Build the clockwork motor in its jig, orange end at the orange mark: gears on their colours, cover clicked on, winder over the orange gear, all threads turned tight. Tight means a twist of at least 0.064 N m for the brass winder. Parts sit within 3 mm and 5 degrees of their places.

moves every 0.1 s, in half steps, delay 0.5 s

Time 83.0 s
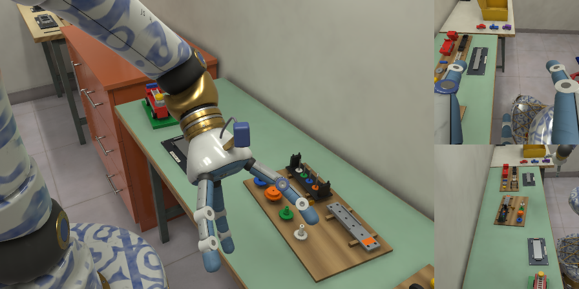C535 R508593332536564432408535484142t500418647i571541647m429541647e446501327

hold
R503502506502502498500t500506500i495497500m505497500
R508504513503506496500t500512500i490494500m510494500
R516508528507510491500t500511500i490494500m510494500
R526512543512516486500t500509499i491495499m509495499
R534516556516520484500t500506500i491495500m509495500
R536518562518522483500t500505500i490495500m510495500
R537520566520522485500t500506500i490494500m510494500
R537520566520520487500t500507500i490494500m510494500
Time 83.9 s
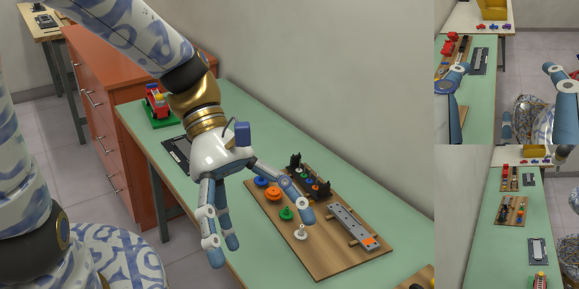C535 R510594334535564432408537487130t500427647i563536647m437536647e446501330

R537520564519518487500t500508500i490494500m510494500
R537520564519518487500t500508500i490494500m510494500
R537520564521518489500t500508500i490494500m510494500e516528556
R536522562523518493500t500508500i490494500m510494500e518528548
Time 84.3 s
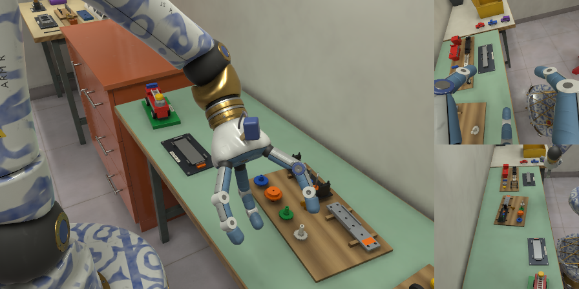C535 R516597346532567434413548506107t500435647i552530647m448530647e444503349

R536522562524516495500t500508500i491495500m509495500
R536522562522516495500t500511500i495497500m505497500
R536522560522518497500t500512500i497498500m503498500
R536522560524518499500t500508500
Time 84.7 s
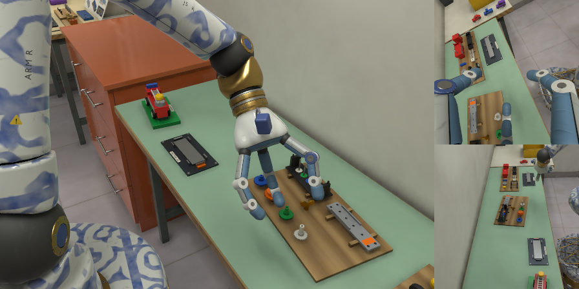C535 R524602360529573438420554526082t500445647i540523647m460523647e447509366

R536522560526518501500t500509497i485492495m515492495
R536522560526518501500t500502500i499500500m501500500
R538524561527520503500t500507499i493496498m507496498
R538524560529520502500t500500501i507504502m493504502
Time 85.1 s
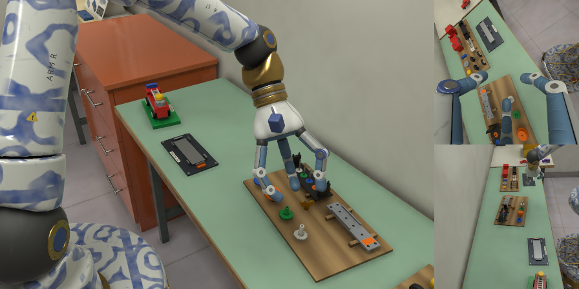C535 R532606374525581447427552544060t500457647i531518647m469518647e452516376

R538522558531520504500
R536520556531522506500
R536522556529524508500m498501500e549534506
R535522554529524508500
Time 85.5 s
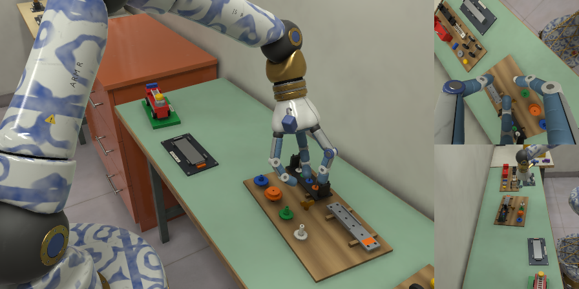C535 R540612388518589459434542563044t500465646i524514645m476514645e461522381

R533520552529522506500
R530518546529522506500
R523514537525518507500
R517508524517512504500
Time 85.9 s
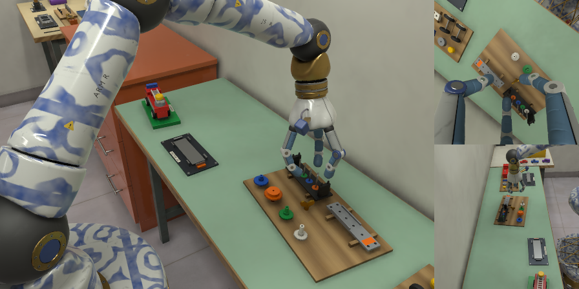C535 R548617401509596475445526580052t500466646i529517647m471517647e472529383

R510504513510506503500
R503500506
hold
hold
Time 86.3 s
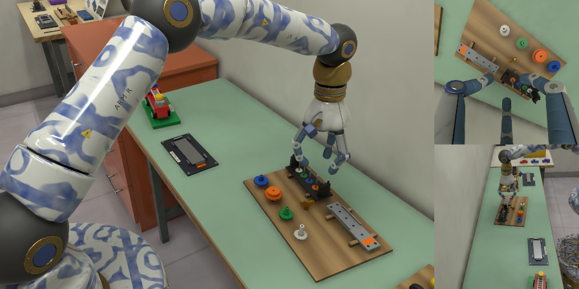C535 R554621412502600494458506591052t500466646i530517647m471517646e482536383

hold
R504506499t500503500i497498500m502498500
R508514501t500504500i496497500m504498500
R513530504t500504500i496497500m504498500
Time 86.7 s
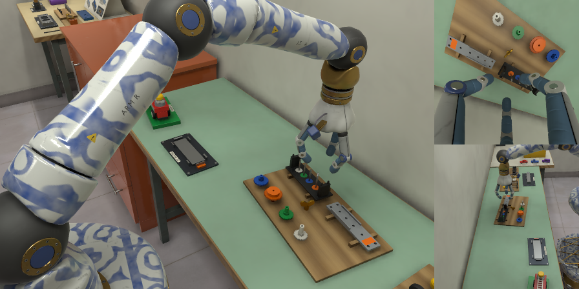C535 R556622415500600500462500593052t500466646i530517647m471517646e486538381

R513546504t500504500i495497500m504498500
R508556503t500504500i495498500m504498500
R506558501t500504500i495498500m504498500
R502554500t500504500i495497500m504498500
R500548500502502500500t500504500i496497500m504498500e505522509
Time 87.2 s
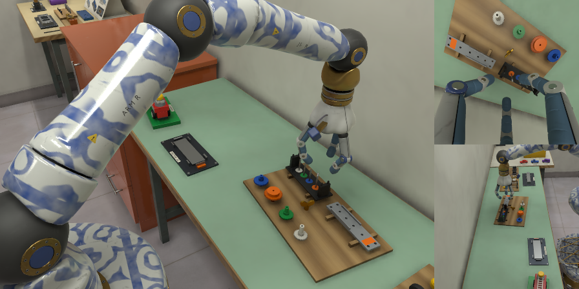C535 R557624415500600500462500592048t500468646i528516647m473516646e487539382

R500534500t500504500i495497500m504498500e501516510
R500522500t500504500i495497500m504497500
Rt500504500i495497500m504497500
Rt500504500i495497499m504497500
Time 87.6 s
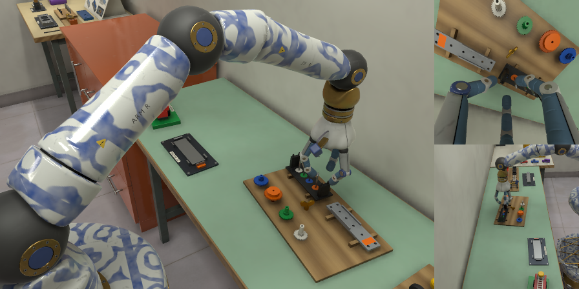C535 R559635416500600500462500592037t500473646i522513647m477513646e490545383

Rt500504500i495497499m504498500
Rt500504500i495497500m504498500
R500500500t500504500m504498500
Rt500504500i496498500m504498500
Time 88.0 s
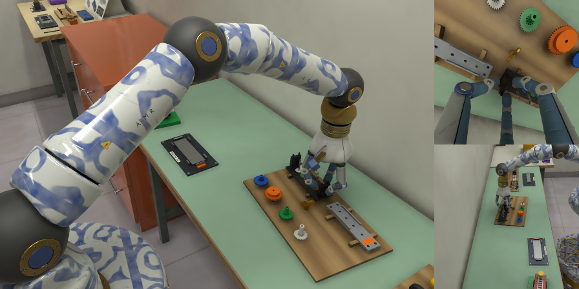C535 R559642416500600501463499593026t500478646i517510647m482511646e491549385

Rt500499500i500500499m504497500
Rm504497500
Ri501500500m505497500
Rm505497499
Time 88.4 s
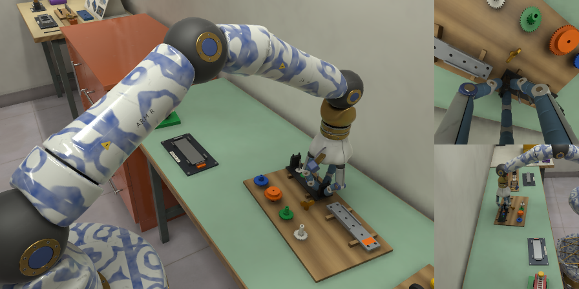C535 R559643416500600501463499593015t500483646i511506646m486508647e492549385

Rm505497499
Rt500508497i491494495m509494494
Rt500517492i481489487m517489487
Rt500522488i476486481m523486480
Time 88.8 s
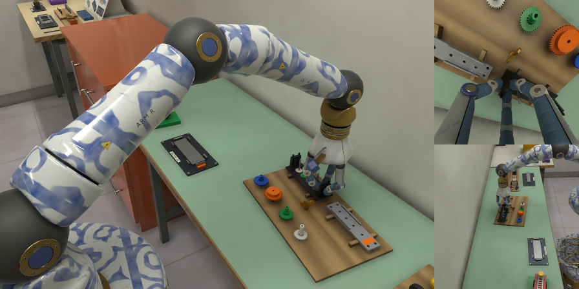C535 R559643416500600501463499593011t500483647i510506646m490506647e492549385

R500496500m522486481
R500486500i478487483
R500472500m522485482
R500454500
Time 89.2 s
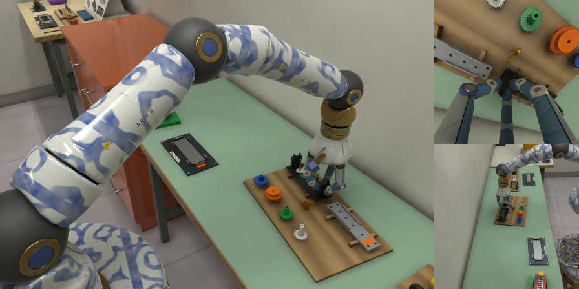C535 R559643416500600501463499593007t500483646i509505646m495504647e492549385

R496444501
R479448509500498500500
R456464522
R428480536500496500500
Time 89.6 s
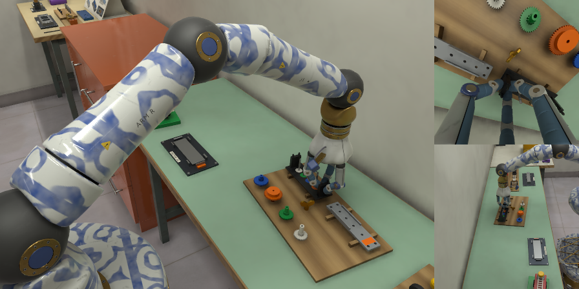C535 R559642416500600501463499593002t500486646i507504645m496504645e491549385

R409490544500496500500
R400494552500496500500
R398498552500494500500e430472519
R396500552500494500500
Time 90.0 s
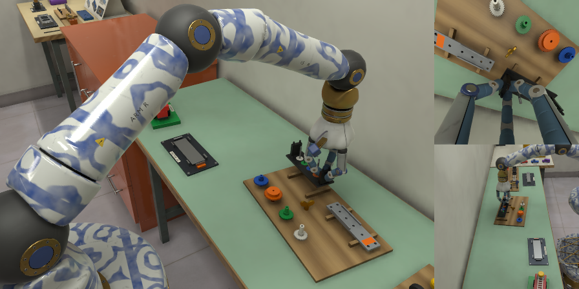C535 R557632417500600501462499593002t500486646i506504645m496504645e489543383

R398498552500496500500t500520489m521484482
R396498552500494500500
R396498550500494500500
R396500550500494500500
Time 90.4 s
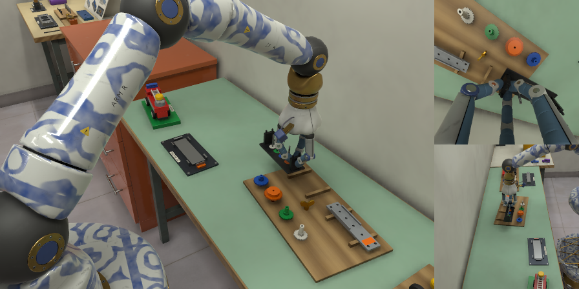C535 R540629425500600501460499592002t500486646i506504645m496504645e476535386

R396500552502496500500
R396504552502496500500e441500512
R403510547500494500500
R420534539500494500500
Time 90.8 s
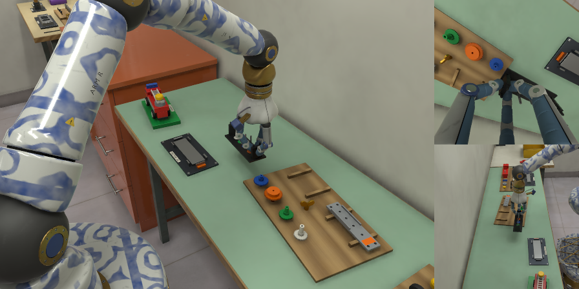C535 R518629437501600501456499590002t500486646i506504644m496504645e462530389

R447552527
R472550514
R489536506
R500518500
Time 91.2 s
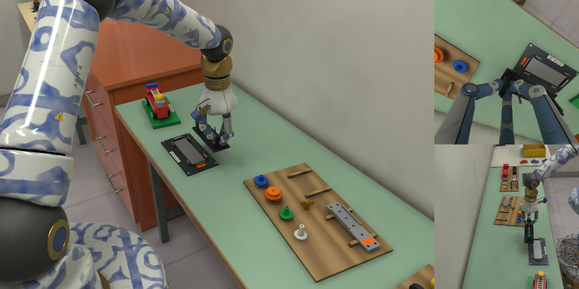C535 R496629447502600502453499588002t500486646i506504644m496504645e450528391

hold
hold
hold
hold
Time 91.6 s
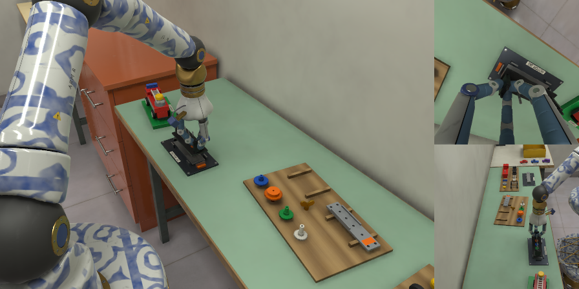C535 R483638454502600502451500587002t500486646i506504644m496504645e445533396

Rt500520488m520484483
hold
hold
hold
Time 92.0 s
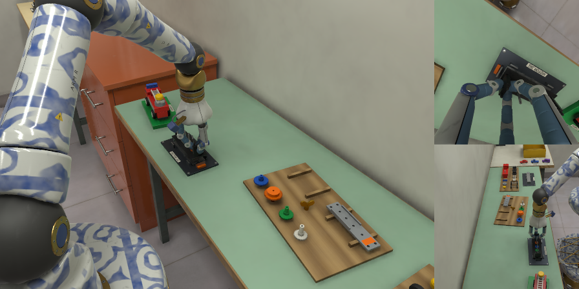C535 R483641454502600502451500587002t500486646i506504644m496504645e445534396

R499502496502498502500
R501504492
R501506492503498504500
R501506494
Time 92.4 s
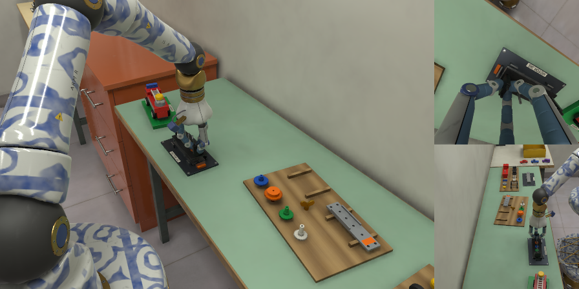C535 R483641454502600502451499587002t500486645i506504644m496504646e445534396

R501508496
R500508498
R500510500
R500508500
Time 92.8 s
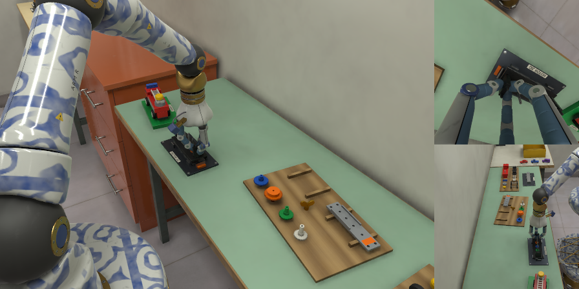C535 R483641453501600503450498586002t500486645i506504644m495504646e446533396

hold
hold
Rt501520488m519483483
hold
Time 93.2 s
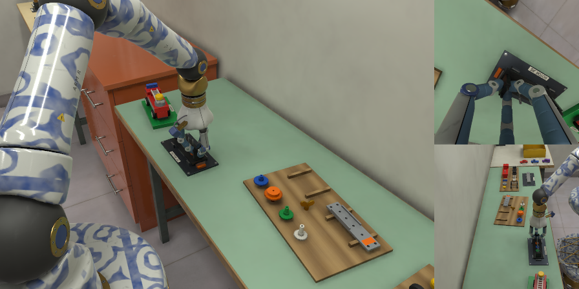C535 R484643452500600503450497586002t500486645i506504644m495504646e447533396

R500500500t500516492i483490488m516488488
Rt500505498i494496497m505495497
Rt500499500i501500500m499500500
Rt500499500i501500500m499500500
Rt500499499i501501499m499501499
Rt500498499i502501499m498501499
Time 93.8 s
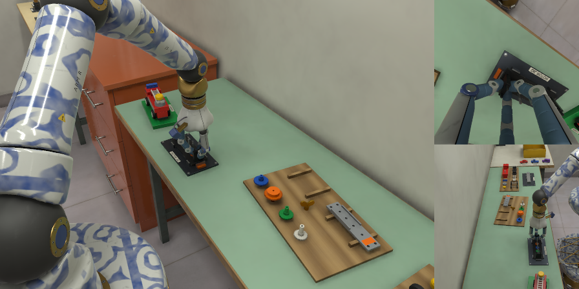C535 R484644452500600503449497586002t500486645i506504644m495504646e447534396

Rt500495500i506503500m494503500
Rt500494500i507503501m488505500
Rt500497501i507503502m490504501
Rt500500501
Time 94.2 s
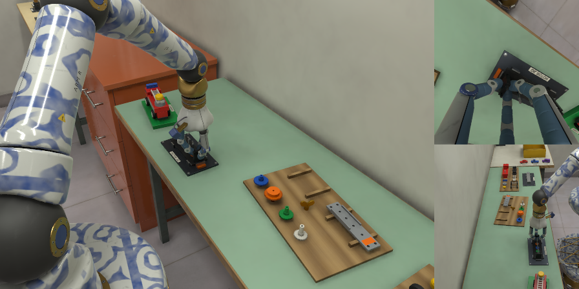C535 R483644452500600504449497586007t500483646i508506645m494505646e447534396

Rt500503501m498501501
Rt500502500
hold
hold
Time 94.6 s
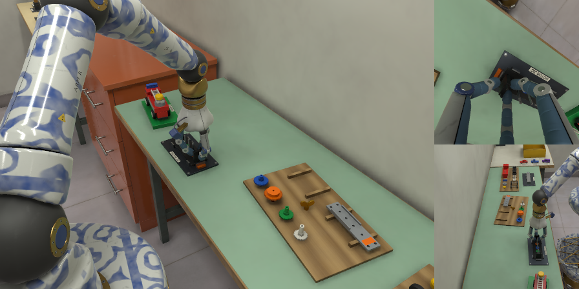C535 R484644452500600504450497586020t500478646i514508645m487508646e447534396

R500488498t500495500i505503500m496502500
R500476498
R500464498i504502500
R503458496t500499500
R521456479500502500500
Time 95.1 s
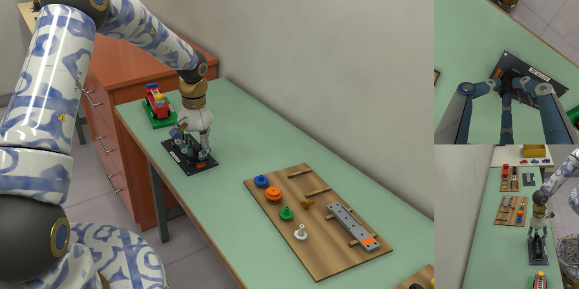C535 R484644452500600504450497586023t500480646i516510646m483510647e447534396

R539462459e509474475
R558476438500506500500e517474474
R567490425498508500500
R574496418498508500500
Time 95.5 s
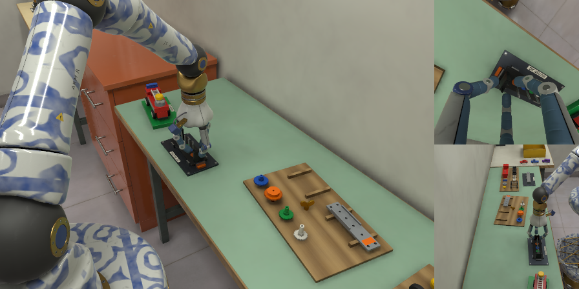C535 R483640452500600504449497586032t500475646i521512646m479512647e447532394

R574498418498508500500
R574498420498510500500
R572500420496508501500
R572500418496508499500e532496482
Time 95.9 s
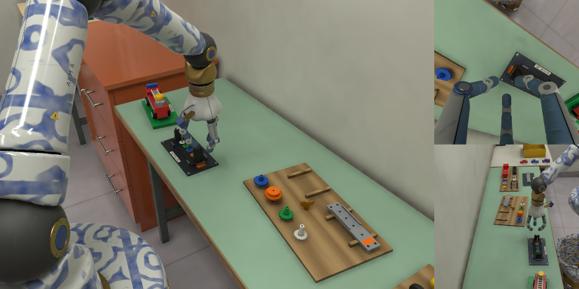C535 R491632444500600504451497587033t500475646i521512647m479512647e448526389

R572500418498508498500e530498484
R570500420498508500500
R574500418498510500500
R572502420498510500500
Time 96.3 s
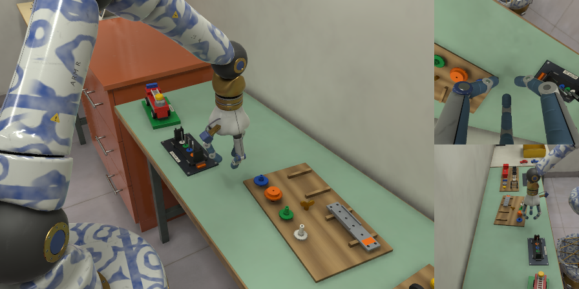C535 R506632427500600503457497590033t500475646i521512647m479512647e457522383

R570504420498508498500
R565510427498506498500
R554516438498506500500e538518495
R537520459
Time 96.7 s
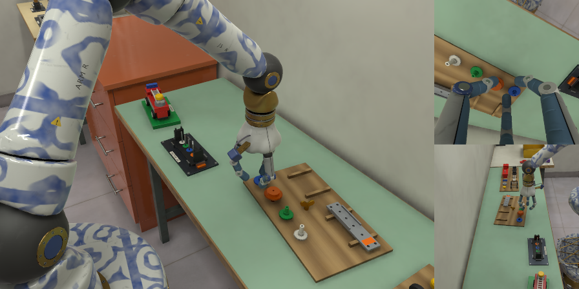C535 R521632409500600502462498593033t500475646i521512647m479512647e464521378

R519520479
R505512491
hold
hold
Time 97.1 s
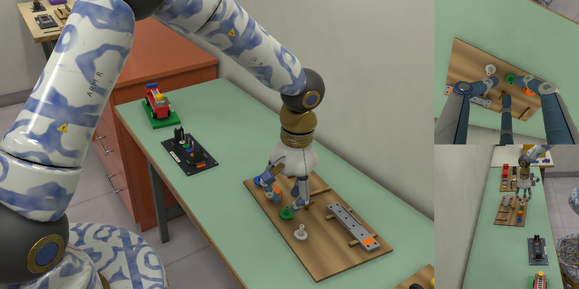C535 R536633393500600501468499595033t500475646i521512647m479512647e474522374

hold
hold
hold
hold
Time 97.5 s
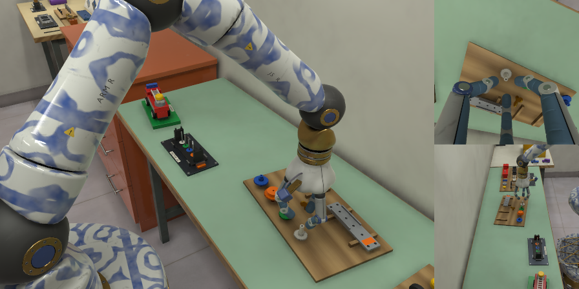C535 R541637387500600500470500595033t500475646i521512647m479512647e479525374

R502506500t500505500i496498500m505497500
R502516500
R502528498t500505500i496498500m505497500
R500536498t500505500i496497500m505497500
R500530500t500505500i496497500m505497500
R500520500t500505500i496497500m505497500
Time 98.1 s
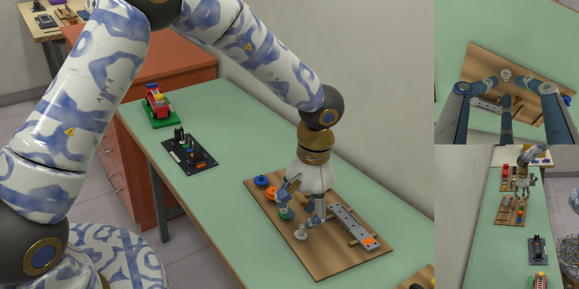C535 R541637387500600500470500595031t500476646i521512647m480512647e479526374

R500510500t500505500i495498500m505497500
Rt500505500i495498500m505497500
R500500500t500505500i495498500m505497500
Rt500505500i495497500m506497499
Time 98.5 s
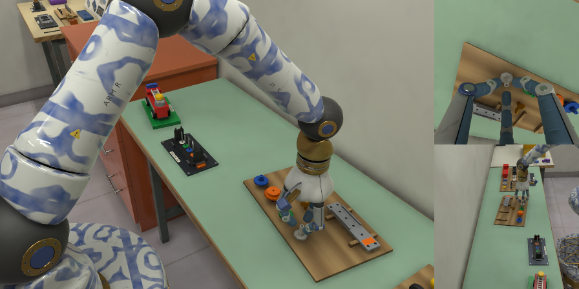C535 R541643387500600500470500595020t500482647i516509647m485509647e481528375

Rt500501499i498499499m503499498
Rt500505497i493496496m507496495
Rt500509495i488493492m512493492
Rt500511494i486492491m515491491
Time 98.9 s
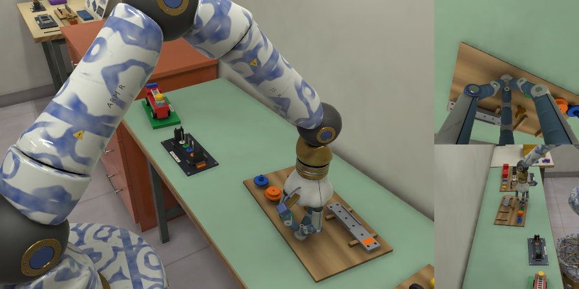C535 R541645387500600500470500595008t500488647i511507647m491505647e482529375

Rm514492491
hold
Ri487491492m514494492
hold
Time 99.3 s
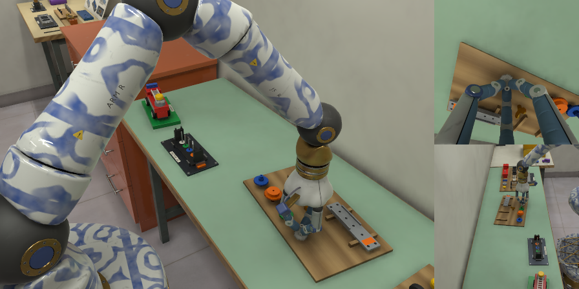C535 R541645387500600500470500595005t500489647i510506647m492505647e482529375

hold
R500490500
R500480500
R500474500
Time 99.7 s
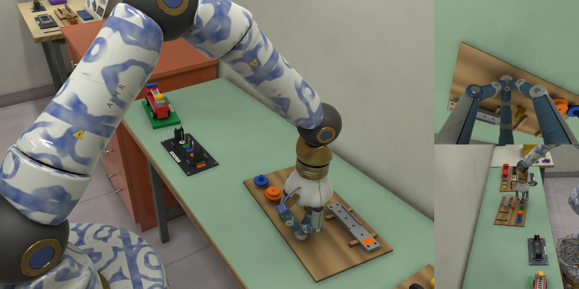C535 R541645387500600500470500595003t500490646i509506646m492503646e482529375

R500472500
R500470500i487491491m514495492
R498468500
R489456511
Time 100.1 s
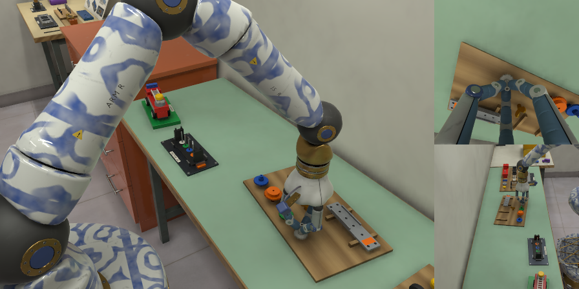C535 R541644387500600500470500595003t500490646i509506646m492503646e482529375

R477446527e464478499
R457452554e453480510
R440470577500500502500e450486517
R431486588e455492522
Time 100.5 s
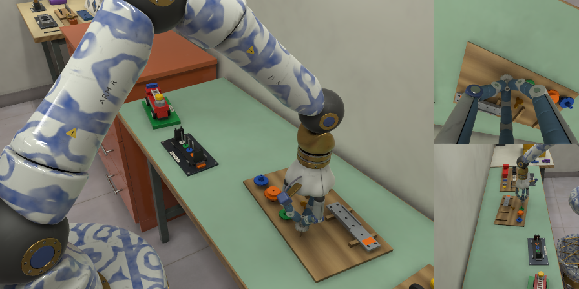C535 R541638387500600500470500595003t500491646i509506646m492503646e480526374

R429496588e457500524
R427500588e459504526
R427502588502500502500e461506525
R427500588e463508527
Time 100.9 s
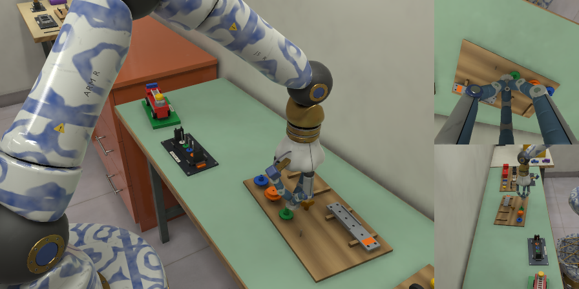C535 R535628395500600500470500595003t500491646i509506646m492504646e472522373

R427500588500500502500i487490491m515496492e463512529
R427500590500500502500e465516529
R429500588e467518529
R427500588502500502500e468522530
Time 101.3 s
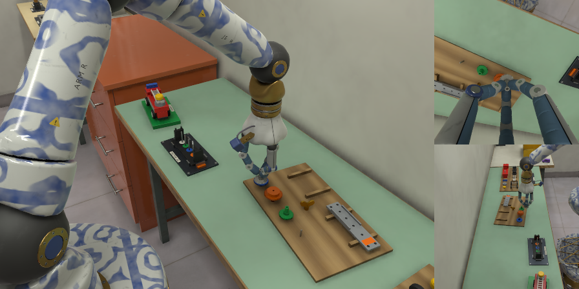C535 R520627414499600500470500595003t500491646i509506646m492504646e463521379

R427500588e470526532
R427500588e472528532
R429500586502500502500e474532534
R429500586e474538536
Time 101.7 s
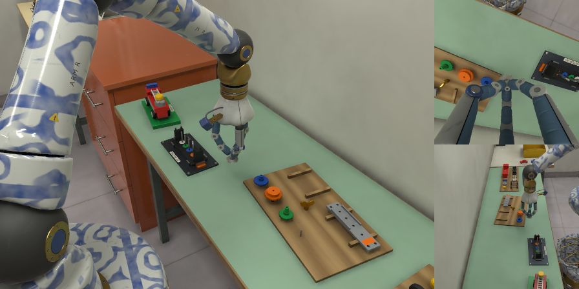C535 R504627433499600500470500595003t500491646i510505646m493504646e455523385

R429502586e476542535
R436506577500500502500e482546535
R446510566
R465516543502500502500
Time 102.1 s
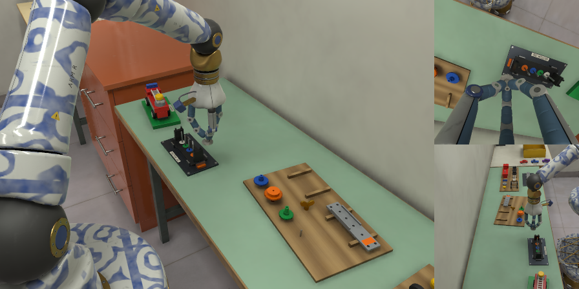C535 R489627451498600500470499595003t500491646i510505646m493504646e448529392

R484518518
R497512504i486491491m513495493
hold
hold
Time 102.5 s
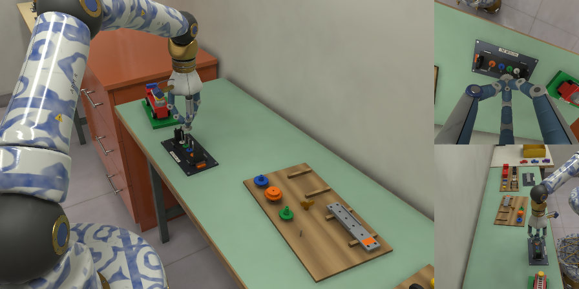C535 R475628469497600500470499595003t500491646i510505646m493504646e443538400

R500498500
hold
hold
hold
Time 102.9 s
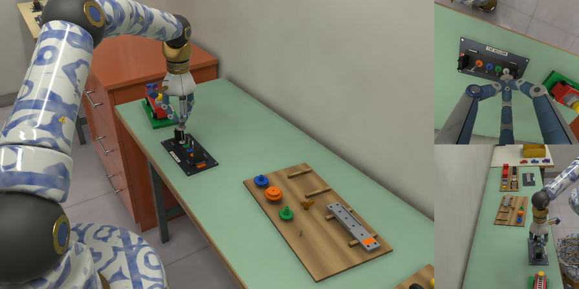C535 R471631473497600501470498595003t500491646i510505646m493504646e442543403

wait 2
R500502500
R500506500502500498500
R500508498
R500508498
R500510500
R500510500
R500510500
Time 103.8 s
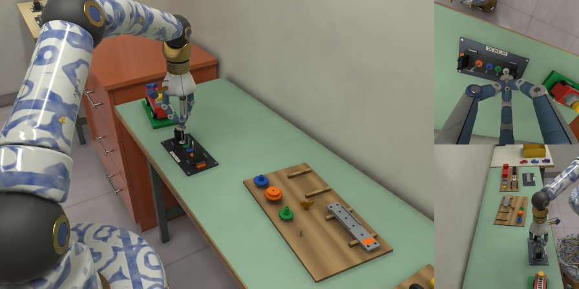C535 R471631473497600501470498595003t500491646i510506646m493504647e442543403

R500510500
R500508500
hold
hold
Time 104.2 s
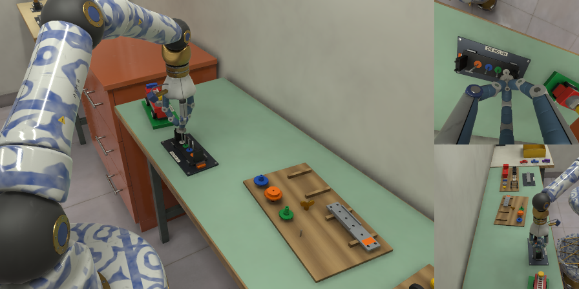C535 R471634473498600502470498595003t500491646i510506646m493504647e442543403

hold
R500506500t500505498i492495496m507497497
R500514500t500500499i499500500m501500500
R500516500t500499500i501500500m499501500
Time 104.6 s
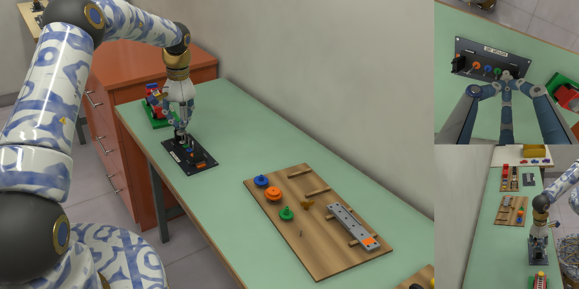C535 R471635473498600502470498595003t500491646i510506646m493504647e442544403

R500512498t500499500i502500500
R502506498t500498500i502501499m499501499
Rt500498499i502501499m498501499
Rt500498500
Rm497502500
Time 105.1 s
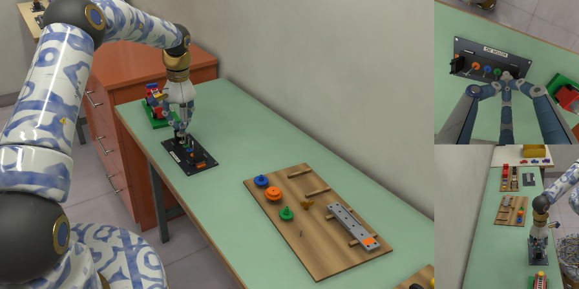C535 R471637473498600502470498595005t500490646i510506647m492504647e442545404

Ri500500501
R500498500t500496500i502501500m496502500
R500488500t500491500i507504500m492505500
R500474500t500490500i508505500m491505500
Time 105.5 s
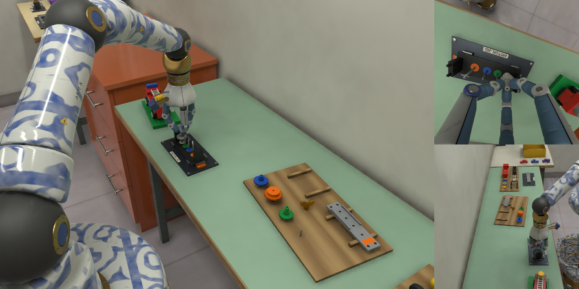C535 R472639473498600502470498595009t500488646i512507646m491506646e442545404

R507466491
R517466480
R541474456500502500500
R560484436500504500500e512458472
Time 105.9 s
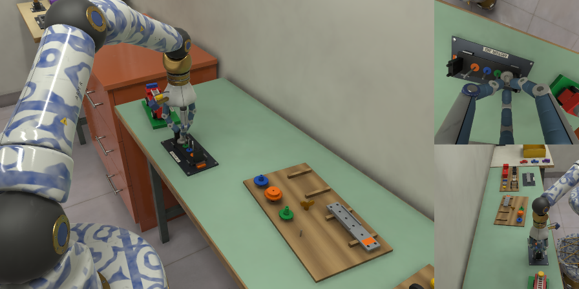C535 R472639473498600502470498595014t500486646i513508647m487507646e442545404

R570492422500506500500e516460470
R572496418498506498500
R577498413498506498500
R577498413498508498500
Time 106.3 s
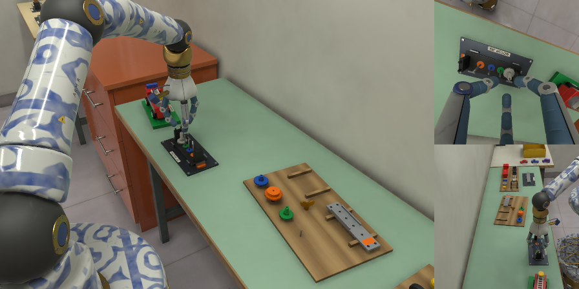C535 R473632471498600502470497595032t500476646i521512647m479512646e443541402

R576500415498508498500
R576500417498506498500
R578500415498506498500e531486478
R578498415498508498500e532488480
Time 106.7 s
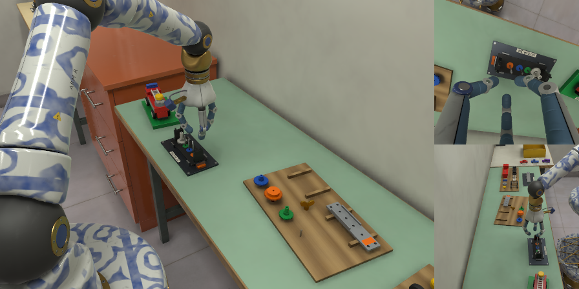C535 R487630456498600502474497596033t500476646i521512647m479512646e446532395

R576498415498508498500e536490479
R574500416498506500500e538494479
R574504416498506500500
R574508416498508498500
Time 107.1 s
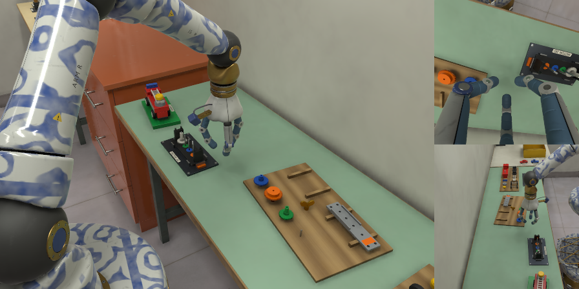C535 R503630438499600502479498598033t500476646i521512647m479512646e454526388

R568516422498506498500
R560524434498504498500
R537526459
R518524482
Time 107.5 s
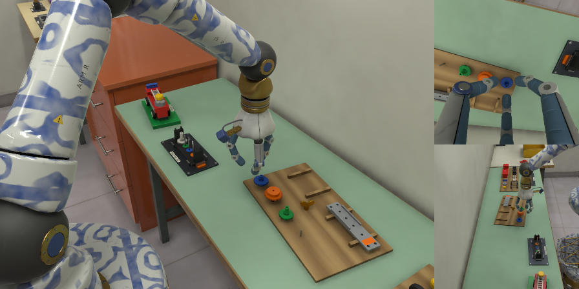C535 R519630419499600501484499599033t500476646i521512647m479512646e462524383

R505514493
R502506498
hold
hold
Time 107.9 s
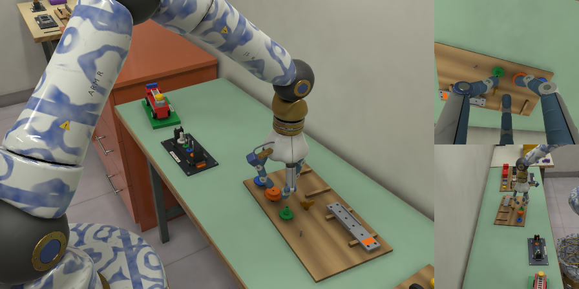C535 R533634403500600500488500599033t500476646i521512647m479512646e471526380

hold
R500498500
hold
hold
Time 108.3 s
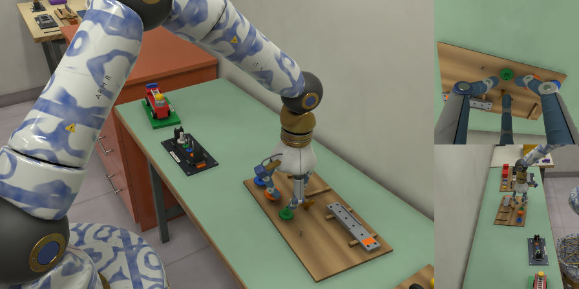C535 R536637400500600500488500599033t500476646i521512647m479512646e474527380

hold
R500506500t500504500i496497500m504498500
R500516498
R500528498502500502500t500504500i495497500m504498500e508514511
R500534500t500504500i495498500m504498500e510518513
R500530500t500504500i495498500m504498500e511514509
R500520498t500504500i495497500m504498500
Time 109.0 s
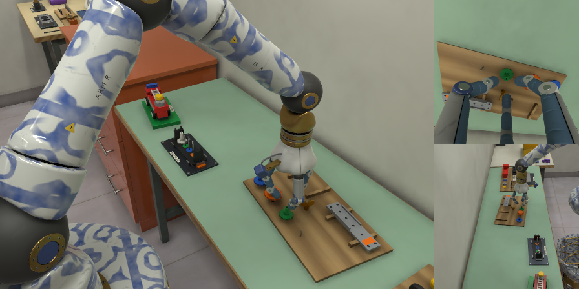C535 R536637401500600500488500599033t500476646i521512647m479512646e474527380

R500510498t500504500i495497500m504497500
Rt500504500i495497500m504497500
Rt500504500i495497499m504497500
Rt500504500i495497499m504498500
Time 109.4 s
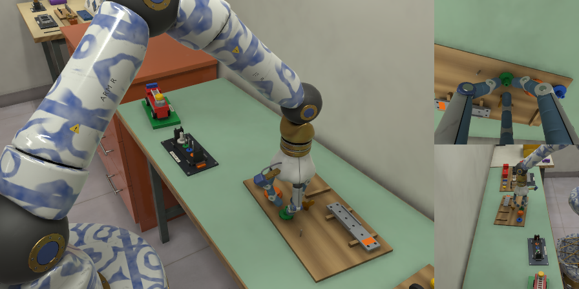C535 R536643401500600501488499599021t500481646i516509647m484510646e476530382

Rt500504500i499499499m504498500
R500500500t500499500m505498500
Rt500502499i496497498m503498498
Rt500506497i490494495m507495495
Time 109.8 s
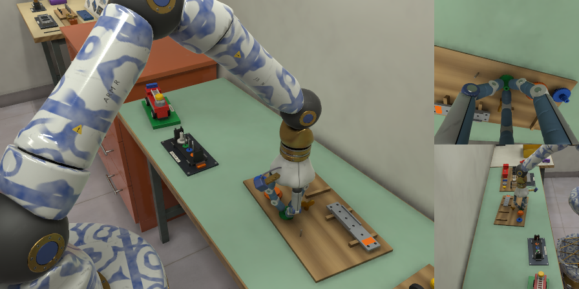C535 R536645400500600501488499599010t500486646i510506647m488507647e477531382

Rt500509496i488493494m508495494
Ri489494494
hold
Ri491494494
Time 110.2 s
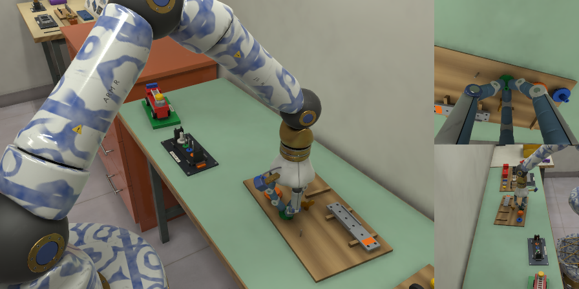C535 R536645400500600501488499599007t500488647i510506647m491505647e477531382

hold
hold
R500490500
R500482500
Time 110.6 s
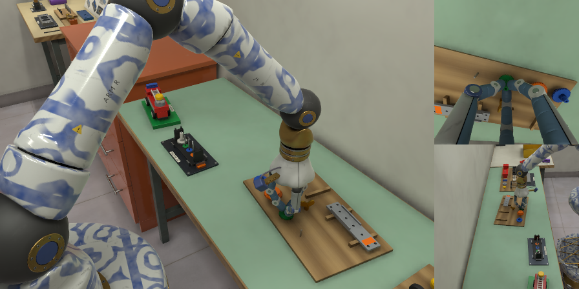C535 R536645400500600501488499599004t500489646i508505647m492505646e477531382

R500474500
R500474500
R500472500i492493495
R498468502
R493458509
R482448518
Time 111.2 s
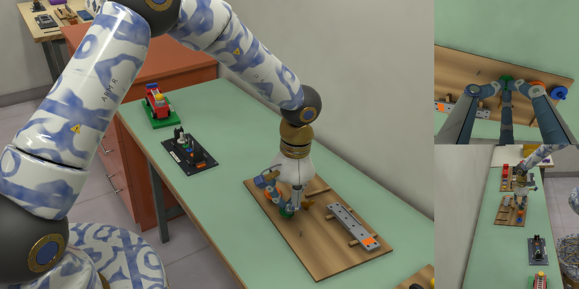C535 R536643400500600501488499599004t500489646i508505646m492505646e476530382

R463454541
R444466562498500500500
R431480576e447496523
R426492580m507494496
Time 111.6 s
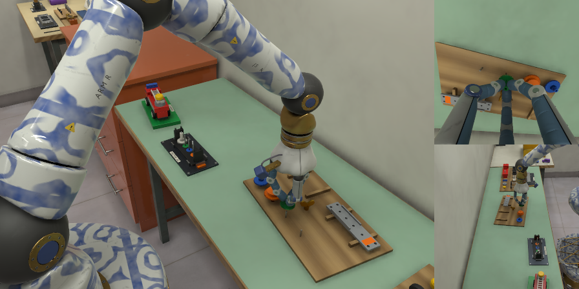C535 R535636401500600501488499599004t500489646i508505646m492505646e474527380

R426500582500500498500
R426502580
R426500580
R424500583
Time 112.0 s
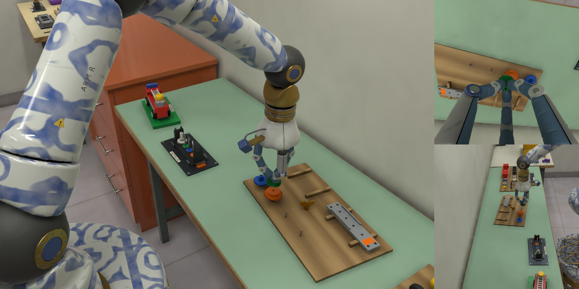C535 R526627411500600500488500599004t500489646i508505646m492505646e467523379

R426500580e460520530
R426500578500500500500
R426500580
R428500580500500500500
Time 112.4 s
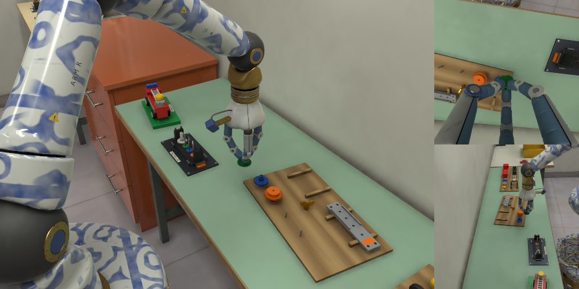C535 R511627428501600499488501599004t500489646i508505646m492505646e456524385

R428500578t500509496i491493495m508494495
R427502576500500500500
R435506569e472540530
R445510560t500509495i491492494
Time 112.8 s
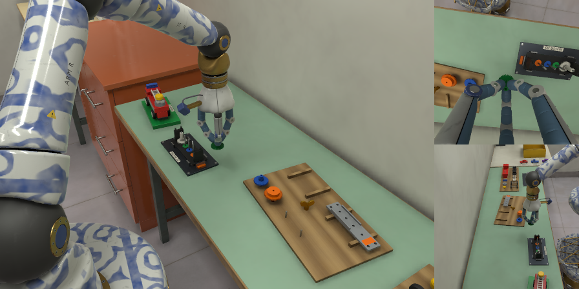C535 R495627445501600499488501599004t500489646i508505646m492504646e448528391

R468516534t500510494i489491492m510493493
R486518516t500509495i491492494m508494495
R497512504t500508496i492493495m507494496
hold
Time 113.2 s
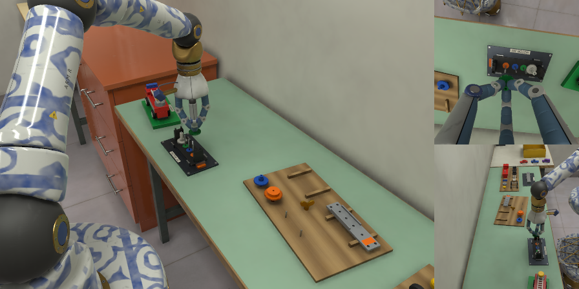C535 R480627462502600498488502599004t500489647i508505647m492505646e442534397

hold
R500498500
hold
hold
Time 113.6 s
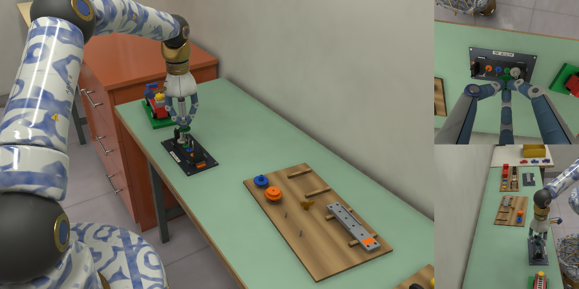C535 R474631469502600498488502599004t500489646i508504647m492504646e439541402

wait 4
R500502500
R500506500502500502500
R500506500
R502506498
R500508498
R500508500
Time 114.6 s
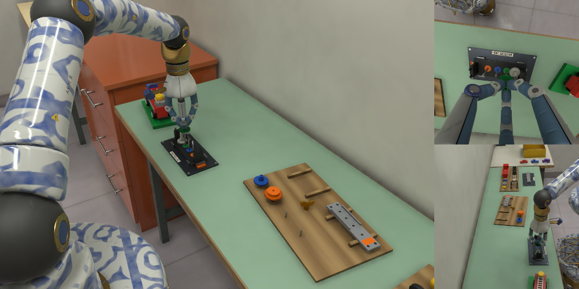C535 R474631469502600499488502599004t500489646i508504647m491504646e439541402

R500508500
R500510500
R500510500
R500506500
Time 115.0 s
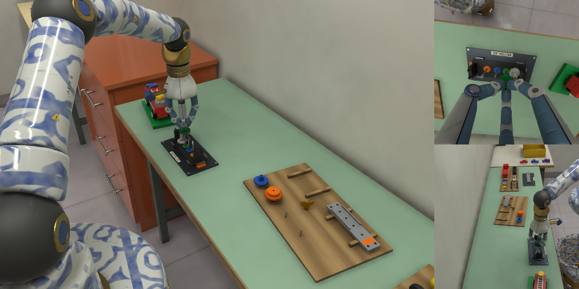C535 R474632469501600500488501599004t500489646i508504647m491504646e439541402

hold
hold
hold
R500512500t500505498i496497498m503497498
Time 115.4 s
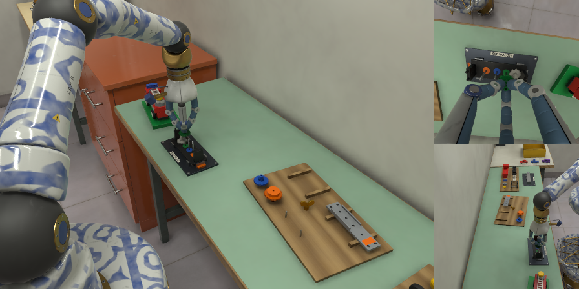C535 R474634469501600499488501599004t500489646i508504647m491504646e439542402

R500522500t500501500i499500500m501500500
R502524500t500499500i501500500m499500500
R502518498t500498500i501501500m499501500
R500510498t500498499i502501499m498501499
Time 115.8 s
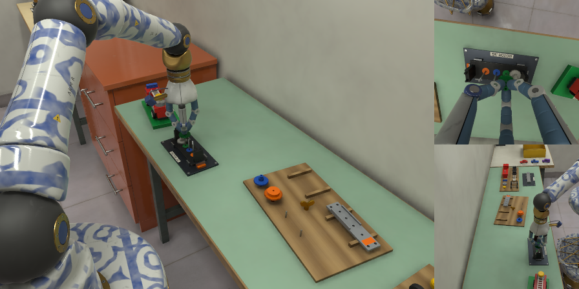C535 R474635469501600499488501599004t500489646i508504647m491504646e439542402

Rt500498499i502501499
Rm498501500
Rt500500501i503501500m498501500
R500498500t500498500i504503500m496503500
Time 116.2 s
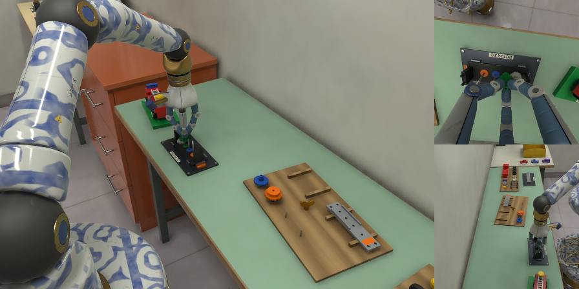C535 R474639469501600499488501599006t500487647i509505647m491505647e440544403

R500488500t500492500i508505500m492505500
R502478500t500487500i512507500m488507500
R507468495t500483500i515509500m485509500
R517466488t500485500i514508500m486508500
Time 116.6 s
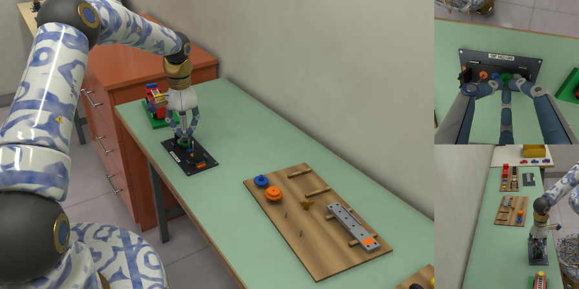C535 R474640469501600499488501599011t500485646i511506646m489506646e440544404

R537472471500502500500
R558482454
R575490442e526474480
R582496435500502500500
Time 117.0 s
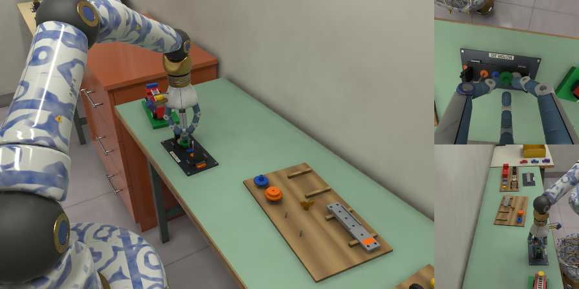C535 R474638469501600500488500599027t500478646i518510646m482510646e440543403

R582500435
R584498434500502500500
R584500432498502500500
R582500433498502500500
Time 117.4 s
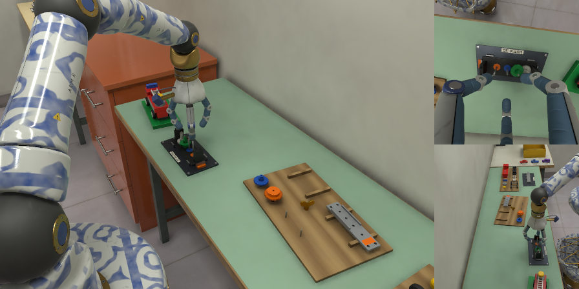C535 R481632463501600500489500599057t500463646i531518646m469518646e443538399

R582504435500502500500e541498487
R580510437500502500500
R571520442
R558526452500502500500
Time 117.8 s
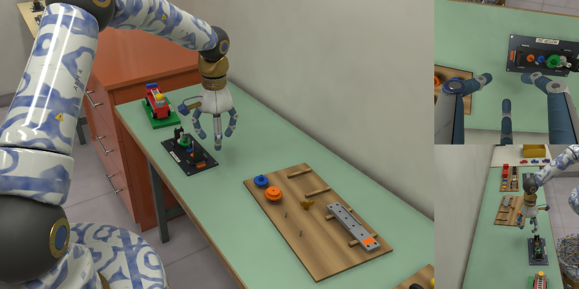C535 R499632449501600500490500600058t500463646i532518646m468518646e451533395

R537528471
R517524488
R504514497
hold
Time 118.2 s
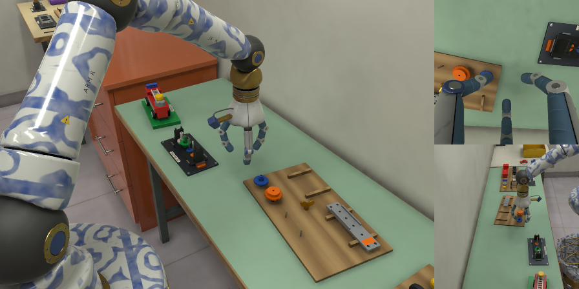C535 R516633435500600500492500600058t500463646i532518646m468518646e460532391

hold
hold
hold
R500506498t500504500i496498500m504498500
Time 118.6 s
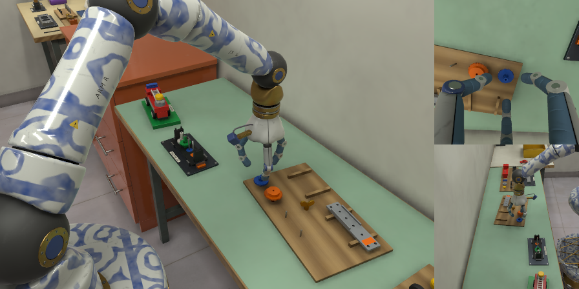C535 R524638428500600500493500600058t500463646i532518646m468518646e467534391

R498516498
R498532498t500504500i496498500
R500540498t500504500i496498500m503498500
R500534498t500504500i496498500m503498500
R498524498t500504500i496498500m503498500
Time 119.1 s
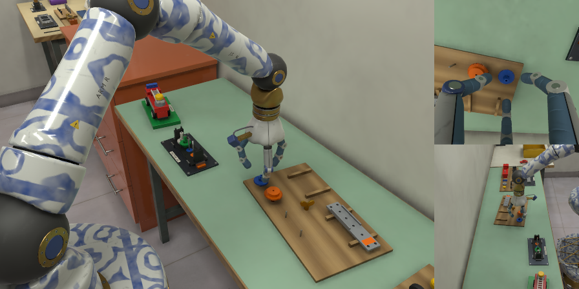C535 R524639428500600500493500600058t500463646i532518646m468518646e467534391

Rt500504500i496498500m503498500
R500502500t500504500i496498500m503498500
Rt500504500i496498500m503498500
Rt500504500i496498500m503498500
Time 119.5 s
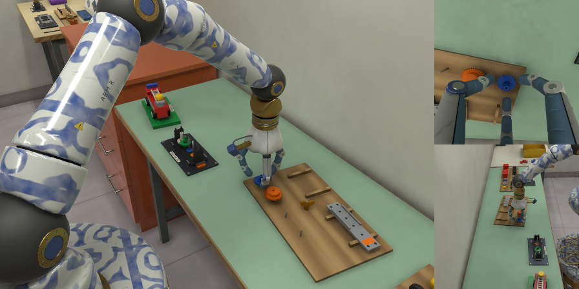C535 R524646428500600500493500600047t500469646i527516646m472516646e468537392

R500500500t500504500i496498500m503498500
Rt500504500i496497500m503498500
Rt500499500i501500500m503498500
Rt500502499i498498499m501500500
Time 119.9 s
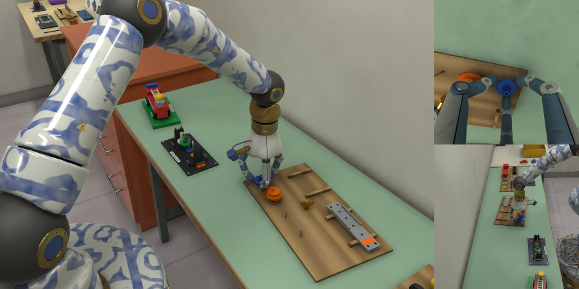C535 R524648428500600500493500600036t500474646i522513646m476513646e469538393

Rt500505498i493496497m505497498
Rt500507497i491495496m507497497
Rm507496497
Rt500506498
hold
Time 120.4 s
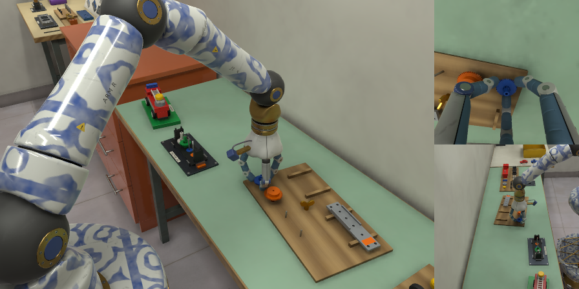C535 R524648428500600500493500600032t500476647i520512647m479512646e469538393

hold
R502488500
R502474500
R500462500e487484496
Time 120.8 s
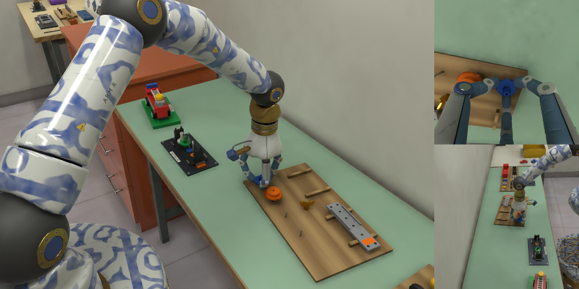C535 R524648428500600500493500600030t500477646i519512646m479512646e469538393

R498456500
R489446508
R476440517
R450450537
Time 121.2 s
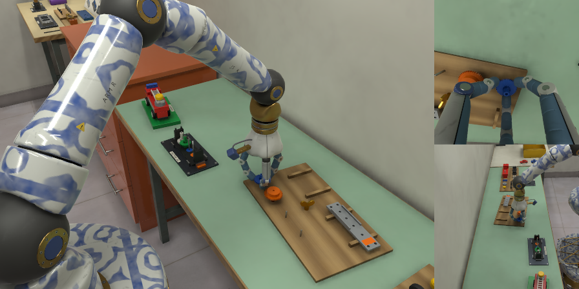C535 R524646428500600500493500600030t500477646i519512646m479511646e469538393

R428466554
R416482564
R412494564e446506519
R410500566
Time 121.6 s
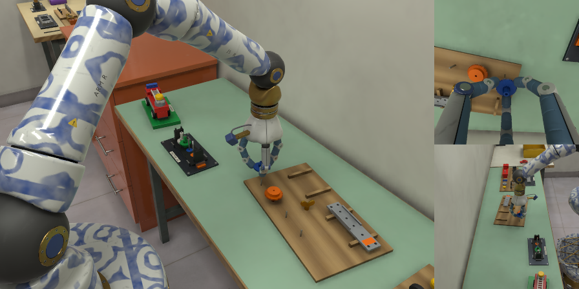C535 R523636429500600500493500600030t500477646i519512646m479511646e466533391

R410502566
R412500564
R412500564
R421506559i494495497
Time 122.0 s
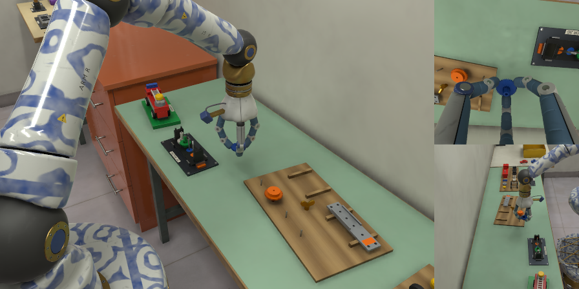C535 R507630440500600500493500600030t500477646i519512646m479511646e457530391

R436510547
R460516530
R480516515
R494512503
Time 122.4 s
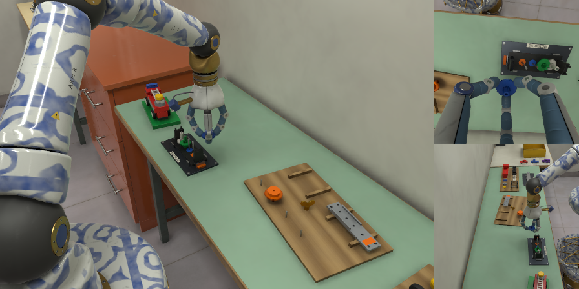C535 R489630454501600500493500600030t500477646i519512646m479511646e446533395

hold
hold
hold
hold
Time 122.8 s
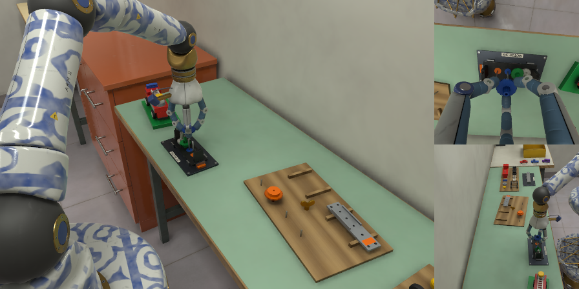C535 R477633463501600500493500600030t500477646i519511646m479511646e441537399

hold
R500500500
hold
hold
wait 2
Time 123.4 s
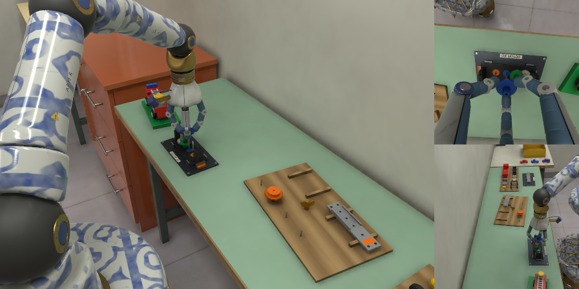C535 R477634463500600500493500600030t500477646i519511646m479511646e441537399

R500502500
R500506500
R502506500
R502506500e493508505
R500508500e493508505
R498510500
R500510500
R500510500
R500510500
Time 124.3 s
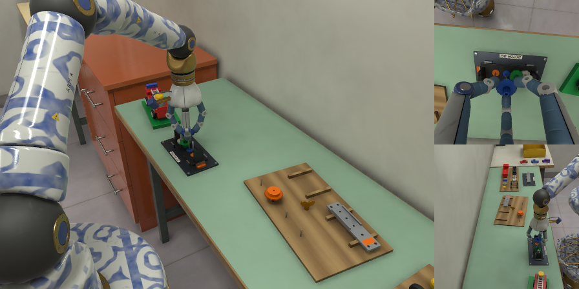C535 R477635463500600500493500600030t500477646i519511646m479511646e441538400

hold
R500502500
hold
hold
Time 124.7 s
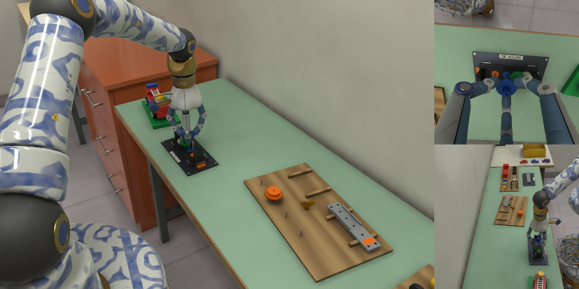C535 R477637463500600500493500600030t500477646i519511646m479511646e440539401

hold
R500512498t500503499i497498499m503498499
R500526498t500499500i499500500m501500500
R500528500i501500500m499501500
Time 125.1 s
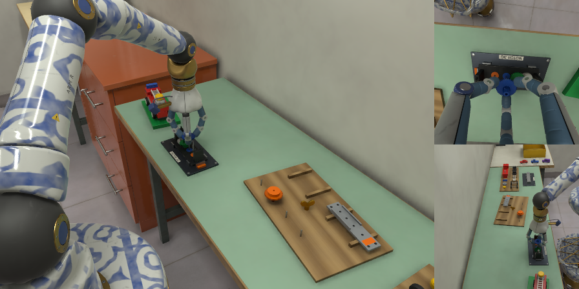C535 R477638463500600500493500600030t500477646i519511646m479511646e440540401

R500522500t500498500i501501500m498501500
Rt500498500i502501500m498501500
Rt500497500i502501500m498501500
R500500500i503502500
Rt500498500m499501500
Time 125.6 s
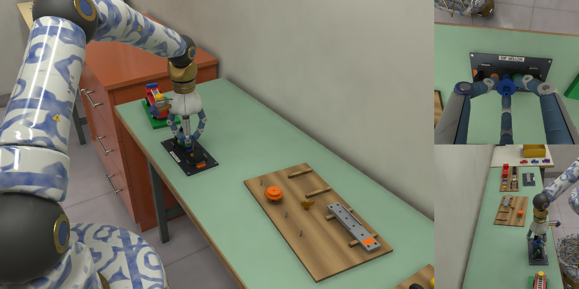C535 R477641463500600500493500600031t500477646i520512646m479512646e440541402

R500498500t500498500i503502500m498501500
R500486500t500493500i507504500m493504500
R502474498t500491500i508504500m492505500
R507460493
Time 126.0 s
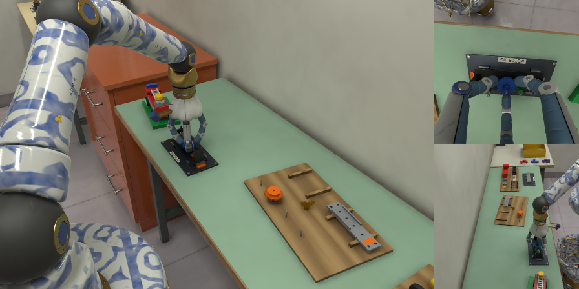C535 R477644463500600500493500600036t500474646i522513647m477513646e441542402

R516452486498502500500
R540456464498506500500
R563468443500508500500
R577484429500510500500e527468474
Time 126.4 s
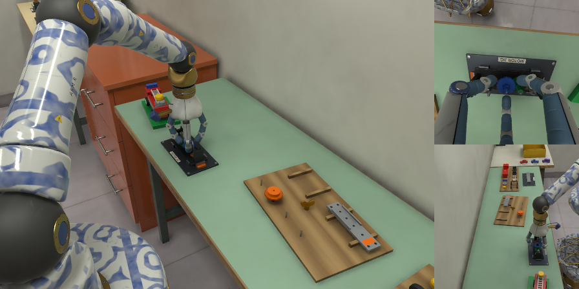C535 R477643463500600500493500600044t500470647i525515647m474515646e440542402

R583494424500512500500e530478480
R585498422500512500500
R585500422500510500500
R585500422498510498500
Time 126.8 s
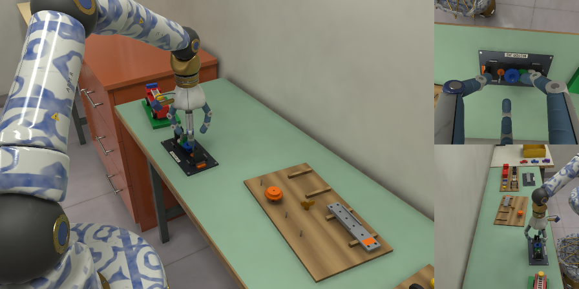C535 R481634459500600500494500600058t500463647i532518647m468518646e442536398

R583500424498512498500
R583500424500512500500
R583504424500510500500e545500486
R575510430500510500500e541506493
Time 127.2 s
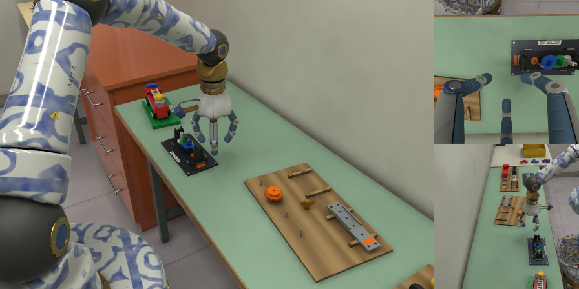C535 R498632444500600501503499600058t500463647i532518647m468518646e449530393

R565514439498508500500
R545518458
R523518479500502498500
R509512493
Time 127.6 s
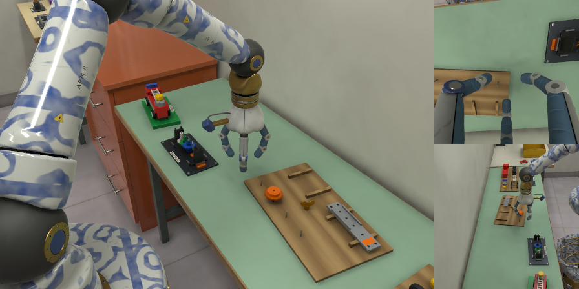C535 R515632427500600500511500599058t500463647i532518647m468518646e459528388

hold
R500500500
hold
hold
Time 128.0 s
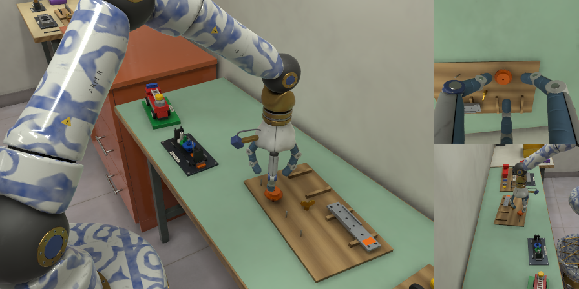C535 R529635415499600500516500599058t500463647i532518647m468519646e467529387

hold
R500506500t500505500i496497500m504498500
R500514500
R500526502t500505500i496498500m504498500
R500534502t500505500i495498500m504498500
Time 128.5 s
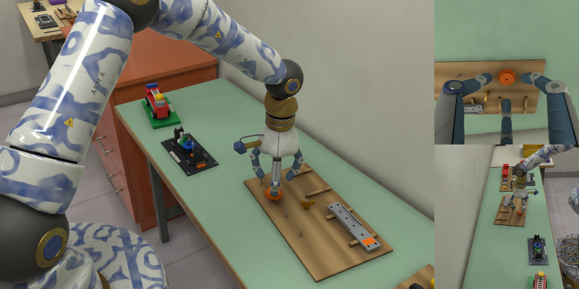C535 R530637414500600500516500599058t500463647i532518647m468519646e468530387

R500532500t500505500i495498500m504498500
R500522500t500505500i496498500m504498500
R500508500t500505500i496497500m504498500
R500502500t500505500i496497500m504498500
Rt500505500i496497500m504497500
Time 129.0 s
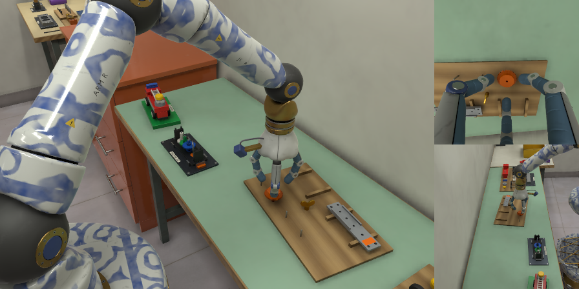C535 R530640414500600500516500599049t500468647i528516647m471517646e469531388

Rt500500501i495497500m504497500
Rt500499500i500500499m504497500
Ri500500499m504498500
Rm505498500
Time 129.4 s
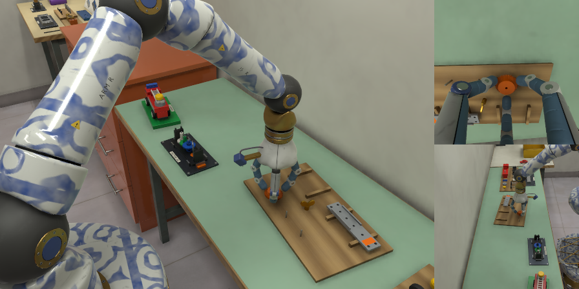C535 R530644414500600500516500599038t500474646i523514647m476514646e471534389

Rm505497500
R500502500500500502500t500502499i499499500m502499499
Rt500506498i495497498m505497497
R498502498t500508497i491495496m509495495
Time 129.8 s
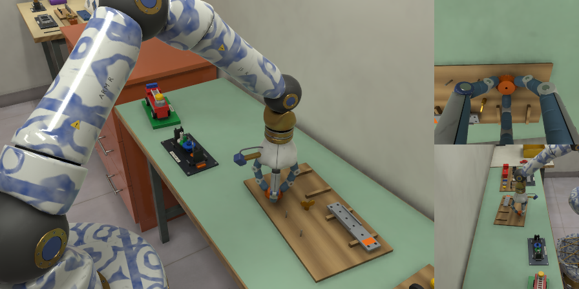C535 R530644414500600500516500599032t500475647i521512647m479512647e470534389

Rt500507497i491495496
Rt500507498i490494496m510494495
hold
R500500500t500506498
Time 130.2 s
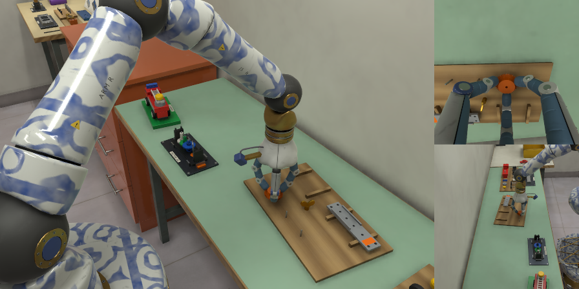C535 R530644414500600500516500599030t500475647i521512646m482510647e471534389

R500490500
R500478500
R500464500t500503499i493497497m507496497
R498456500
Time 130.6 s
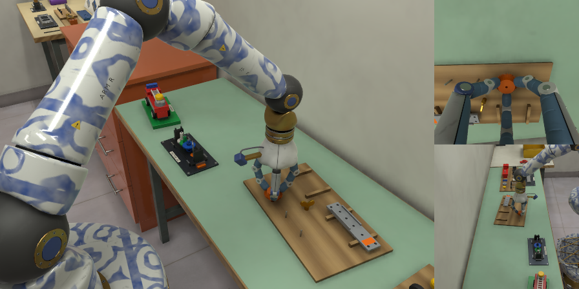C535 R530644414500600500516500599027t500479645i520511646m483510646e471534389

R493444505e476478489
R485436512e468476488
R464440531500500500500e460476491
R444452550t500505498i494496497m508495496e453478498
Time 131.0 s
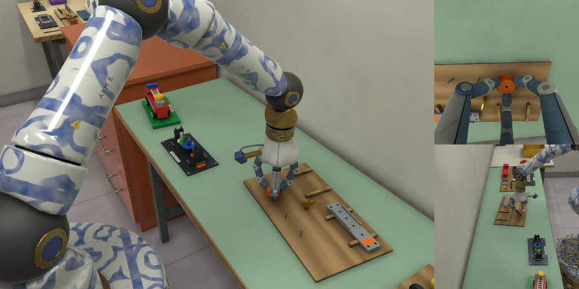C535 R530642414500600500516500599026t500479646i520511646m483510646e470533388

R428470564500500500500t500504498i495497498m507496497e450486507
R420490569502500500500m506496497e453496512
R419498571
R417500572
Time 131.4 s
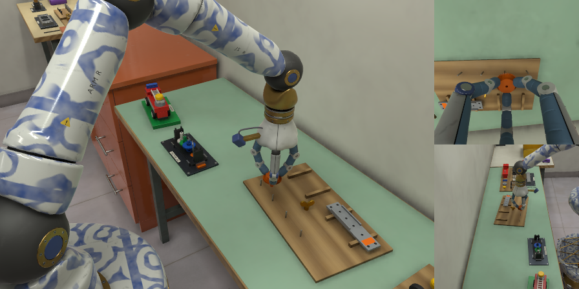C535 R528631415500600500516500599025t500479646i519511646m483510646e466528385

R417500572
R419500571502500502500
R420500569
R422502567e460520521
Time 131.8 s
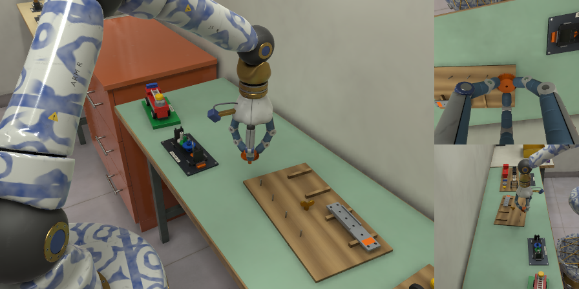C535 R515624428500600501516499599025t500479646i519510645m483510646e456525386

R429504560502500500500
R444508548
R467512529
R486516514
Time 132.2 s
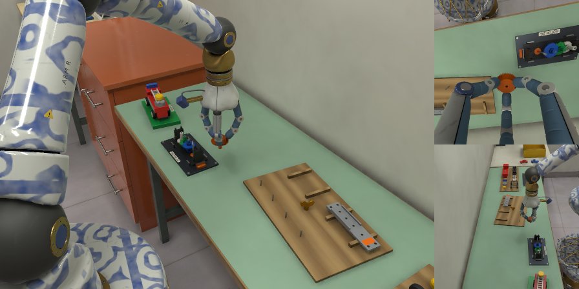C535 R495624445500600502517498599025t500479646i519510645m483510646e445527391

R497510504
hold
R500500498
hold
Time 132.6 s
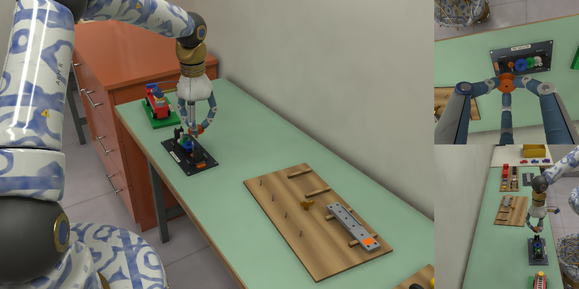C535 R483625456500600502517498599025t500479646i519510645m483510646e440530394

hold
hold
hold
hold
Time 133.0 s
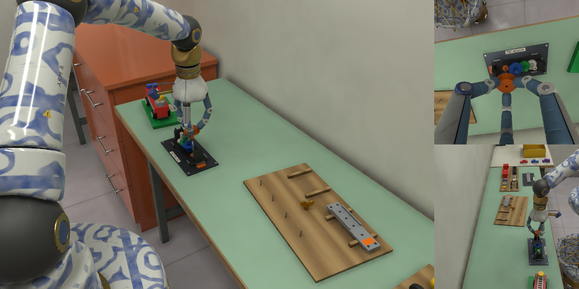C535 R481627458500600502517498599025t500479646i519510645m483510646e439532395

hold
R500502500i496498499m506495497
R502506500500500502500
R502508500
R500510500
R498510500
R500508500
R500508500
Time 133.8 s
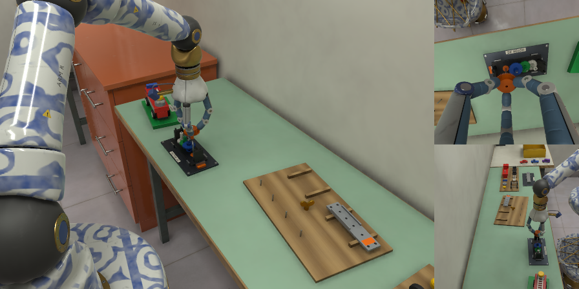C535 R481628458500600502517498599025t500479646i519510646m483510646e439532395

R500508500
R500506500
hold
hold
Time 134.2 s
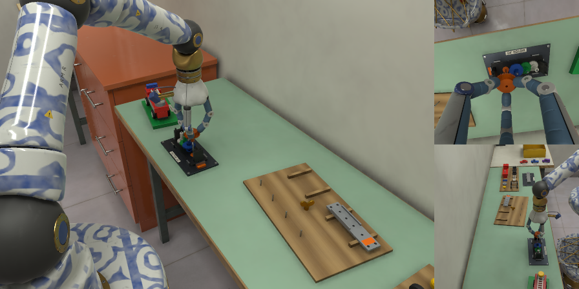C535 R481630458499600502517498599025t500479646i519510646m483509646e440533396

hold
R500516500t500502499i498499499m503498498
R500534500t500501500i499500500m501500500
R500536500t500499500i501501500m499501500
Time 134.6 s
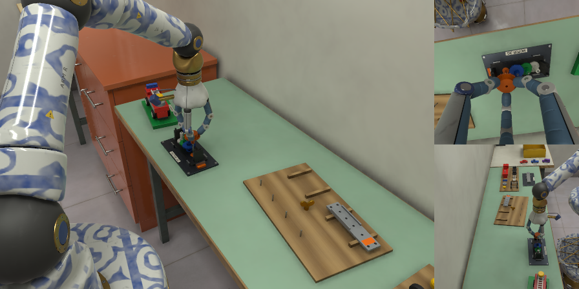C535 R481631458499600502517498599025t500479646i519510646m483509646e440533396

R500526498t500498500i502501500m498501500
R500514498t500498500
Rm498501500
Rm497502500
Rt500499500i501501500
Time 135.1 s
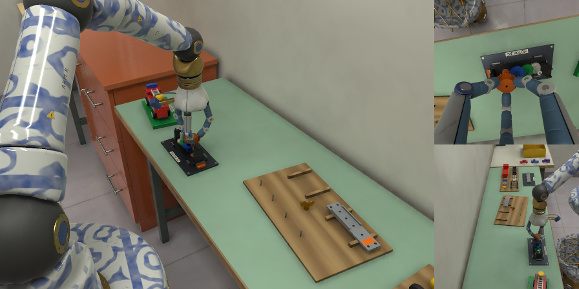C535 R481635458499600502517498599026t500478646i519511646m483510646e441535397

R500496500t500496501i503502501m496503501
R500488500t500491501i508505501m492505501
R502476498t500488500i510506500m489506500
R509466493t500491500
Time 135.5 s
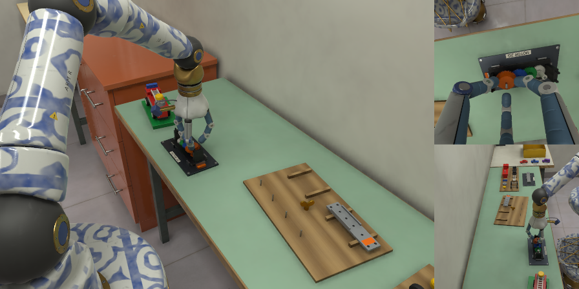C535 R481639458499600503517498599030t500476646i521512646m481511646e441536398

R522464487500502500500i505503500m495503500e500484488
R546474470500510500500
R569484455500518500500
R585492442500526500500
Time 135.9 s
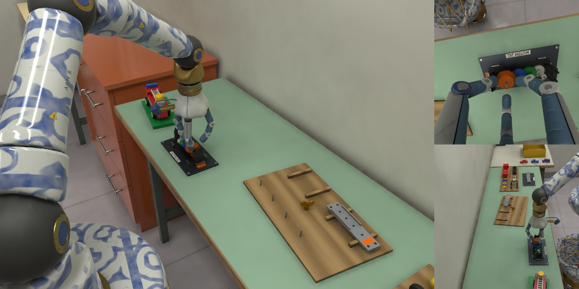C535 R481638457499600502517498599039t500472647i524514647m476514647e441536398

R591498438498532500500
R593498437498534498500
R593500437498534498500e538504497
R593500437500532500500e540508497
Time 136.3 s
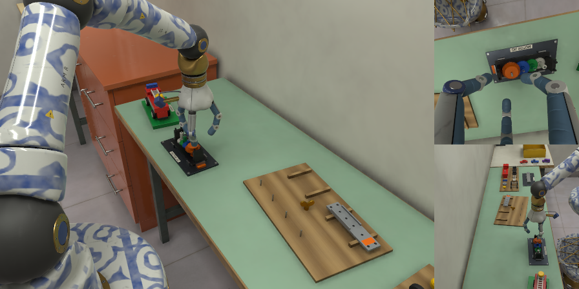C535 R485631454500600503520497598057t500463647i532518647m468518647e442532396

R593500437500532500500
R592498435498534500500
R592500435498534498500
R593500437500532498500
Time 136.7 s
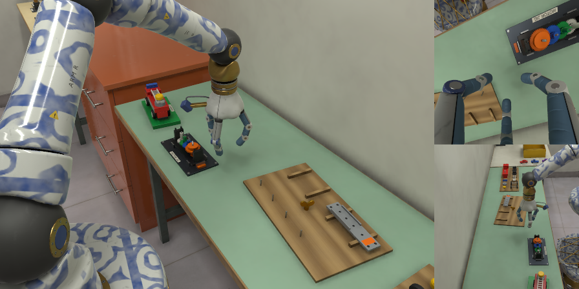C535 R504630441500600502540498591058t500463647i532518647m468519647e451530393

R595500437500534500500
R592500435498534500500e558528494
R590500436498534498500e557530492
R591502438500534498500e563534488
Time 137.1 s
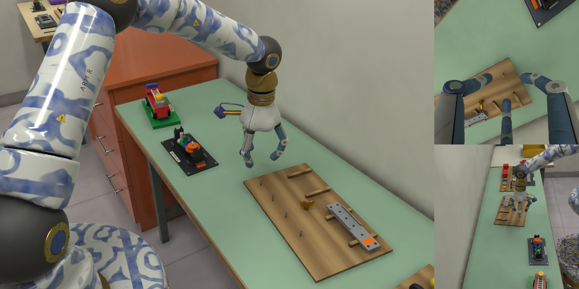C535 R524630428500600502562499579058t500463647i532518647m468519647e460532392

R592506435500532500500e568538481
R583512443500526500500e566540479
R568516453500518500500e556536479
R546520468500510498500e539528487
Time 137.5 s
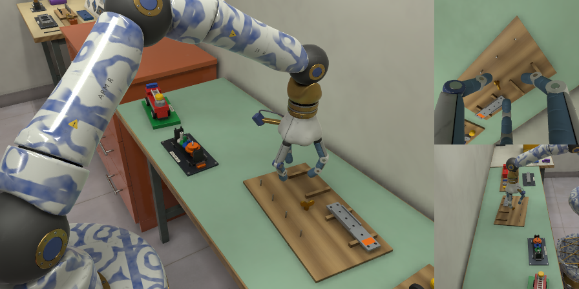C535 R544630415500600501579499561058t500463647i532518647m468519647e473537390

R526520482500504498500
R509510495
R502504498
hold
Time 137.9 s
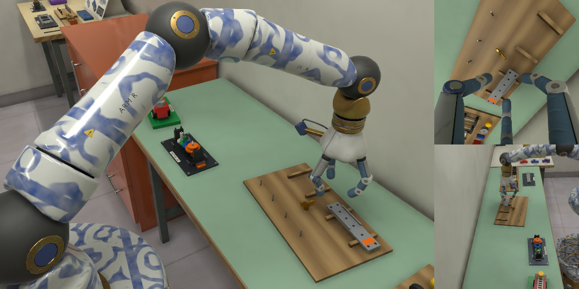C535 R562631402500600500591500542058t500463647i532518647m468519647e487545386

hold
hold
R500504502
R501512504502500500500
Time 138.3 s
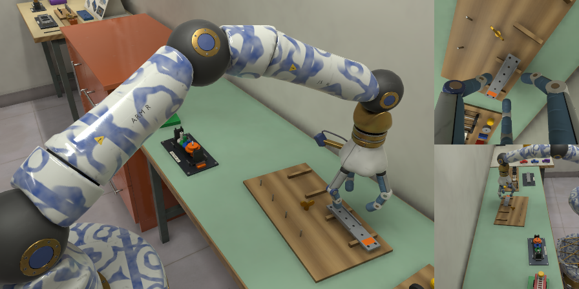C535 R569635397501600500593500537058t500463647i532518647m468519647e493550384

R501528504
R501538504
R500542502
R500540500
R500530500
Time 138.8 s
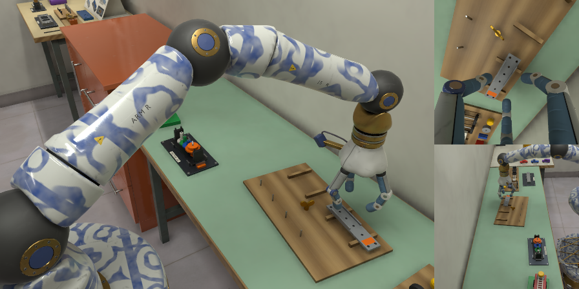C535 R569635397501600500593499537058t500463647i532518647m468519647e493550384

R500518500
R500508500
hold
R500500500
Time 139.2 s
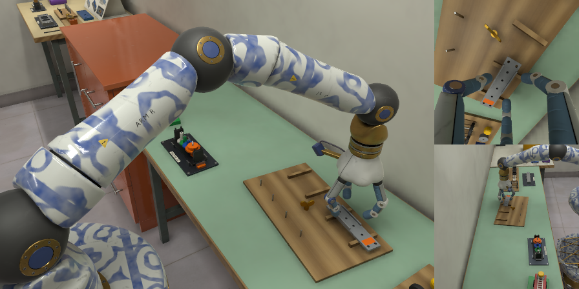C535 R569643398501600500593499537058t500463647i532518647m468519647e494553385

hold
Rt500506500i496498500m504497500
hold
Rt500506500i496498500m504498500
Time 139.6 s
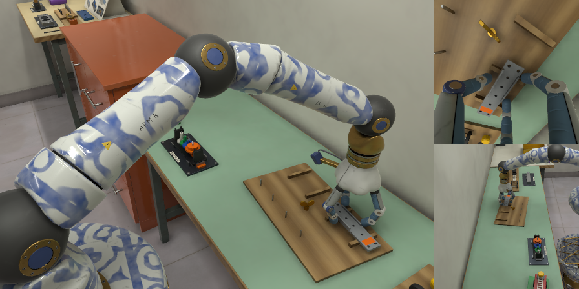C535 R569647398501600500593499537058t500463647i532518647m468519647e495555385

Rt500506500i496497500m504498500
Ri496497500m505498500
Rt500507500i496497500m504497500
Rt500507499i496497500m504496500
Rt500509498i495496499m505495499
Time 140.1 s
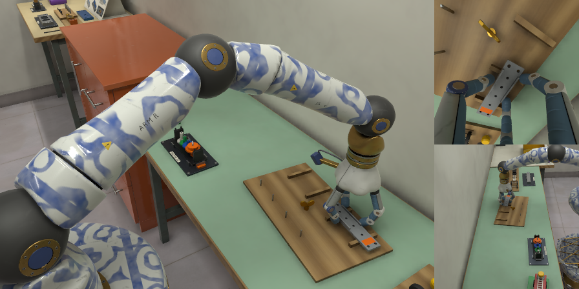C535 R569647398501600500593499537049t500469647i529517647m471516647e495555385

Rt500510497i495495499m506494498
Rt500510496i494493498m505493498
Ri495492498m505492498
hold
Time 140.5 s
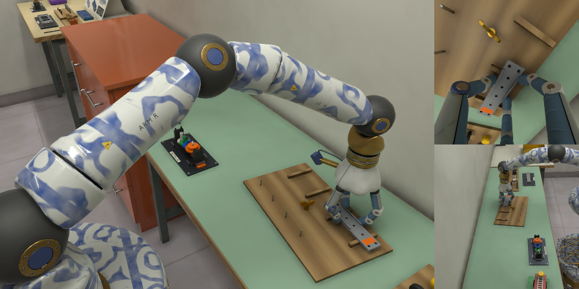C535 R569647398501600500593499537044t500472648i527516647m474516647e495555385

hold
R500488500
R500476500
R500464500
R498454502
R483444512e474470505
R465440525e459464513
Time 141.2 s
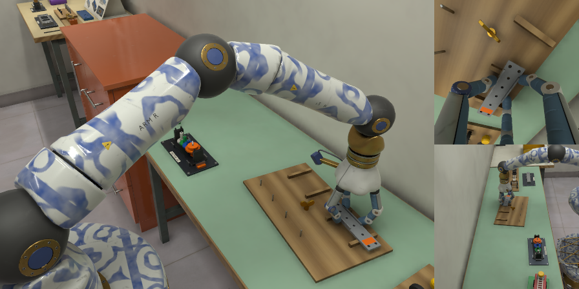C535 R569647398501600500593499537043t500472647i526516648m474516648e495555385

R441454544500498500500e444462521
R425472558500496500500
R416488566498496500500
R414496566498496500500
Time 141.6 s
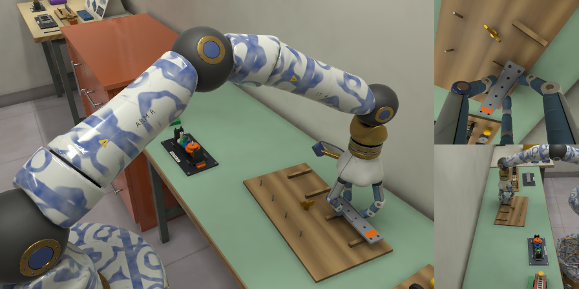C535 R569640398501600501593499537043t500472647i526516648m474516648e494551384

R414500566500496502500
R414500566500496502500
R414500566500496500500e436492523
R412498566500496500500
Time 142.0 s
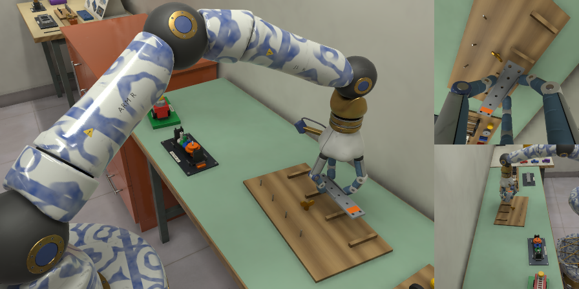C535 R558631407502600501592498539043t500472647i526516648m474515648e483543388

R412498566500496502500
R412500566498496502500
R414500566498496502500
R412500568500496502500e445504513
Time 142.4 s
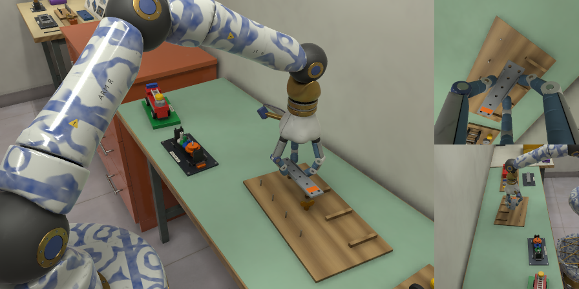C535 R540631421501600501591498541043t500472647i526516648m474515648e469539393

R414500566502496500500e448508515
R412500566500496500500e449510513
R414500564500496502500e457512512
R414500566500496502500
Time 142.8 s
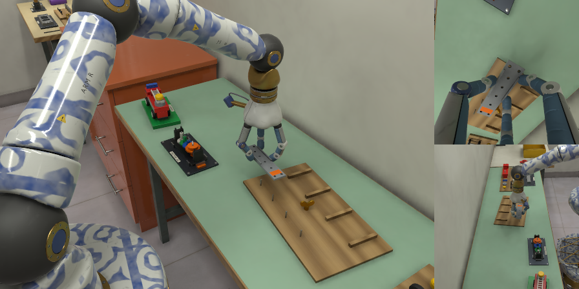C535 R521631435501600500590499544043t500472647i526516648m474515648e456537397

R414500566500496500500
R415500562500496500500
R423504557
R436508549502498502500
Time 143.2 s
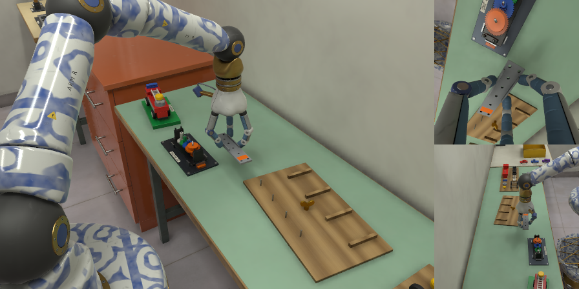C535 R500631451501600500588499547043t500472647i526516648m474515648e443540401

R458514532
R480516515
R493510505
hold
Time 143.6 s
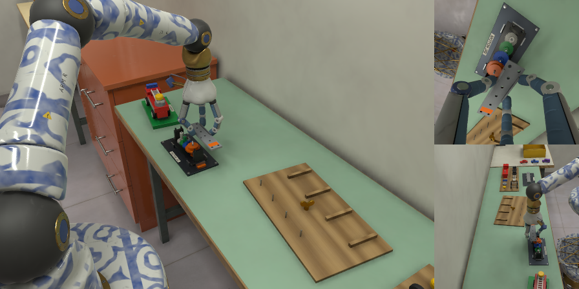C535 R484631463501600500587499549043t500472647i526516648m474515648e437543403

hold
hold
hold
hold
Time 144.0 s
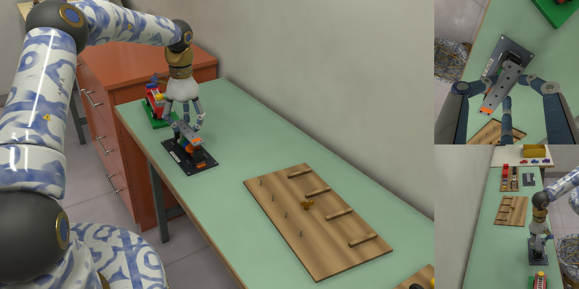C535 R475633470501600500587499550043t500472647i526516648m474515648e434547405

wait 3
R500502500
R502504500
R502506500502500498500
R500506500
R498508500
R500510500
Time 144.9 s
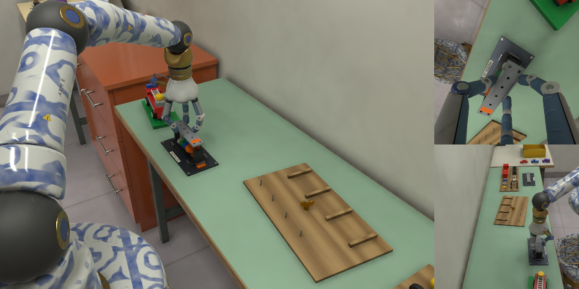C535 R474634470501600500587499550043t500472647i526516648m474515648e434547405

R502510500
R500508498
R500508498
R500510500
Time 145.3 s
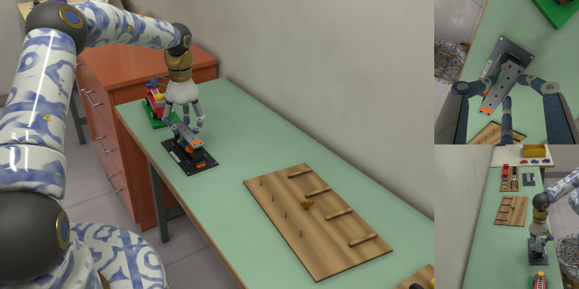C535 R475635470502600501587498550043t500472647i526516648m474515648e434547405

Re497510504
R500502500
hold
hold
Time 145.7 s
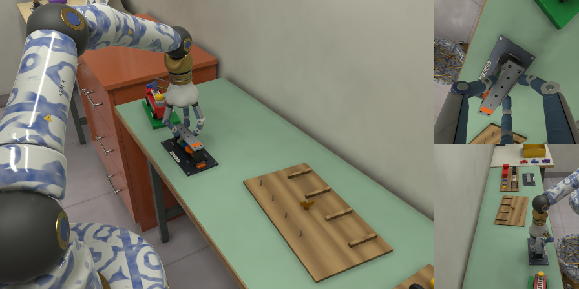C535 R475637470502600501587498550043t500472647i526516648m474515648e434548405

hold
Rt500501500i498499500m501499500
Rt500499500i500499500m501500500
Ri501500500m499500500
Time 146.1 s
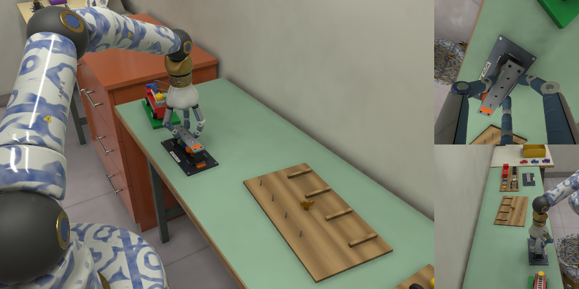C535 R475639470502600501587498550043t500472647i526516648m474515648e433549406

Rt500499500i502501500m498500500
Rt500499500i502501500m497501500
Rt500498500i503501500m497501500
Rt500492499i506503499m494503499
Rt500494499i504502499m496502499
Ri502501499
hold
Rm500499500
Ri500499500
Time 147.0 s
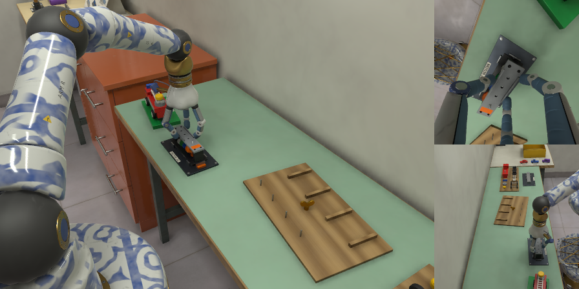C535 R475639470502600501587498550049t500469648i528517648m472517648e433549406

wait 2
R504496501
R506492501
R504484501
R500478500
R495480493
R490486485498500502500
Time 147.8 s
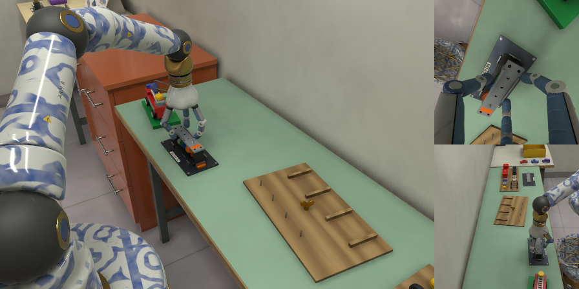C535 R475639470502600501587498550057t500463647i532518647m468518647e433549406

R485494480
R485500478498502500500
R487504478
R490508483498500500500
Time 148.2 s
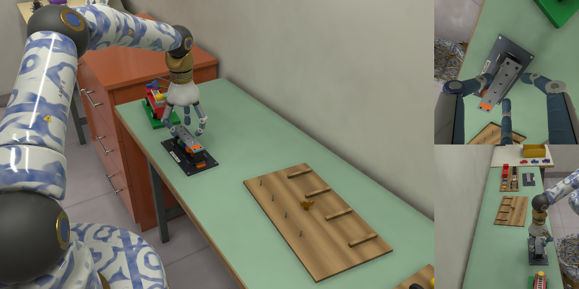C535 R475636471502600501587498550057t500463647i532518647m468518647e434548405

R495510491
R497510496
R500510498
R500512498
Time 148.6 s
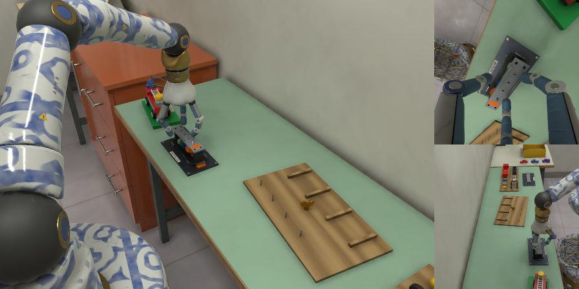C535 R473634467501600501587499549057t500463647i532518647m468518647e431544403

R500512500
R500516500
R500520500m500501500
R498522498
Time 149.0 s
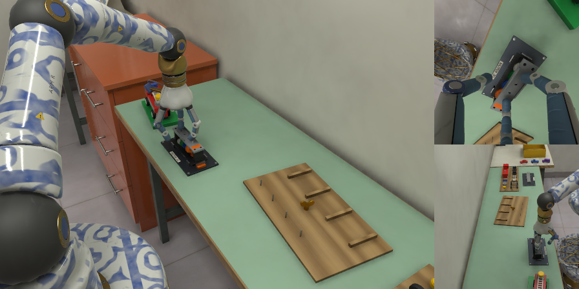C535 R471636465501600500587500549057t500463647i532518647m468518647e430544402

R498520498i499501500
Ri499501501
Rm501501501
Ri499502502
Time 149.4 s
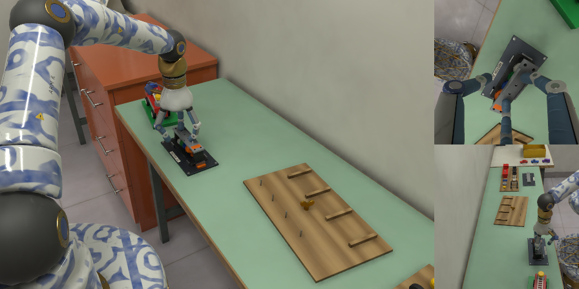C535 R471637465501600500587499549057t500463647i532517646m468517646e430544403

R498516498t500503500i498501501m502501501
R498506498t500508500i494497501m506497501
R500494498t500512500i490495501m509495501
R502476498t500512500m510495501
R507462495t500511500i502501500m510494500
R528464480500494502500t500505500m510495500e509480491
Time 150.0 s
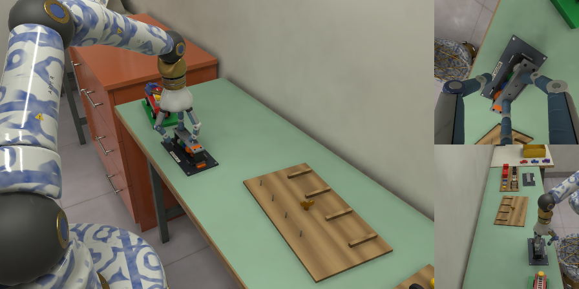C535 R471638465502600501587498549057t500463647i532518646m468518646e429544403

R554476463500486500500t500504500m505497500
R574486448500474500500t500501499i497499499m501499499
R583494441498466500500t500504498i491495498m504498497
R585498438498462500500t500501500i498499500m502499500
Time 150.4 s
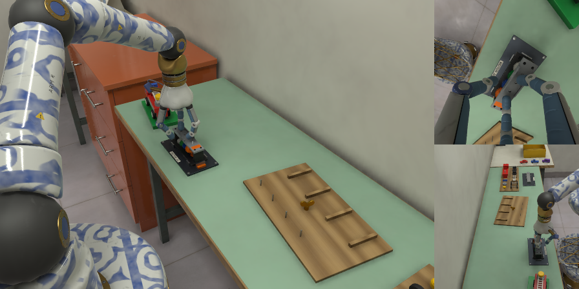C535 R471634464501600500587499549037t500476647i524514647m476514647e430543402

R587498438500460500500i497498501
R585498438500460500500i494496501
R589498438500460498500t500501500i498499500m501499500e551488485
R587500438500462498500t500506498i494496497m507496497
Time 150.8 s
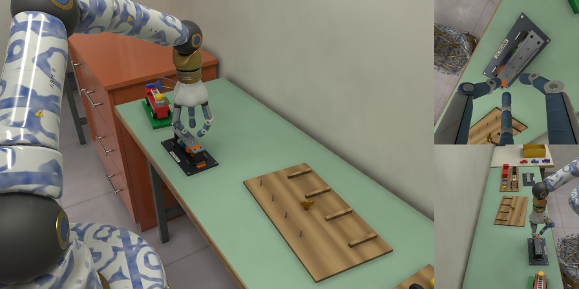C535 R483630456500600500579500561031t500481646i528516646m483510646e434537399

R587500438498462500500t500499500i496498500m500501500
R587500438498460500500t500498501m498501501
R585500438500460498500
R585498438500462498500t500501500i499500500m500499500
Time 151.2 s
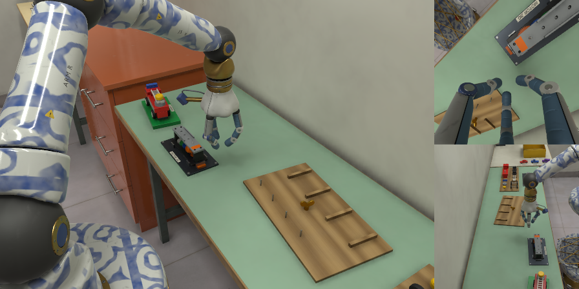C535 R501630442500600500558500581025t500482646i522513647m484509647e446532395

R586500436500462500500t500499500i498499500m499500500e558506480
R586506436500460500500t500499500e560512482
R583512439500462500500t500499500i498499500
R574524446500468498500
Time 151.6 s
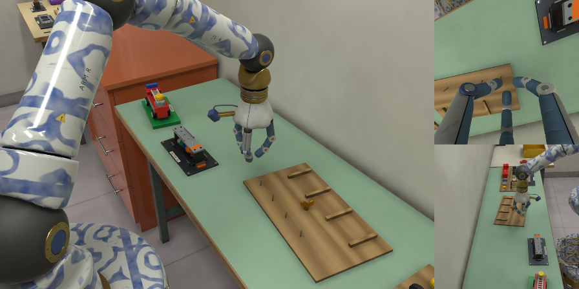C535 R520630429500600500533500595021t500482646i518510647m485509646e458531391

R563536455500474498500
R539534473500486500500
R517528488500494500500
R504516497
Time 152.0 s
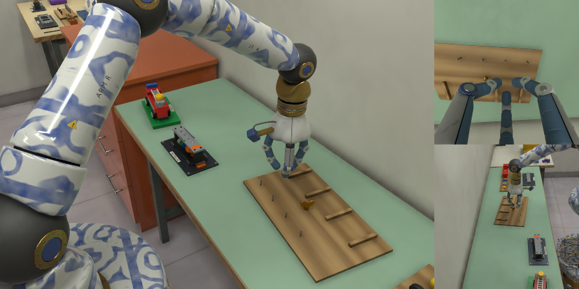C535 R538631416500600500505500600021t500482647i516510647m484509647e471532386

hold
hold
hold
R500500500
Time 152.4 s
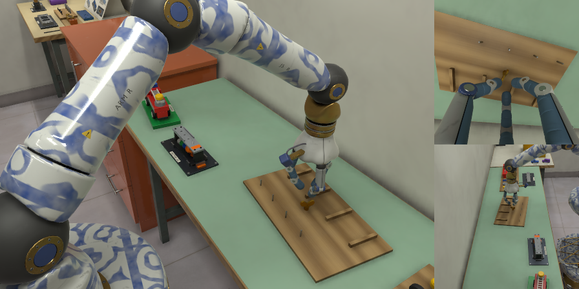C535 R549637408499600500489500599020t500482647i516509647m484509647e482536383

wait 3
R500506498
R497516496
R497530496
R500540498
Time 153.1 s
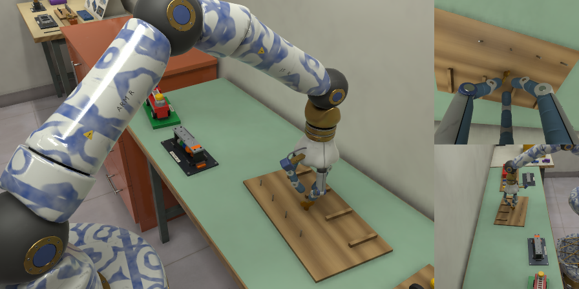C535 R549639408500600500488500599020t500482647i516509647m484509647e483537383

R500536500500498500500
R500524500
R498510498
R500504498
R500500500
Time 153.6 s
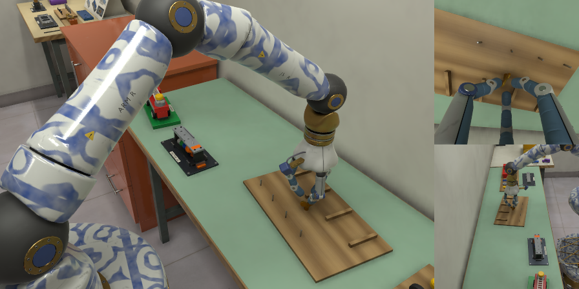C535 R549642407500600500488500599020t500482647i516509647m484509647e484538384

hold
Rt500504501i497498500m504498500
hold
Rt500504501i497498500
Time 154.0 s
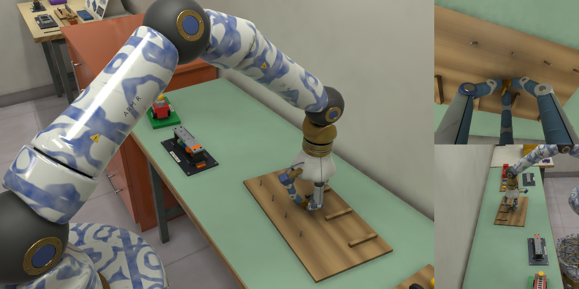C535 R549648407500600500487500599020t500482647i516509647m484509647e485541385

Rt500505500i497498500m503498500
Rt500506499i497498500m503498500
Rt500507498i497498500m503498500
Rt500508498i497498500m504498500
Rt500508498
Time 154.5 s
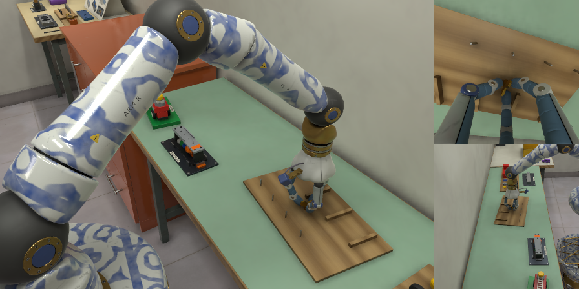C535 R549648407500600500487500599014t500485647i513508647m487507647e485541385

Rt500509497i497497500m503498500
Rt500509496i498495500m504496499
Rt500508495i498493499m504494498
Rt500506495m504493497
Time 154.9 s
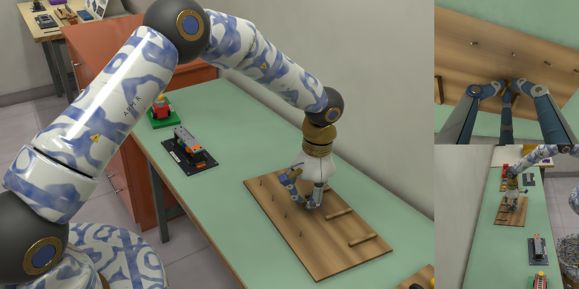C535 R549648407500600500487500599009t500489647i512507647m489506647e485541385

hold
hold
hold
hold
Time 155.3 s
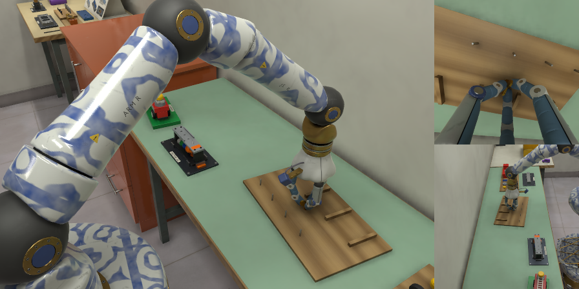C535 R549648407500600500487500599007t500492648i511508649m490508649e485541384

R500488500
R500474500e490490499
R500460500500498500500e487484496
R496448503500492500500e485476492
R489438508500476500500e482468486
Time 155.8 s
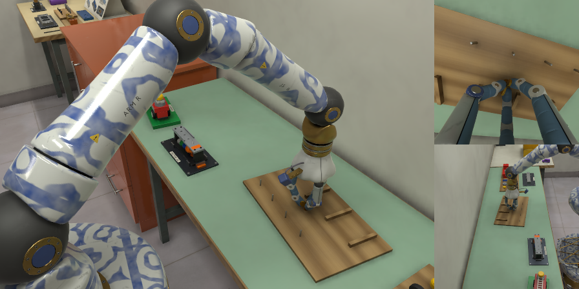C535 R549648407500600500487500599007t500490647i511506649m490506648e485541385

R478434517500458500500e478462483
R463446527500442500500e472464486
R450460537500432500500e470468490
R441478544500428500500e471474494
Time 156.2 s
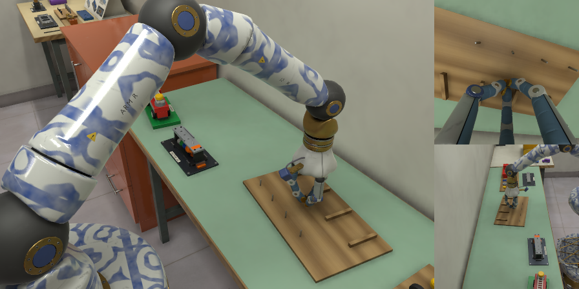C535 R549643407500600500487500599007t500490647i511506649m490506648e484539384

R439490544500430500500e473480497
R437498545500430500500
R435498545498428500500
R437500545500430500500
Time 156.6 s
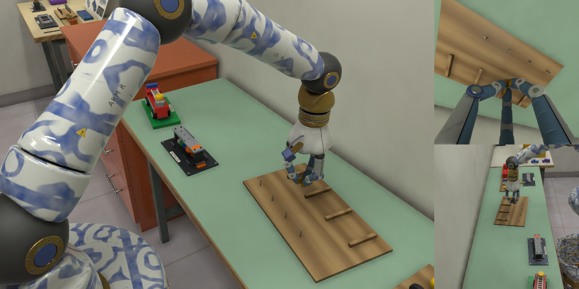C535 R544631411500600500460500592007t500490647i511506649m490506648e479531381

R438500547500430502500
R439498544500430502500
R437498545500430500500
R435500545500430500500e479496507
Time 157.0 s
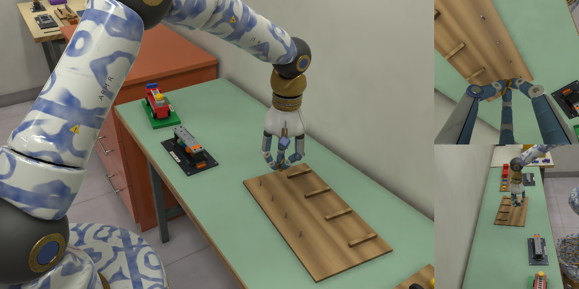C535 R531628420500600500419500559007t500490647i511506649m490506648e473527380

R437500545502430500500e479498509
R439500544502430500500
R437498545500430500500
R437498545500430500500
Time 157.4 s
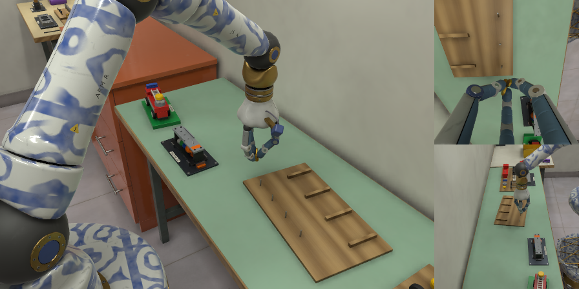C535 R518628429500600500401500510007t500490647i511506649m490506648e469525380

R437500545500428500500
R437500545502430502500e511508505
R437500545502434502500e524512501
R443502540502446500500e525516505
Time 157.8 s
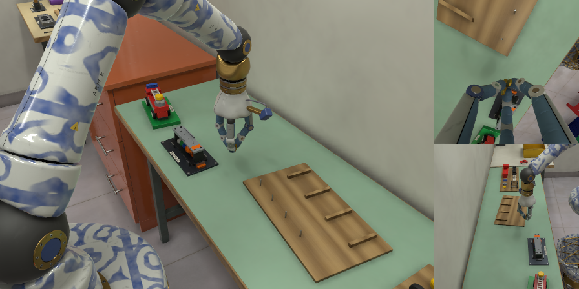C535 R505628439500600500409500459007t500490647i511506649m490506648e465524382

R448504537502462500500e519518510
R465510525500480502500e516518512
R482514515500492502500e511514509
R493510505e507508505
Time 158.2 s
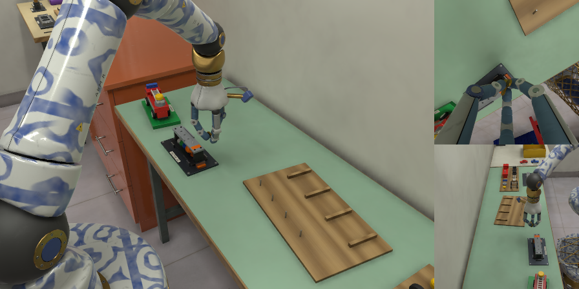C535 R491628449500600500442500419007t500490647i511506649m490506648e465526384

Re502502500
hold
hold
R500500500
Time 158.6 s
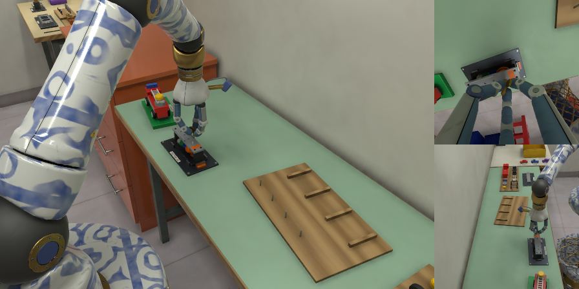C535 R481629456500600500469500405007t500490647i511506649m490506648e469529385

hold
hold
R500500498500500498500
hold
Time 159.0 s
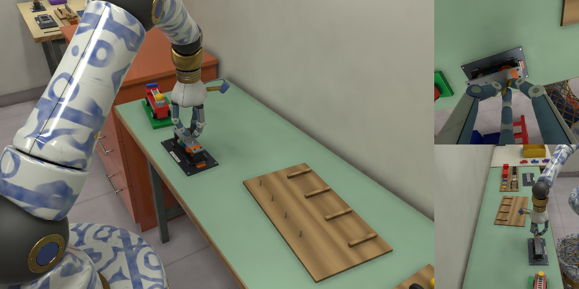C535 R480630457499600500470500405007t500490647i511506649m490506648e470530386

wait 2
R500500500
R498504500498500500500e508506503
R498506500496500501500e511510505
R498508500496500499500e509510505
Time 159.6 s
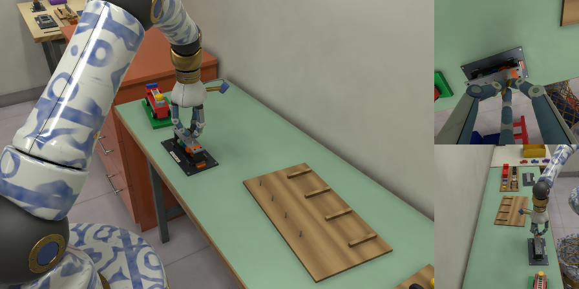C535 R480631457500600500470500405007t500490647i511506649m490506648e469530386

R498508500
R500508500496500499500
R500506500
R498508500
R500508500
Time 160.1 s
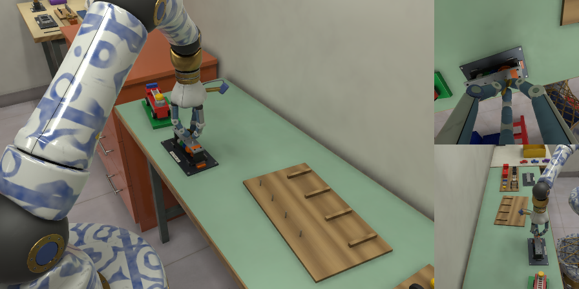C535 R480631457500600499470499405007t500490647i511506649m490506648e470531386

R500506500
R500506500
R500506500
R500506500
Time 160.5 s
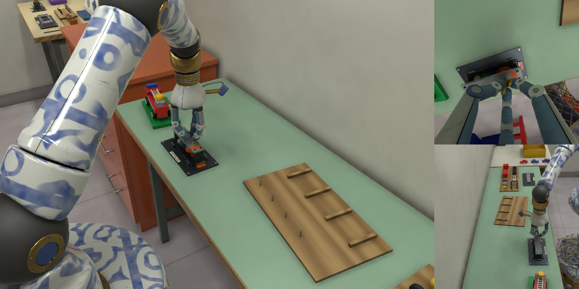C535 R480633457501600496470496405007t500490647i511506649m490506648e471533388

hold
R500500500
hold
hold
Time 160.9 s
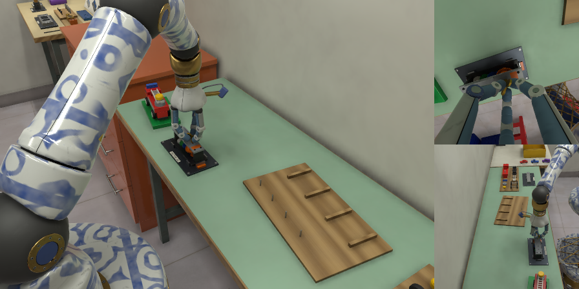C535 R479635457501600496470496405007t500490647i511506649m490506648e471534388

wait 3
R500500498500514500500
R500500500500554500500
R500500500500590500500
R498502500502606500500
R500502500502612500500
R500502500500612500500
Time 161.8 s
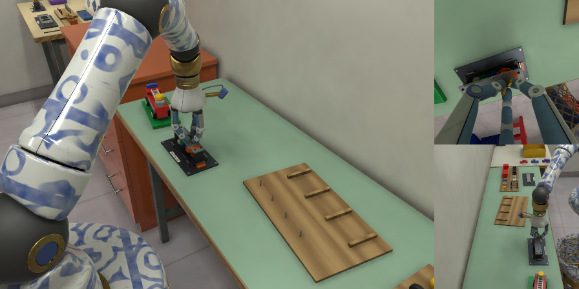C535 R479635457501600496470496405007t500490647i511506649m491506648e471534388

R500502502500610500500
R500500500500610500500t500502500
R500502500500610500500t500504500
R500502500500610500500t500505500
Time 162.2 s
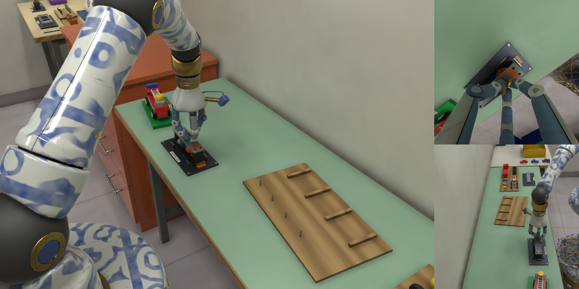C535 R479635457499600497424498435006t500490647i511505649m491506648e468533389

R500502500500610500500t500506499i498496499
R500504500500610500500t500508497
R500504500500612500500t500508496i498495498
R500504500502612500500
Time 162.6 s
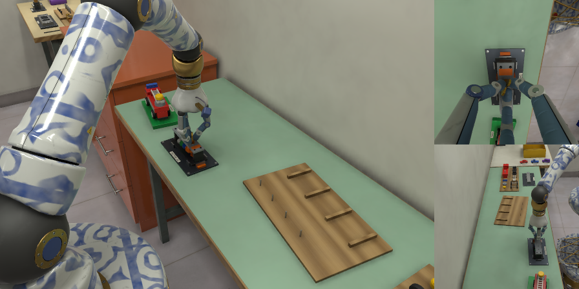C535 R479635457498600499401498511007t500490647i511505649m491506648e463532390

R498504500502610500500
R498504498500610500500
R498504498500610500500
R500504498500608498500
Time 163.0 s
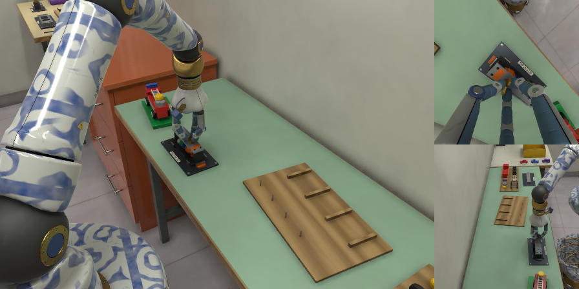C535 R480635458499600501448499586007t500490648i511505649m491507648e457531392

R500504498502610498500
R498504500502610498500
R498504498502612500500
R498502498502610500500
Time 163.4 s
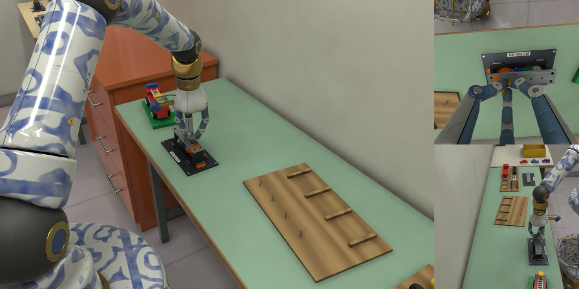C535 R480635458501600502517498598006t500491648i511505649m491507648e452531393

R498502498500608500500
R498504498500610498500
R498504498500610498500
R498502498502610498500
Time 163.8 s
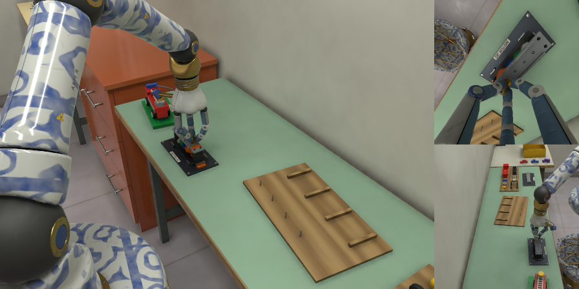C535 R480635457503600501583497555006t500491648i511506649m491508648e445532395

R498502498502612500500
R498502498500612500500
R498504498500610498500
R498504500500610498500
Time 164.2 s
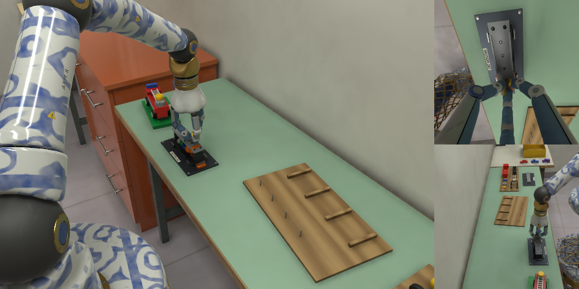C535 R480635457504600499597496478006t500491648i512506649m491508648e439535398

R498502498500610498500
R498502498500610500500
R498502498500596500500
R500502498500558500500
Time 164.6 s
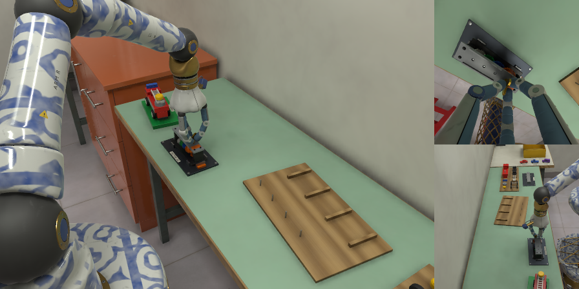C535 R480635457502600497551496414006t500491648i512505649m491508648e434539400

hold
hold
Rt500507497m503495498
R500500498t500503499i499498499m501497499
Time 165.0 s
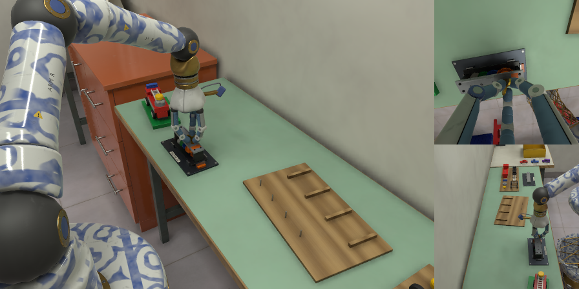C535 R479634457501600496473497404007t500491648i512505649m491507648e430543402

Rt500499500i501500500m499500500
Ri501501500
Rt500499500i502501500m498501500
Rt500498500i502501500m497501500
R500500498t500496500i504502500m496502500
R500496498t500491499i505504499m493503499
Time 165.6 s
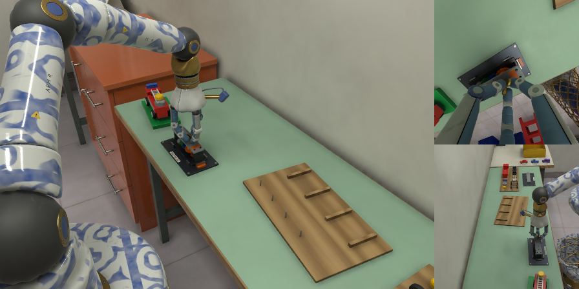C535 R479634457500600497449497414007t500490648i512505649m491508648e430544403

R500488500t500491498i503503498m495501499
R500478500500498500500t500495498i501502498m497500499
R500474500500486500500t500500499
R500474500500466500500t500502500i499500499
R500484500498432500500
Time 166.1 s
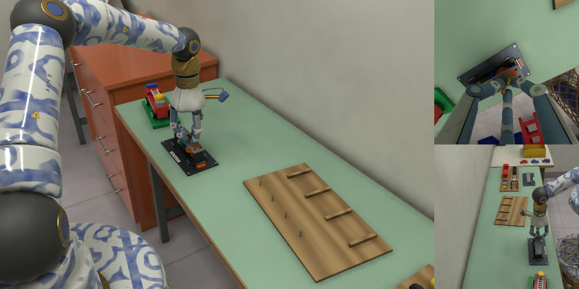C535 R479634457500600496450497414015t500486648i515507649m488509648e430544403

R500494500498404500500e511486492
R500498502500390500500
R500500500500388502500
R500498500498386502500
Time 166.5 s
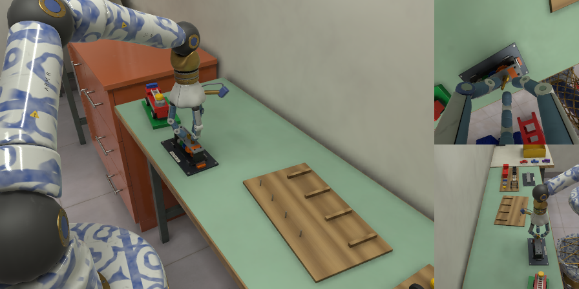C535 R479631457500600496453497412023t500479646i517509647m484510647e430542402

R502500500498386500500
R500500500498388500500
R500498498498386502500
R500498498498388502500e522482487
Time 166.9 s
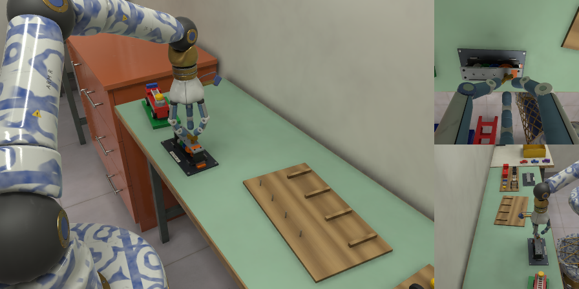C535 R479629457502600496514496401022t500481646i516509646m484510647e432538400

R502498500500388502500
R500500500500386502500
R502500500498388500500
R502500500498386500500
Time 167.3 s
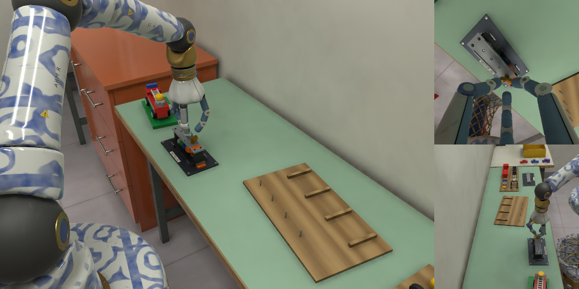C535 R479629457504600497583495445022t500481646i516509646m484510647e437534397

R500498500498386502500
R502498500498386502500
R502500500500386502500e529496490
R500500500500386502500
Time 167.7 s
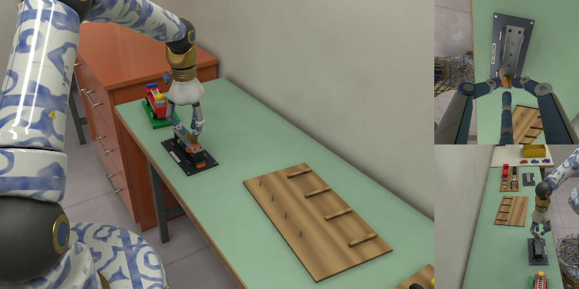C535 R479629457504600500597496524022t500481646i516509646m484510647e443530393

R500500498498386500500
R502498500498386500500
R502500500498386500500
R500500500500386502500
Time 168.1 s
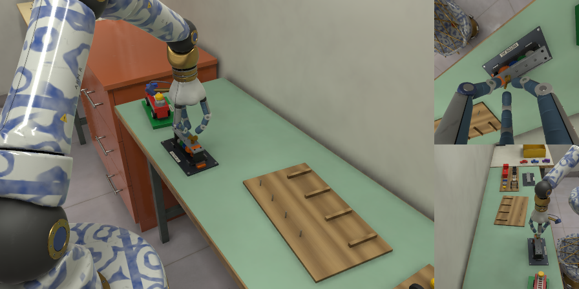C535 R479629457502600501547498588022t500481646i516509646m484510647e450528391

R500500500500386502500
R500498500498388500500
R500500500498386500500
R500500500500386500500e522506497
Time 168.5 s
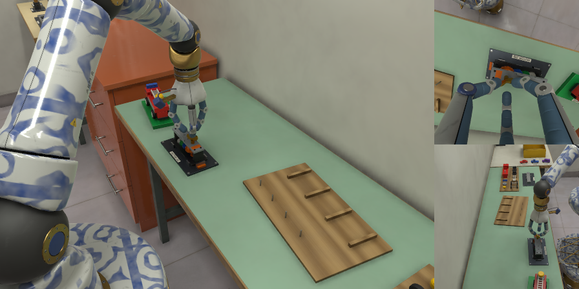C535 R479629457500600501466499594022t500481646i516509646m484510647e457528389

R502500498500386500500
R500500500500388500500
R500502500498390500500
R500506500498402500500
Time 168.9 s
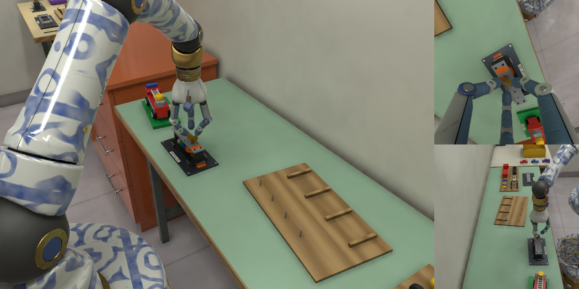C535 R479629457498600499407499537022t500481646i516509646m484510647e464529387

R500514500500422502500
R502526500500454502500
R502534500
R498524500
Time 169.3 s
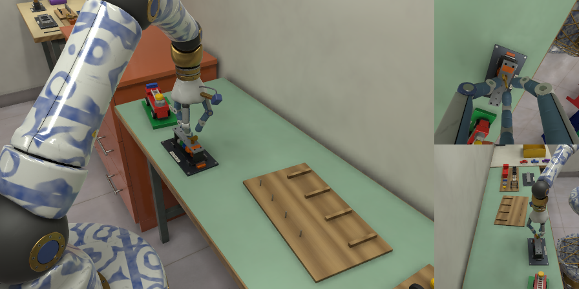C535 R479629457499600497410498456022t500481646i516509646m484510647e469531387

hold
hold
hold
Rt500504501i497498500m503498500
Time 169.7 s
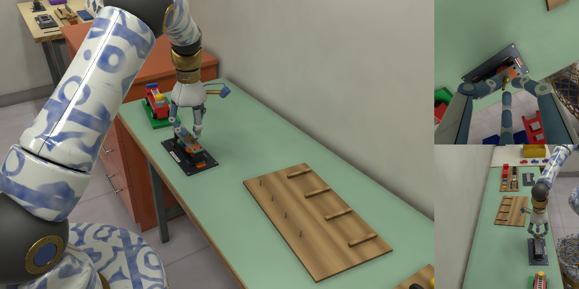C535 R480632457500600496448496414022t500481646i516509646m484510647e473534387

hold
Rt500504501i497498500m503498500
Rt500505500i497498500m503498500
Rt500506500i497498500m503497500
Rt500506499i497498500
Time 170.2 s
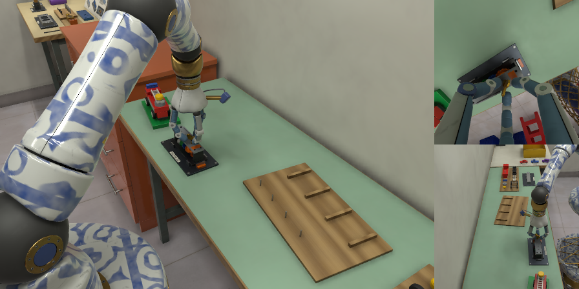C535 R480635457500600496449496414022t500481646i516509646m484510647e474535388

Rt500507499i497498500m502496500
Rt500508498i497498500m502496500
Rt500509497i496498500m502495500
Rt500510495m503495499
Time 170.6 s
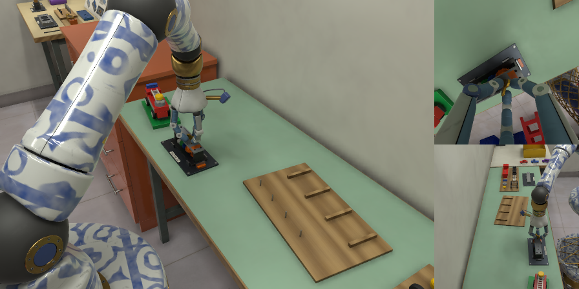C535 R479635457500600496449496414014t500486648i513507646m486508647e474535388

Rt500510494m503494499
Rt500508495i496496499
hold
R500502498500506500500
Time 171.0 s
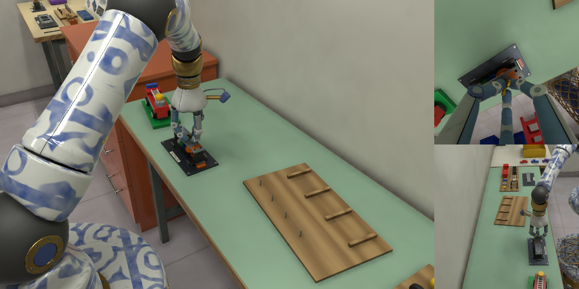C535 R480635457500600496449497414009t500490648i510506647m487508649e474535388

R500502500500542500500
R500502500500584500500
R498502500500604498500
R498500500500608498500
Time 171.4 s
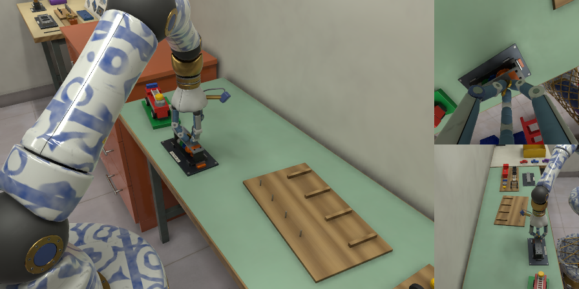C535 R480635457500600496449497414007t500491647i509507648m487507650e474535388

R498500502500608500500
R498502502500608500500
R498502502500606500500
R498502500500606500500
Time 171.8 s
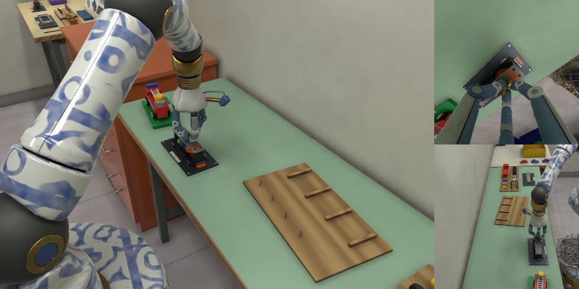C535 R480635457499600497426497433007t500491647i508507648m488507650e472534388

R500502500500606500500
R498502500500606500500
R498502502500606500500
R498502502500606500500
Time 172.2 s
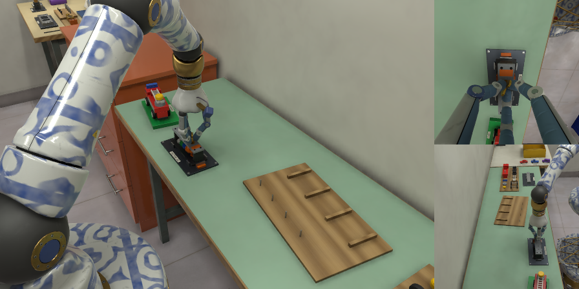C535 R480635457498600498400498505006t500491647i508507648m488507650e467533389

R500502500500606500500
R500504500500606500500
R498502500500606500500
R500502500500606500500
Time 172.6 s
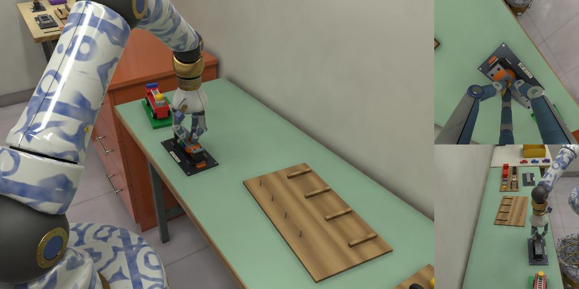C535 R480635457498600500434499575006t500491647i508507648m488507650e462531390

R500502500500606500500
R500502500500608500500
R500502500500608498500
R498502500500606498500
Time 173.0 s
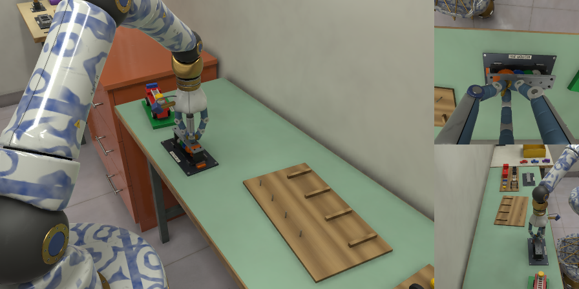C535 R480635458499600501506499600006t500491647i507507648m487507650e456531392

R498502500500606498500
R500502498500606500500
R500502498502606500500
R500502498502606498500
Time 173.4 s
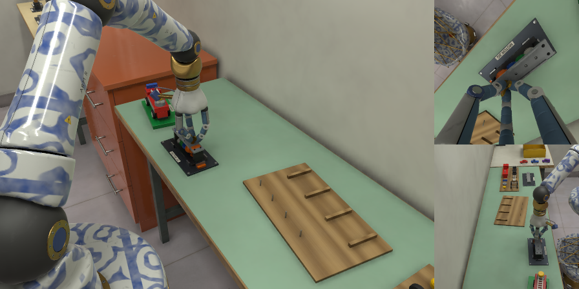C535 R480635458501600501575498566006t500491647i507507648m487507650e450532394

R498502498500606498500
R498502498500606500500
R498502498500608500500
R498502498500608500500
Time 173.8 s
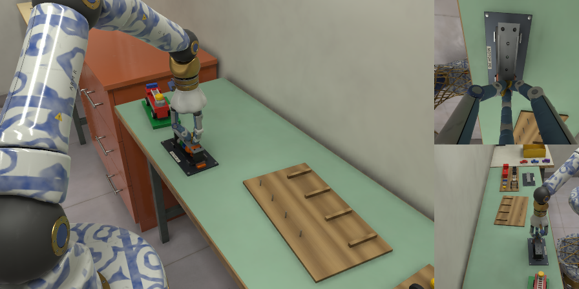C535 R480635457503600500600497495006t500492647i507508648m488507650e444534396

R500502498500606498500
R500502498500606498500
R498502498498606500500
R498502498498600500500
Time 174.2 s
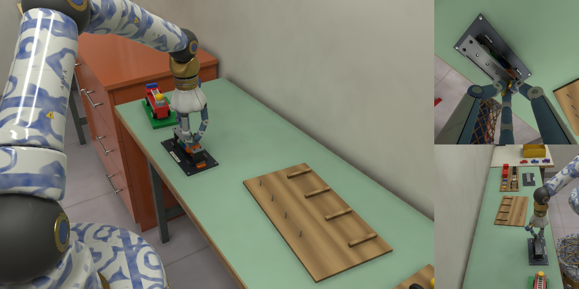C535 R480635457503600498567497426006t500491647i507508649m488507650e438536399

R500502498500564500500
hold
R500502498500504500500
hold
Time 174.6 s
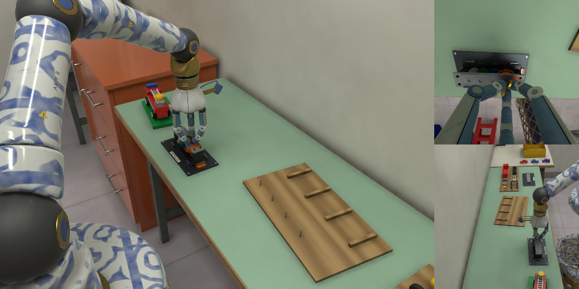C535 R480635457502600497495497400006t500491647i508507649m488507650e434540401

hold
Rt500501500i500498499m501496499
R500500498t500501500i500499500m501499500
Rt500500499i501500500m499500500
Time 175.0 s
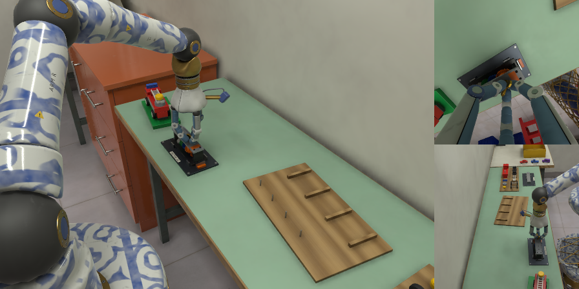C535 R480635457500600497449497414006t500491647i507507649m488507650e432542402

Rt500500499i501501500m499501500
Rt500499500i502501500m498501500
Rt500498500i503501500m497502500
R500498500t500495500i506503500m495503499
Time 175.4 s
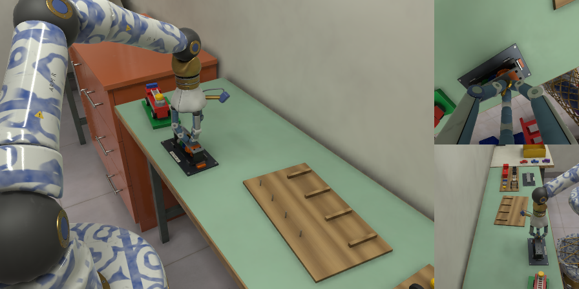C535 R480635457500600497449497414006t500491647i508507648m488507650e432542402

R500496500t500490499i508503499m495503498
R500486500t500491499i506501499m497501498
R500478500500496500500t500497500i503500499m500500498
R500474500500484500500t500501500i501499499
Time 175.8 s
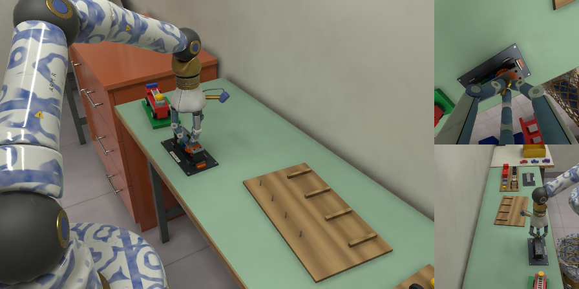C535 R480635457500600497449497414010t500489647i509508649m487508650e432542402

R500474500500466500500
R500484500500434500500
R500494500498404500500
R500498500498390500500
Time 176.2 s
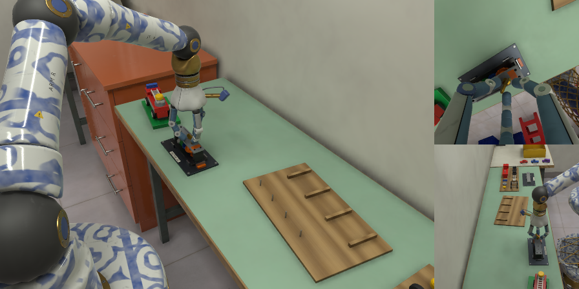C535 R480633457500600496449497414024t500479646i516510647m482510648e432542402

R500500500500386502500e517484490
R500498500500386502500
R500500500500386502500
R500498500500386502500
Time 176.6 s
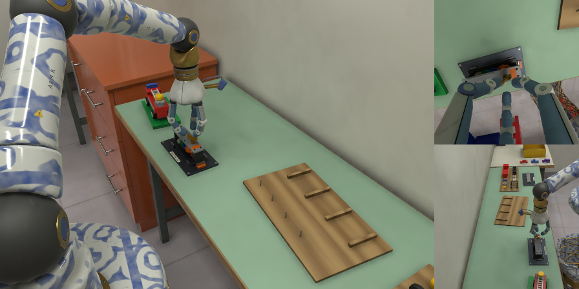C535 R480629457501600496483497401022t500481647i516509647m483510647e433538400

R500500498500386500500
R500498500500386500500
R502498500500386502500
R502500500498386502500
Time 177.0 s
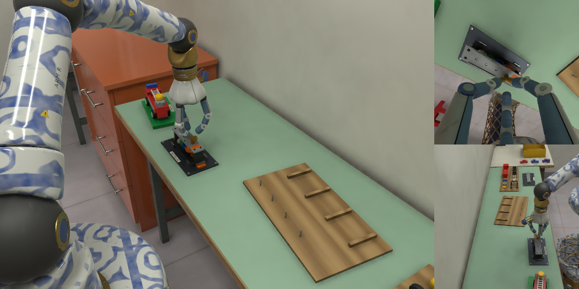C535 R480629457503600498562496421022t500481647i516509647m484510647e437535397

R500500500500386500500
R500498500500386500500
R500498500500386502500
R502500500498388502500e529498492
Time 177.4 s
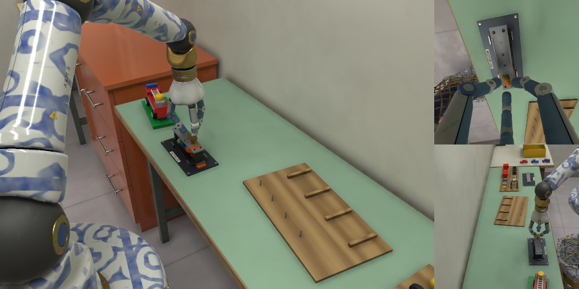C535 R480629457503600500600497493022t500481647i516509647m484510647e443531394

R502500500500388502500
R500500500500386500500
R500498500500386500500
R500498500500388500500
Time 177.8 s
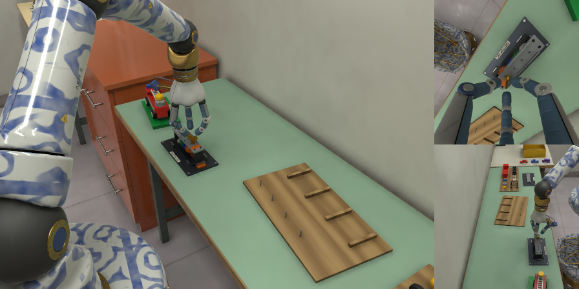C535 R479629457501600502563498577022t500481647i516509647m484510647e452528390

R502500500500386502500
R502500500498386502500
R500500500500388500500
R500500500500386500500e520506497
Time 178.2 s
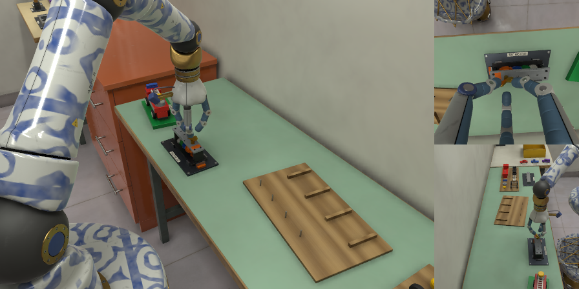C535 R480629457499600501496499600022t500481647i516509647m484510647e456528389

R500500498500386500500
R500500500500388500500
R500500500500386500500
R500500500500386500500
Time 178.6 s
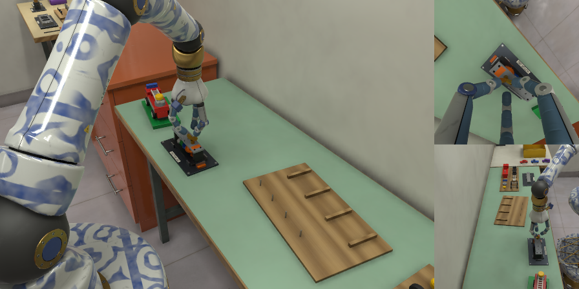C535 R480629457498600499423499564022t500481647i516509647m484510647e464529388

R500502500500390500500
R500506500500402502500
R500514500500422502500
R500526498500454500500
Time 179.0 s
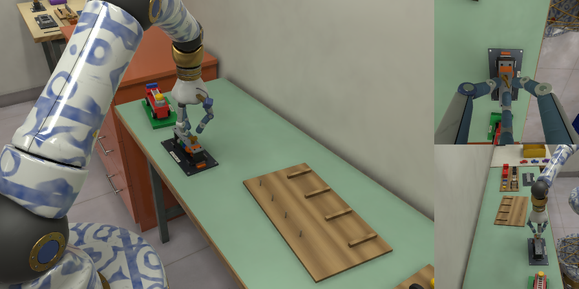C535 R480629457498600497401498486022t500481647i516509647m484510647e468531387

R500532498
R500524500
hold
hold
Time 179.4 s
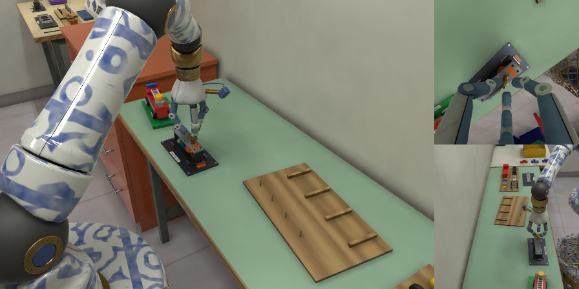C535 R480630457500600496438497422022t500481647i516509647m484510647e474533386

hold
hold
Rt500504501i497498500m503498500
hold
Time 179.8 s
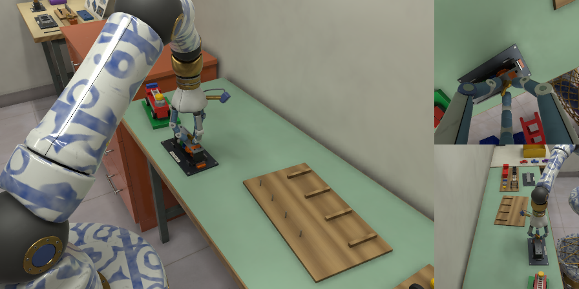C535 R480636457500600496449496414022t500481647i516509647m484510647e476536387

Rt500504501i497498500m503498500
Rt500505500i497498500m503498500
Rt500506499i497498500m503498500
Rt500506499i497498500m503498500
Rt500507498i497498500m503498500
Rt500507498i497498500m503498500
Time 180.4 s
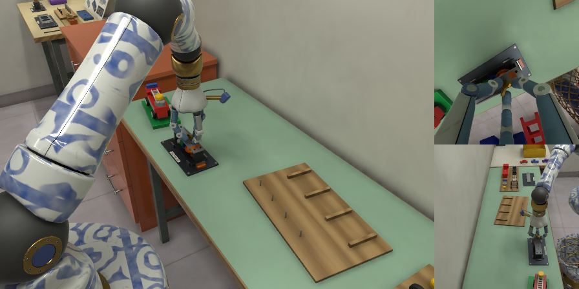C535 R480636457500600496449497414017t500484647i514508647m486508647e476536387

Rt500508497i497498500m503497500
Rt500509497
Rt500509496i497496499m503495499
Ri496495499m505494498
R498502498500508500500
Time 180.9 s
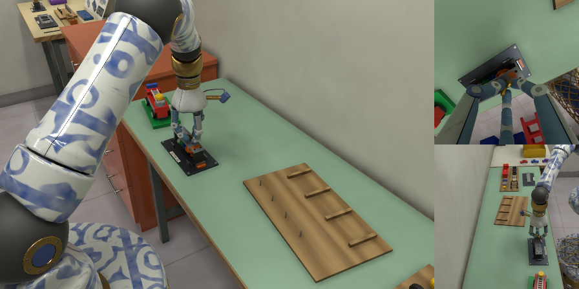C535 R480636457500600496449497414009t500490647i512507648m488507648e476536387

R498502498500546500500
R498502500500586500500
R498502500500608500500
R500502500500614500500
R498502500500614500500
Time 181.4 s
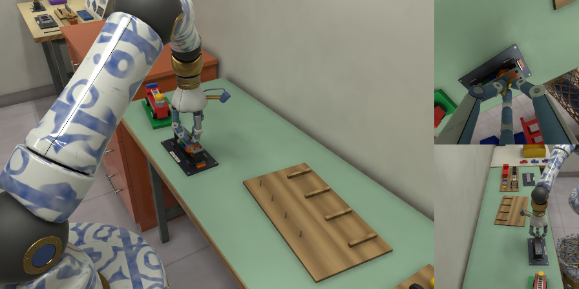C535 R480635457500600496449497414007t500492648i511508649m489507649e476535387

R498502502500612500500
R498502502500612500500
R498502500500614500500
R498502500500614500500
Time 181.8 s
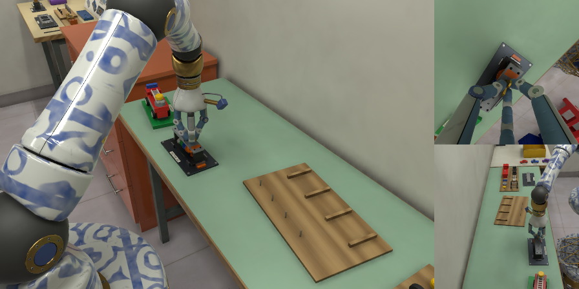C535 R480635457499600497413498451006t500492648i510507649m490508649e473534388

R498502502500614500500
R498502502500614500500
R498502502500612500500
R496504503500612500500
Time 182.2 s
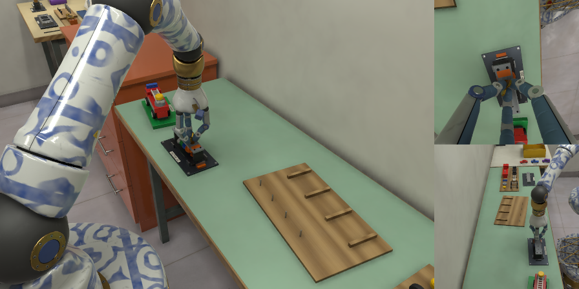C535 R480635457498600499405499531006t500491648i510507649m490507649e468532389

R496504503500610500500
R498504502500612498500
R498504502500612498500t500501498
R498502502500612500500
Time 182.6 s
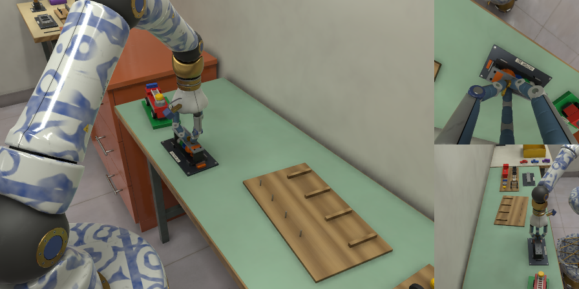C535 R480635457499600501460499592006t500491648i510507649m490507649e462531390

R498502500500612500500t500502497
R498502500500614498500t500505497
R498504500502614498500t500507497i499496499m503495498
R498502500502614498500t500508497m502495498
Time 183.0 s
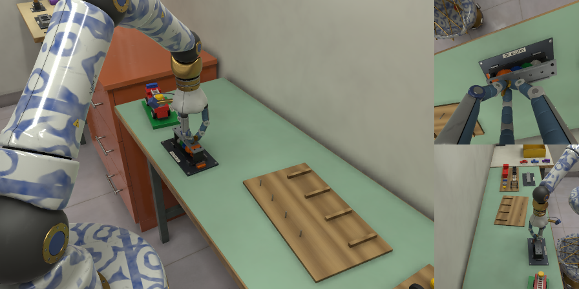C535 R480635458501600501540499591006t500491648i510507649m490507649e455531392

R498502500500614500500
R498502500500610500500
R500502500500612498500t500501500
R498504500500614498500
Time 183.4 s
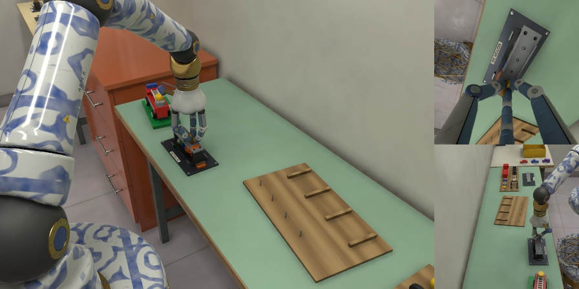C535 R480635458502600500595498532006t500490646i509506649m490507649e448532395

R498502500500614498500t500503500
R496502501500612498500t500504500
R496502501500608498500t500506499
R498504498502592498500t500506498i498496498
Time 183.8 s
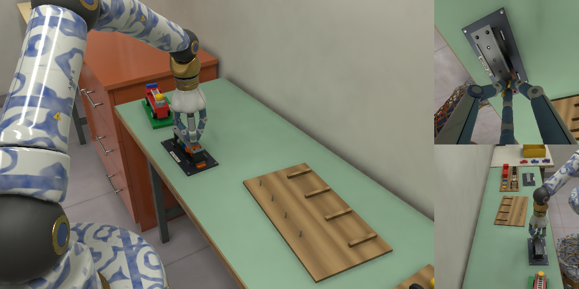C535 R480635457502600498588497452005t500491646i509506649m491508649e442535397

R498504498500574500500
R498502498500566500500
R498502500500562500500
R498504498498562500500t500500498
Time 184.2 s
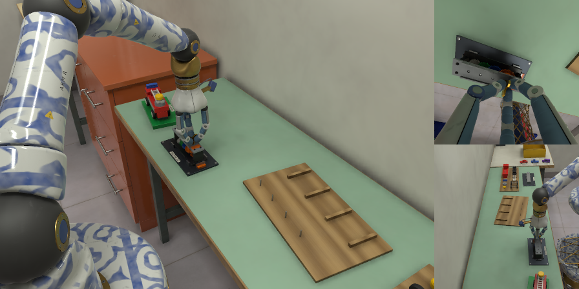C535 R480635457502600496523496403006t500491648i510506649m491508649e437538400

R497506496498560500500t500499498i497497498
R498504498500538498500i498497499m498493499
R498502502500512498500t500505496i497496498m499493499
R500502500t500509496i497496498m498494500
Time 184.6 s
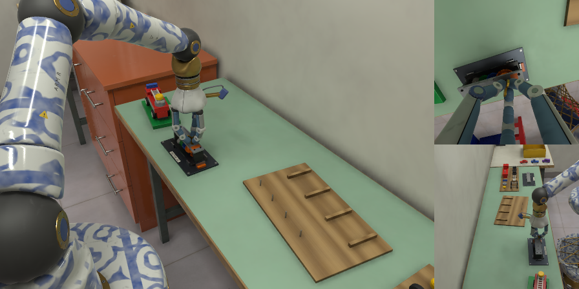C535 R480635457501600496465497407006t500491648i510505649m492510649e434541401

Rt500509497
Re485524508
Rt500503500i498498499m499497500
R500500500500494500500t500501500i499499500m500498500
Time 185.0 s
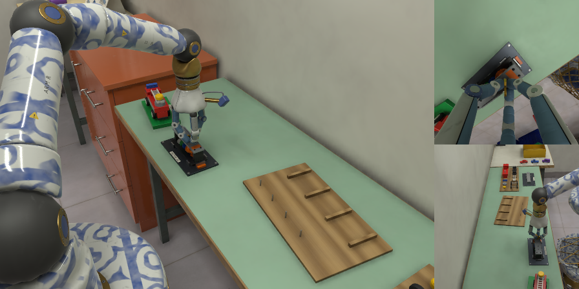C535 R479635457500600497432497427006t500488647i509502648m495509648e427547404

R500500500500488502500t500499499i501500500m499500500
R500500500498480500500t500499499m498500500
R500500500498474500500t500498499i502501499m497501500
R500500500500470500500t500497500i502501500m497501500
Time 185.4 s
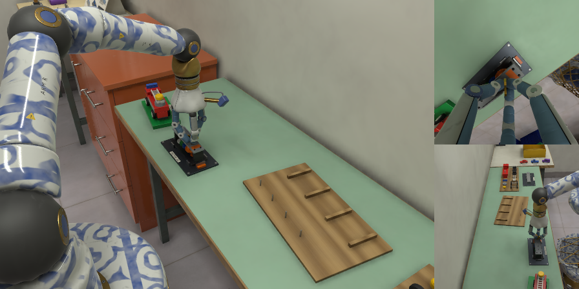C535 R480635457500600497431497428005t500489647i509502648m495509648e425550405

R502500500500468500500t500494500i506504500m492503500
R502500500500468500500t500490500i510507499m488503499
R500496500500472502500t500486500i513509499m485504499
R500486500500484502500t500484499i514510499m483505499
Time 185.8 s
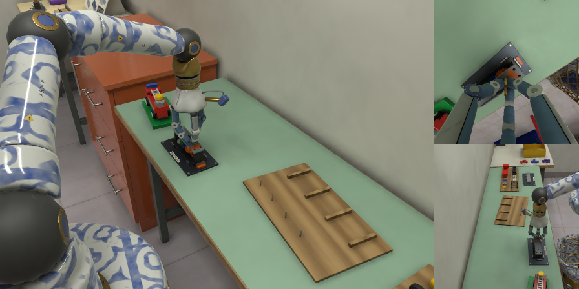C535 R480635457500600496437497422007t500487647i510503648m495510648e425550405

R500476500502494500500t500483500i515510500m483507500
R500466498507496495500t500482500i515510500m483508500
R499458496517494492500t500482500i516510500m484509500e472462473
R497456494525490491500t500482500i516510500m484509500e464450460
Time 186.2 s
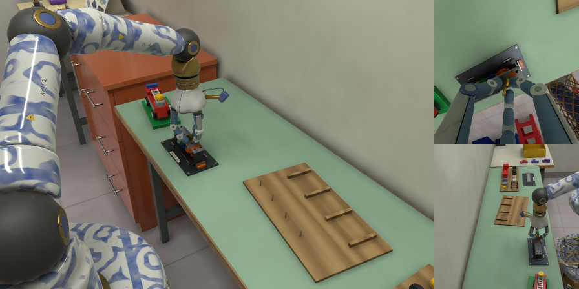C535 R480635457501600496457497410019t500481647i515506647m488512647e426549405

R495462493529486488500t500483500i516510500m484509500
R494466489530486486500t500483500i516510500m484509500
R496468484532486486500t500482500i516509500m484509500
R495470480532486486500t500485500i516509499m484509499
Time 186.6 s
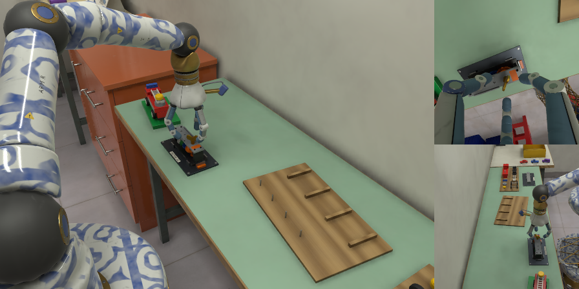C535 R480631457502600498464499407060t500460647i532518647m468519647e425545403

R493472479533486488500t500488500i515508499m485509499
R491474477533486488500t500492499
R493476475529488488500m495503500
R495482478523490489500
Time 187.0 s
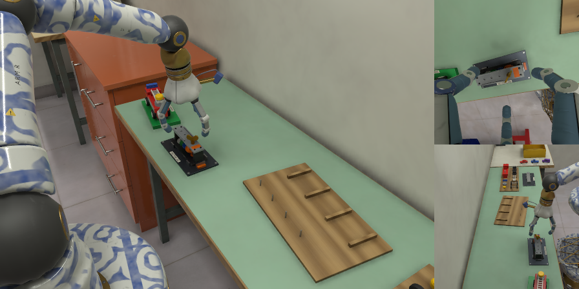C535 R479623456509598519474521406105t500437647i551530647m449530647e418533393

R498488482515494492500
R499496490
R500498498502498498500
hold
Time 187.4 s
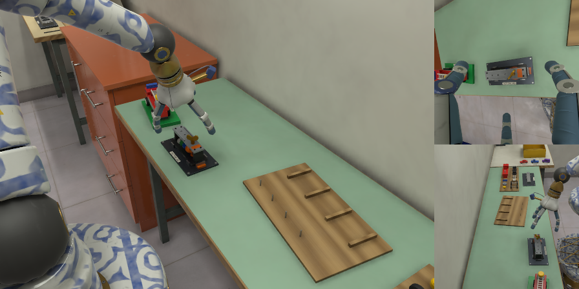C535 R478617452515589544486545412142t500420647i570540646m430541646e419519378

R500500500500500500500
hold
hold
hold
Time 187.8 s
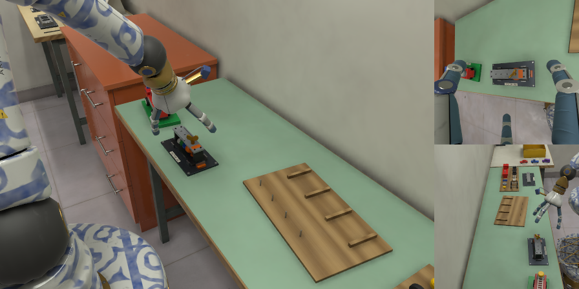C535 R477614449517582554494556417142t500418646i571541646m429541647e426511367

hold
hold
hold
hold
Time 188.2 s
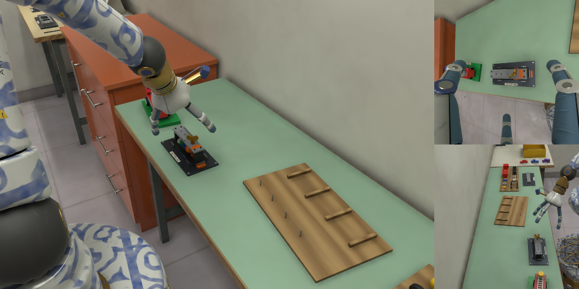C535 R477614449517582555494556417142t500418646i571541646m429541647e426511367

hold
hold
hold
hold
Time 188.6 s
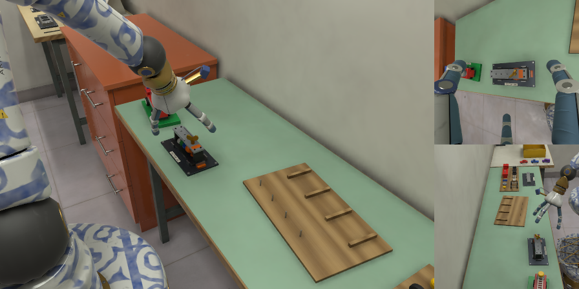C535 R477614449517582555494556417142t500418646i571541646m429541647e426511367

done
